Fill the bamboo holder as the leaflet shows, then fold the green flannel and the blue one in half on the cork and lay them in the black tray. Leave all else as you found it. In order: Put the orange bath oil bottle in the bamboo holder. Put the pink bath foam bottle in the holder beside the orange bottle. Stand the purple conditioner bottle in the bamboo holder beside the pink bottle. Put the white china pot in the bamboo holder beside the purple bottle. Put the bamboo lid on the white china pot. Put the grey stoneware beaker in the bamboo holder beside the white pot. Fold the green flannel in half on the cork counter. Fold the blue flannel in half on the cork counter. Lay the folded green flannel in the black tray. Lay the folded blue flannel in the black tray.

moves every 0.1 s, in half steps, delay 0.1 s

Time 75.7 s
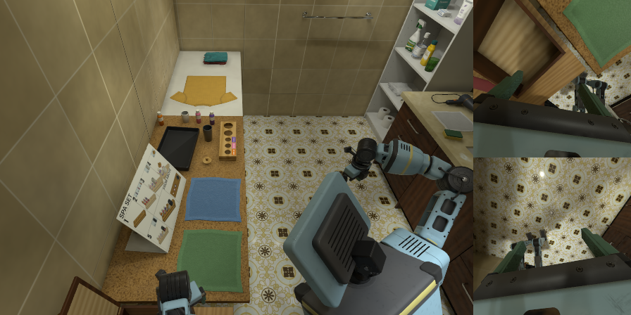C545 R625737439499600500585501553110e694684402 L461736312501600500584499554110e481699240

hold
R500494500 L500494500
R502478499e500476493 L502480499e499486498
R502460499e498456490 L502462499e499472498
R499450498e498448490 L500450500501500502500e500460500
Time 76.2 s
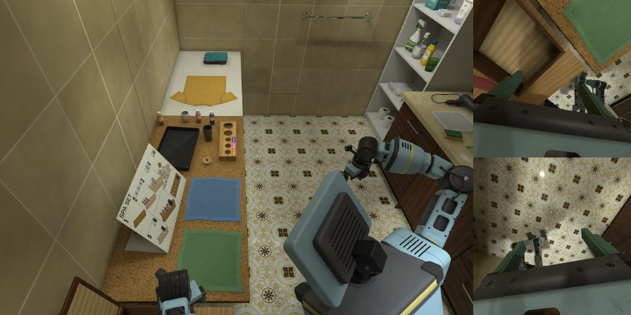C545 R625733439499600500585501553110e694682402 L461733312501600500584499554110e481698240

R499454498500500500500e497452492 L500452500e501456502
R498454501e497452492 L498454501500500500500e503454500
R500464503e497458495 L500464500e498460501
R500480503e497466500 L498478501e496472501
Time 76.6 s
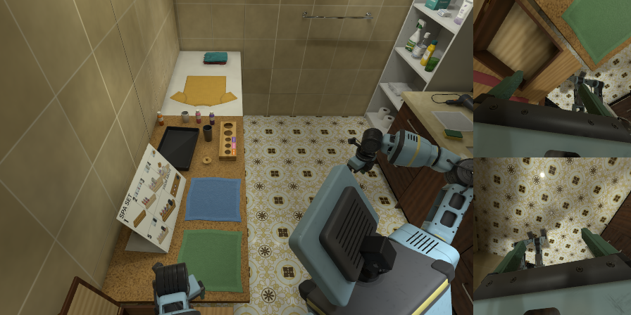C545 R625723439499600500585501553110e693671400 L461723312500600501584500554110e481688240

L500496503499500498500
R500502500
hold
hold
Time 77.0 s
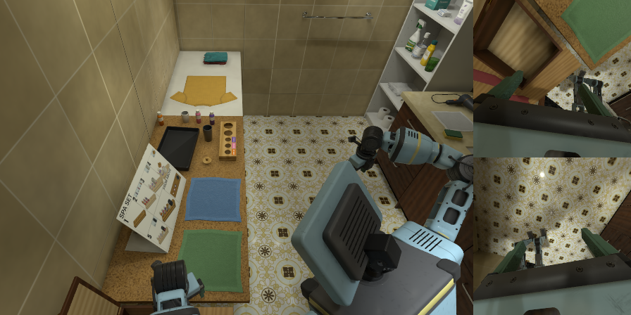C545 R625722439499600500585501553110e692667400 L461722312501600500584499554110e481685241

hold
hold
B501498501
B503496503
B505495504
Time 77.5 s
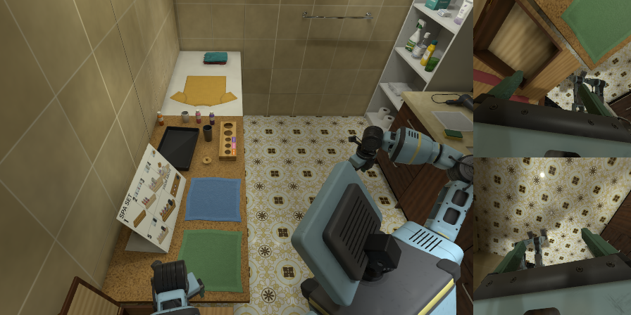C545 R625722439499600500585501553110e692667400 L461722312501600500584499554110e481685241

B506493505
B507491506
B508489508
B510487509
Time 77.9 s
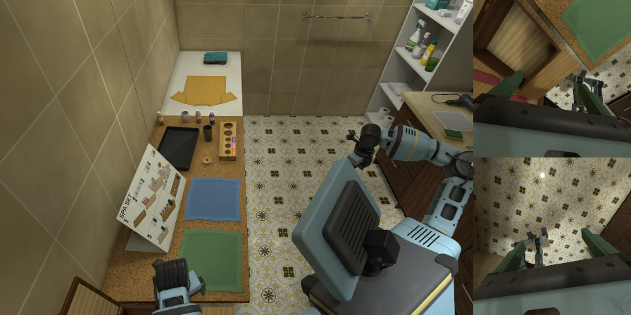C545 R624722443499600500584501554110e692667405 L462722313501600500583499555110e483685242

B511485511
L500500500 B513484512
B514483513
B516481514
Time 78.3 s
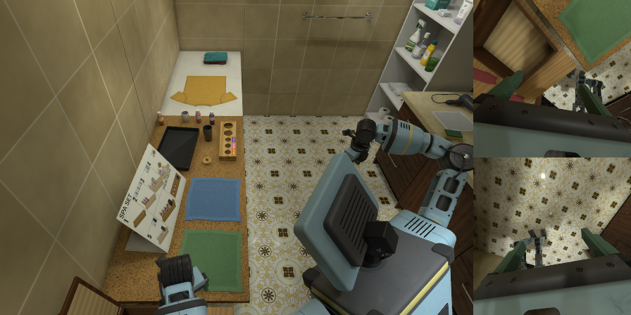C545 R622722451499600500582501557110e691667415 L464721316501600500582499558110e488685246

B517479515
B518477516
B519476518
B520475519
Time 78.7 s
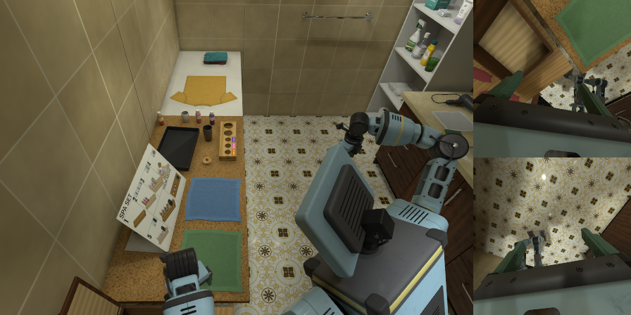C545 R619722462499600500580501560110e690667429 L467721320501600500579499561110e494685251

B522473520
B523472520
B524470521
B524469522
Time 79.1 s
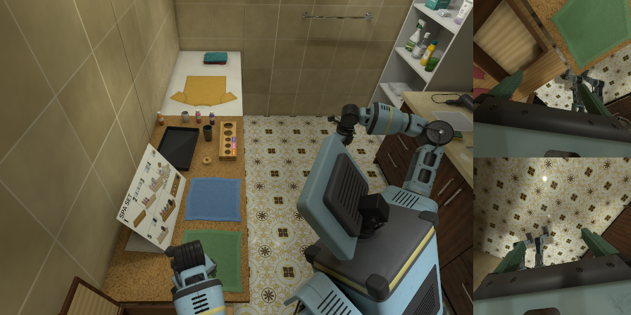C545 R614722476499600500576501565110e686667447 L470721326501600500575499566110e501685258

B526468524
B527467525
B528466525
B528465525
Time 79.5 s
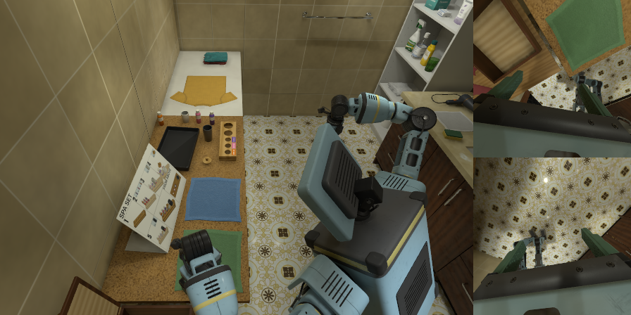C545 R607722493499600500571501570110e681667469 L474721332501600500571499571110e510685267

B529464526
B530463528
B531463528
B532462528
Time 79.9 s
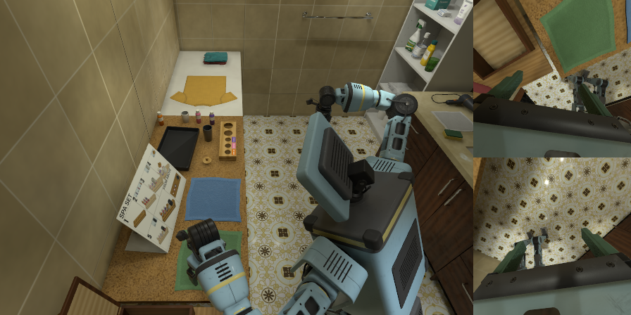C545 R598722511499600500566501576110e674667493 L478721341501600500565499576110e519685278

B532461528
B532460529
B532460529
B533460530
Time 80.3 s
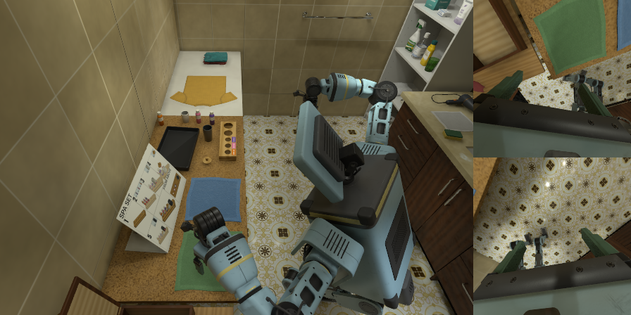C545 R586722530499600500559501581110e663667518 L481721350501600500558499581110e527685291

B533460530
B533460530
B533459530
B533459530
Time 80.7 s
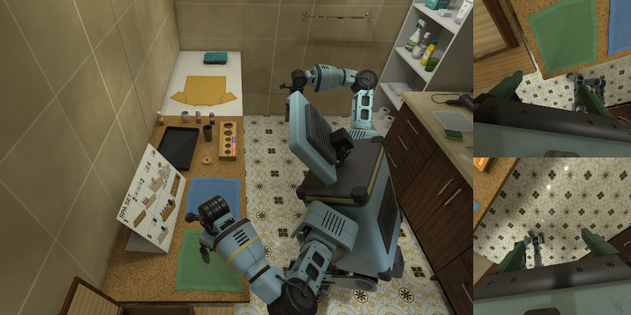C545 R572722548499600500551501586110e650667544 L484721359501600501551499586110e535685305

B533460530
B534460530
B533460529
B533460529
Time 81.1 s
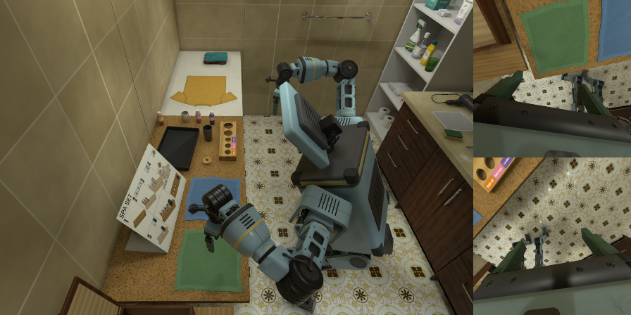C545 R557722565499600500543501590110e635667568 L486721369501600501543499590110e541685320

B532460529
B532460529
B532461528
B531462528
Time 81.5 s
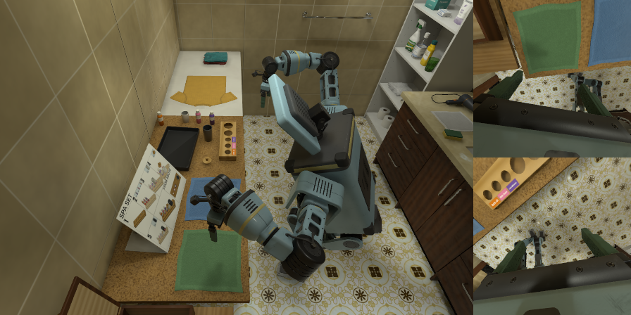C545 R540722581499600500535501594110e618667590 L487721380501600501535499594110e546685335

B531463528
B530464527
B529464527
B528465526
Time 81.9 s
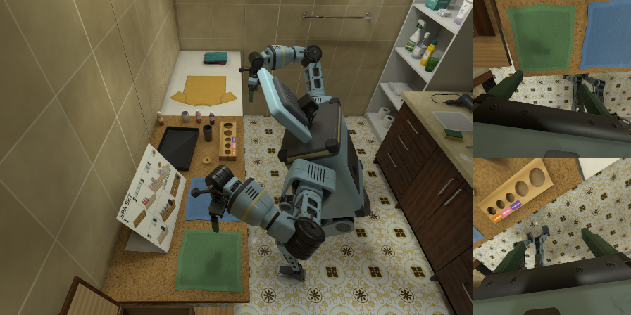C545 R523722594499600499528501596110e600667610 L487721389500600501527499596110e549685350

B528466525
B527467524
B526468523
B525469523
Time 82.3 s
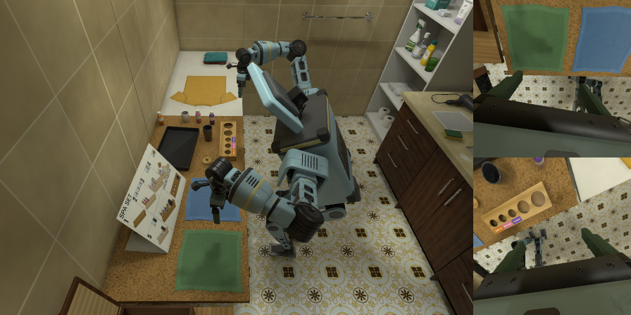C545 R507722605499600499520501598110e582667626 L486721398500600501519499598110e552685363

B524470522
B523471521
B522473519
B520475518
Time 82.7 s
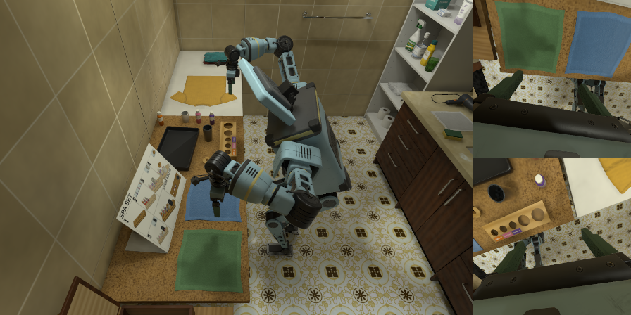C545 R492722613499600499514501599110e566667639 L485721405500600501513499599110e553685375

B519476518
B518477517
B517479515
B516481514
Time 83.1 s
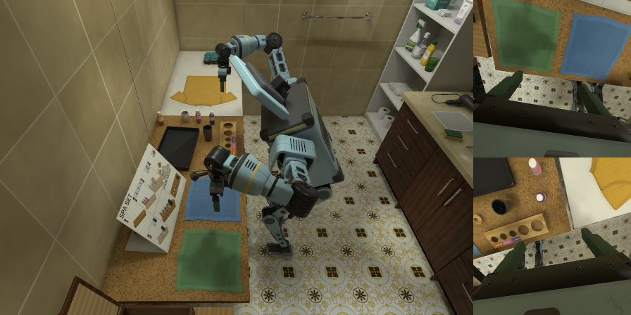C545 R480722619499600499508501600110e552667649 L484721411500600501507499600110e553685384

B514482513
B513484512
B511486511
B510487509
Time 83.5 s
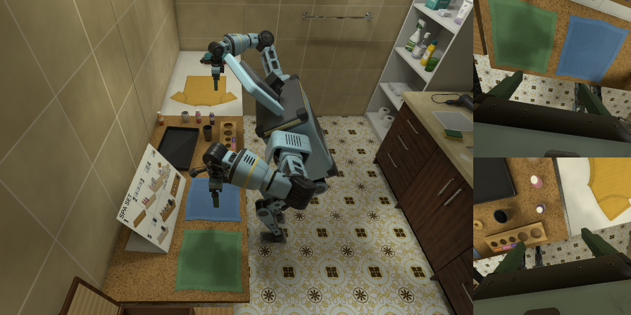C545 R470722623499600499504501600110e541667656 L482721415500600501504499600110e553685391

B508489508
B507491506
B506493505
B505494504
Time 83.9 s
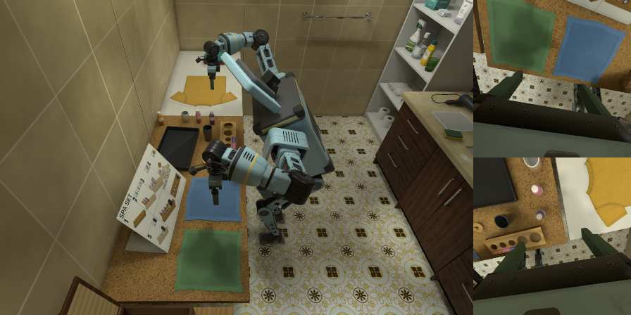C545 R465722625499600499502501600110e534667660 L482721418500600501501499600110e552685396

hold
B501498501
hold
hold
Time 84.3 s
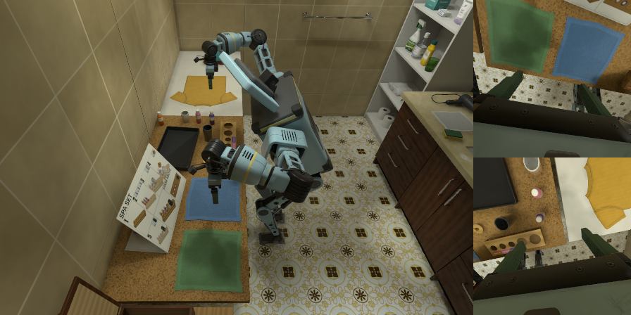C545 R463722626499600499501501600110e532667661 L481721419500600501500499600110e552685397

hold
R500526517501500512500
R501552536500500524500
R503570549500500532500
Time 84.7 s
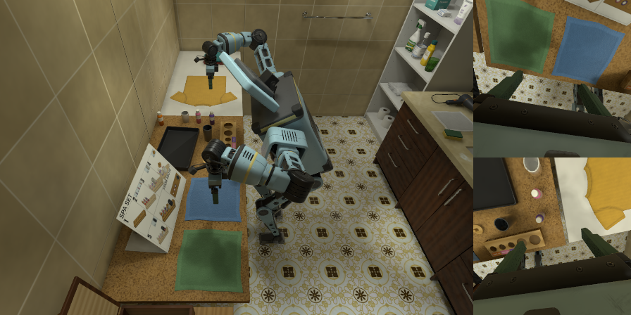C545 R462724627496600500501500600110e534669663 L481722419500600501500499600110e552685397

R502574552501500536500
R499568544500500534500
R499558537501500529500
R499552533501500526500
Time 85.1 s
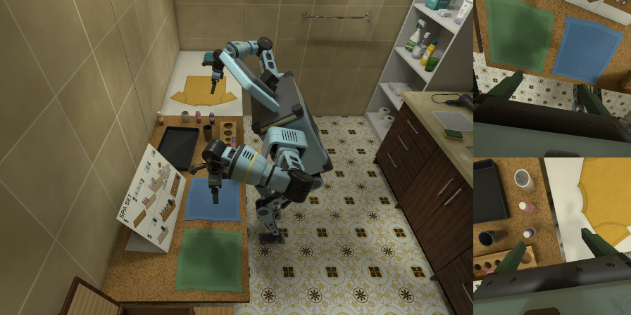C545 R463739637472596499501501600110e545688677 L481721419500600501500499600110e552685397

R493542525500500522500
R484536516501500519500
R481532511501500516500e484642499
R480530509501500516500e488622489
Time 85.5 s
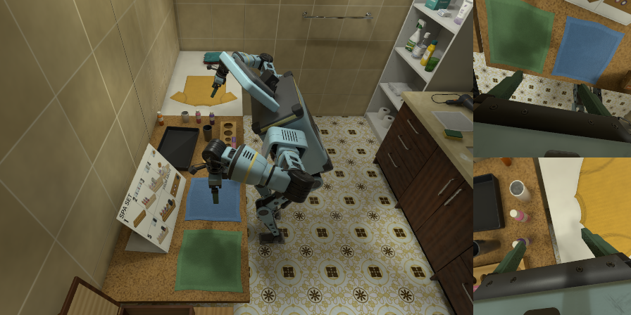C545 R461748643456590499500501600110e549717683 L481721419500600501500499600110e552685397

R474524501501502512500e486560490
R465516492e471514493
R456508487e454520490
R454508483501500502500e443542481
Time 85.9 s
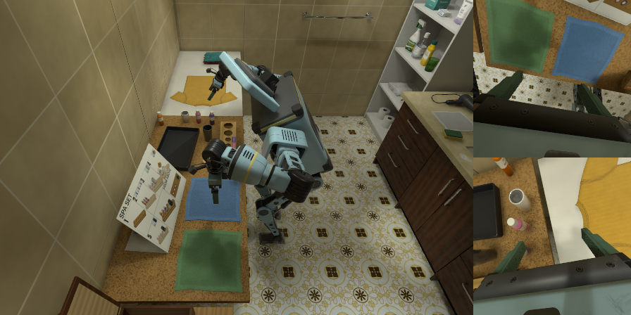C545 R456753643449586500501501600110e544733681 L481721419500600501500499600110e552685398

R446510479500500503496
R427510468500500503500
R406508456500500503489
R397508450
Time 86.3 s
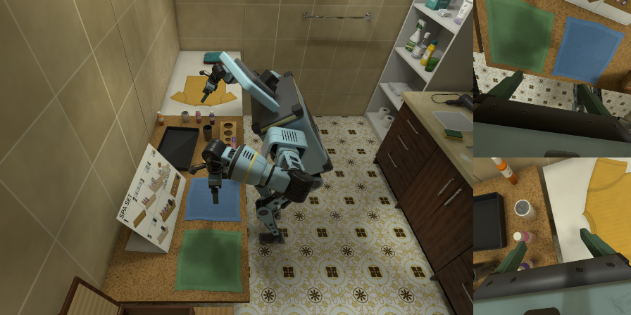C545 R443755638448585500501501600106e529743675 L481721419500600501500499600110e552685398

R395510451501500504488
R396510453
R396508453501500504488
R396508453
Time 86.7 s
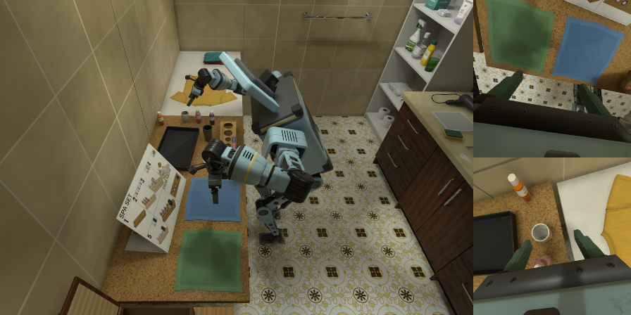C545 R421757627446584500501500600083e508750661 L481721419500600501500499600110e552685398

R396510453499500506488
R397510455
R404510457500500503497
R418508462500500503500
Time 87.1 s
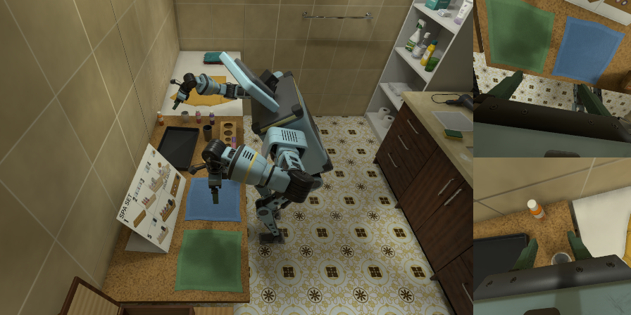C545 R399759617444583500500500600059e492748646 L481721419500600501500499600110e552685398

R437508473
R468504489500500503500
hold
R501502504
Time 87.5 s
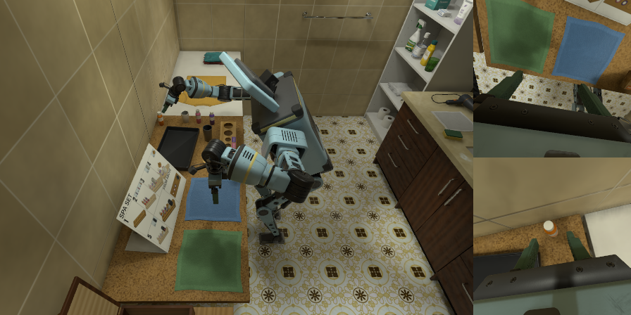C545 R385760610443582500500500600056e483744634 L481721419500600501500499600110e552685398

hold
hold
hold
R488522496
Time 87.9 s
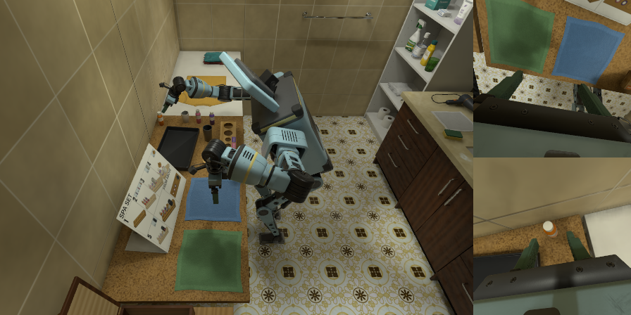C545 R385760611443582500500500600056e484744635 L481721419500600501500499600110e552685398

R474544491
R463562492
R457564498
R460558499
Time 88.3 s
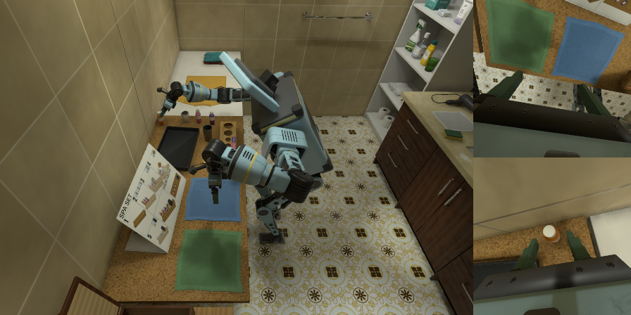C545 R379770610443582500500500600056e482746631 L481721419500600501500499600110e552685398

R466546500
R480526499
hold
R500500500
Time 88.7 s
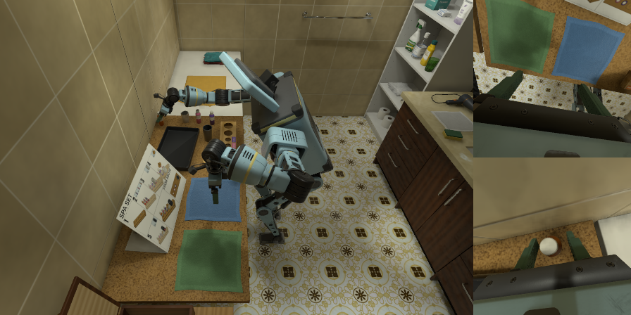C545 R374778610443582500500500600056e480745624 L481721419500600501500499600110e552685398

hold
R500500500500500500471
R500500500
hold
hold
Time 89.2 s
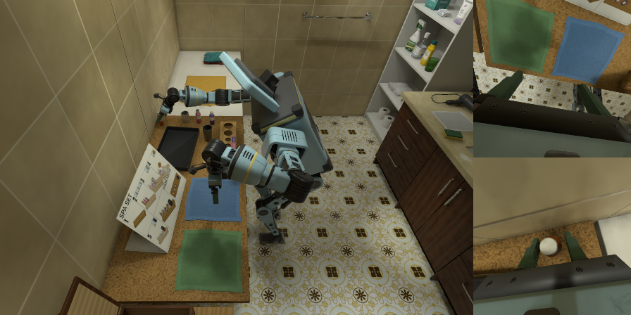C545 R374778610443582500500500600041e480745624 L481721419500600501500499600110e552685398

hold
hold
R500496500500500500493
R500472500
R503444500498500501504
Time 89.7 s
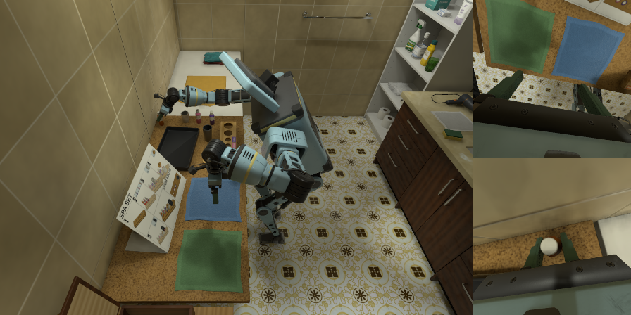C545 R374777610443582500500500600032e480745624 L481721419500600501500499600110e552685398

R517420500
R532414500e505478531
R544432501e513490540
R549462500
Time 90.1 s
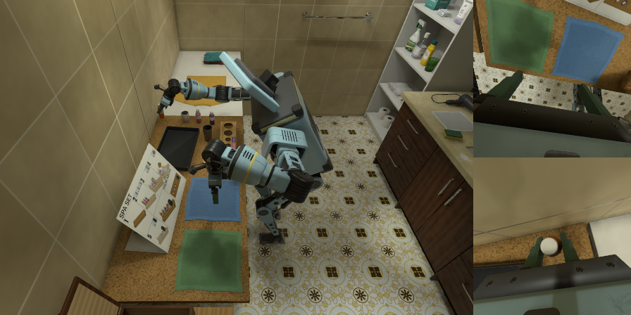C545 R378761610442582500500500600032e480741628 L481721419500600501500499600110e552685398

R533488501
R512498499
hold
hold
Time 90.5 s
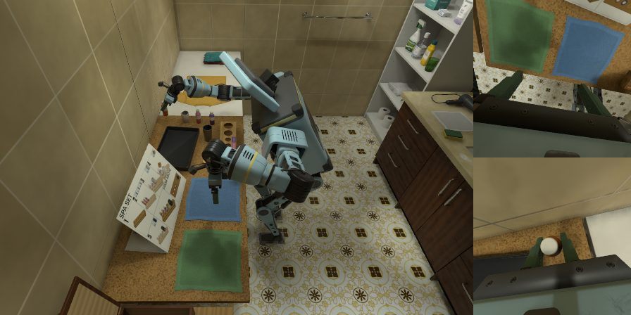C545 R384758610443582500500500600032e483742633 L481721419500600501500499600110e552685397

hold
B495505500
B486513501
B476521501
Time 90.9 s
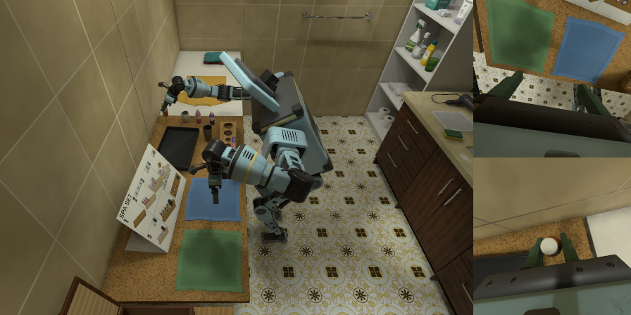C545 R384759609443582499500501600032e483742633 L482721418501600500500500600110e553685397

B469526501
B467529501
B469527501
B474523501
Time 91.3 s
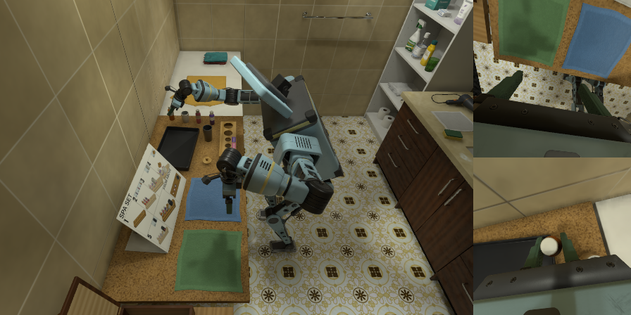C545 R398758596442582499500500600032e494742622 L496721406500600501500499600110e565685386

B483515501
R498502504
hold
hold
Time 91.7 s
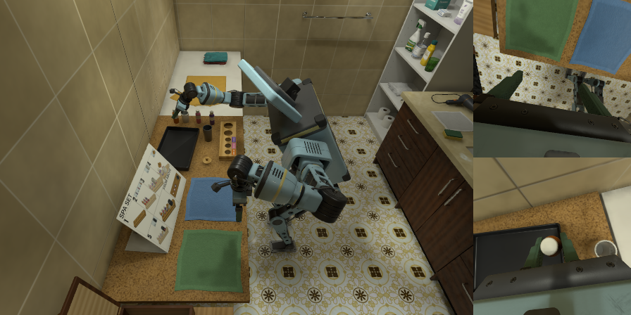C545 R404757590442582499499500600032e502742615 L503721400500600501500499600110e573685379

hold
hold
hold
hold
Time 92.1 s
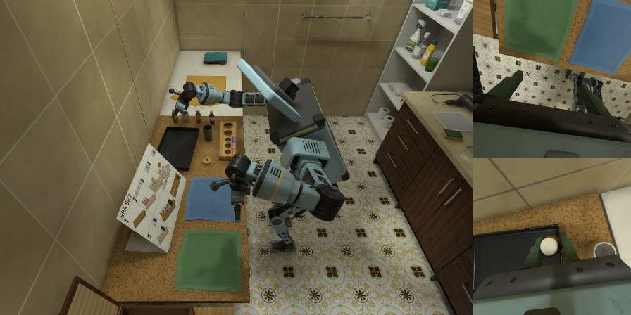C545 R403758591443582499499500600032e502742615 L502721401500600501500499600110e573685380

hold
hold
hold
R513478491
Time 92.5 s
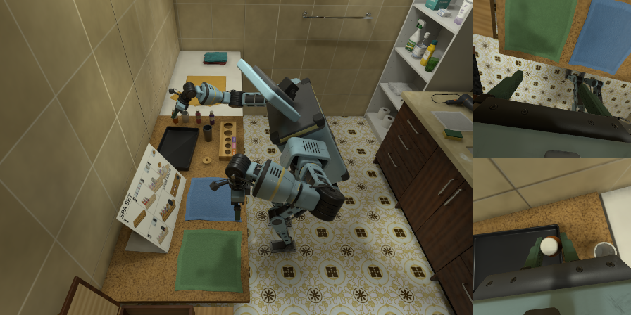C545 R403758591443582499499500600032e502742615 L502721401500600501500499600110e573685380

R532458480500502500500
R560458463
R581474448500504500500
R591488441502504499500
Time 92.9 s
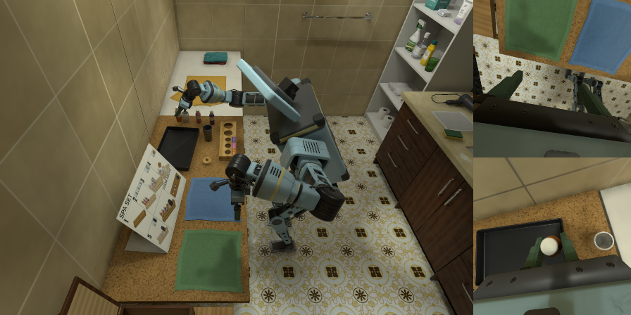C545 R412751585442582500500501600032e503743617 L502721401500600501500499600110e573685380

R592494440502504499500
R594498439502504499500
R592498440499504498500e505508504
R594498439499504498500e502488513
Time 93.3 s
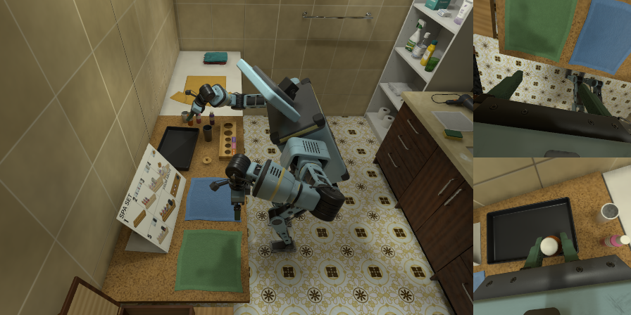C545 R432749572442581502503500600032e505749618 L502721401500600501500499600110e573685380

R594496439500506500500e495466518
R594498439e490456510
R594500439502504499500e485452503
R594500439500504497500e480448492
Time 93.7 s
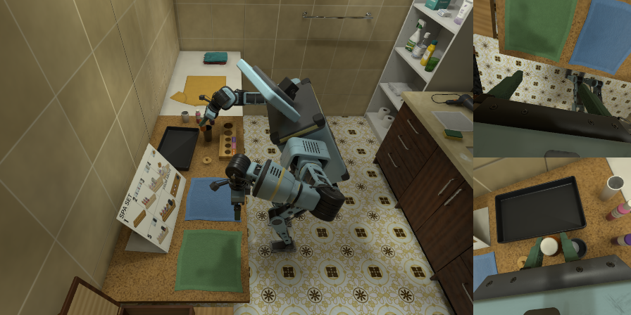C545 R452748559442581504507500600032e505743621 L502721401500600501500499600110e573685380

R592504440499504498500e476446480
R592510440500504500500e474446470
R591516439500504500500e471446459
R585526443500504500500e473452451
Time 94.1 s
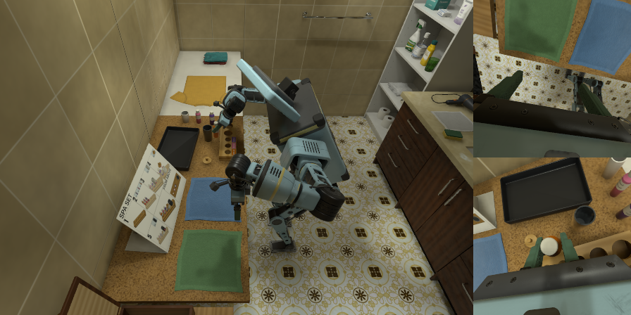C545 R472750546442581506510500600032e500732617 L502721401500600501500499600110e573685380

R573536451499504498500e478460447
R552544466e486472459
R531546478499502498500e492482474
R515542490e498486490
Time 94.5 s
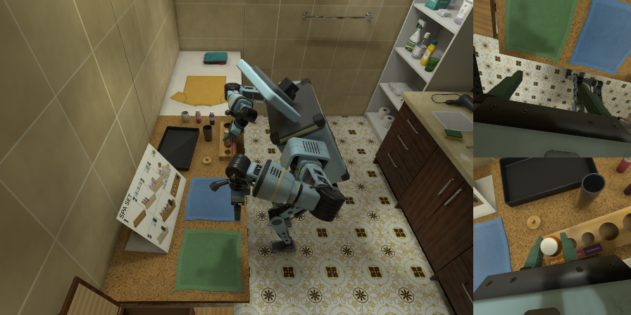C545 R486758537443582507512500599032e495724608 L502722401500600501500499600110e573685380

R505532497500500500500e499482498
R500518500e500488500
R500506500e500496500
hold
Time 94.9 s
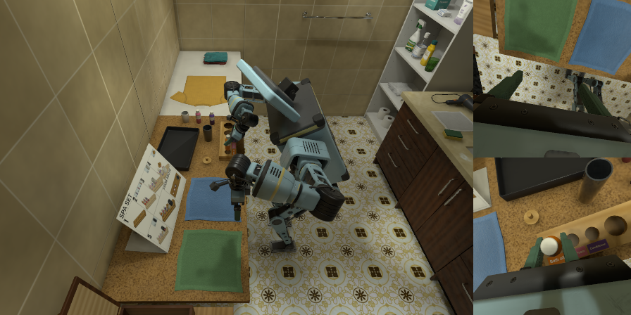C545 R487764537443582507512500599032e495721606 L502721401500600501500499600110e573685380

hold
hold
R500506493e498496494
R502514486e496492483
R501518487e495490486
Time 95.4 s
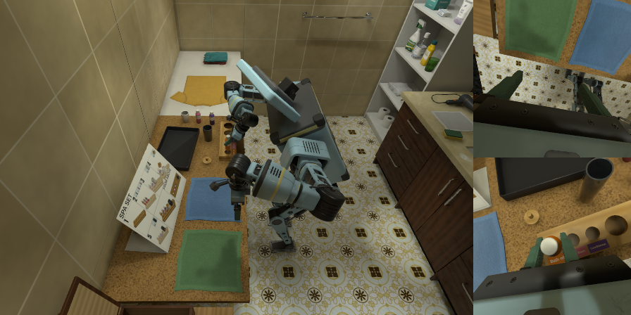C545 R487764536443582507513500599032e495721606 L502721401500600501500499600110e573685380

R500520493e497492492
R500522497e499492496
R502526499e499494496
R500534500e499492496
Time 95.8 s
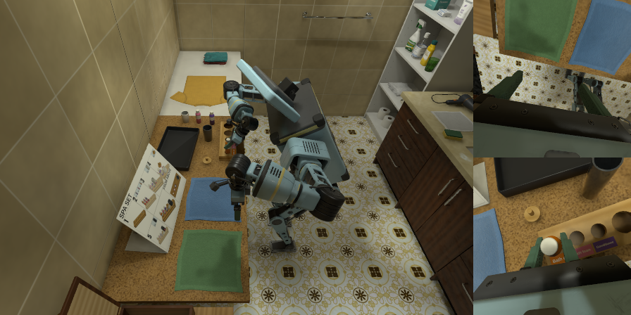C545 R487769534443582507513500599032e494719604 L502721401500600501500499600110e573685380

R500536500e498488494
R500522500e499490496
R500508500
hold
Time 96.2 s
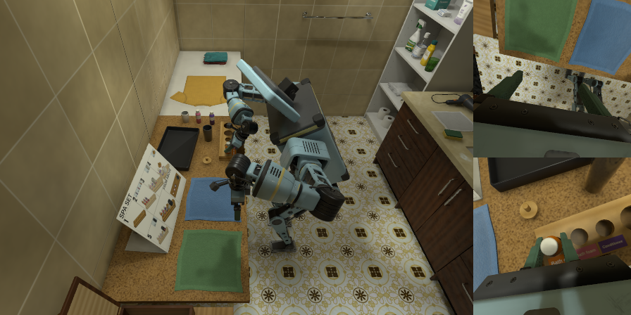C545 R487775534443582507512500599032e494717602 L502721401500600501500499600110e573685380

hold
R500500500500500500511
hold
hold
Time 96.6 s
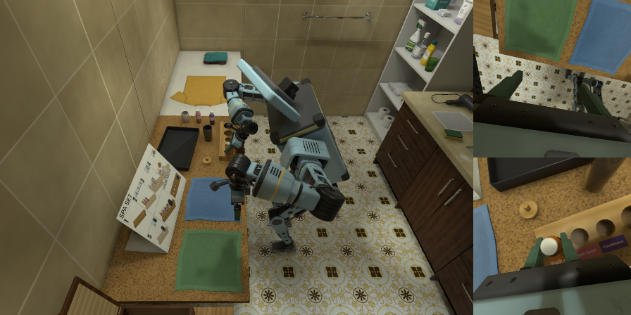C545 R487775534443582507512500599033e494717603 L502721401500600501500499600110e573685380

hold
hold
hold
hold
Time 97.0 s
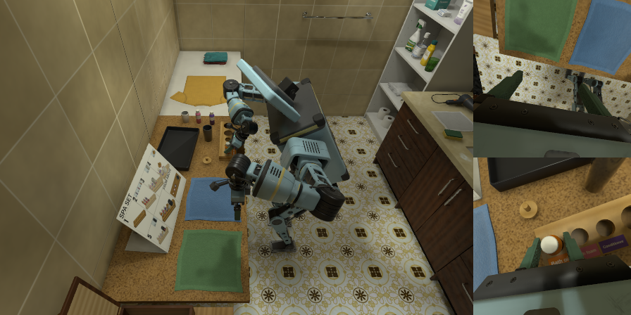C545 R487775534443582507512500599043e494717603 L502721401500600501500499600110e573685380

hold
R500496500
R500472500e501472502
R498444504e507434503
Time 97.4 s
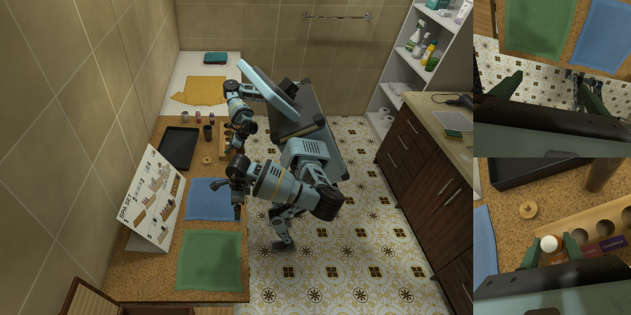C545 R487775534443582507512500599043e494717603 L502721401500600501500499600110e573685380

R493420515500500497500e513424525
R486414529500498493500e524438549 Le501502502
R475426552500498490500e534460576
R462442571499498488500e545476596
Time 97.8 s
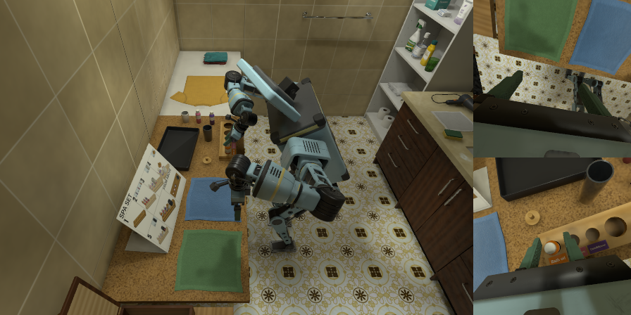C545 R486760537445583507512500599043e497704608 L502722401501600501500499600110e573685380

R455468583498496487500e553496600
R452486588498496487503e556510597
R451500590500496486500e555520586
R449506592501496487503e553520573
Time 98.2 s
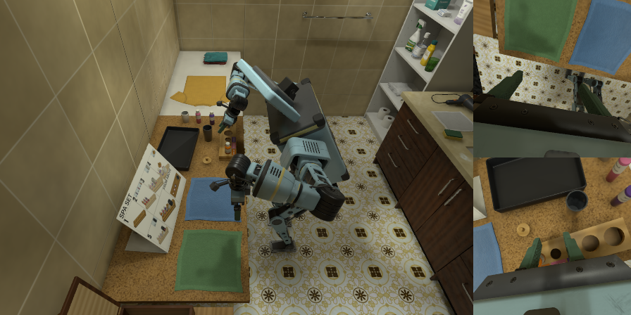C545 R477752554452588504509500600045e507702629 L502722401500600501500499600110e573685380

R451510590501496487500e551518562
R451508590500496486500
R451508590500496486500
R451510590499498488504
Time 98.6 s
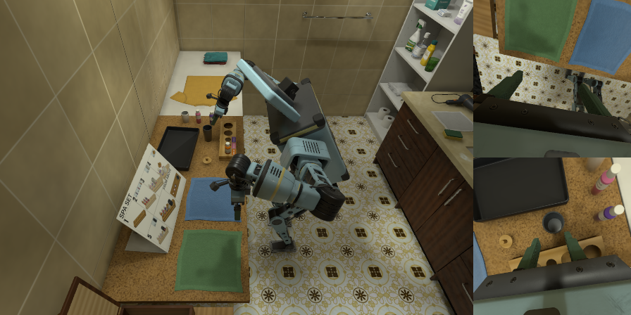C545 R466753573461592503506499600048e518706642 L502721401500600501500499600110e573685380

R451510590499498488500
R452508592501496487500
R453508589500496486500e514502510
R451508590498496487504e505500504
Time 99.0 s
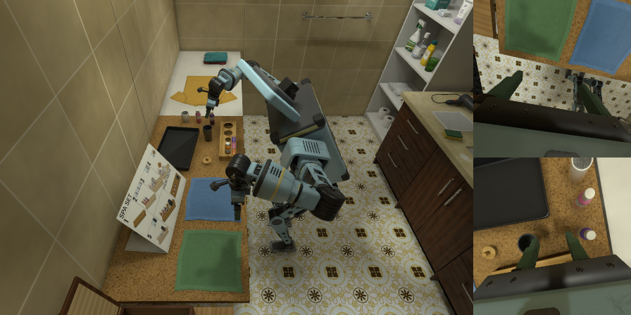C545 R455755593470595502504499600052e524710648 L502721401500600501500499600110e573685380

R450506589499496488500e496504498
R454510584499496488500e489506491
R461520566500496490500e485506489
R472528544500498493500
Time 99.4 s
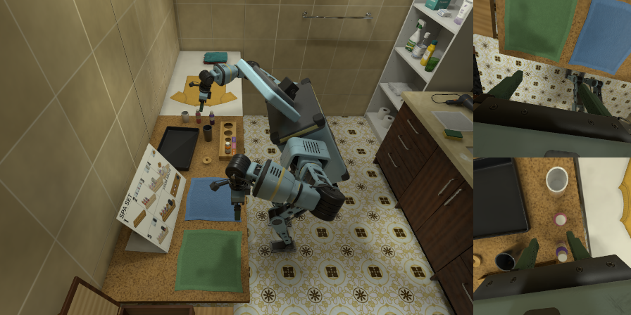C545 R444757612479598500501500600056e524710648 L502722401500600501500499600110e573685380

R485522520
hold
hold
hold
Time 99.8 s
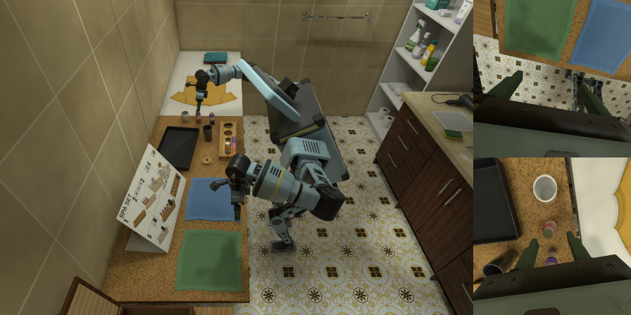C545 R441761618483599500500500600056e522712647 L502721401500600501500499600110e573684380

hold
R495518493
R489538488
R488558489
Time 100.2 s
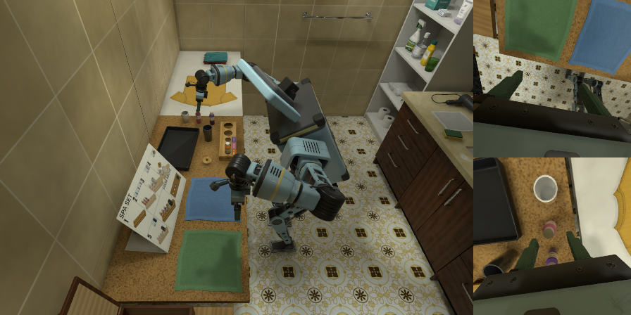C545 R440762618482598500500500600056e522712646 L502721401500600501500499600110e573684380

R488564496
R490562500
R490548500
R494526499
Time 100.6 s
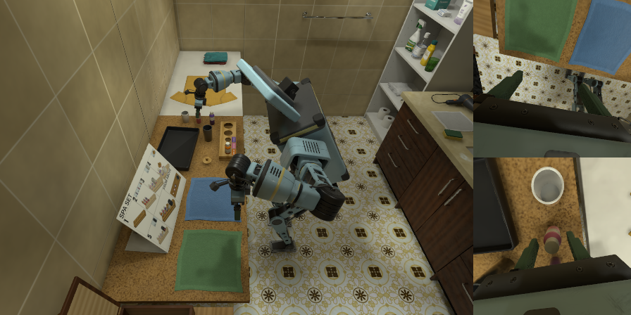C545 R438775616483598500500500600056e519717645 L502721401500600501500499600110e573684380

hold
R500500500
hold
R501500502500500500471
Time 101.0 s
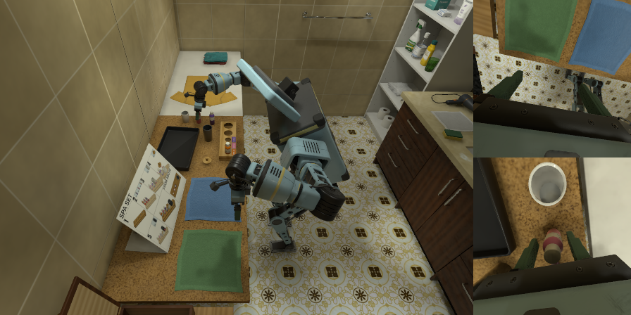C545 R437778616482598500500500600056e519719644 L502721401500600501500499600110e573684380

hold
R500500500
Re496492498
hold
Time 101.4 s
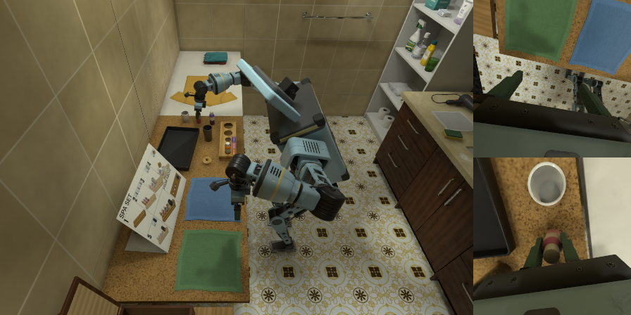C545 R437779616482598500500500600033e519719644 L502721401500600501500499600110e573684380

hold
R500496500500500500493
R502470499
R502440496
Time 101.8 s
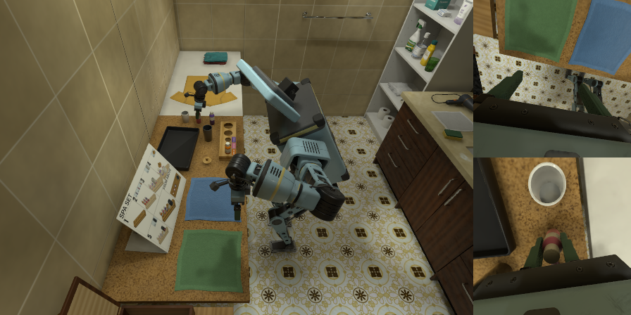C545 R437778616483599500500500600032e519718644 L502721401500600501500499600110e573685380

R511414485500496500500
R524406471500492500500
R539414451500484500500e509464506
R549430434502480499500e510468503
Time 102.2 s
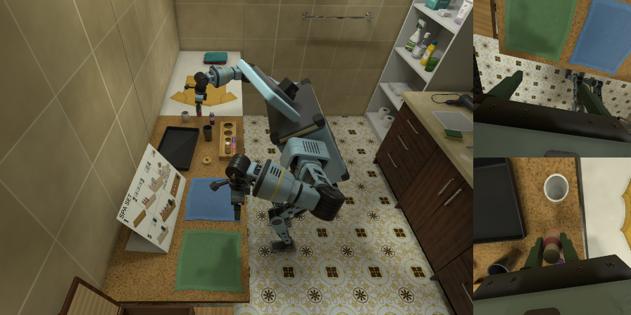C545 R441760612482598499496500600032e520712645 L502721401500600501500499600110e573685380

R557448421502476499500e506476501
R562466418500476500500e507484503
R564478414499476498500
R566486413499478498500
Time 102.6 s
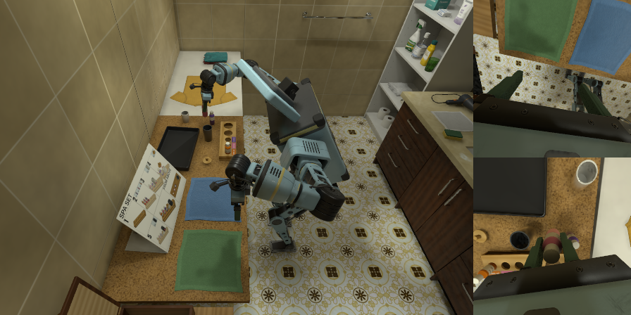C545 R453750595482598497479499598032e522707646 L502722401500600501500499600110e573685380

R566494410500478500500
R566498410500476500500
R566502410499476498500e482486481
R566506410499476498500
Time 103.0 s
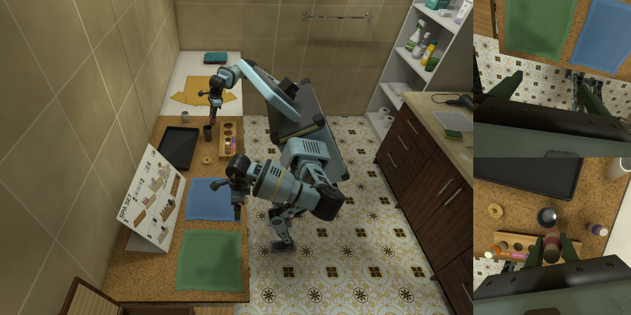C545 R467748576483598494463499593032e520705643 L502721401500600501500499600110e573685380

R566514413500476500500
R564520414500476500500
R559530420500478500500
R551538430499480498500
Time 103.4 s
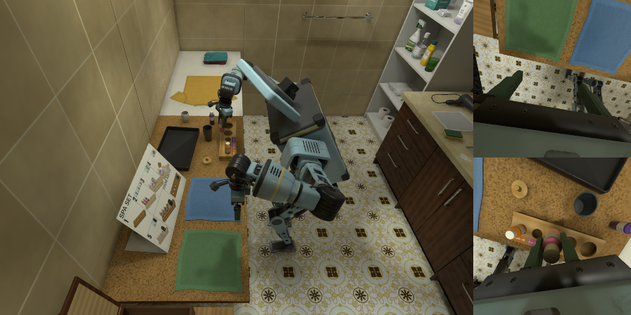C545 R482752557485598491447499585032e514704637 L502721401500600501500499600110e573684380

R536546450499484498500e475512471
R521546471500490500500
R511540488500494500500
R502532496
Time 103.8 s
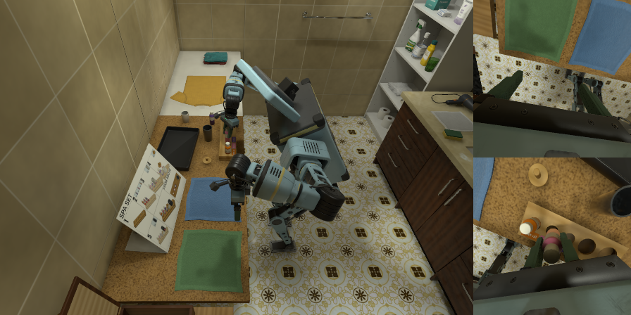C545 R489761548486599490439500579032e508706630 L502721401500600501500499600110e573685380

R500518500
R500506500
hold
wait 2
R500510500
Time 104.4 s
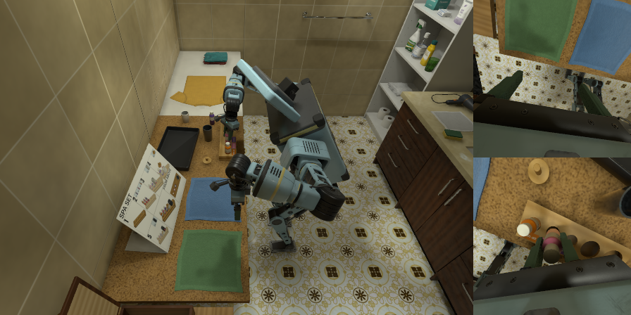C545 R489765547486598489438500579032e507709630 L502721401500600501500499600110e573685380

R500522497
R500526497
R499526498
R500534500
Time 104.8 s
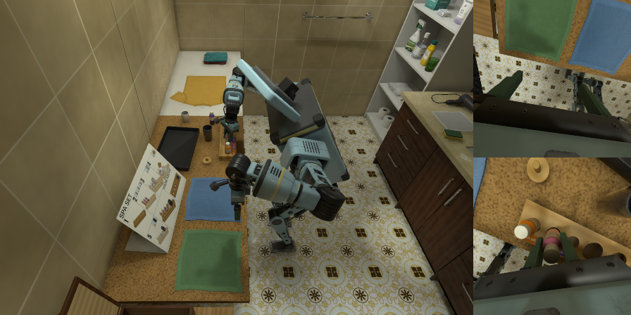C545 R489768547486599489438500579032e506711630 L502721401500600501500499600110e573685380

R500540500
R500528500
hold
hold
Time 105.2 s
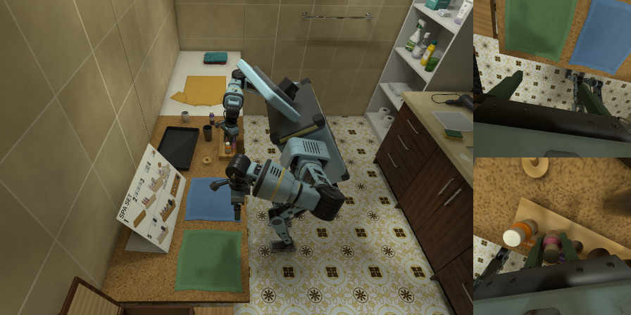C545 R489775547486599489438500579032e506715629 L502721401500600501500499600110e573685380

hold
R500500500500500500511
hold
hold
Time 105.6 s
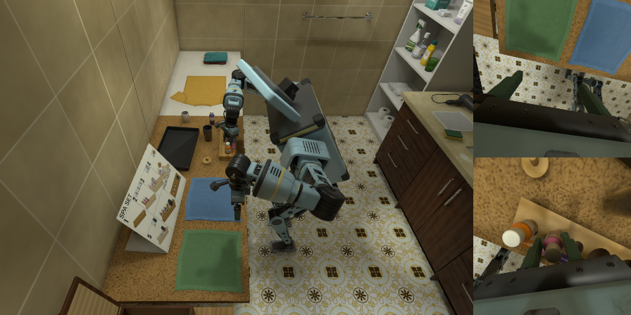C545 R489775547486598489438500579043e506715629 L502721401500600501500499600110e573685380

hold
hold
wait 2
R501470502e503476500
R499438506
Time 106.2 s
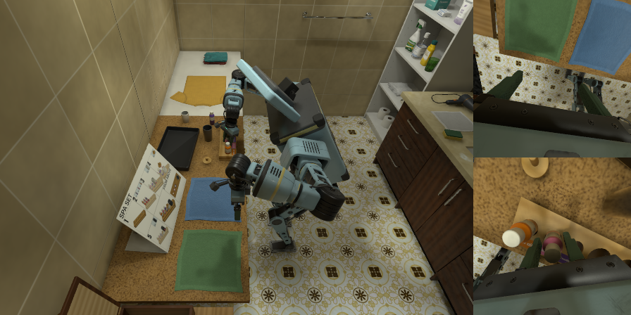C545 R489775547487599489438500579043e506715629 L502721401500600501500499600110e573685380

R492414520500502500500
R486410539500504500500
R475428566500504500500
R467454589500506500503e557486560
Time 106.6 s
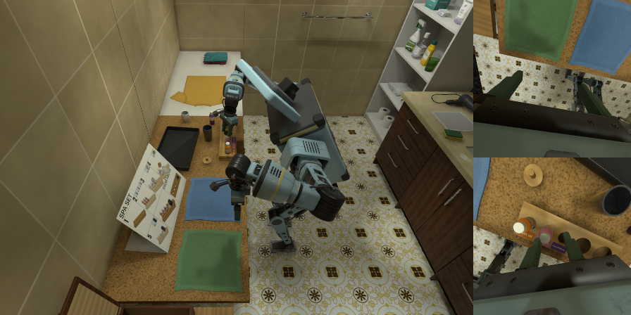C545 R487757553486598490440500580043e510707633 L502721401500600501500499600110e573685380

R462484602499506498500
R461502605499506498504
R460514604502506499500
R460516604503506500503
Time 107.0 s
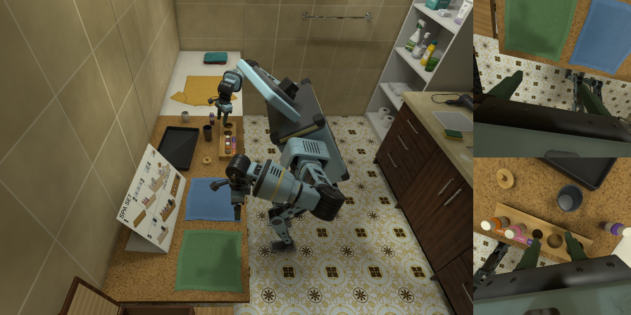C545 R478754575486598489443501582049e522707646 L502721401500600501500499600110e573685380

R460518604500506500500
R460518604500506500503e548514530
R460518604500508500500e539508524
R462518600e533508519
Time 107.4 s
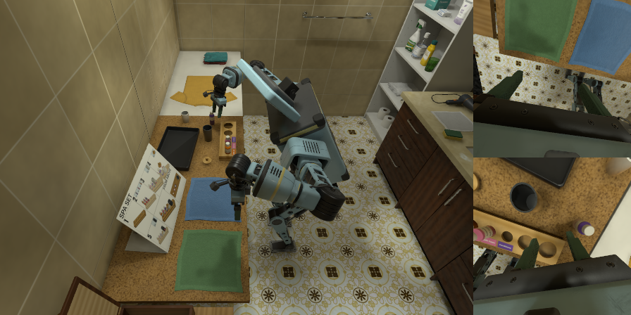C545 R470758597486598491447500585055e533712654 L502721401500600501500499600110e573685380

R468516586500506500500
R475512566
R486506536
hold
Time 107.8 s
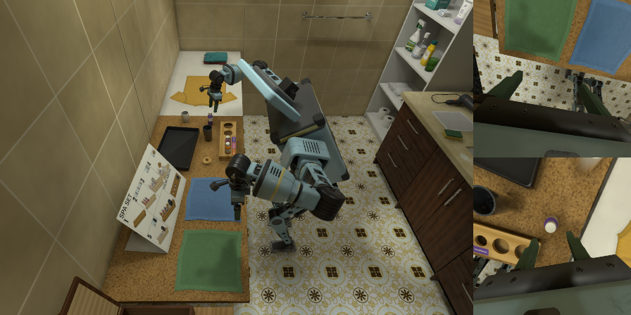C545 R463761614485598491450501586055e538713657 L502721401500600501500499600110e573685380

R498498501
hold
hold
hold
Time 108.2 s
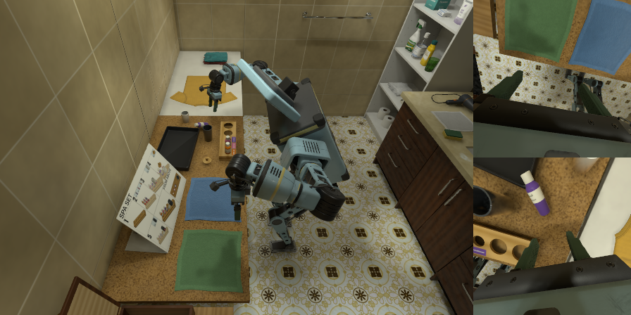C545 R463761615485598491450500586055e538714657 L502721401500600501500499600110e573684380

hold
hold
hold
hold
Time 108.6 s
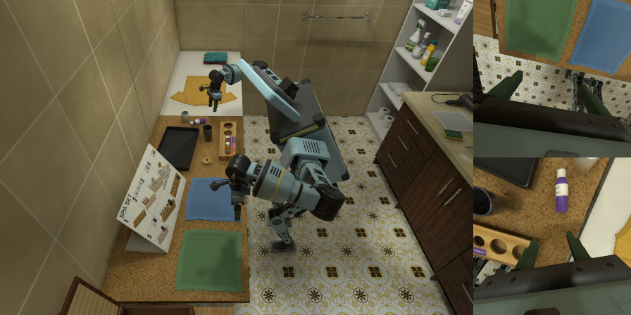C545 R463761614485598491450500586055e538714657 L502721401500600501500499600110e573684380

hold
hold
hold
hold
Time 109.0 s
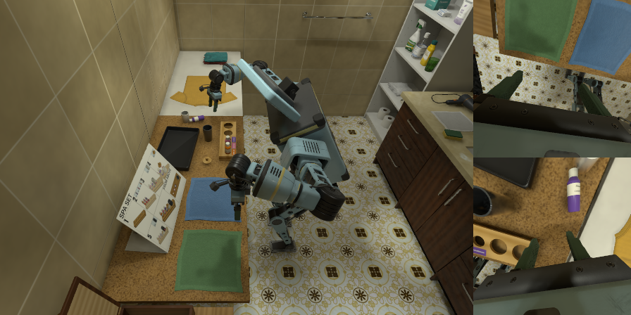C545 R463761614485598491450500586055e538714657 L502721401500600501500499600110e573684380

hold
R496502501502502499500
R478508503504504492500
R457514508507506483500
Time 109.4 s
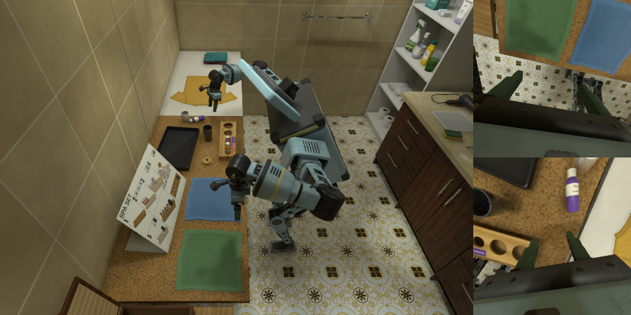C545 R462761615486599492451500587055e538714657 L502721401500600501500499600110e573684380

R436520510512508475500
R427524514514510471500
R429522513515510472500e407492419
R438518512513510476500
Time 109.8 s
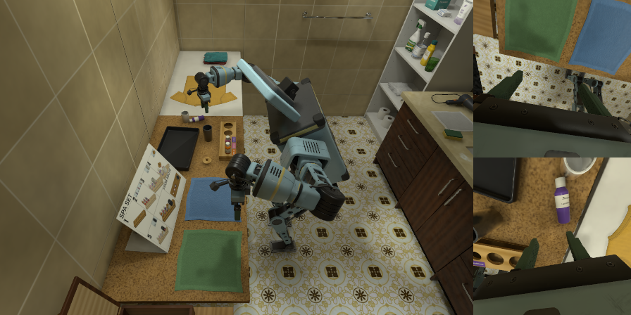C545 R449766617505600501456502590055e521713646 L502721401500600501500499600110e573684380

R444514510511508480500
R454514508510506483500
R459512507509506484500
R475508506506504491500
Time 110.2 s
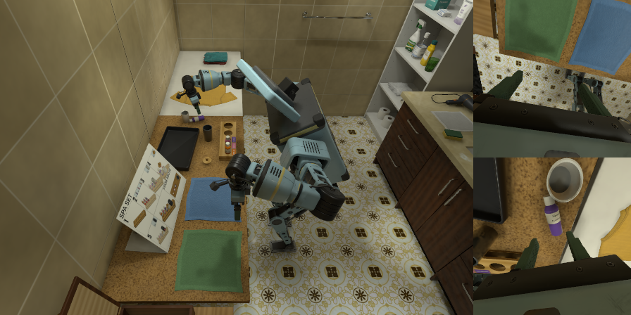C545 R438769619519598507462501592055e505713628 L502721401500600501500499600110e573685380

hold
hold
R498500501500500500500
R497500500
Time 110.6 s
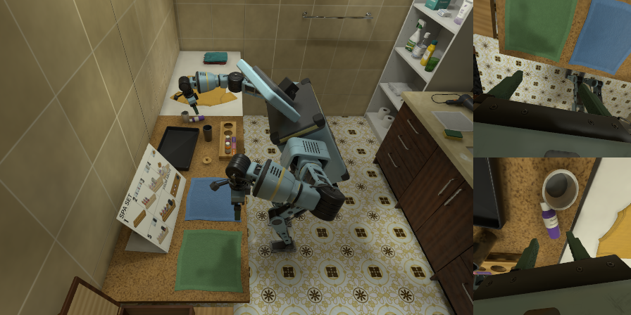C545 R435770620522597509463500593055e500714620 L502721401500600501500499600110e573685380

hold
hold
hold
R497524500
R494548499
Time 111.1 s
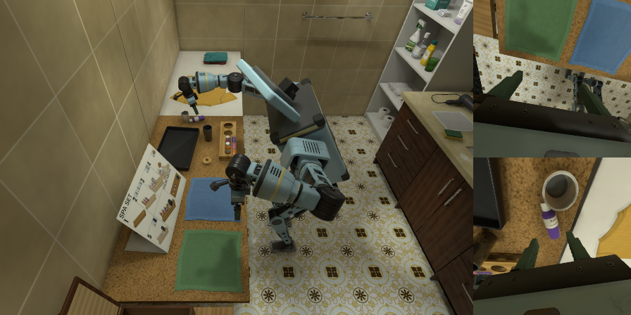C545 R435770620522597509463500593055e500715619 L502721401500600501500499600110e573685380

R492564499502498499500
R489564498
R490562497500498500500
R492554496
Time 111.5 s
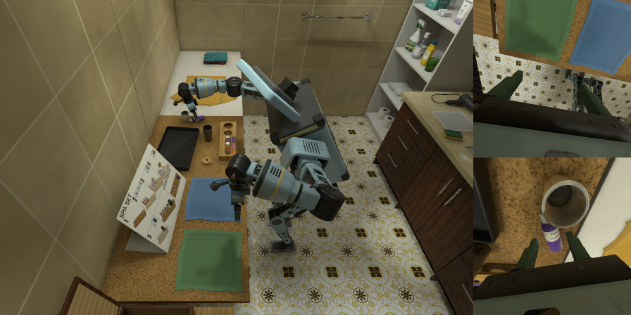C545 R434782620523597510462500592055e498721615 L502721401500600501500499600110e573685380

R496532498
hold
hold
R500500500500500500472
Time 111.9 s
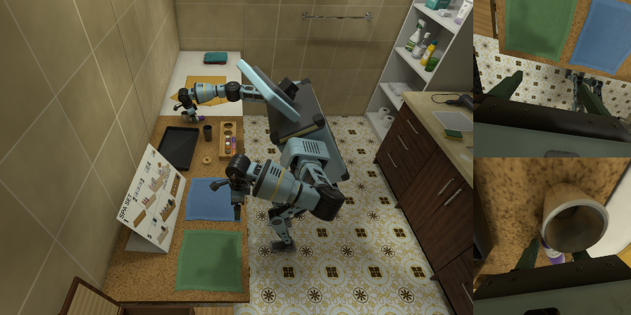C545 R433789619523597509461500592055e497725611 L502721401500600501500499600110e573685380

hold
R499500498
hold
hold
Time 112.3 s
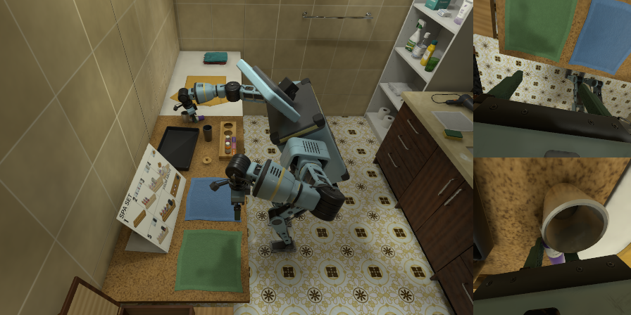C545 R433789619523597509461500592033e497725611 L502721401500600501500499600110e573685380

hold
R500496500500500500493
R501476502498498504504
R504456502495496506500e519466548
R504456502486492512500
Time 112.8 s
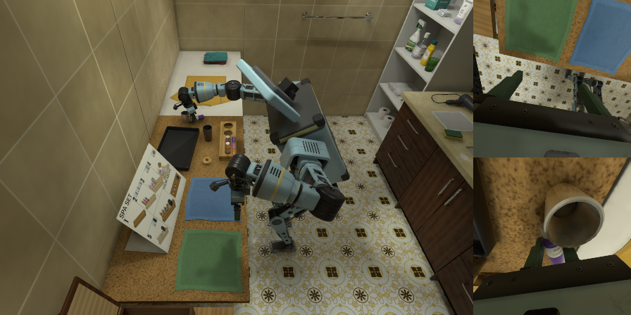C545 R433786619521597509460500592032e497724613 L502722401500600501500499600110e573685380

R500468497479488519500
R499474496474488523500
R502474496473488524500
R505476497473486524500
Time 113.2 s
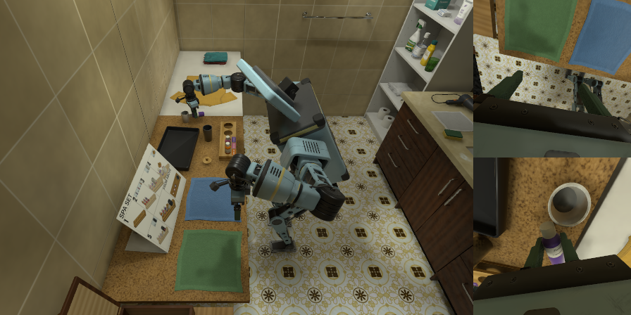C545 R433779619507600495453508588032e505719628 L502721401500600501500499600110e573685380

R509478496474486526500
R512480496476486524500
R515480497474486523500
R516482499474486523500
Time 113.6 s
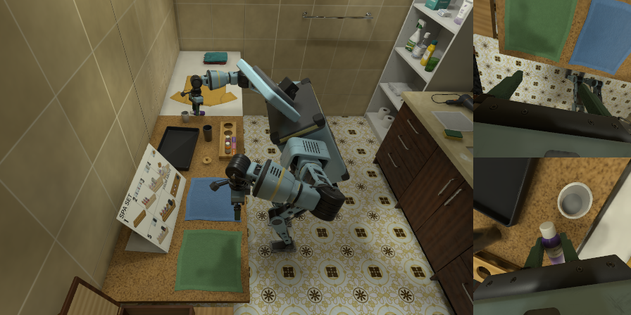C545 R435774618490597476442514580032e516720641 L502721401500600501500499600110e573685380

R518484497473486524500
R519486496474484526500
R522488497476486524500
R523490498474486523500
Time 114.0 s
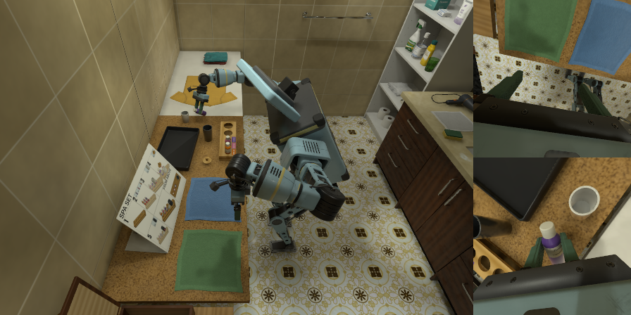C545 R439771617477587457431516570032e527723650 L502721401500600501500499600110e573685380

R523490498473486524500
R523490498473486524500
R523490498476486524500e541508520
R525490497476484524500e539508517
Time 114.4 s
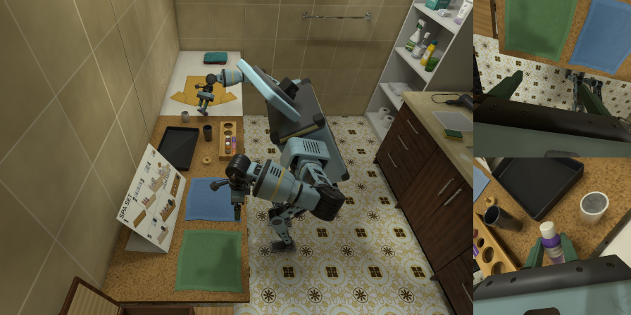C545 R444769617468572439421516560032e537726656 L502721401500600501500499600110e573685380

R525492497474484523500e534510513
R525496497473486524500
R523498498473486524500
R522504500474486526500
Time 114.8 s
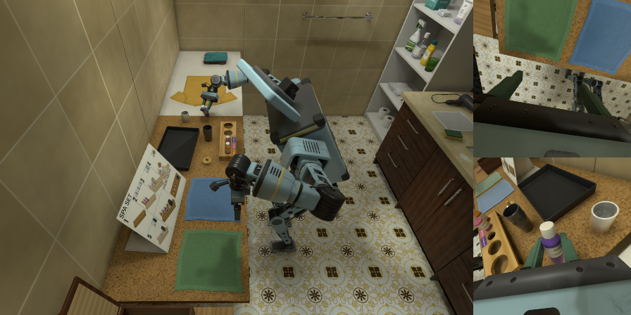C545 R449767616464553423413511548032e545728659 L502721401500600501500499600110e573685380

R517508500474486526500
R512514496476486524500
R508518497476486522500
R503522498483490517500e488542486
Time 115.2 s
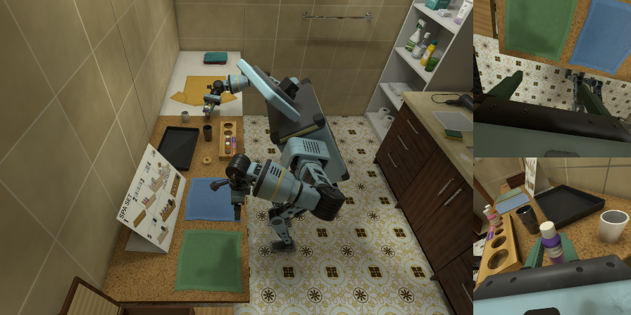C545 R453770616465532412407503538032e547733659 L502721401500600501500499600110e573684380

R502524499491496509500e495538489
R502518499497498502500
hold
hold
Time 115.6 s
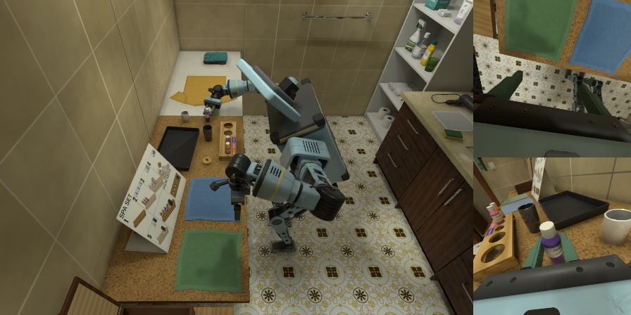C545 R453774616466524409406500535032e546740657 L502721401500600501500499600110e573685380

hold
R500508500
R500516500500500500524
hold
hold
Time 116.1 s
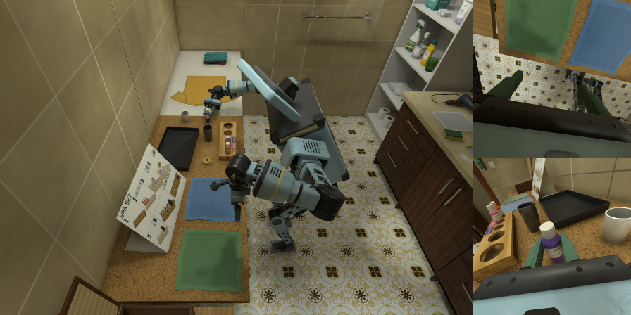C545 R453775616467524409406500534040e545741657 L502721401500600501500499600110e573684380

hold
R500502500504500499500
R500502500515500494500e502496503
R500502500528500490500
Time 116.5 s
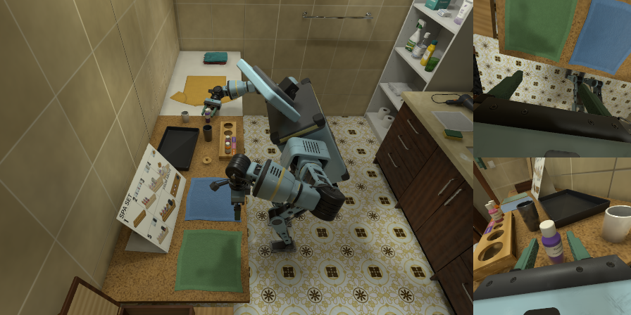C545 R453776616467525409406500534056e545741657 L502721401500600501500499600110e573685380

R499504498535500488500
R499504498537500486500
R500504500537502486500
R501504502535502488500
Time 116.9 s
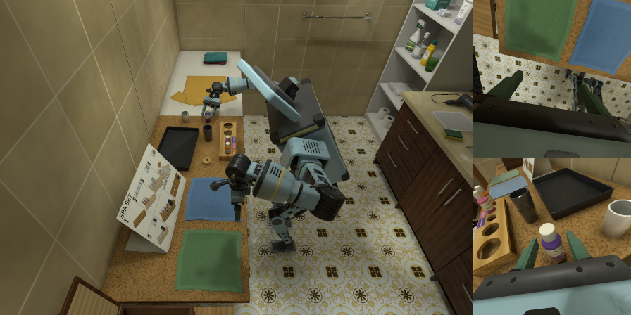C545 R453776616470548417406500534056e545737658 L502721401500600501500499600110e573685380

R501504502535500488500
R500504503536500485500
R498504501536500485500
R500504500535500488500
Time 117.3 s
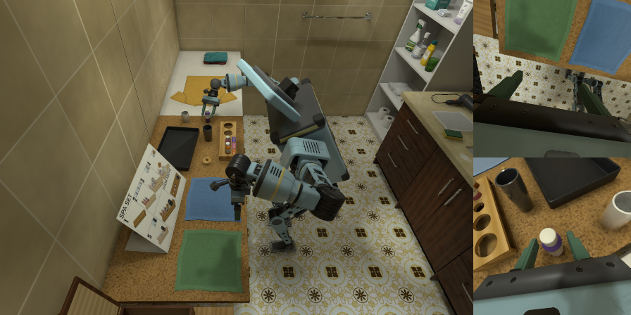C545 R453777616475570433406500535056e543733658 L502721401500600501500499600110e573685380

R501504502535500488500
R501502504535500488500
R500502503537500486500
R500502503535500488500
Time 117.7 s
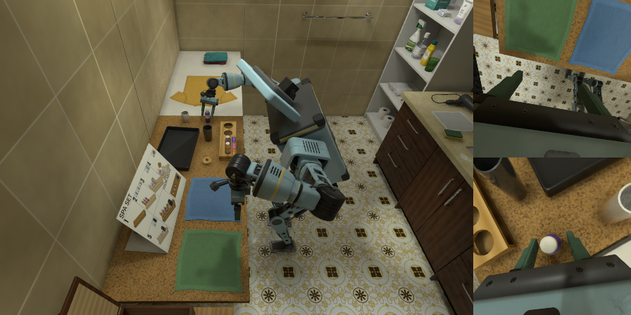C545 R453778616483587453406500534056e538730656 L502721401500600501500499600110e573685380

R501502502521500492500
hold
hold
hold
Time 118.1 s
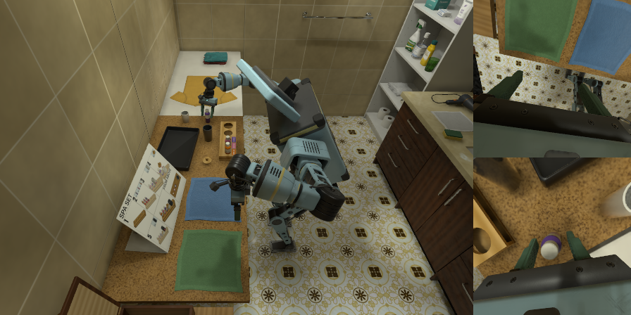C545 R453778617488594468406500535056e534729654 L502721401500600501500499600110e573685380

R499500498
hold
R500500500500500500471
hold
hold
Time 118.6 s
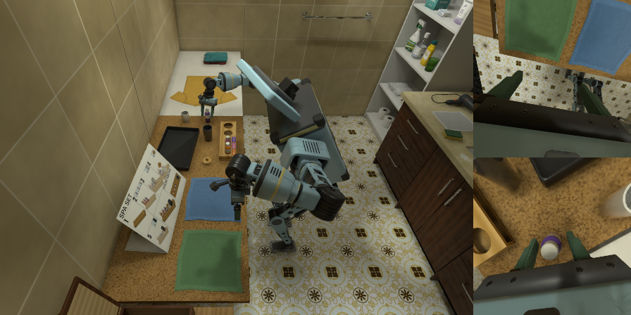C545 R453778616488594468406500534049e534729654 L502721401500600501500499600110e573685380

hold
R500496497
R506474491500502500500
R514450478500504500493
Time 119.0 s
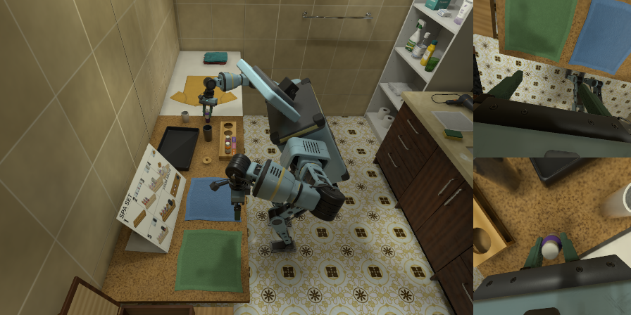C545 R453778616488594468406500534032e534729654 L502721401500600501500499600110e573685380

R529442455500510500500
R544450430500516500504
R554464416500520500500e513484508
R556476409500522500500e509486506
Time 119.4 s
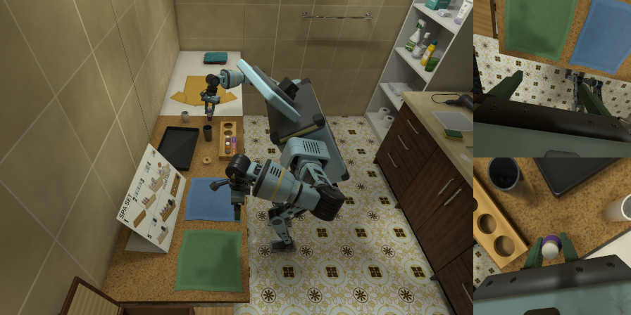C545 R459767607486594469409500541032e536726656 L502721401500600501500499600110e573685380

R558482408500520500500
R558486408500520500500
R558488408500520500500
R558488408500520500500
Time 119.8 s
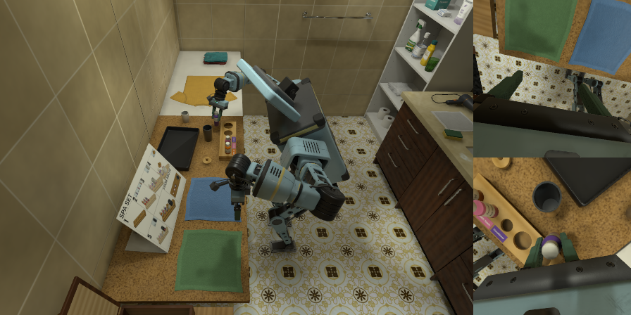C545 R471763587481594472416499554032e536725656 L502721401500600501500499600110e573684380

R556488412500520500500
R550492418498518501500e455496471
R541500432497516500500e460496474
R530508449499512498500
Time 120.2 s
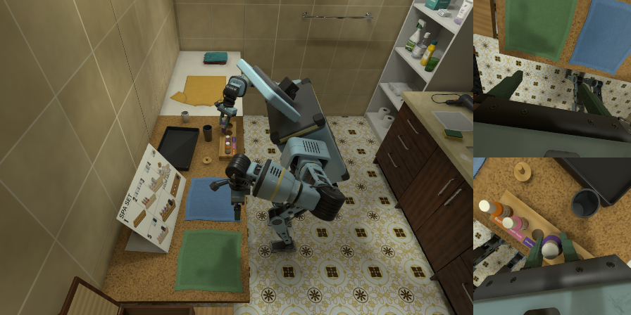C545 R483761569477594475425499566032e528725651 L502721401500600501500499600110e573684380

R520516469500508500500
R510520483500504500500
R504514492
R500506497
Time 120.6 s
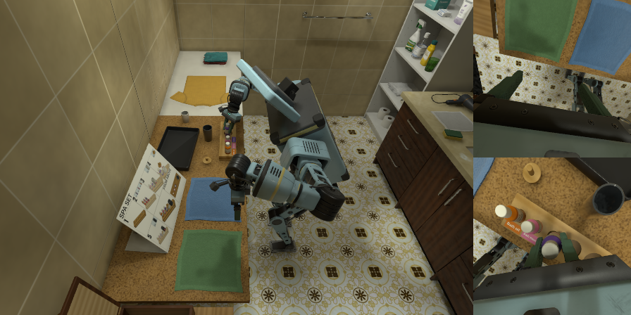C545 R488764561476594476429499570032e523726647 L502721401500600501500499600110e573685380

hold
hold
hold
R503510500
R503520500
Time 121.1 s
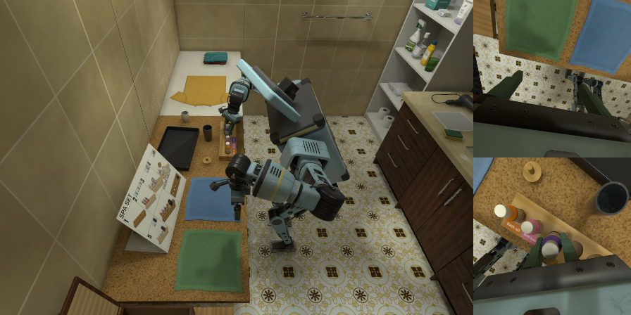C545 R488764561476594476429500570032e523726647 L502721401500600501500499600110e573685380

R503526500
R500528500
R500536500
R500540500
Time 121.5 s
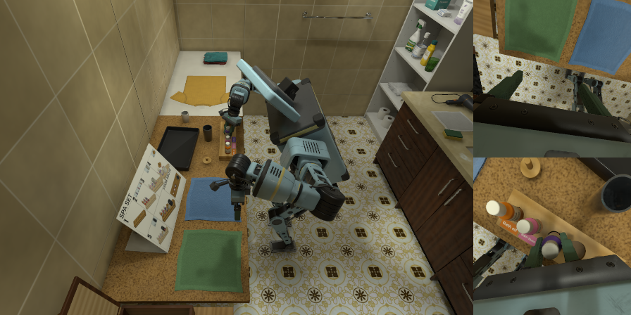C545 R489770561476594476429500570032e523729647 L502721401500600501500499600110e573685380

R500526500
R500508500
R500500500
hold
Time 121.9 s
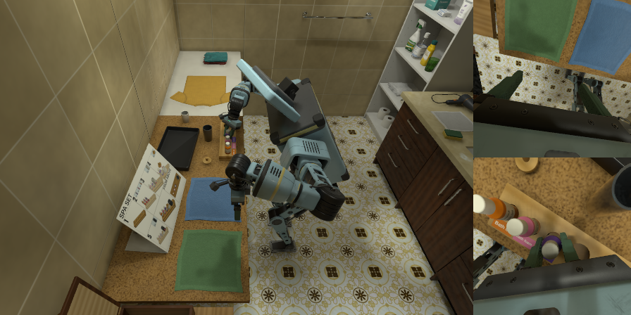C545 R489775560476594476429500570032e524732647 L502721401500600501500499600110e573685380

R500500500500500500511
hold
hold
hold
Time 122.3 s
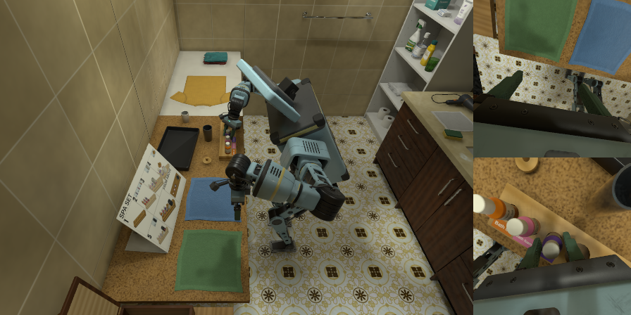C545 R489775561476594476429500570043e524732647 L502721401500600501500499600110e573685380

hold
hold
R500494500
R500470500
R497442502500502500500
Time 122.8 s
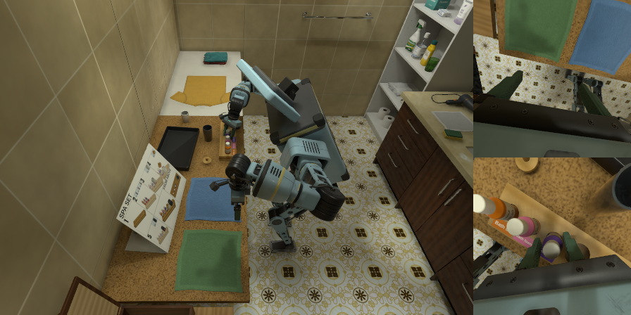C545 R489775560476594476429500570043e524731647 L502721401500600501500499600110e573685380

R488418511500506500500
R474408523500510500500e497452502
R454420539500516497500e503458508
R436442555500522497503e506472505
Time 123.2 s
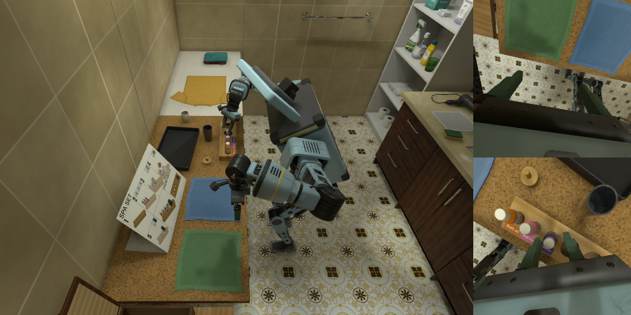C545 R486759563475594477432500573043e523724647 L502721401500600501500499600110e573685380

R422474567500526497500e509488506
R416496571500528497507
R416514571502526496500
R416522571503526498506
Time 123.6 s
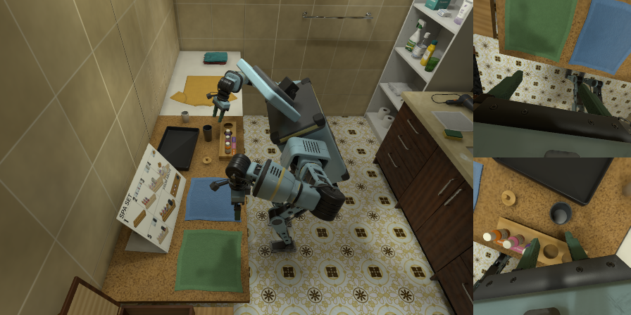C545 R470752576473595482446501584051e525721649 L502721401500600501500499600110e573684380

R417526570502526499500
R417526570502526499505
R416526568502528499500
R416526568502528499506e477500482
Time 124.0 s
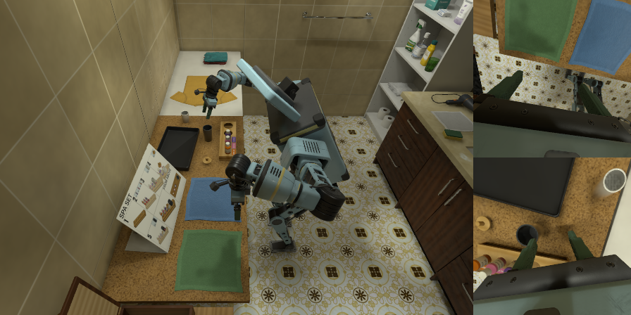C545 R452756592473596488463501593062e523723648 L502721401500600501500499600110e573684380

R416526568500526497500
R417524570502526499505
R416526568502526499500
R418526567502526499500
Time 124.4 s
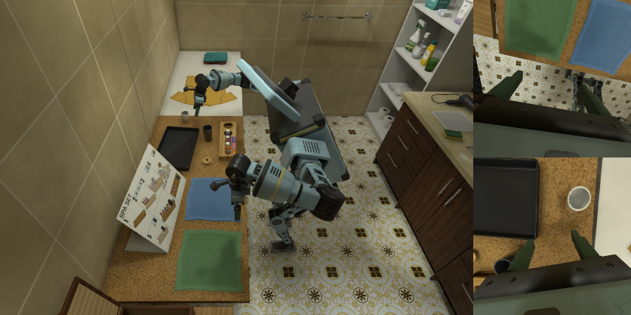C545 R434762607473596494483501598073e518723643 L502721401500600501500499600110e573684380

R430522557502522499500
R445518543502518499500
R470510523503510500500
R489502508
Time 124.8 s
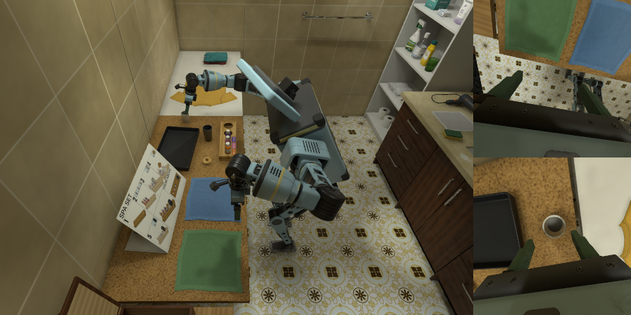C545 R420767619475597499499501600073e509723633 L502721401500600501500499600110e573684380

hold
R499500498
hold
hold
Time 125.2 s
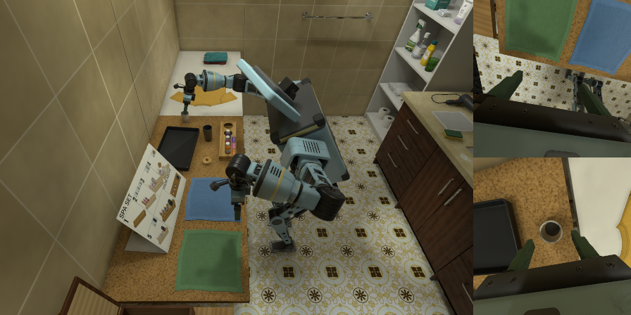C545 R418767620474597500500500600073e508723632 L502721401500600501500499600110e573684380

hold
R492526499
R481554497
R478568496
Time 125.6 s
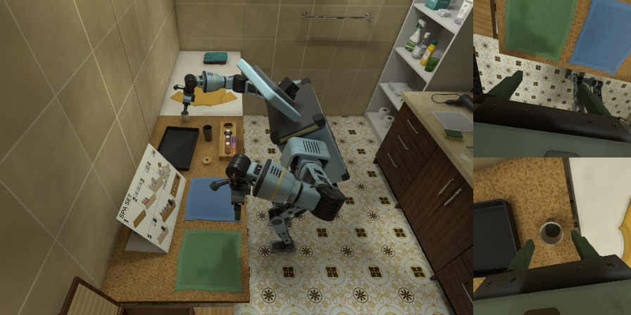C545 R417771620474597500500500600073e508724632 L502721401500600501500499600110e573684380

R482560498
R490536500
hold
hold
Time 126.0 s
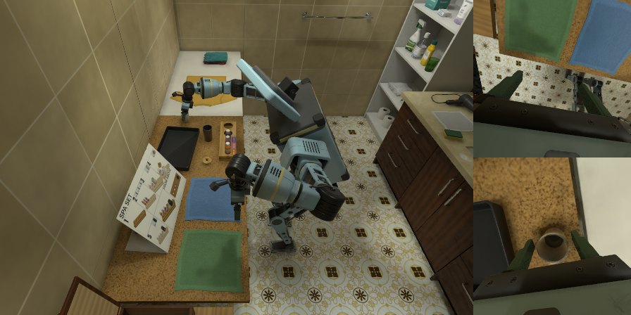C545 R414781620474597500500500600073e505729627 L502721401500600501500499600110e573684380

hold
R501500502500500500472
hold
hold
hold
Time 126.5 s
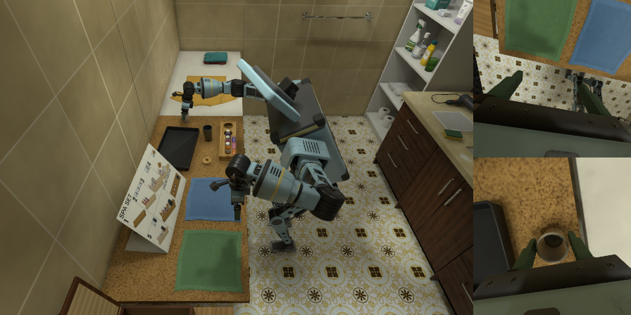C545 R414781620474597500500500600053e505729627 L502721401500600501500499600110e573684380

R502496499e501492504
R510478493500498500500e508488514
R526458484500494500500e519484531
R551454472500486500490e534486549
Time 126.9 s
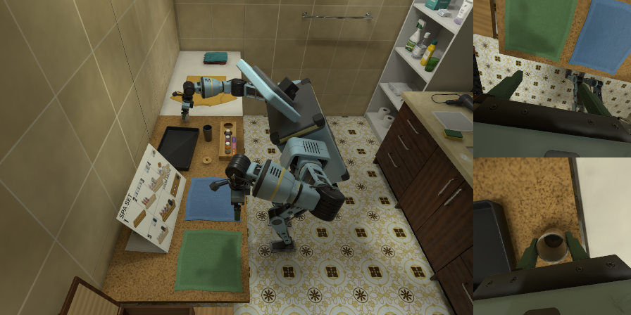C545 R415779619474597500500500600052e506728628 L502722401500600501500499600110e573685380

R573462458500480500500e547492560
R587472449500478500500
R593482447499478498500
R590486447499478498500
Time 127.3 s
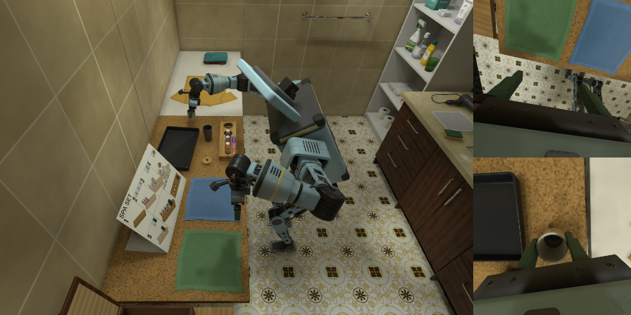C545 R429771611474596497487499599051e515726640 L502721401500600501500499600110e573685380

R590486447499478498500
R591486446499478498500
R591486446499476498500e533490526
R590486447500476500500
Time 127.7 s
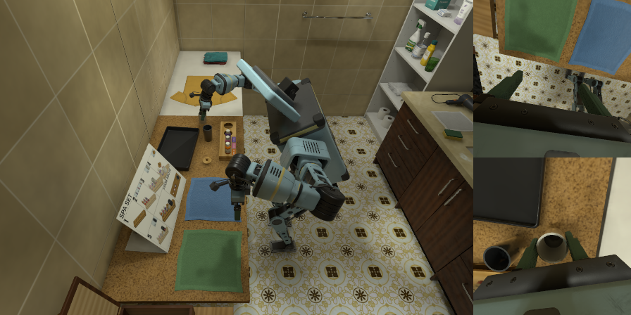C545 R448768600475596493472500596051e524726648 L502721401500600501500499600110e573685380

R590484447500478500500
R591486446499478498500
R591486446499478498500
R585488450499478498500
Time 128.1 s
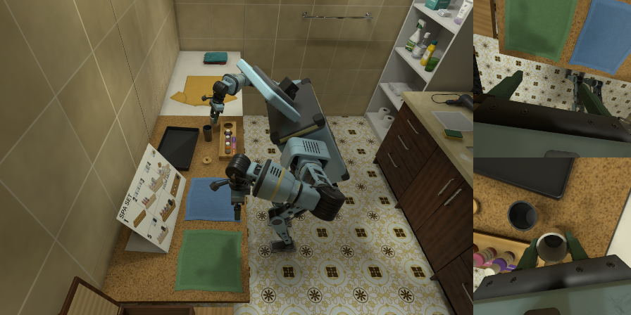C545 R468764588476596489456500590051e530725652 L502721401500600501500499600110e573685380

R576492454499480498500
R561498462500484500500e503494500
R548506471502488499500e500496500
R529516482500492500500e501502502
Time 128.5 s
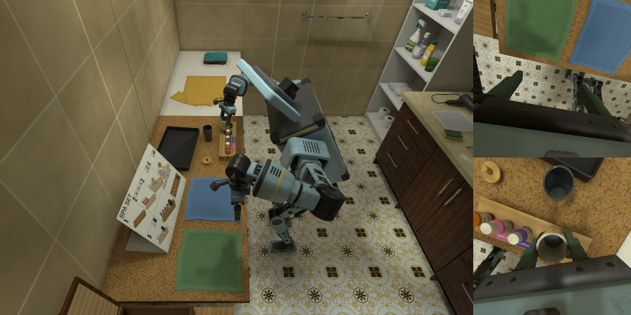C545 R484763579478596486444500583051e532724654 L502721401500600501500499600110e573684380

R516522489499494498500
R507514495
hold
hold
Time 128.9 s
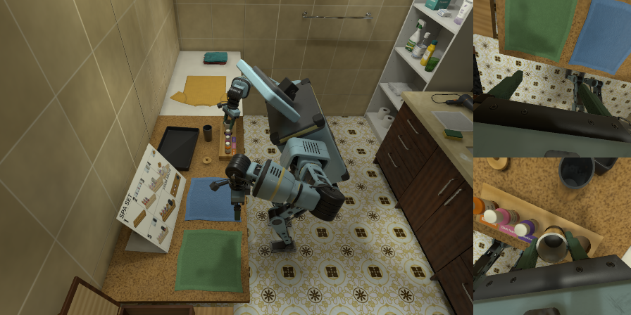C545 R489766576479597484440500580051e532725654 L502721401500600501500499600110e573685380

hold
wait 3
R496508501
R493518500
R496522501
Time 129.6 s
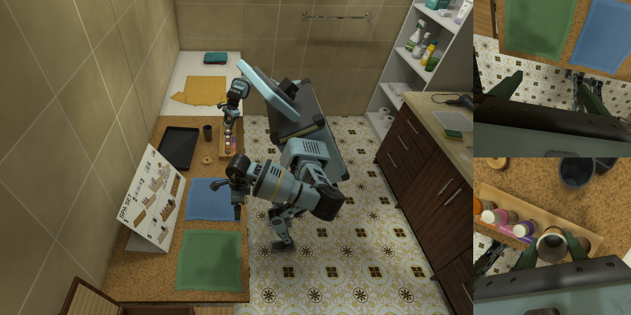C545 R488767576479597484440500580051e532725654 L502721401500600501500499600110e573685380

R500520500
R500522500
R500526500
R498532501
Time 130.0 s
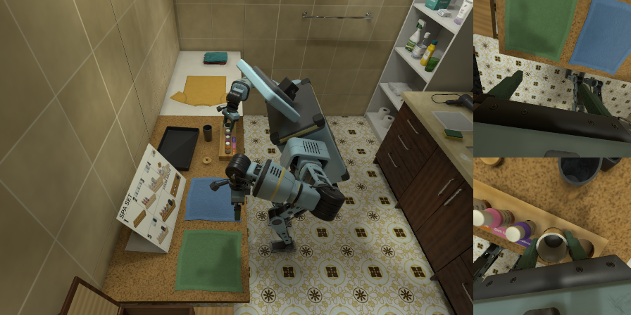C545 R488772576479597484440500580051e533727654 L502721401500600501500499600110e573685380

R500536500
R500524500
hold
hold
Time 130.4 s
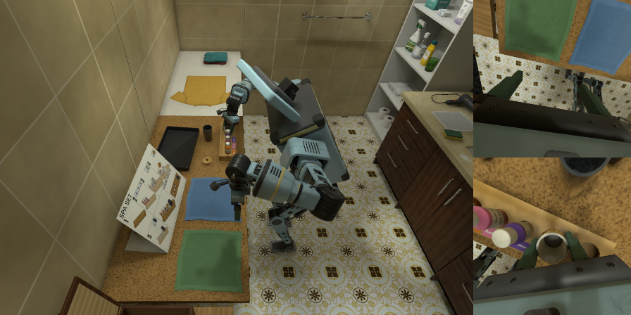C545 R488778576479597484440500580052e533730654 L502721401500600501500499600110e573685380

hold
R500502500500500500510
hold
hold
hold
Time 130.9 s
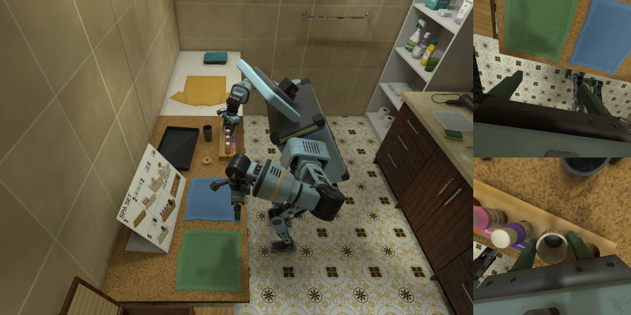C545 R488778576479597484440500580061e533730654 L502721401500600501500499600110e573685380

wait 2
R500470500
R499438498
R495414489500502500500
R490406475502506499500e458460478
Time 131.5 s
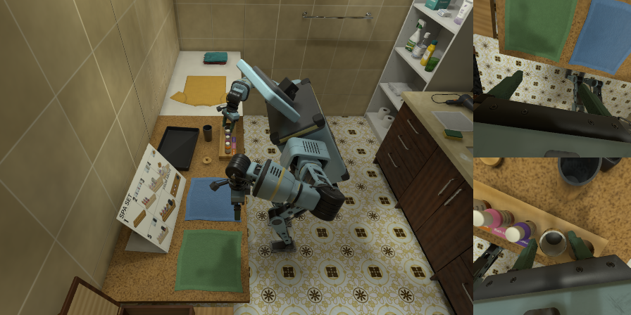C545 R487769576479597484440500580061e533728654 L502721401500600501500499600110e573685380

R478414454502514499500
R466436434502520496500
R458470415502524496500
R453498406500524497491
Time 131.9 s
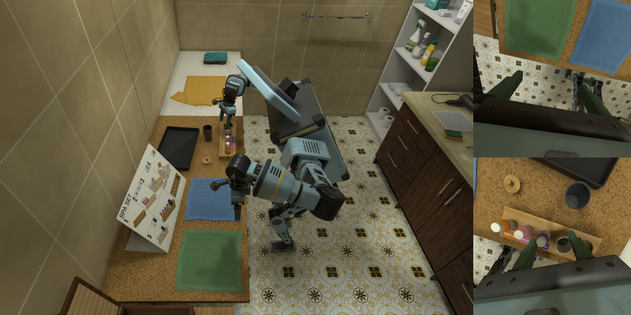C545 R482753565480597488450500586061e519720645 L502721401500600501500499600110e573685380

R453522406500524497500
R453532408500524497489
R454540410500524497500e447508407
R454542410500524497492
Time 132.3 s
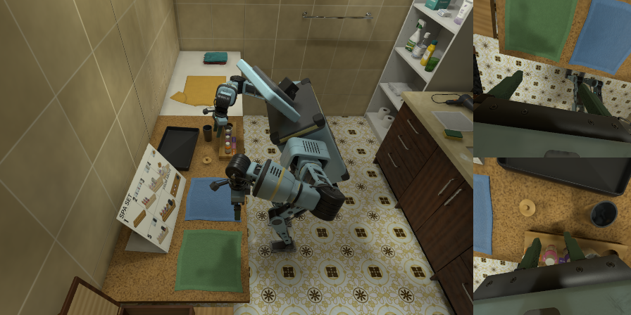C545 R472758545481598492466501594045e503721624 L502721401500600501500499600110e573685380

R454542410500524497500
R458546415500522497500
R464548435502518499500
R473544458500514500500
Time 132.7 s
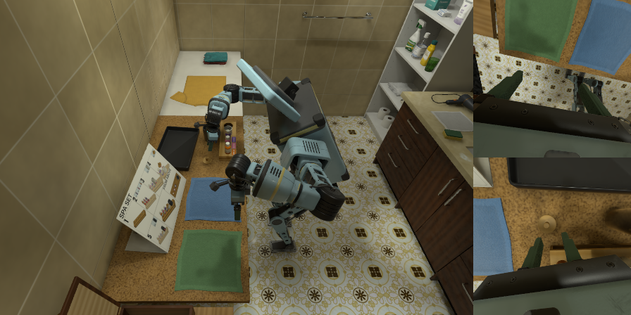C545 R463767526483598497482500598037e494724604 L502721401500600501500499600110e573684380

R485530479
hold
hold
R500500503500500500500
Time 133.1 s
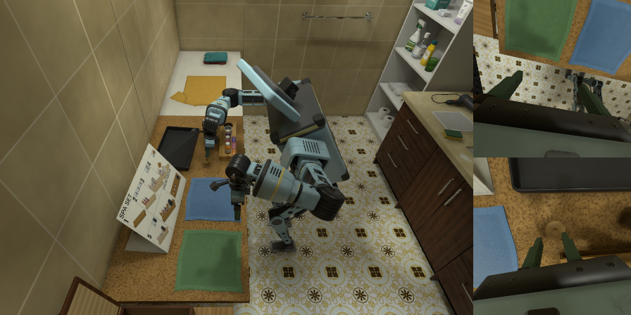C545 R460772522483598498487500599037e493727597 L502721401500600501500499600110e573684380

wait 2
R500500500
hold
R500504500
R499526506
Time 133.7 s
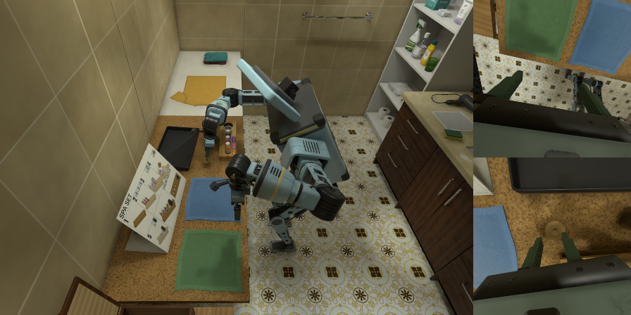C545 R460772522483598498487500599037e493727597 L502721401500600501500499600110e573684380

R497550510
R493562507e505526507
R490558502e503522500
R493538500
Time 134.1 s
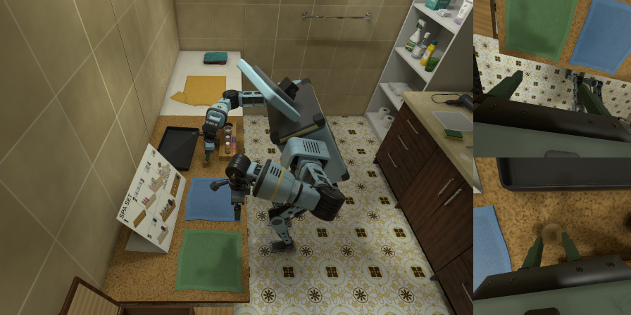C545 R459781524483598498487500599037e494731598 L502721401500600501500499600110e573685380

hold
hold
hold
R500500500500500500471
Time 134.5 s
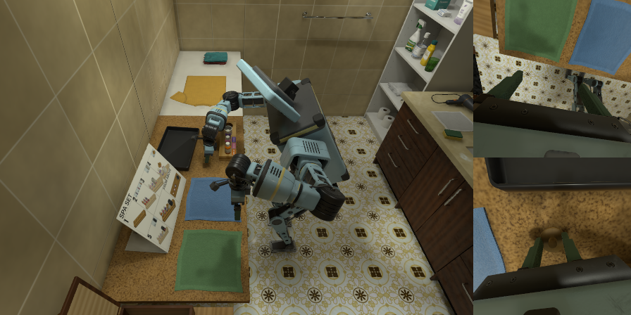C545 R459786524483598498487500599037e494733598 L502721401500600501500499600110e573685380

hold
hold
hold
R502496499
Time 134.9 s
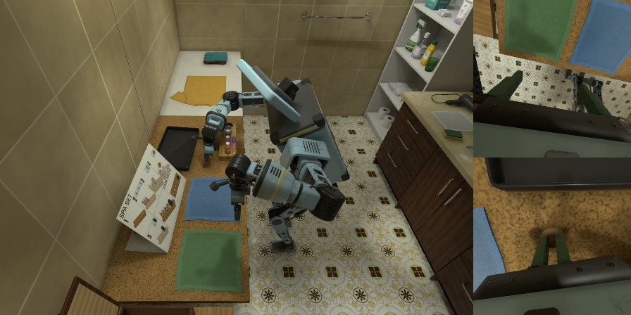C545 R459786524483598498487500599015e494733598 L502721401500600501500499600110e573685380

R503472500
R503442505
R509418520
R521410537500498500500
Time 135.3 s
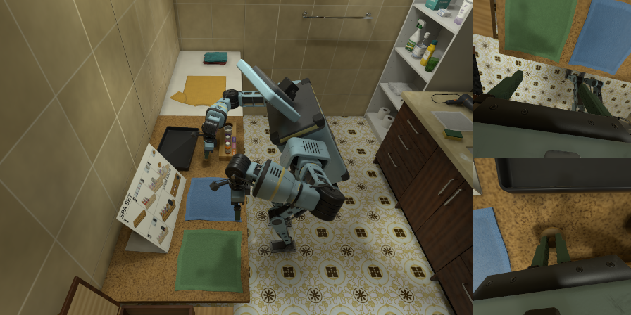C545 R459778525483598498487500599015e494730598 L502721401500600501500499600110e573685380

R532416556500496500500e512458560
R539430570502494499500e519462569
R545444581502494499500e527472577
R548454586e535480585
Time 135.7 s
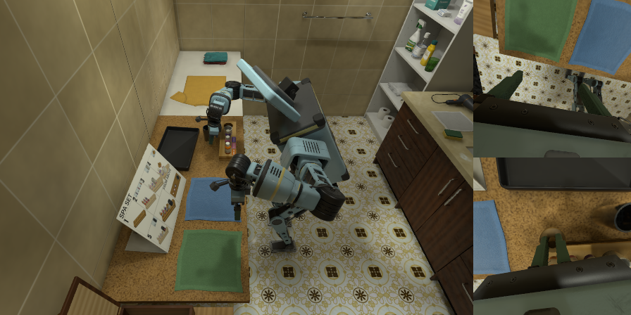C545 R466761537482598497484500599015e496722610 L502721401500600501500499600110e573684380

R551462591499496498500
R553468593502494499500
R554478594502494499500
R553486593502494499500
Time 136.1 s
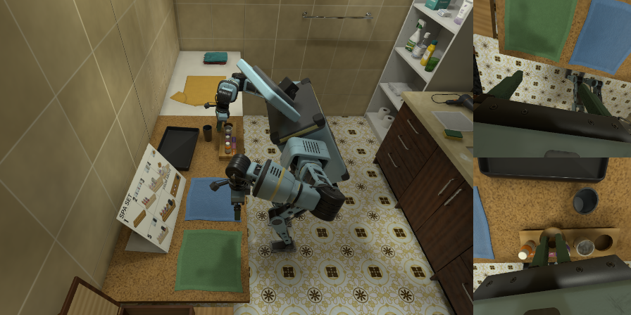C545 R477753556482598497480500598015e505719628 L502721401500600501500499600110e573685380

R550504589500494497500
R543520579
R531534554500498500500
R517542532500498500500
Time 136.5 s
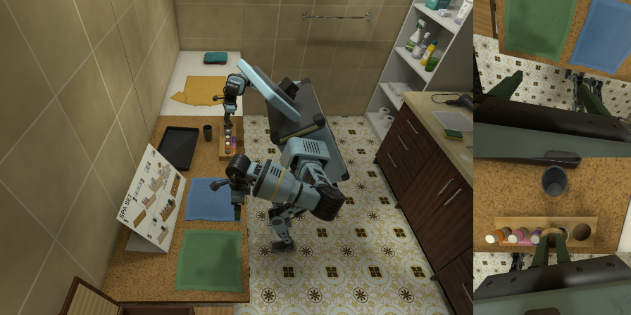C545 R487754574483598496477500597015e520720645 L502721401500600501500499600110e573685380

R508540514e523512518
R501532504e510506508
R500518500
hold
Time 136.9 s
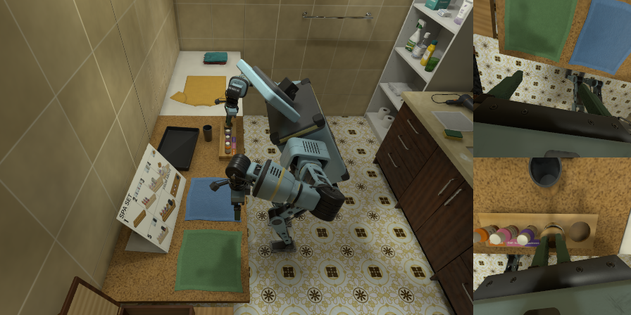C545 R488762577483598496476500597015e526723649 L502721401500600501500499600110e573685380

hold
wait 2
R498510501
R498522504
R500526503
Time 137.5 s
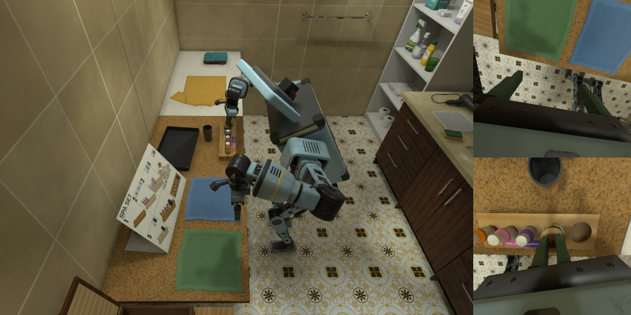C545 R488764577483598496476500597015e526723650 L502721401500600501500499600110e573685380

R500524500
hold
R500504500
hold
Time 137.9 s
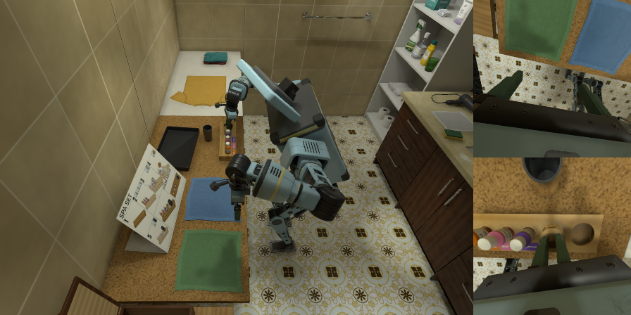C545 R488768577483598496476500597015e527725650 L502721401500600501500499600110e573685380

hold
R500500500500500500510
R500500500500500500509
hold
hold
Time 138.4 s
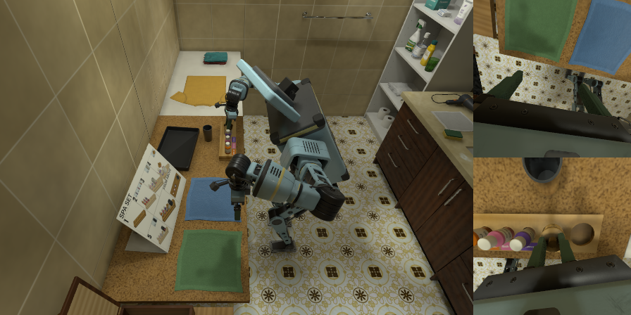C545 R488768577483598496476500597024e527725650 L502721401500600501500499600110e573685380

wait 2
R490478500
R476460497
R445464492500498500500
R417482490500498500540
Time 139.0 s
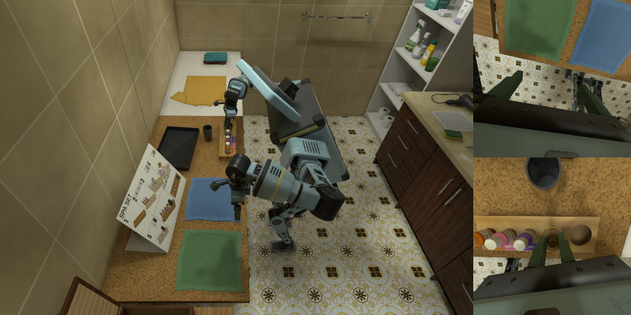C545 R486763577483598496476500597024e525724649 L502721401500600501500499600110e573685380

R404496489500498500500
R407506489500498500540e459498463
R421510492500498500540
R439510494500500500528
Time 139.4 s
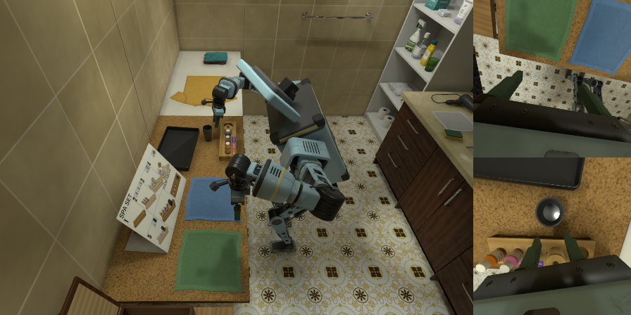C545 R467762575483599495475500597052e516724641 L502721401500600501500499600110e573685380

R466508497
R487504499
hold
hold
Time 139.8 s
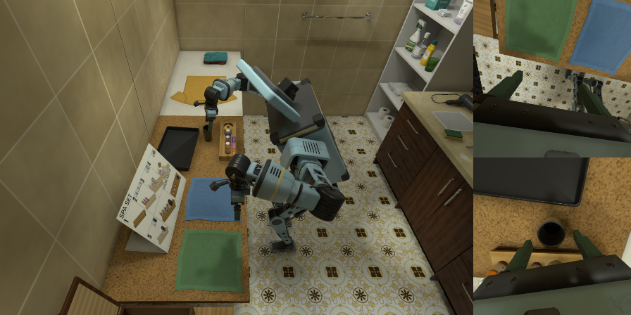C545 R459763574484599496475500597080e513724638 L502721401500600501500499600110e573685380

hold
R496526498
R489554495
R489568495
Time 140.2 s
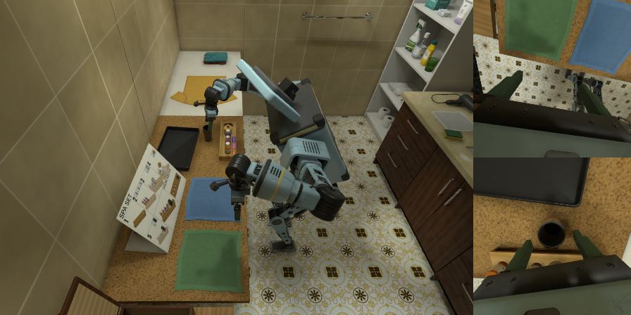C545 R459765574483598496475500597080e513725638 L502721401500600501500499600110e573685380

R488558496
R493536497
hold
R500500500
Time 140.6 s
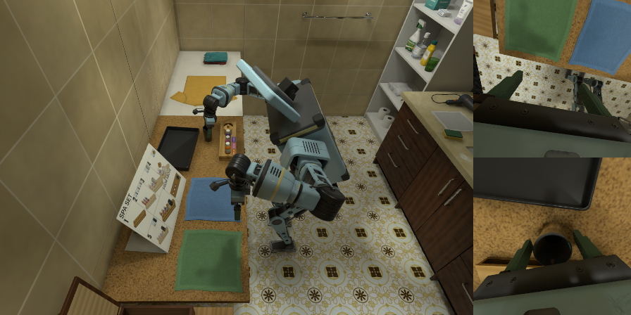C545 R457777573484599496475500597080e512730636 L502721401500600501500499600110e573685380

hold
R500500500500500500470
hold
R500500500
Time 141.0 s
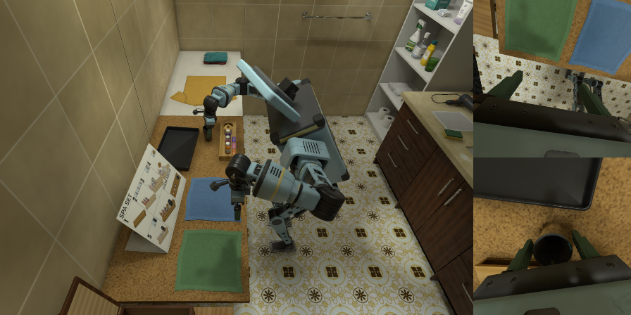C545 R457777573483598496475500597067e512730636 L502721401500600501500499600110e573685380

hold
R501496502
R504470502500498500500
R509440506500496500500e503468508
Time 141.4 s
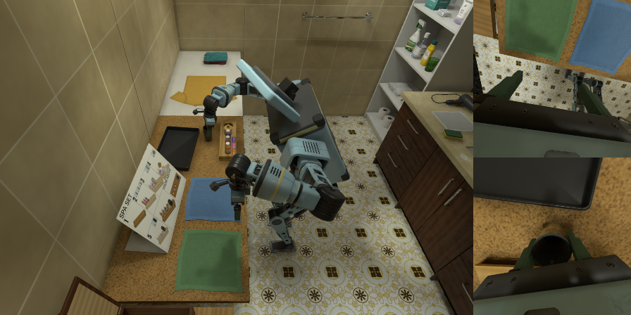C545 R457776573484599496475500597058e512730636 L502721401500600501500499600110e573685380

R525420519500490500490
R546414531500482500500
R564424543500476500500
R573434552500476500500
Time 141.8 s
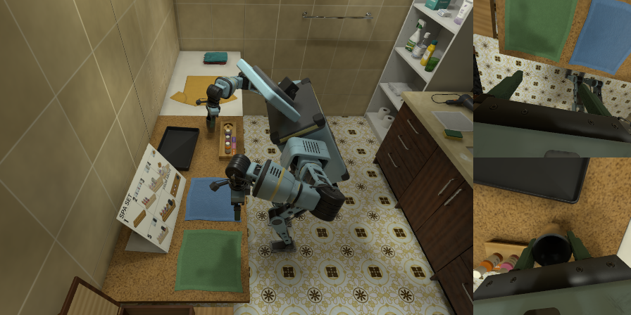C545 R464760578483598494465500594058e516723641 L502722401500600501500499600110e573684380

R582448558502476499500
R585464558502476499500
R578496555500476497500
R567526546499478498500
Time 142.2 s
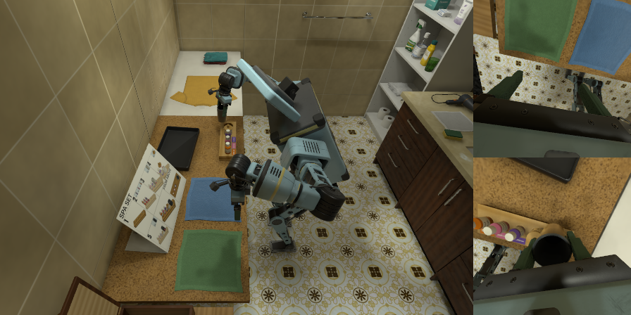C545 R481750590484598492449499586058e530719653 L502721401500600501500499600110e573684380

R542546529499484498500
R519552513500490500500
R505546504
R501534502
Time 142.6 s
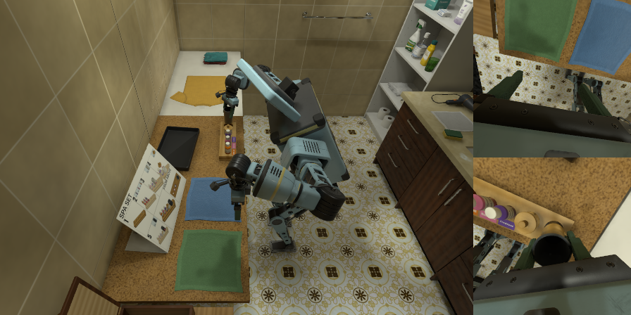C545 R488760595486598490440500580058e543721659 L502721401500600501500499600110e573684380

R501518502
hold
hold
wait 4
R498506497e497496500
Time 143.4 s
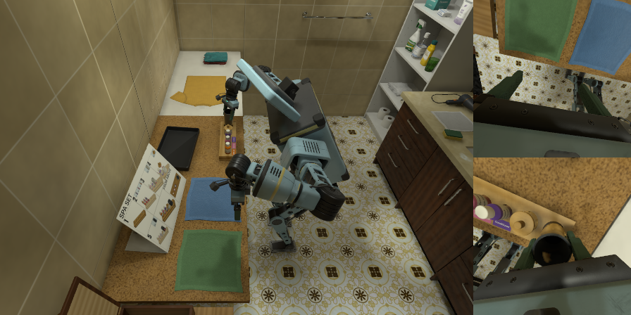C545 R488763595486598490441500580058e545722660 L502721401500600501500499600110e573684380

R498516497e495498496
R498520497e500502500
R499520498
R500522500
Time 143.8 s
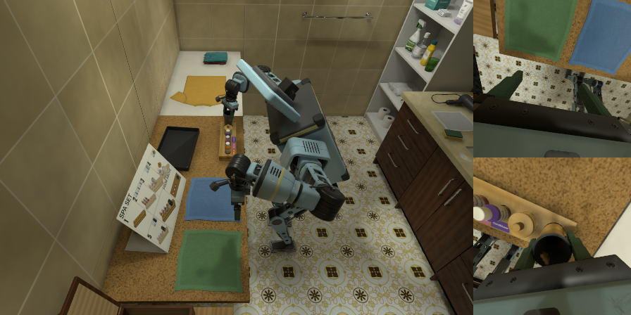C545 R488766595486598490441500580058e544722660 L502721401500600501500499600110e573684380

R501526502
R500530500
R500530500
R500520500
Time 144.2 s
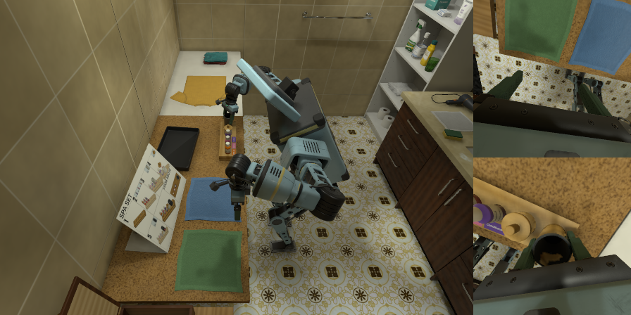C545 R488771595486598490440500580058e545724660 L502721401500600501500499600110e573684380

hold
hold
hold
R500500500500500500510
R500500500500500500509
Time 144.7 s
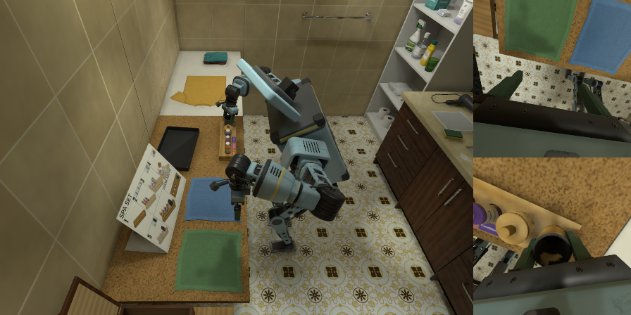C545 R488774595486598490440500580058e545725660 L502721401500600501500499600110e573684380

hold
hold
hold
hold
R500478500
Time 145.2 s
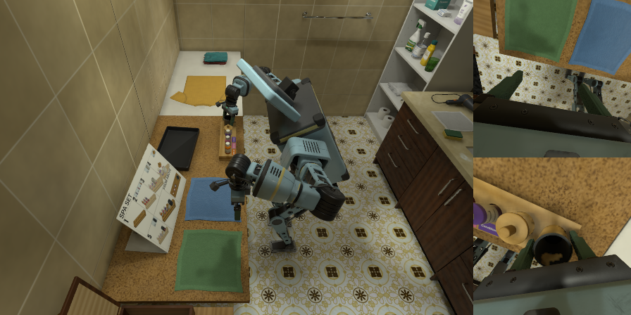C545 R488774595486598490440500580067e545725660 L502721401500600501500499600110e573684380

R500454500
R500434500
R500422500
R502430499
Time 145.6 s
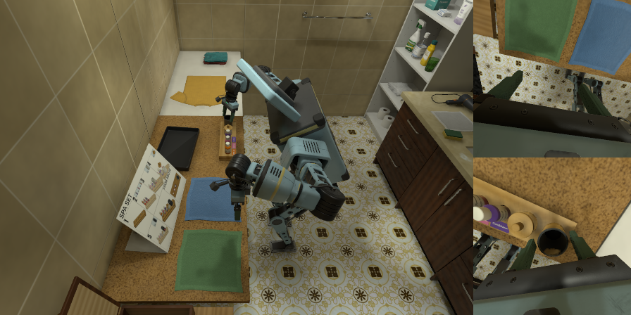C545 R488763595486598490441500580067e544723660 L502721401500600501500499600110e573684380

R502448499
R500472500
hold
hold
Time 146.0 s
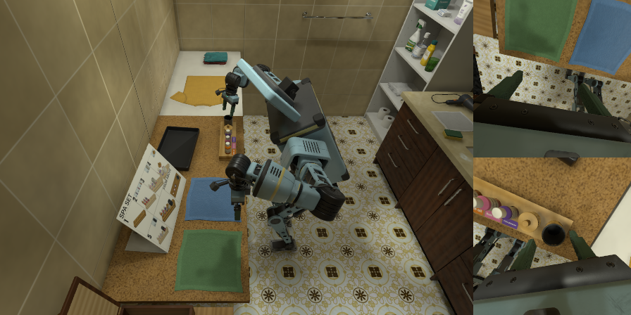C545 R488754595486598490441500580067e542720659 L502721401500600501500499600110e573684380

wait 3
B500503505
B501509513
B501517522
B502523530
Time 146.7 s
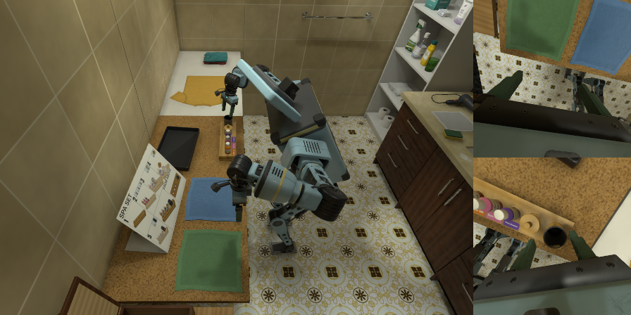C545 R487754592486598489439500579067e540720657 L504721398500600500498500600110e575684378

B502528538
B501531543
B501534546
R502498499 B501535547
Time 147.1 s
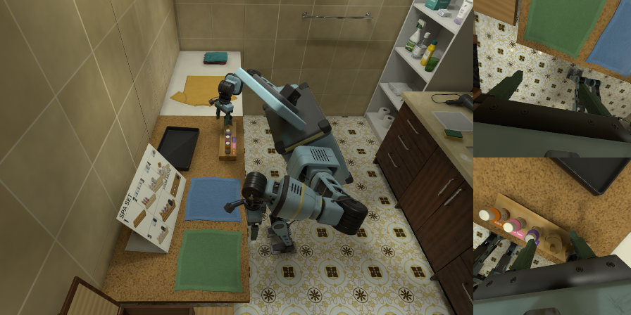C545 R479754569487598488431500572067e525720639 L516721378500600501487499599110e590684365

B502534547
B502532544
B501528539
B501524532
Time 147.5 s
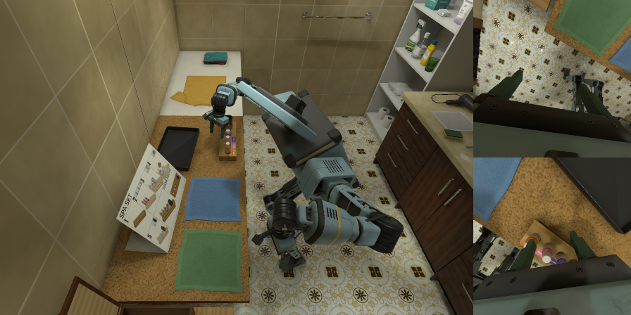C545 R473754537489598486422500562067e509720614 L536722353500600501474499597110e611685352

B501518525
B501512517
hold
hold
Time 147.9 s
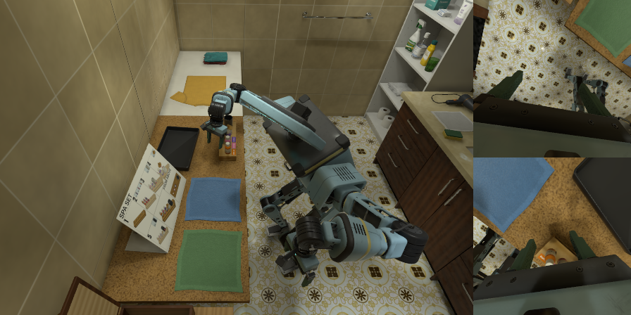C545 R472754519490598486417500556067e501720598 L550722341500600501466499594110e624685345

hold
hold
hold
R500502490 L510514500499500506500
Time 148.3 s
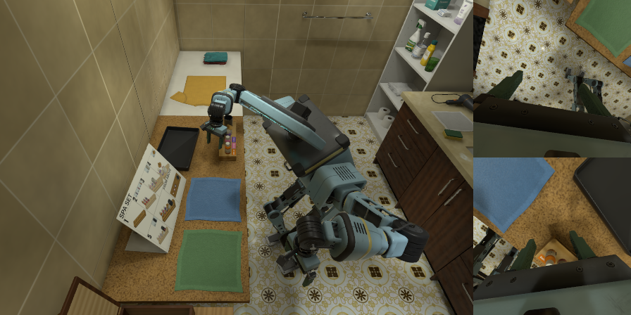C545 R472754520490598485417500556067e501720598 L549721342500600501466499594110e624684346

R500504483500498500500 L518528505497500510500
R501504477500496500500 L521534505496500512500e535562490
R501504470498496501500 L515538504495500513500e542538505
R501506463498494501500 L507542507493504517500e551508520
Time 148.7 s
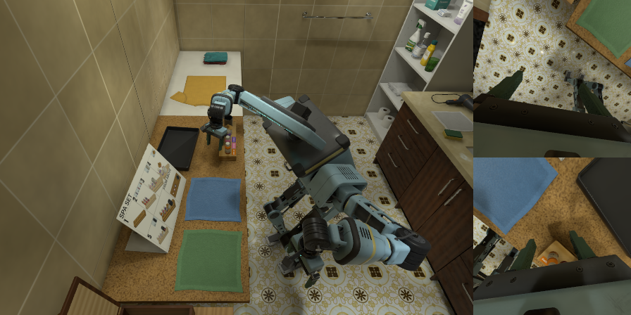C545 R472755517490598485416500555067e499721596 L552726342494600499466499594110e629694343

R499508457498494501500 L506546508492506520500e560488534
R498510448497492500500 L497546507493512515500
R501512438496492501500 L480542507496524505500
R500514430497490502500 L463538506499534498500
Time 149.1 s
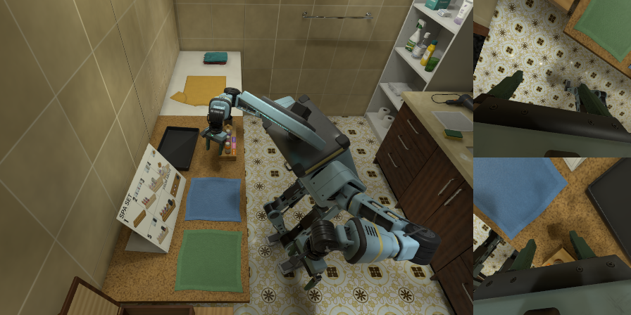C545 R472756507491598483414500551067e493722589 L553735344481598494472500596110e639694348

R498514428498490501500 L452534504499538496500
R501514428497490500500 L447530505498538497500
R500512430496490501500 L445528505498536497500
R501512428497490502497e471504442 L445528505498536497500e403628463
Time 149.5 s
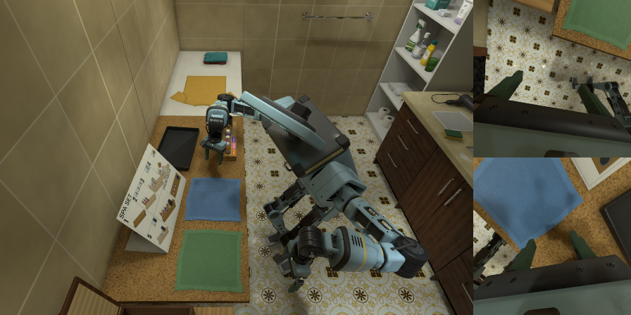C545 R472759492492598481410501544067e485725577 L543743345482598498498502600110e628705341

R501512428497490502500 L445530502498534497500e405618479
R500512430497490502500 L443528503498536497492e415574491
R501514431496490501500 L445528505497536495500e429540496
R501514428496490501495 L443526506496536498488e440520498
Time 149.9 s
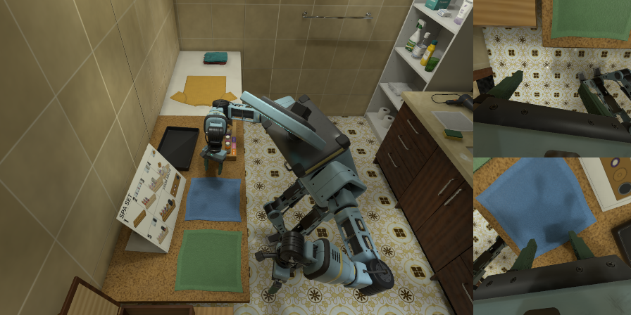C545 R472762477492597478407501537064e479726564 L531749346484599501525503597107e609727335

R501512428496490501500 L445528505496536498500e444514500
R501512428498490501497 L443528503498536497492e445512502
R500512430497490502500 L443528503498536497500e446508503
R500512430496490501497 L443528503498536497493e446510506
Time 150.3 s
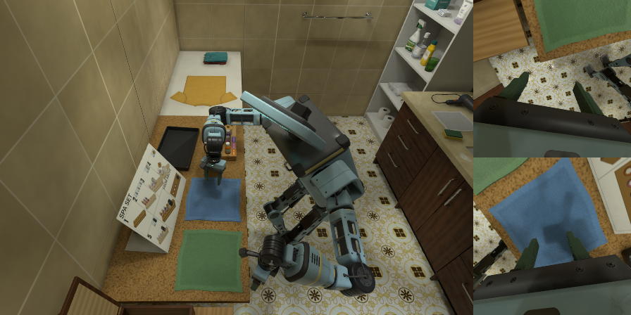C545 R472765462493597475405501530056e476728551 L519754347488599502550505586087e596731335

R502514430496490501500 L445528505498538497500e449506507
R502514430497490502497 L443526503496536498492e450504508
R501514428497490502500 L443526503496536498500e445506512
R500512430496490501500 L443526503498536497492
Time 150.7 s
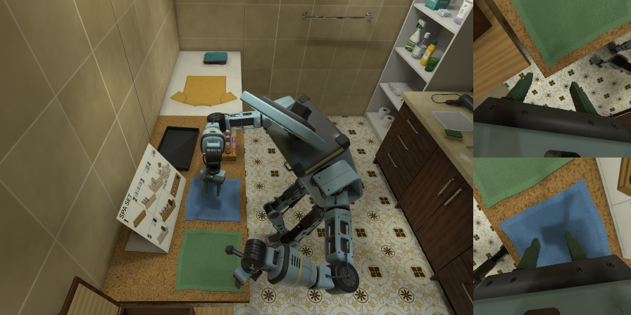C545 R473768446495596472403501523050e475730537 L506760348491600503572505569072e584732337

R501512428496490501500 L445528505498536497500
R502512430498490501495 L443528503497536500493
R502512430498490501500 L443528503497536500500
R501512428496490501497 L445526502498536497492
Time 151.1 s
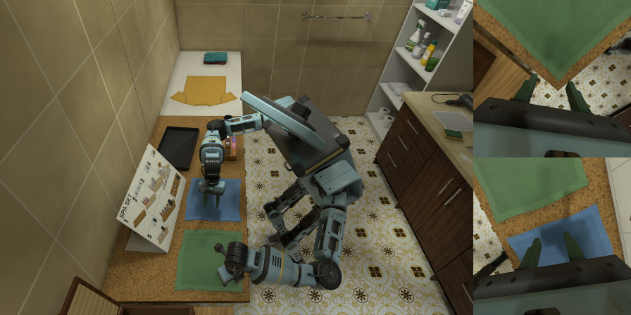C545 R473770431496595470401501516045e476731524 L494765349494600503588504547057e572735341

R500514430496490501500 L445526505498538497500
R501514431496492501500 L445528505496538498493
R502512433497492502500 L443528503496536498500
R501510443497492502500 L445526502496534498500
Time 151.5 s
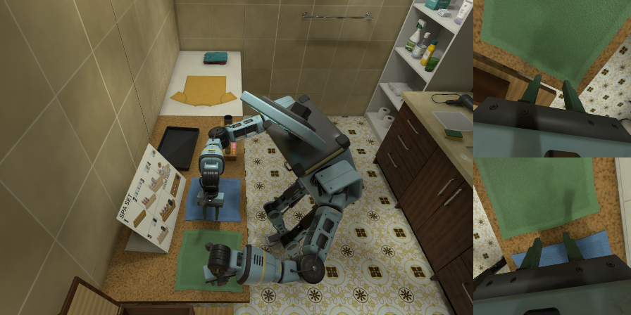C545 R473773416498595468400501508042e480732510 L482771350498600502598502521041e559735347

R501508456498494501500 L449524504497534500500
R500504473498496501500 L462518502497526500500
L483508500
R499500498
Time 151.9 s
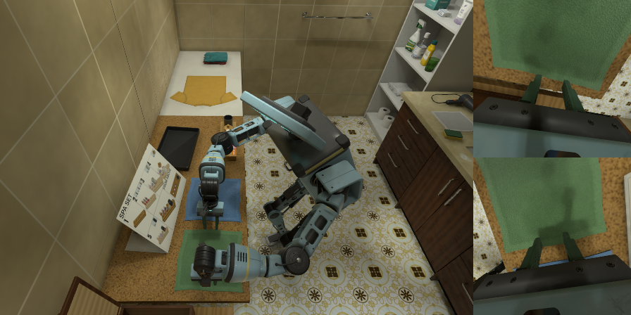C545 R473775406499594467400500504042e483732501 L472776351500600500600500497041e549735354

hold
hold
hold
hold
hold
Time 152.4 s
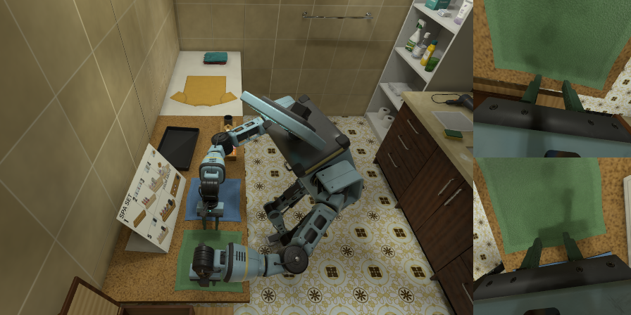C545 R473775406498594466400500504042e483732501 L471776350500600500600500497041e549735354

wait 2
R504520502e499504506 L502522499
R507542503499498498500 L503542498
R507552503 L505552497500498500500
R506548501 L504548499
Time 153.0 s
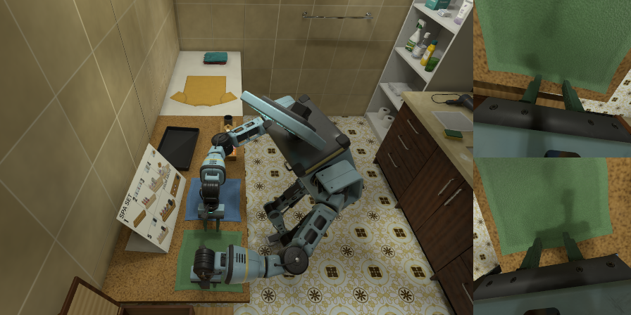C545 R474781406499594466400500503042e483734502 L472781350500600500600500497041e549737354

R506540501 L503540500
R503530500 L502528499
R500516500 L502520499499500498497
R499508498500500500460 L502520499500500497490
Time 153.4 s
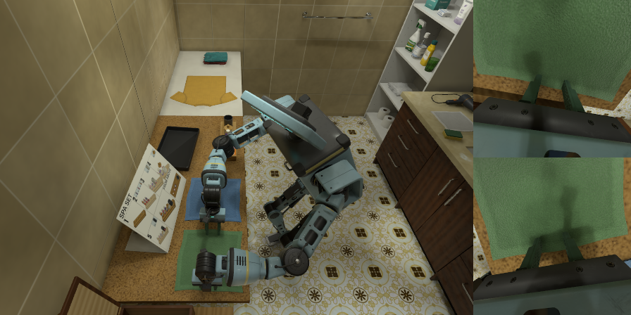C545 R475788407499594465400500503041e484738502 L472787350499600500600501497041e550740354

R499504498500500500490 L500522500502500499490
R499506498502500499490 L500522500502500499490
R496506498502500499490 L500522500499500498490
R496504498500500500490 L499522498499500498490
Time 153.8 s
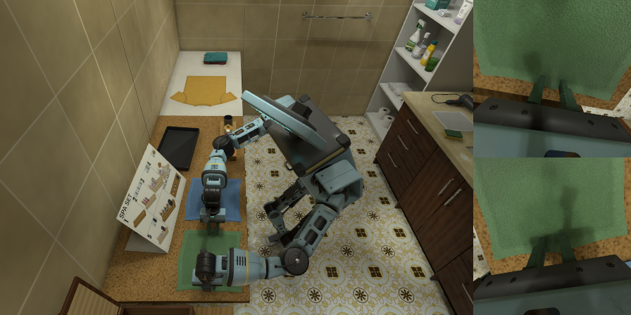C545 R476788407500594466400500502022e485739502 L472787350499600500600501498028e550740354

R496504498500500500490 L499522498502500499490
R497506500500500500491 L502522499502500499490
R497504500503500500494 L502522499499500498490
L502522499499500498492
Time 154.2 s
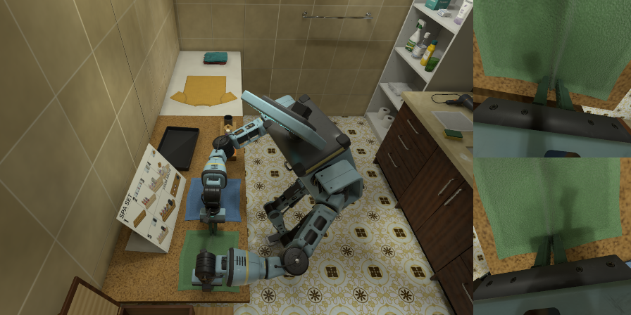C545 R475788407499594465400500502006e485739502 L472787350499600500600501498015e550740354

L500522500500500497492
L502522499502500499495
hold
R497504500500500500500 L502522499
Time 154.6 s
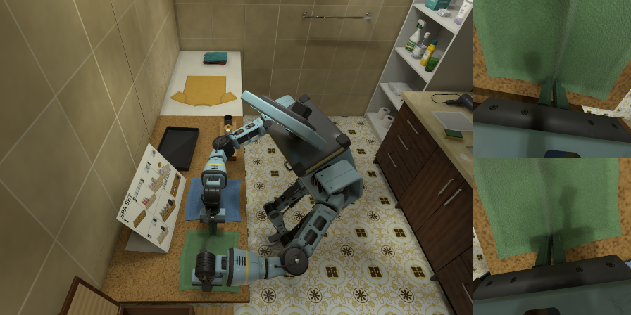C545 R475788407499594466400500502006e485739502 L472787350499600500600501498006e550740354

hold
R497500500 L502518499
R493478500501500504500 L497496500500500503500
R489450498501500512500 L492466499500500510500
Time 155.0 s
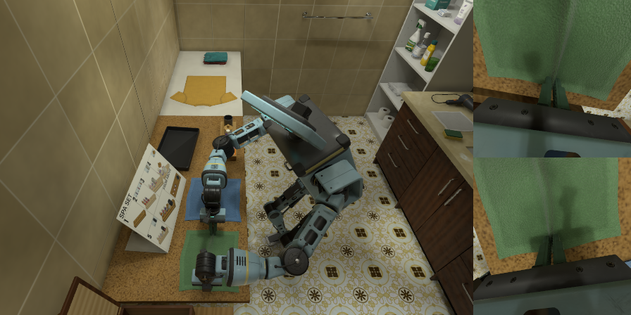C545 R475788407499594466400499502005e485739502 L472787350499600500600501498005e550740354

R487424499501500516500e487448499 L487432499500500517490e515474480
R487410502501500519500 L484408499499500520500
R482404503500500522500 L480402499499500520500
R476406500500500522500 L473406500500500522500
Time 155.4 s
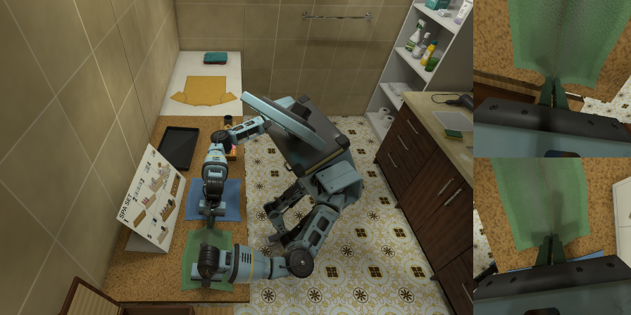C545 R472771407487593466401487502005e482730502 L469772350487599500599513498005e553736351

R460412501500500524500 L458412500501500526500
R447422501501500529500 L446424499501500529500
R438442502502502530500 L437444500501498529500
R442468501502500528500e501470502 L441466500501498529500
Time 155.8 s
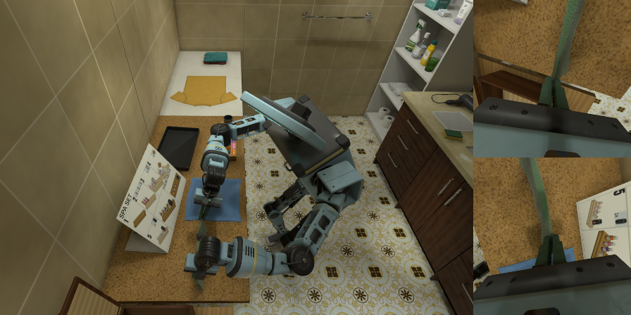C545 R463753407469589466405468502005e482718502 L460754350468595501595532498004e551730351

R481506501501500516500 L483504500500500517500
R526534499 L529534497
R553552499 L554550497
R558550499499500498500 L558550499500500497500
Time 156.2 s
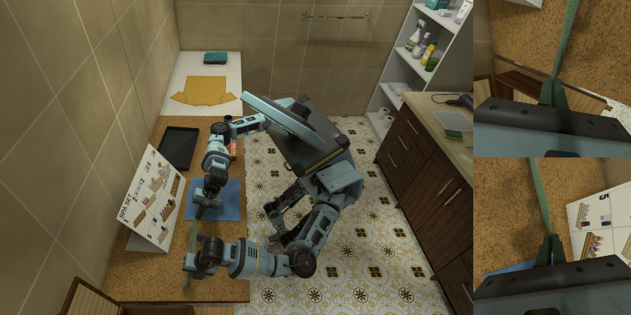C545 R462756407461586467409459502005e482716502 L459756350459591501591541498004e554732349

R554550501499500496500 L556550500499500496500
R553550499 L556548500499500496500
R555550498500500497500 L558548499e557514477
R557550497499500496500e506522491 L558550499499500496500e558510479
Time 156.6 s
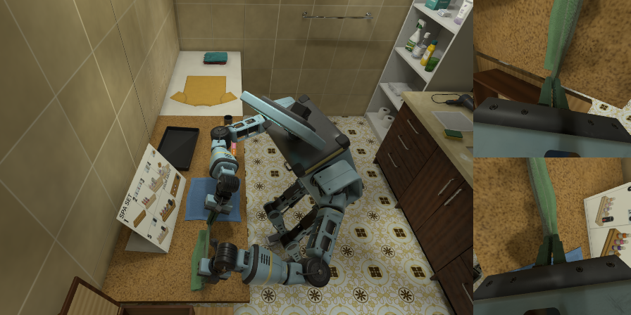C545 R474767406463586466408461502005e482723501 L471767350461592501592539498004e566738344

R555550498 L556550500
R553550499500500497500 L553548499500500497500
R553552499502500496500 L555550498499500496500
R555550498501500494500 L555548498499500496500
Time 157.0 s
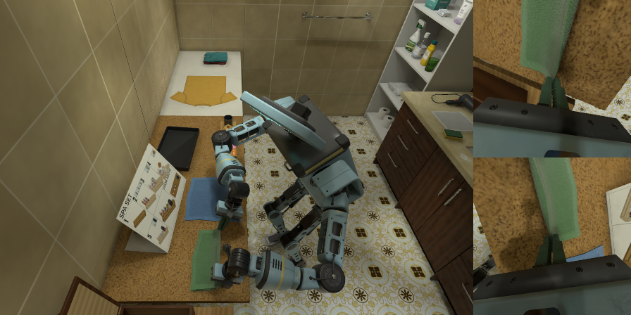C545 R486777406465587466407463502005e483728499 L483778350463593501593537498004e578740340

R548544498 L550544499
R542538500499500498525 L542536500500500497526
R524522500 L524522500
hold
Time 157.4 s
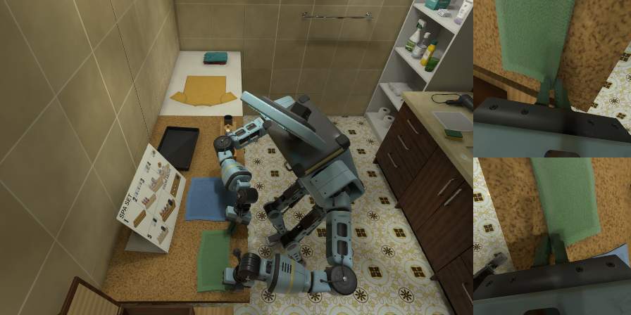C545 R495786406467588466406465502017e486735497 L492787349465594500594535498017e588741338

R500500500
hold
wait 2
R497478510502500499500 L501484512500502497500
R493456522502500496500 L496462525501502494500
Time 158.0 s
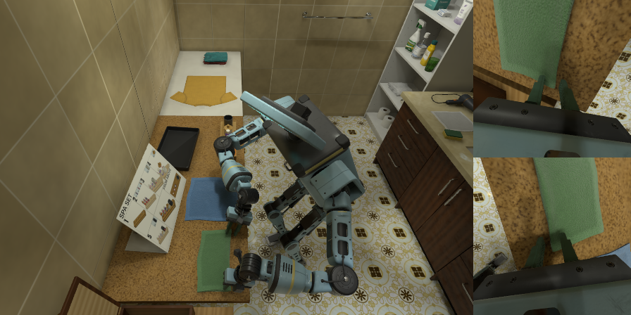C545 R496787406467588466406465502030e486735497 L492786349465594500594535498029e589741338

R486452549505502494500e474470540 L483452553500500493500
R478466577510502490500e468474559 L476464580500500490500
R472478593511502488500e467484575 L472478596501500487500
R471490598512502486503e472492578 L473490597501500487500
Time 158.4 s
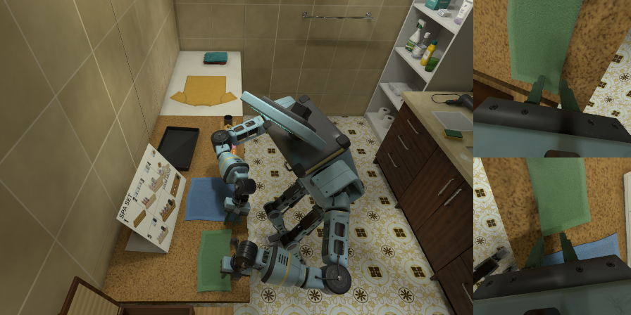C545 R493778416470591470405469502030e481730504 L490778360470595501595530498030e581741340

R472494600512504486500e475494583 L472494600501500487503
R472498600514502488500 L472498600501500487504
R471500598512502486500 L472500600501500487500
R473500597512502486500 L472500600501502487500
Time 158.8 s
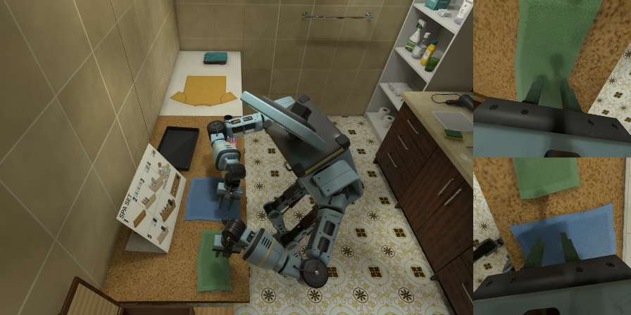C545 R487776437479595479402478501033e476729522 L484777381479598501598521498034e564744347

R474500599514504488500 L471500598501502487500
R474500599514504488504 L471498598499500488503e424494558
R472500600512502486500 L472498600499500488500e427476556
R473498597511502488500 L472498600502500489500e429476562
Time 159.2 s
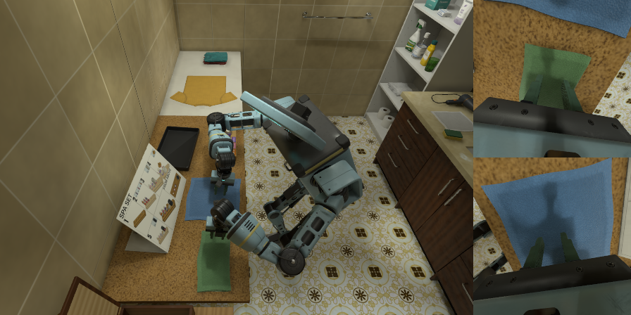C545 R481776458487598488401487502037e475729541 L479776402488599500599512497037e547744359

R473498597512502486500 L472498600502500489500e433472564
R473500594512502486500 L474498596501502487500e438470568
R477500579510502490500 L479498581500502490500e452478563
R484498560507502493503 L483500563500500493503e466490553
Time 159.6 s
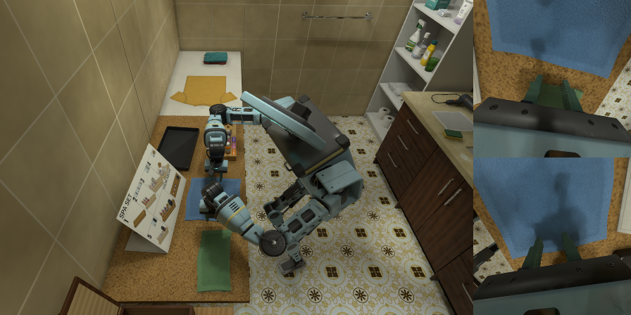C545 R475776479497600496400497502037e477727558 L473776423497600500600503497037e532738372

R493498532505502497500 L491500533
L497500510502500499500
R500500500
hold
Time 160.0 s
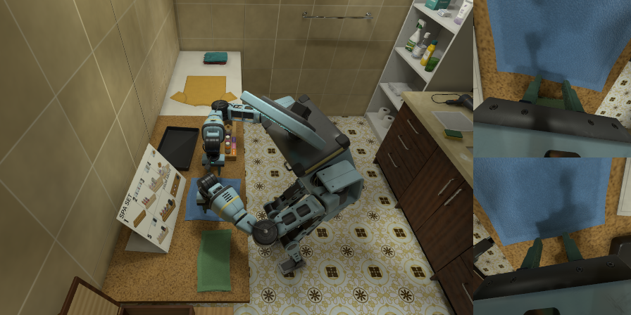C545 R473776487500600500400500503040e479727564 L471776432500600500600500497040e528737380

hold
hold
hold
R504522495 L504518502
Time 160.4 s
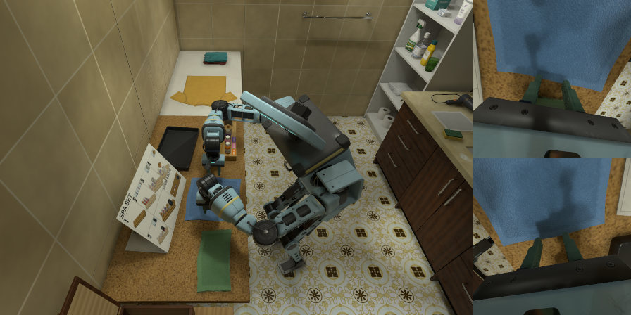C545 R473776487500600500400500503040e479727564 L471776432500600500600500497040e528737380

R505544494 L507538507
R508556494 L509548509
R507552495e501516494 L507546510
R505542497e502514499 L503538505
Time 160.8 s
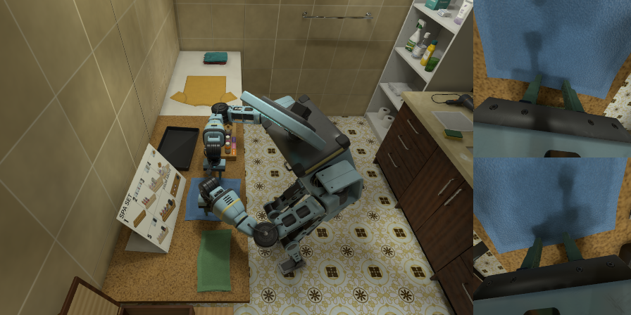C545 R474785486500600500400500503040e479730563 L472783433500600500600500497040e529740380

R502530499e502512499 L501528502
L500516500
R500508500500500500490 L500512500500500500490
R500510500502500499490 L500512500499500498490
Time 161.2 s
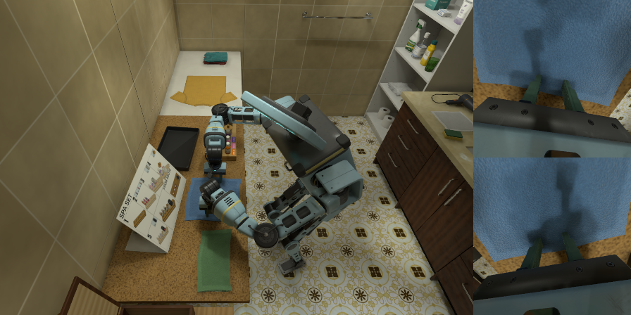C545 R475789486499600500400499503040e480732563 L472787433499600500600501497040e529743380

R500508500502500499490 L500514500499500498490
R498508501500500500490 L500514500499500498490
R497508502500500500490 L500514500500500500490
R497508502500500500490 L502514499502500499490
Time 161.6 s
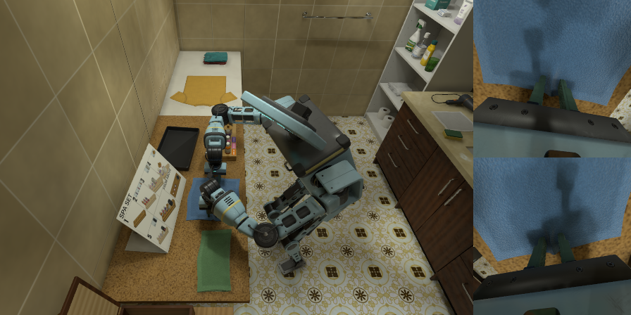C545 R475789486499600500400499503021e479732563 L472787434499600500600501497026e529743380

R498508501502500499490 L502512499500500497490
R498508501502500499492 L499514498499500498491
R498508501500500500494 L499514498499500498491
L500512497499500498494
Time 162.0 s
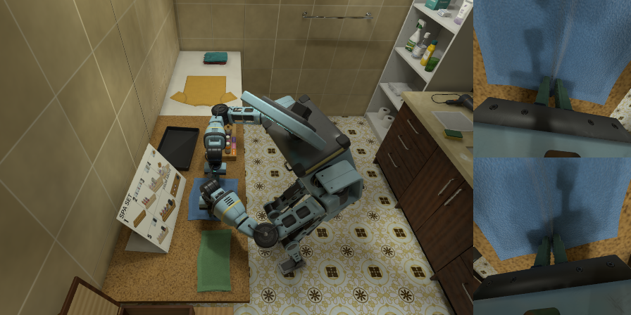C545 R475789486500600500400500503007e479733563 L472787434499600500600501497011e529743380

L500514497499500498495
hold
R497504502 L499508498500500500500
R494482502501500504500 L496486498501500504500
R490454502501500512500 L492458499500500510490
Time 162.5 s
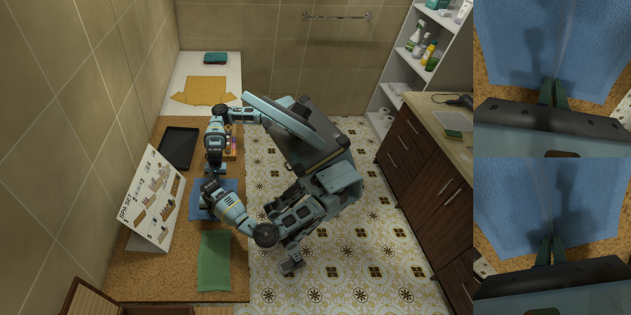C545 R475789486499600500400499503006e480733563 L472787434499600500600501496006e529743380

R487424502501500516490 L487424499501500516500
R487408502501502519500 L483406500501500519500
R481404501502500520500 L477404499500500522500e493450490
R470408502502500520500 L468408500500500522500e490450497
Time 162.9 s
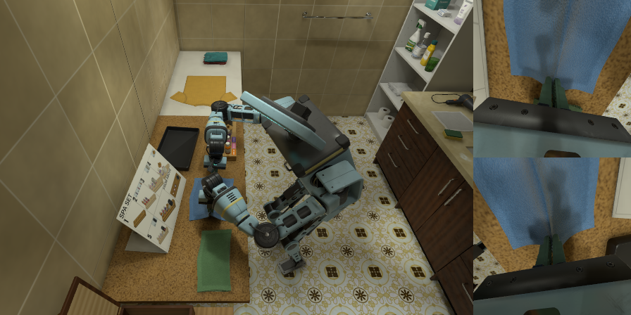C545 R472775486489599500401489503004e479726563 L470773433489599501599511496004e529738378

R452418502500500522500 L451418500500500522500e487454506
R436428503500500522500 L434430500500500522500
R419444503500500522500 L418448501500498522500
R410462504502500520500e500474497 L411462501500498522500
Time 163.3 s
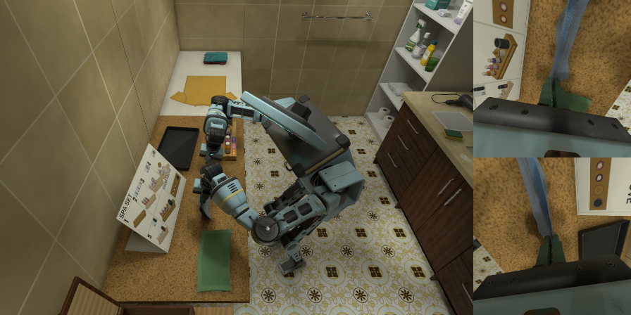C545 R462757486474596501404474503004e478717562 L460756434474596501596526496004e526728379

R413478505502500520500 L412478500500500522500
R429490503501500519500 L428492499499500520500
R476518500 L474520498
R524542500 L525540497
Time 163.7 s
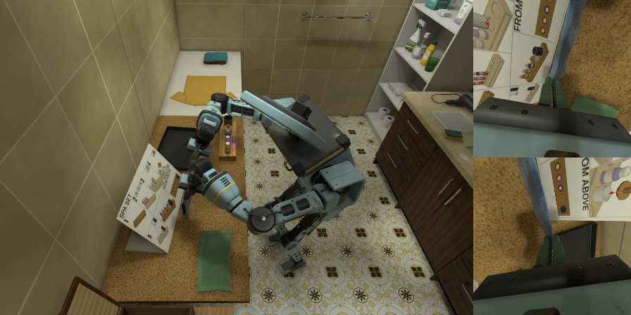C545 R445752487460592502408460503004e478713561 L443750435460592502592540497004e523723386

R550552499500500500500 L552552498499500498500
R555552498 L557552497
R555552498500500497500 L557552497499500496500
R555552498499500496500 L558552499499500496500
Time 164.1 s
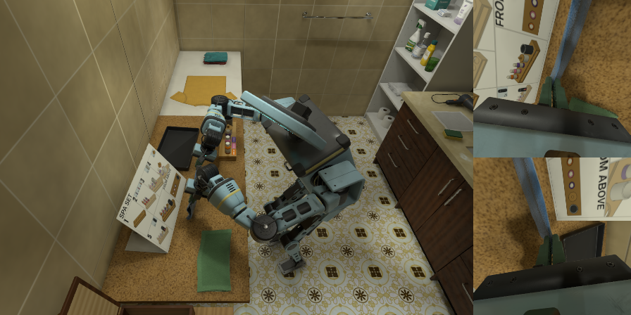C545 R453761486459591501409459503004e478718563 L451759434459591501591541497004e526731380

R556552500499500496500e500520497 L558552499499500496500
R556550500500500497500 L558552499499500496500e524528471
R555550498500500497500 L558552499499500496500
R554550497499500496500 L555548498499500496500
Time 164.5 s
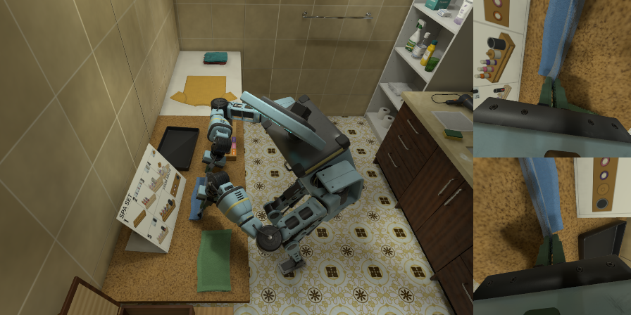C545 R465772486462592501408462503004e478723563 L463771434462592501592538497004e531738374

R555552498501500494500 L557552497
R553550499 L555548498500500497500
R549546497500500497500 L550544499499500496500
R540538499500500497526 L540538499499500496526
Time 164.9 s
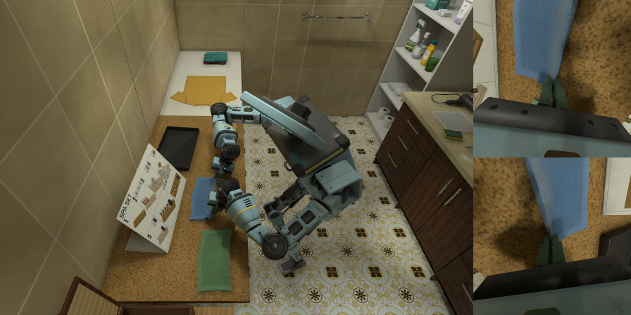C545 R477783486465594501407465503004e478730560 L475781433464593501593536497004e537744368

R524522500 L524524500
L510508500
hold
R500500500
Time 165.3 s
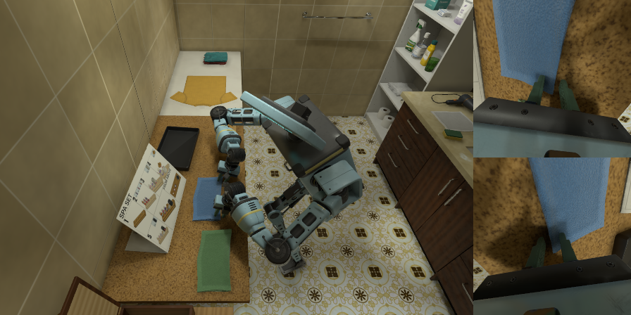C545 R482788486466594501406466503030e478734559 L480786433465594501594535497030e540747367

hold
hold
R501480492 L501480492
R502458479497500500500 L504458475
R507454451493498497500e487476460 L508452445500500497500
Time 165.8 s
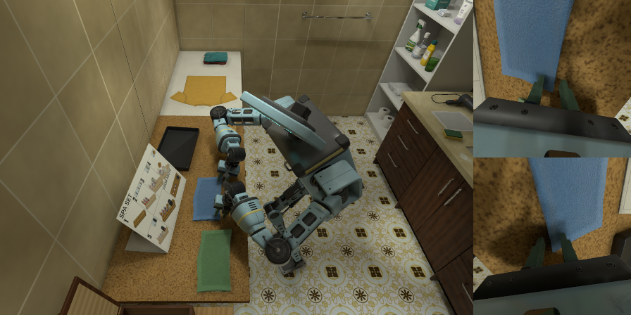C545 R483785484466594501406466503030e478733558 L481783432466594501594534496030e540747366

R512462426490496497500 L513462420
R515474409489496495500 L516478404499500496500
R514484402488496496503 L518488400499500496503
R516492401488496496500 L517494398499498496500e564478445
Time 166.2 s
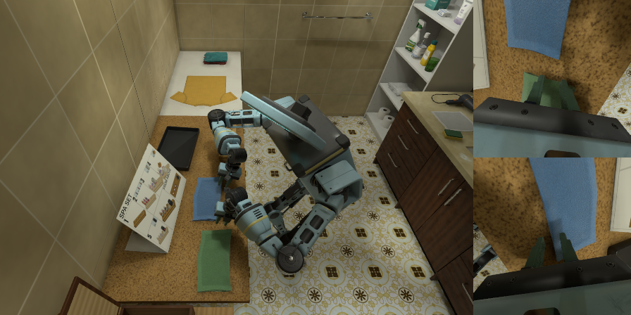C545 R485778468469595494405469503030e475730546 L483777414468595501595532497030e548742356

R516496401487496495504 L517498398499498496500
R516496401487496495500 L517498398499500496500
R514498402488496496500e507502427 L518500400501500494500
R514496402488496496500e512500426 L518500400499500496500
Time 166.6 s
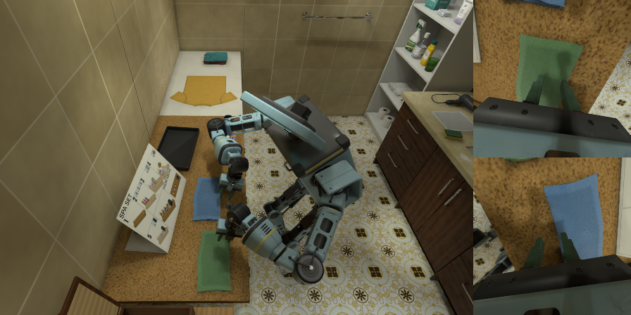C545 R489777447472595484404472503034e475732529 L487776393472596501596528497033e562738346

R516496404488496496504e513500432 L518500400499500496505
R517496403487496495500 L518498400499500496500
R516496401487496495500 L518500400499498496500
R514496402487496495500 L517500398499498496500
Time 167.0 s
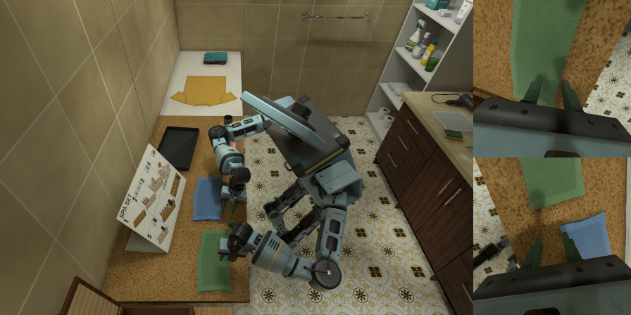C545 R492776426476594475403476503038e478732514 L491776371475597501597525497038e574735340

R515498406488496496500 L517500403498500494500
R514498422490496497500 L516500418
R510498442492498499500 L510500437
R504498468 L505500465499498498500
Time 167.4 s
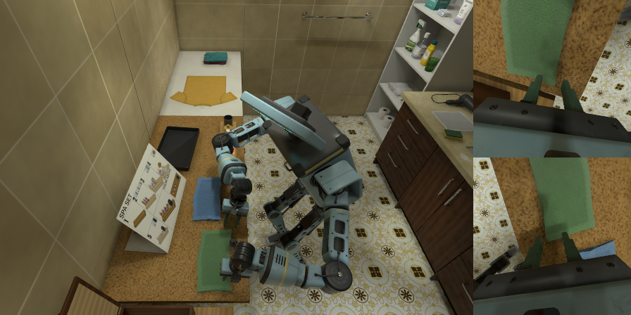C545 R495775408479592468402479502038e484733500 L494776352479598501598521497038e581733338

hold
L500498500500500500500
hold
hold
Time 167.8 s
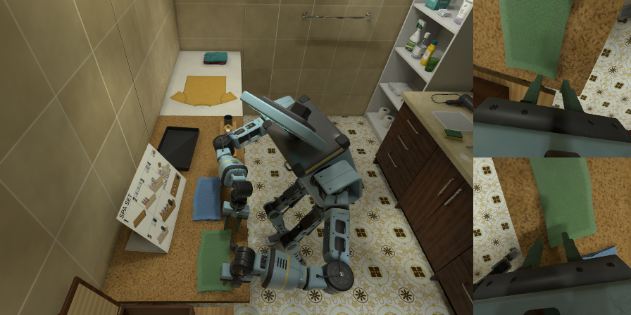C545 R495775405479592466402479503038e486733497 L494776349479598501598521498038e582732337

hold
R497522500500498500500 L496518508500498500500
R494542499499496498500 L492534513500496500500
R492552499499494498500e500520507 L490540514499496498500e489508505
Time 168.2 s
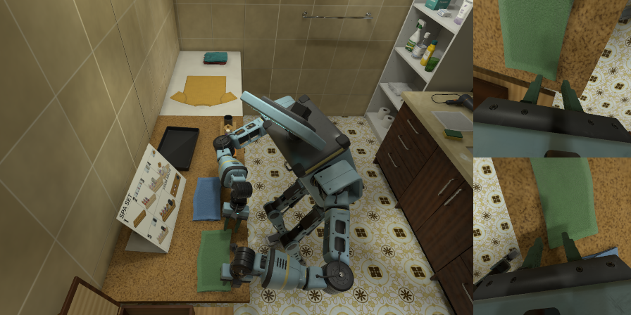C545 R495778405480592466402479502038e486734497 L494778350479598501598521499038e582733337

R493548500500496500500 L489538512
R496538501 L493534507500498500500
R498530501 L500528503
R500516500 L500514500
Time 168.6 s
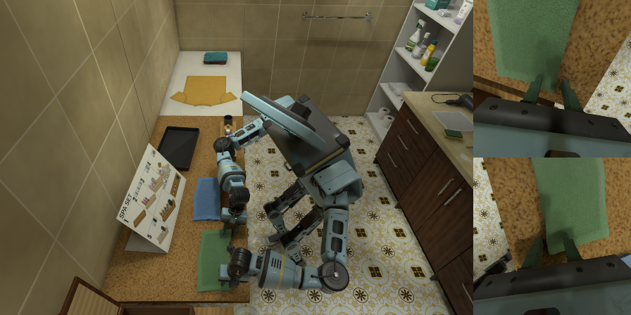C545 R494787405481592466402479499038e486739499 L492786353479598500598521501038e580735338

R500508500500500500462 L500506500500500500462
hold
R494508499
L500502500
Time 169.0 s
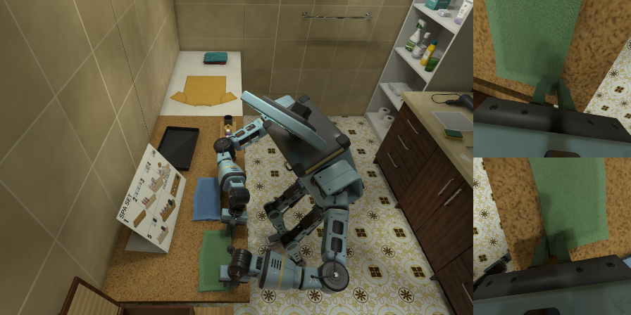C545 R494788405481592465402479499012e486740499 L492787353479598500598521501014e580736339

hold
hold
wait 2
R488482501504498502500 L492482499502498503500
R473456500506496505500 L480456499505496507500
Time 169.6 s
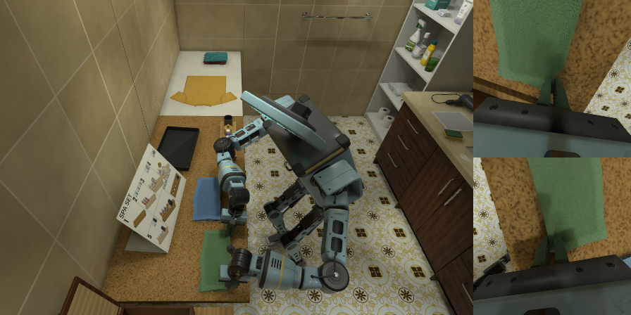C545 R494788405480592465402479500011e486740499 L492787353479598500598521501007e580736339

R455430502511492509500 L472428502511494509500
R445418509516490513500 L471416508516490513500
R441414520518490515500 L471412521518490515500
R444418532518492515500 L468416535516490516500
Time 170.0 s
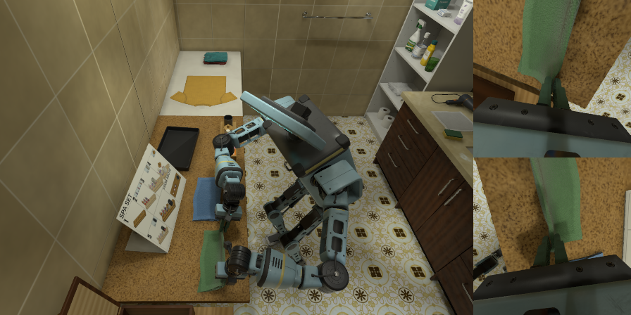C545 R485776405476593471404473493010e485730497 L487774354472596506596527507006e579733338

R449426553510494515500e478444535 L465426554509494513500e473482504
R456436570504498512500e469456561 L462436568502498513500e464480508
R463450587499500513500e467472579 L464448584499500513500
R471462594499500513500e470482589 L469460592499500513500
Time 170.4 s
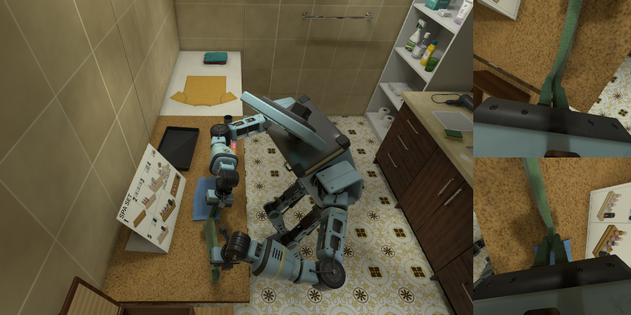C545 R474760416467592477408464486009e481719504 L480758364462592511592536514005e573729339

R476472598499500513500 L474474596499500513500
R477478599499500513500 L477480599499500513500
R478480601499500513500 L476480602499500513500
R478482601499502513500 L478480601499500513500
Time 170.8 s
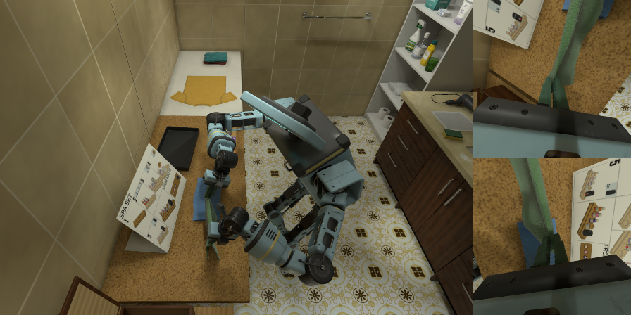C545 R468753436459588475412455486009e475716524 L474751385454588511588545513005e564729343

R478482601499502513500e499490603 L478480601498500514500
R480482600498500511500 L478480601496500512500
R479480603498500511500 L478480601498500511500
R479480603499500513500 L478480601499500513500
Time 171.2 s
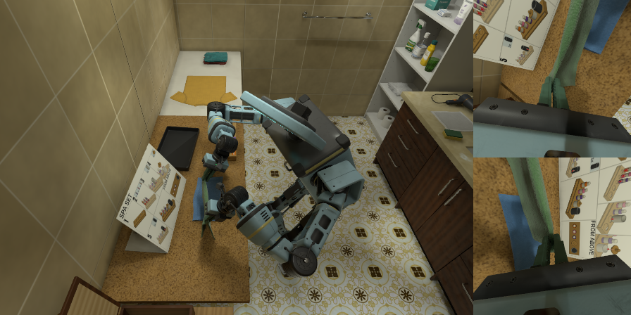C545 R464749458450583474417446487009e475715547 L470746406445583509584553513005e552729350

R478482601499500513500 L478480601498500514500
R480482597498500511500 L480480597498500514500
R482484583500502510500e536494587 L482484583500500510500e453488548
R488488562500502507500 L485488562500500507500
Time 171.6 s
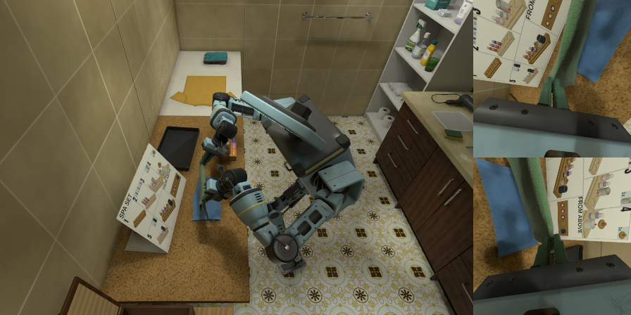C545 R459745479443578473422439488009e481716570 L465742428438578508578561512005e539728362

R493494532 L491494533
L497498510500500503500
R500500500
hold
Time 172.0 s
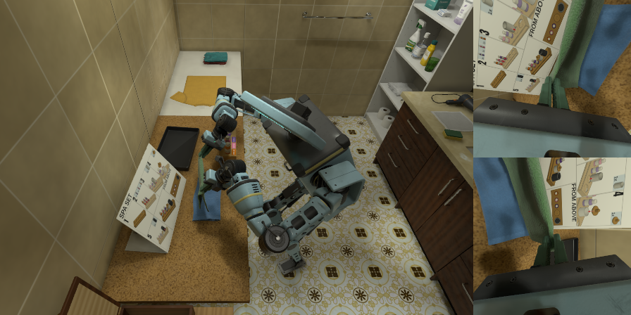C545 R457743488440576473424436489009e485715578 L463740437435576508576564512005e534726367

hold
B500499499
B502495493
B506489482
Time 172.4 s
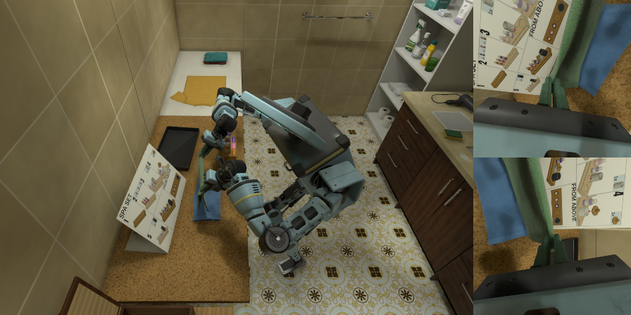C545 R457743488440576473424436489009e485715579 L463741437435575508576564512005e534726367

B510481470
B513475460
B516470452
B517467447
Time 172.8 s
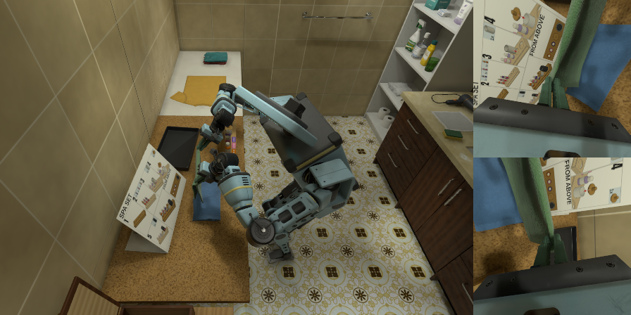C545 R452743504438576478423436495009e487715593 L454741453436575513576564506005e519726378

B517466446
B517466447
B516469450
B514474457
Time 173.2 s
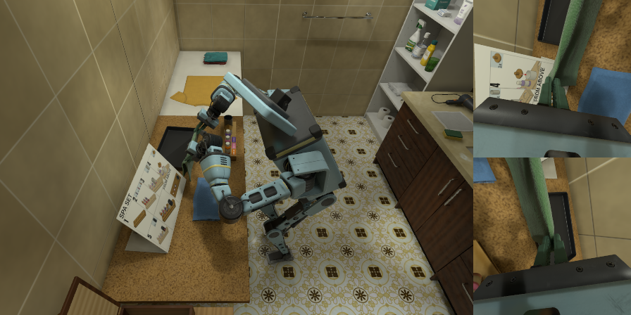C545 R446743539436576488423436507009e495715620 L440741487438575523576564494005e492726403

B511479466
B507486477
B503494490
hold
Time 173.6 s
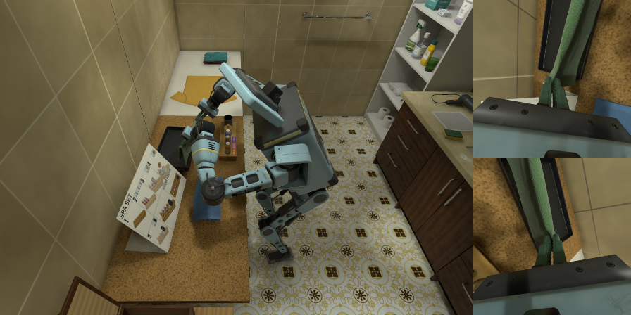C545 R445743562435576495424436515005e502715637 L433741512441575529575564485005e476726422

hold
hold
hold
hold
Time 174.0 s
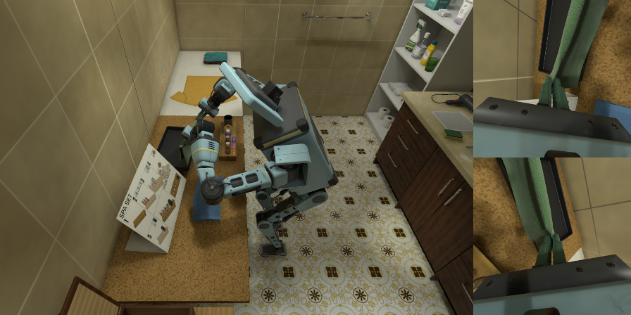C545 R445743562435576495425436515005e502715638 L433740511441575530575564486005e476726422

hold
hold
hold
hold
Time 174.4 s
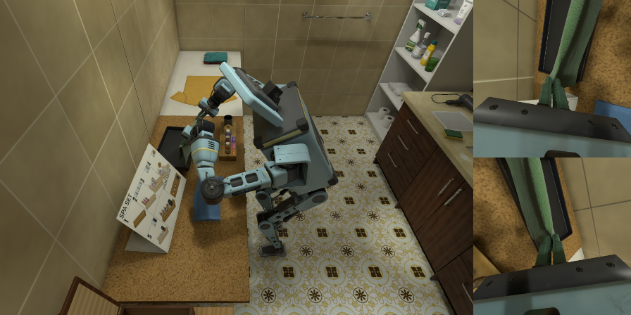C545 R445743562435576495425436515005e502715638 L433741512441575530575564485005e476726422

hold
hold
hold
hold
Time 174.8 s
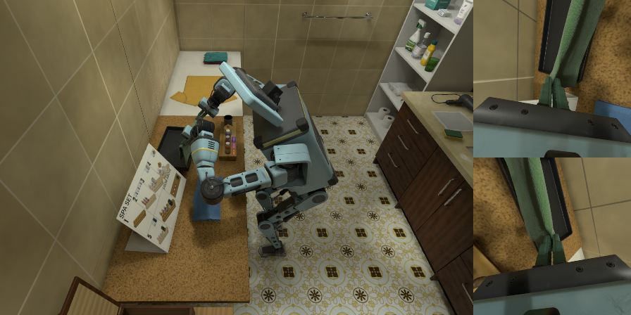C545 R445743562435576495425436515005e502715638 L433741512441575529575564485005e476726422

hold
hold
hold
hold
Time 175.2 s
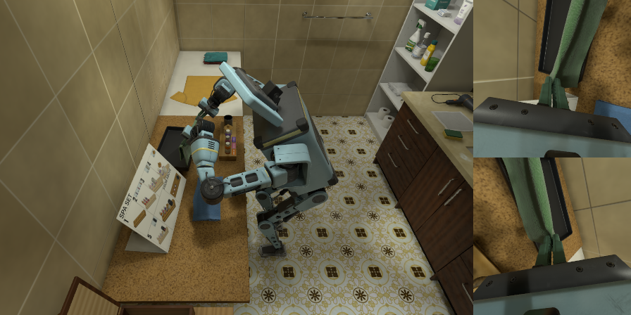C545 R445743562435576495425436515005e502715638 L433741512441575529575564485005e476726422

R472500510 L474500508
R444500522500498500500 L448500520500498500500
R423500529500496500500 L429502528
R413500532500494500500 L421502531500496500500
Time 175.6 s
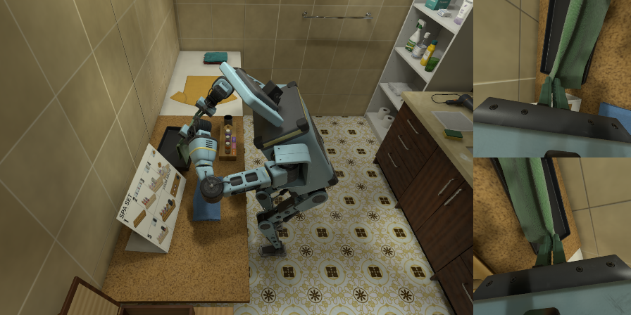C545 R439743564435576495424436515005e503716638 L428740514441575529575564486005e475726425

R408498533500492500500 L419502530500494500500
R408500533501492502500e488502489 L420502529498494501500
R406500534501494502500e486496488 L419504530498494501500
R406502534498496501500 L417506531500494500500
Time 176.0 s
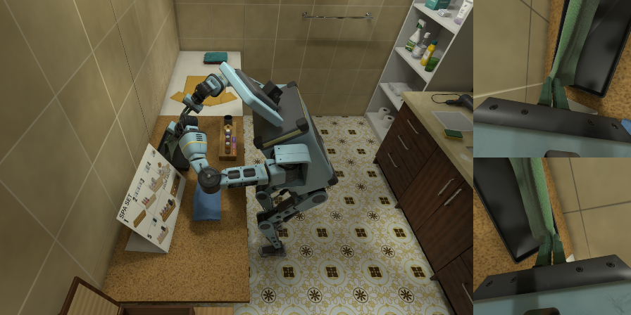C545 R420743571435576492424436511005e501717636 L411741520441576527576564488005e472724437

R409514530500496500500 L415516528501496502500
R415532525 L417534524
R435546516 L435550516
R463560506499500498500 L463562506499500498500
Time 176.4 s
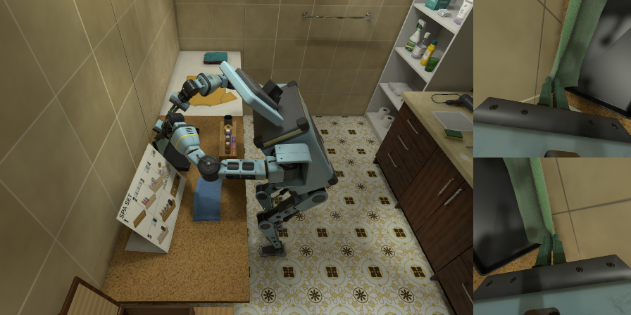C545 R401746578436576490424436509005e495718631 L393744527440576525576564491005e472722452

R502560499499500496500 L503562498498500494500
R537556496499500491500 L538554495499500491500
R554552494499500488500 L553550492499500488500
R556550493499500488500e519510521 L557550494499500488500e501528463
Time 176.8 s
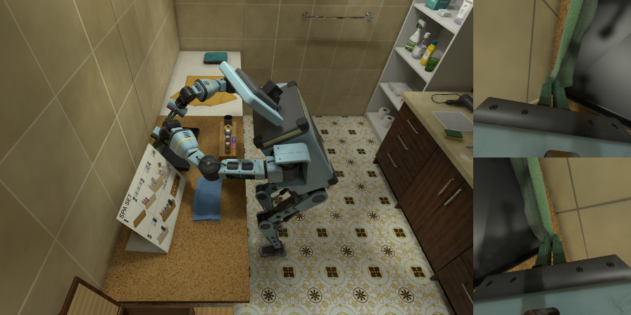C545 R400759578438578490422439510005e495723630 L392756527442578524579561490005e472728454

R554552494499500488500e518508519 L557550494498500487500
R554550494498500487500 L556550493498500487500
R557550494498500487500 L556548493498500487500
R557552494498500487500 L557552494498500487500
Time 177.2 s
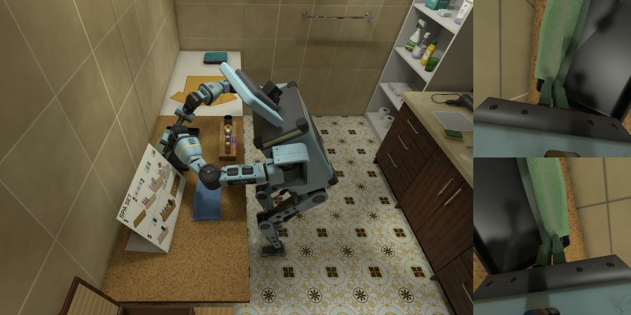C545 R411769577445583489417446510005e499726635 L404767526449583524583554490005e473734447

R554552494498500487500 L557550494498500487500
R554550494499500488500 L554550494498500487500
R550546494499500488500 L550546494499500488500
R543540495500500490517 L545540495500500490517
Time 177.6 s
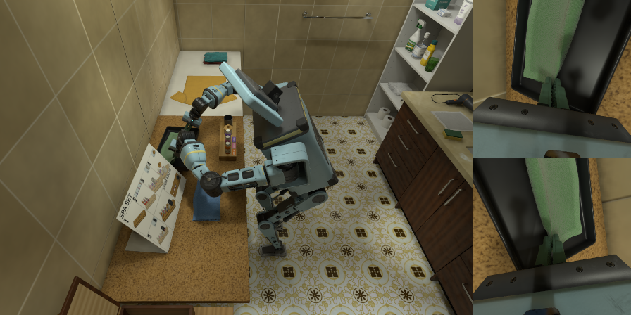C545 R423780575452587488412453511005e503729638 L416778524457587522588546489005e475741442

R525522497 L527524496
L509508499
R500500500499500498500 L501500502499500498500
hold
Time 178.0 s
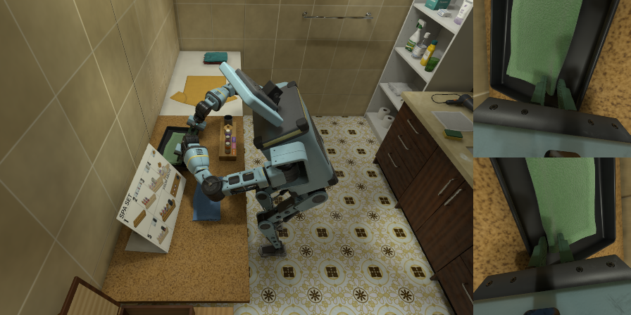C545 R429786575456589488410457511022e505731639 L422783523460589523590543490022e476745440

hold
hold
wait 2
R500500497
hold
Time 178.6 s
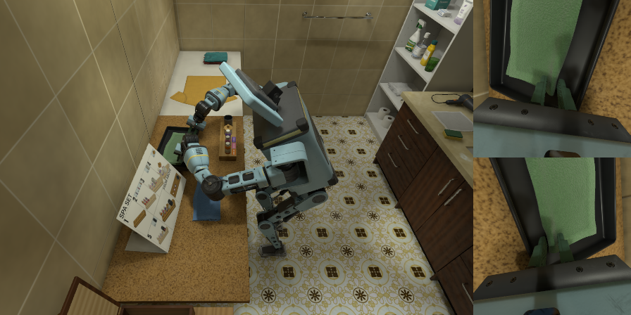C545 R429786575457589488410458511022e505731639 L422783523461589522590542489022e476744441

hold
hold
R502476496 L504474495
R508452487 L510448483
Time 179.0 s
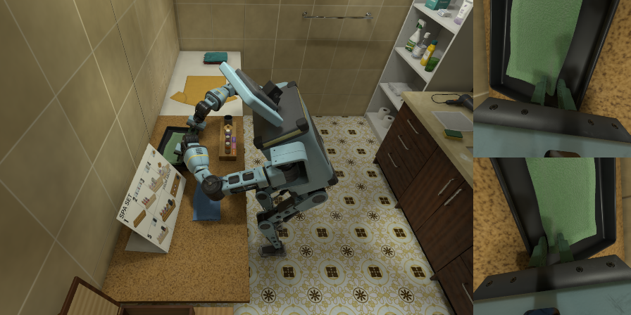C545 R430785574457589488410458511022e505731638 L422783523461589522590542489022e476744441

R522442462502498499500e483472490 L525440458502500499500
R537452438504498495500 L542452434504500495500
R548466422504500492500 L552468417504500492500e517492410
R551482416504500492500 L557484414504500492500e527498406
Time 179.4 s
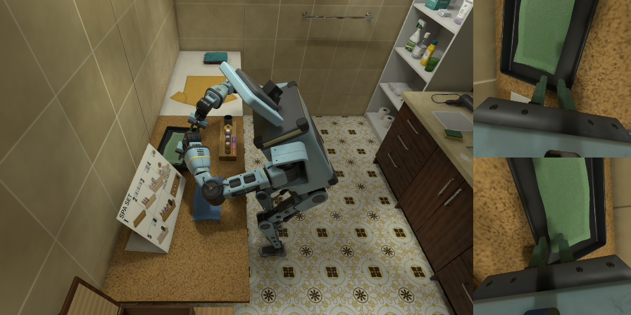C545 R435774565459590489409460510022e501727636 L428772513462590524591541490022e476741431

R551490416505498494500 L558492413504498492500
R551496416505498494504 L559498410504500492504
R552502414504500492500 L561504409504500492500
R551504413503500493504e452500431 L559506410503500493503
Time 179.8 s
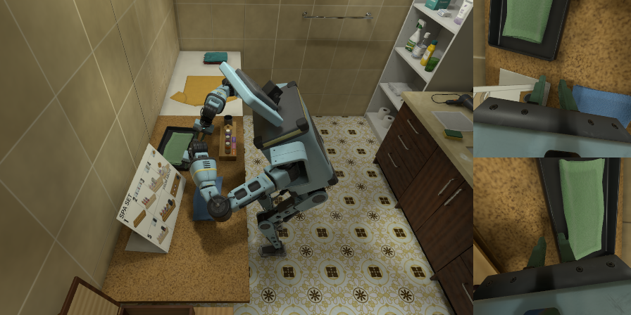C545 R446772547463593492407464508026e492726626 L441770494467591527593536492026e484741411

R551504413504498495500e453498426 L559508410503498493500
R552504414505498494500e455500419 L559506410504498492503
R552506414504500492500e459504414 L560508412504500492500
R552506414503500493505e465506412 L559506410503500493503
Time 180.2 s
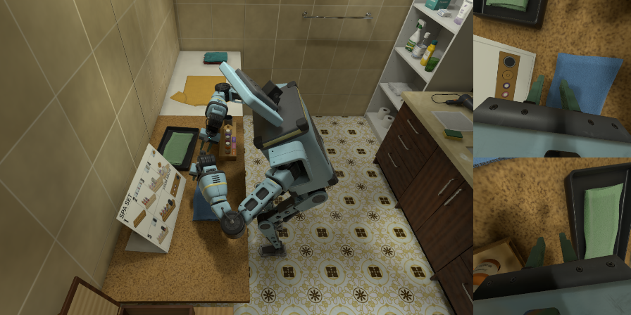C545 R458773528468595495405468506029e481726610 L453772475471591529595532494032e497741392

R552506414503500493500e470506409 L559506410503500493500
R552504414504498492503e476504402 L557504411504500492500
R551506413504498492500e482506401 L558506413504500492500
R551506413504498492500e488504399 L558506413503498493505
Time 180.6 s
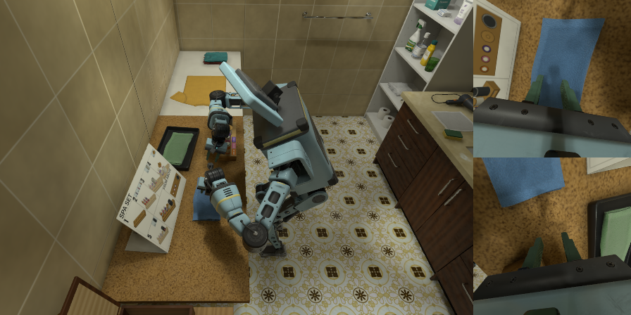C545 R469774510473596497404473505037e475727590 L466773456476592532596527495035e518735375

R552506414504500495500e493498400 L557506411503498493500
R552504417504500495500e498476403 L557504414503500493500
R544502430504498495500e503474420 L548502425504500495500
R532502448502498496503e505486441 L536504443502500496500
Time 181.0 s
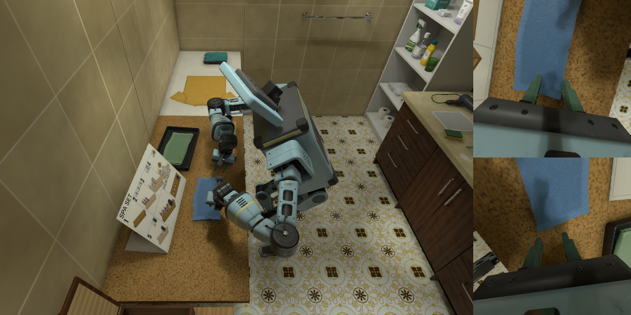C545 R480775492477597500403477504037e473726569 L478774437480592534597522496040e542722365

R517504471500500497500e504500468 L520504469
hold
hold
L500500500
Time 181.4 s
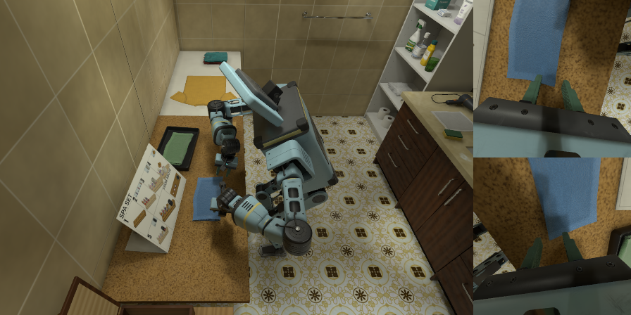C545 R483776486479598501402479503040e474724560 L481775431481592535598521496040e552715364

hold
hold
hold
R496520498500498500500 L497518502502498499500
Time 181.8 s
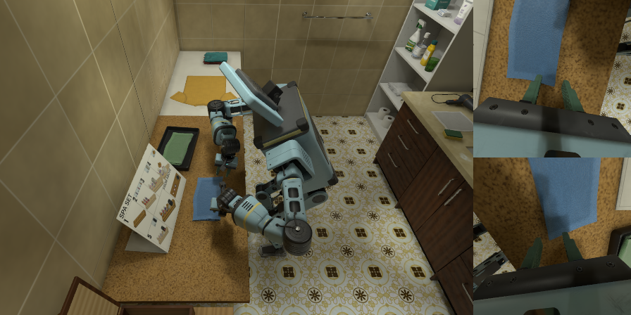C545 R483776486479598501402479503040e474724560 L481775431482592535598521496040e552715364

R492542496 L495534506502496499500
R489552495499496498500 L493542507
R489550495 L495540506500498500500
R493540497500498500500 L498534504
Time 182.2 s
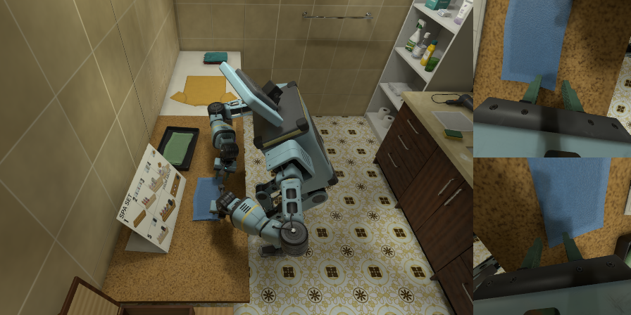C545 R482784486480598500402480501040e474728561 L480782433481592535598520498040e550717364

R499528498 L501528502
R500514500 L500516500
R500508500500500500460 L500506500498500501460
R500510500 L499502498
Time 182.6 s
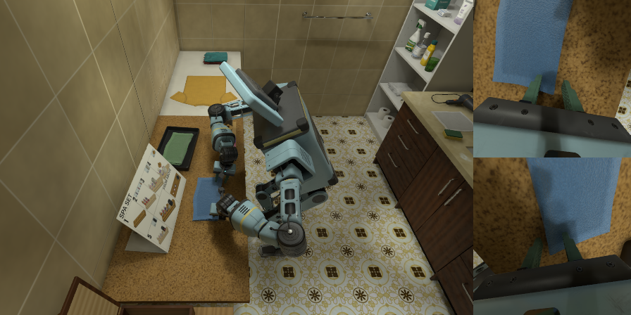C545 R481788485480598500402480501038e475731561 L480786433481592535598521499039e548719365

R496508501
hold
hold
hold
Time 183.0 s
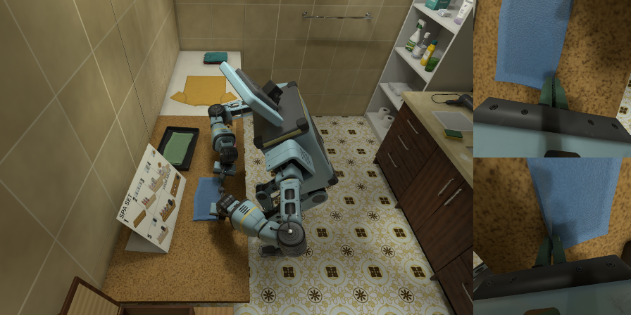C545 R481789485479598500402479501006e475731560 L480786433480592534598521499004e548719365

R492488523500500503500 L493486522
R483470546498502504500 L483468546498500501500
R477452568497502502500 L474450567493500505500
R476438578495502503500e492460586 L469442578489500505500
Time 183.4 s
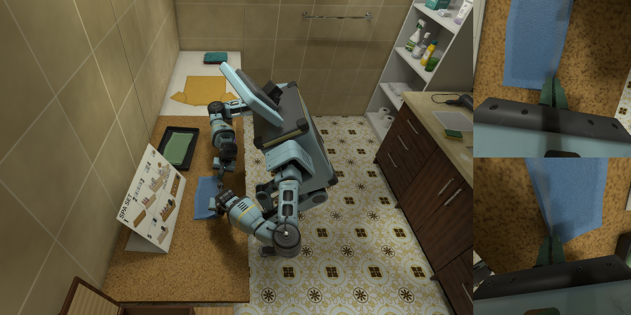C545 R479785491477597499403477501004e474730565 L478782439480592533598522499003e545722365

R477434579493504507500 L467438582486500505500e383552535
R477434579493504507500 L464438581485502506500e369540553
R477436579492504506500 L464438581480502507500e360526569
R480436580492504506500 L464440581480500507500
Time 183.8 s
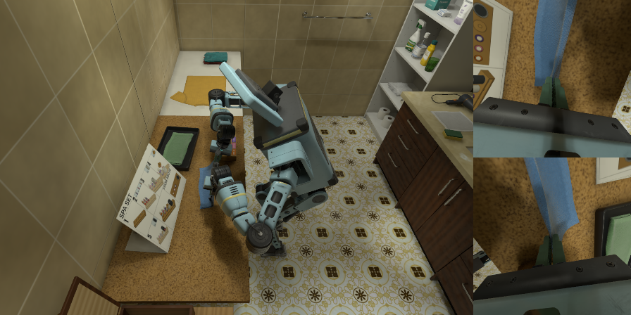C545 R474771508473596495404473505004e473722585 L471768456476594523596526495003e521732373

R480436580490504507500 L464440581480500507500
R477436579492504506500 L463442580483502507500
R470440579492504506500 L460442582486502508500e406442593
R463444580495502506500 L454446581487500506500e425414584
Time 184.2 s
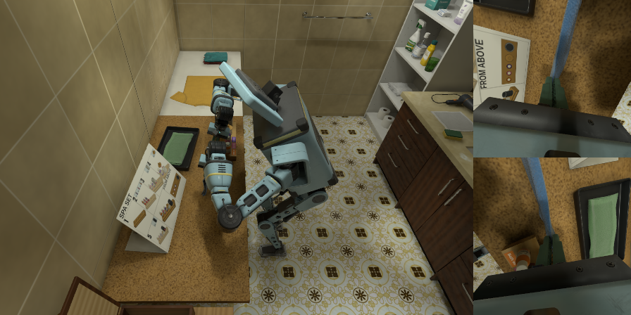C545 R469757525469594489405470509004e479716606 L463755473470595510595530491003e493732393

R453450579497502507500 L446450579491500509500e441426583
R442456577499502508500 L437458578497500510500e454456581
R430466574501502512500 L427468573501500512500
R418474572501500516500 L416476568501502516500
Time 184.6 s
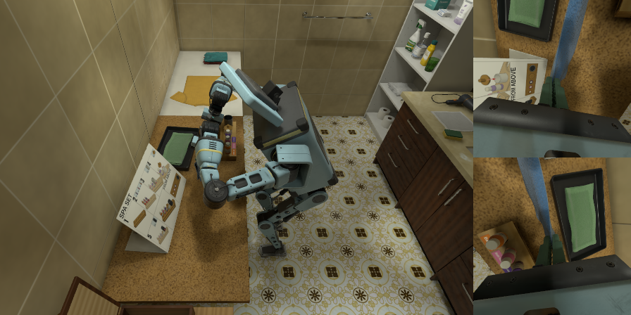C545 R458747542463592487407464511004e488713623 L451745490464593504593536489003e480717411

R412484566503500518500 L408486564503502518500
R407490563501500516500 L403494560503500518500
R405496559501500516500e519504521 L401500557503500518500
R402498559503500518500 L400502556503500518500
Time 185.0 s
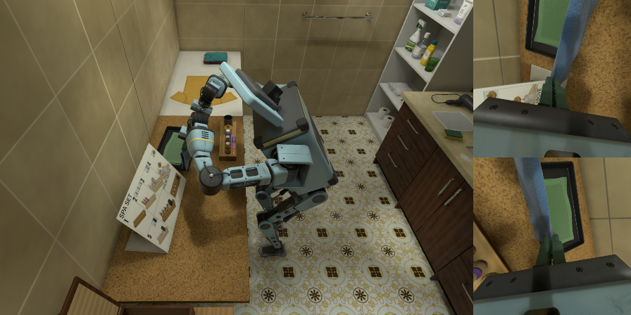C545 R439744556453587488412454510004e495714631 L432742504454589505588546489003e474715426

R402496559503502518500 L399500554503500518500
R404498558501502516500 L400502553503500518500
R403498556501500516500 L400504553503500518500
R404500555503500518500 L402504552503500518500
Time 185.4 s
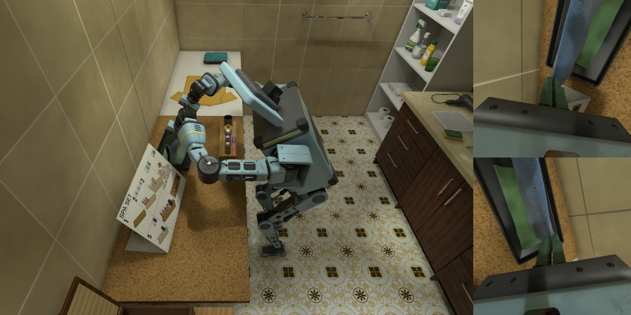C545 R418743569443581489418444510004e497716633 L411741517444583506582556490003e472714441

R420500546503500515500 L416504544503500515500
R438498536501500512500e498500497 L434504531501500512500
R465498520500500507500 L461502515500500507500
hold
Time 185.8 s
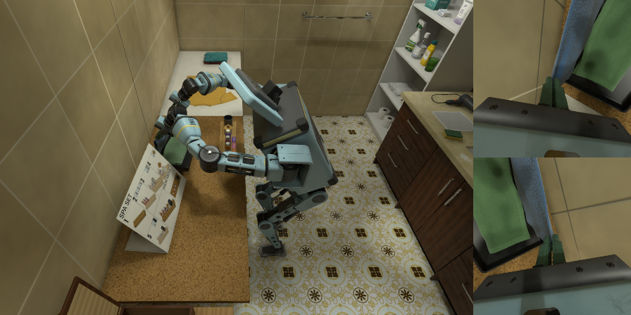C545 R402743578436576490423436509004e496717632 L395741526437577507577563490003e472714457

hold
L498506494
hold
hold
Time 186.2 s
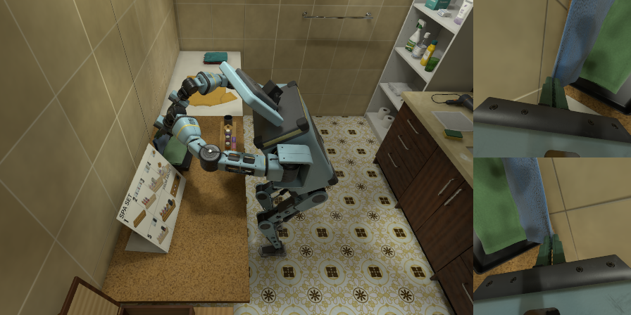C545 R402743579435576490424436509004e496717632 L395741527436577508576564491003e472714458

hold
hold
R500500497
hold
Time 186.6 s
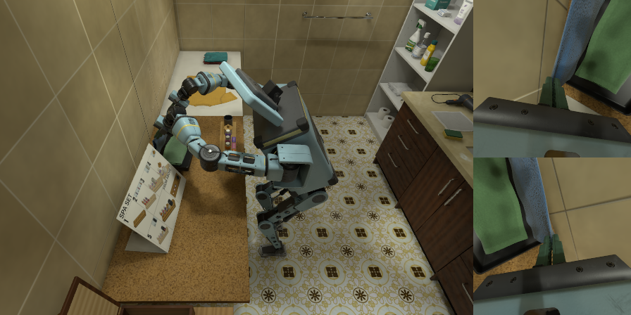C545 R402743579435576490424436509004e496717632 L395741527436577508576564491003e472714459

hold
hold
hold
hold
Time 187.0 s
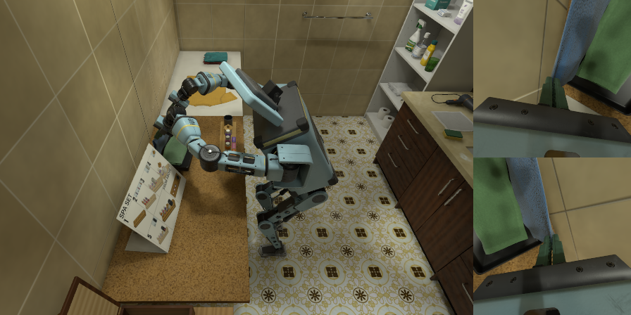C545 R402743578435576490424436509004e496717632 L395741526436577508576564491003e472714458

hold
hold
R480514502500498500500 L483518500500498500500
R462530505500496500500 L470534502500494500500
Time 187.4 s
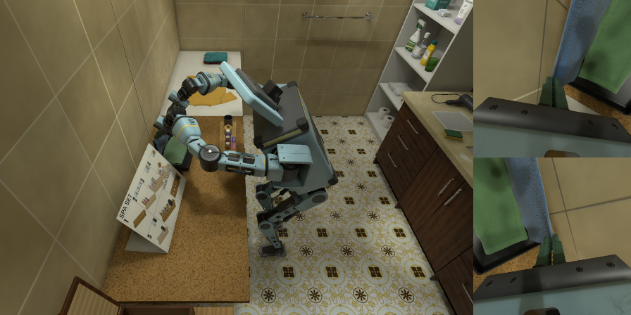C545 R401743578435576490424436509004e496717632 L394741526436577508576564491003e472714458

R467548506499496498500 L477550502499494498500
R491554504500496497500 L498556501499496496500
R519554499501498494500 L525554497500498493500
R540550499500500490500 L544548496499500491500
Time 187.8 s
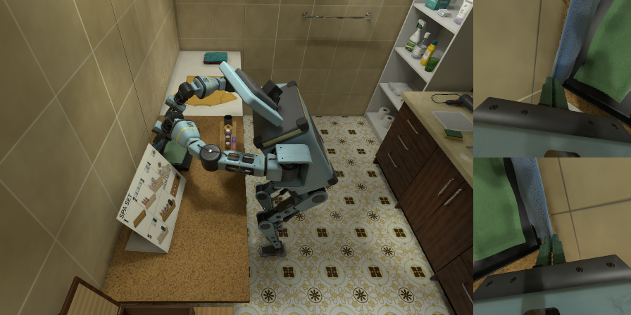C545 R397753579437577488422437507004e494721629 L392751527438578506578562493003e473718463

R551550496499500488500 L551548493498500490500
R551548496499500488500 L554550494499500488500
R553550495499500488500 L554548494499500488500
R551548496499500488500e521510519 L554548494498500487500
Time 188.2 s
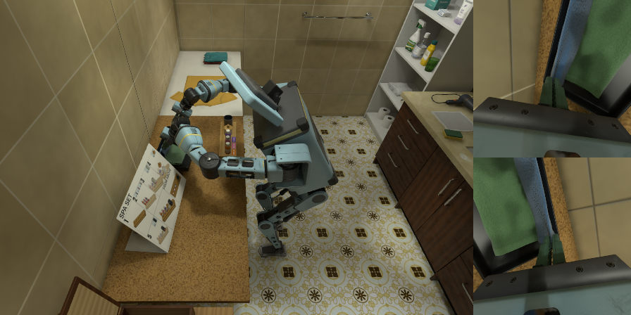C545 R407763578443581488418444507004e498725633 L403762526444583505582556493003e472724457

R553550495499500488500e519506516 L554548497498500487500e499520481
R551548496499500488500 L554550497499498488500
R553548495498500487500 L553546495499500488500
R552548498498500487500 L553546495498500487500
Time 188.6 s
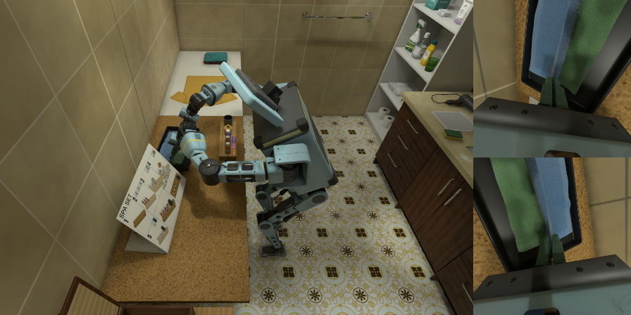C545 R418774577450586487413451508004e502727637 L414772525451587505587549493003e472730452

R548544496499500488500 L548542496499500488500
R540538499500500490518 L542538497499500491519
R525522497 L525524497498500494500
R509506499 L510508500
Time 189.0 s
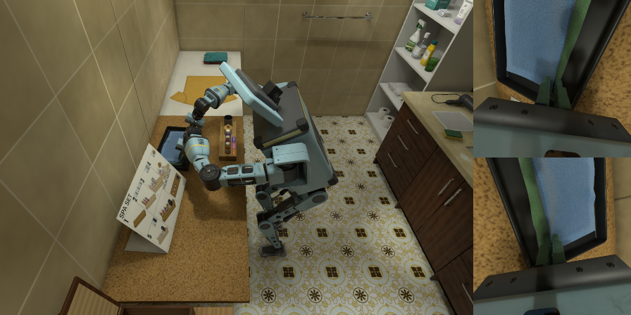C545 R428783577457589487410457508004e505730639 L423781524457590504590543492017e473735448

hold
hold
hold
hold
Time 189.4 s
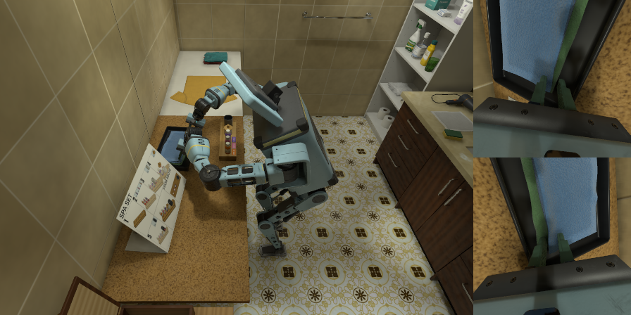C545 R428783576457589487410458508022e506730639 L424781524458591504590542492022e473736449

hold
R500474500500498500505 L500472500500500500505
R502444499500498500514 L500442500500500500514
R507416500500500500500 L504416499e492452499
R514404500500502500509 L512404499500500500509
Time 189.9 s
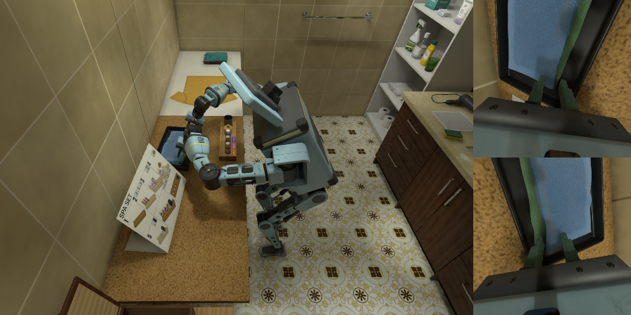C545 R428777576457589486410458507036e506728640 L424775524458591504590542492036e473733449

R523398501e505456507 L520396501
R529404499500500500505e509456509 L527402500500500500506
R529418499 L528416502
R524440500 L523438501
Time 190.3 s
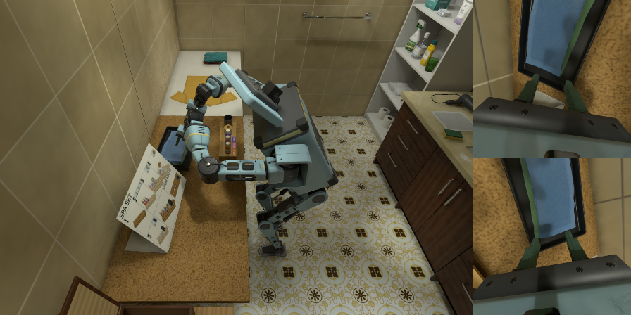C545 R433756576457589487410457508050e507719641 L428754524458591504590542492051e471722448

R513466501 L513466501
hold
hold
hold
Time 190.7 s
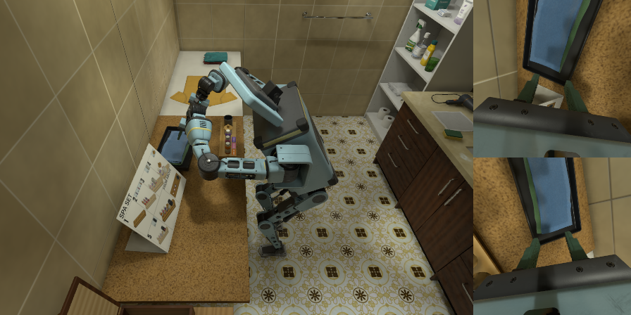C545 R436748577457589487410457508050e508716642 L431746524458591503590542492051e471717449

hold
hold
hold
hold
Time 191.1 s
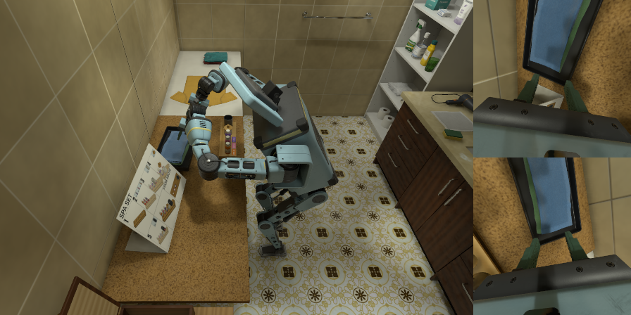C545 R436748576457589487410458508050e508716642 L431746524458591503590542492051e471718449

hold
hold
hold
hold
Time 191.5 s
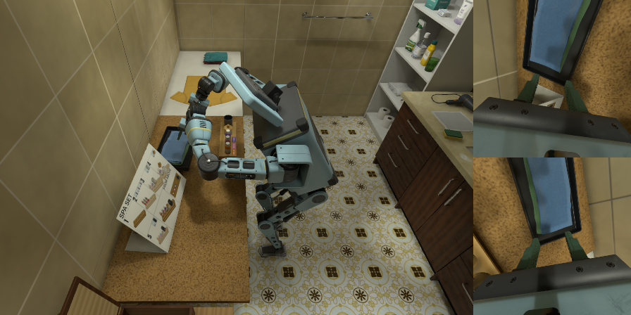C545 R436748576457589487410458508050e508716642 L431746524458591503590542492051e471718449

done
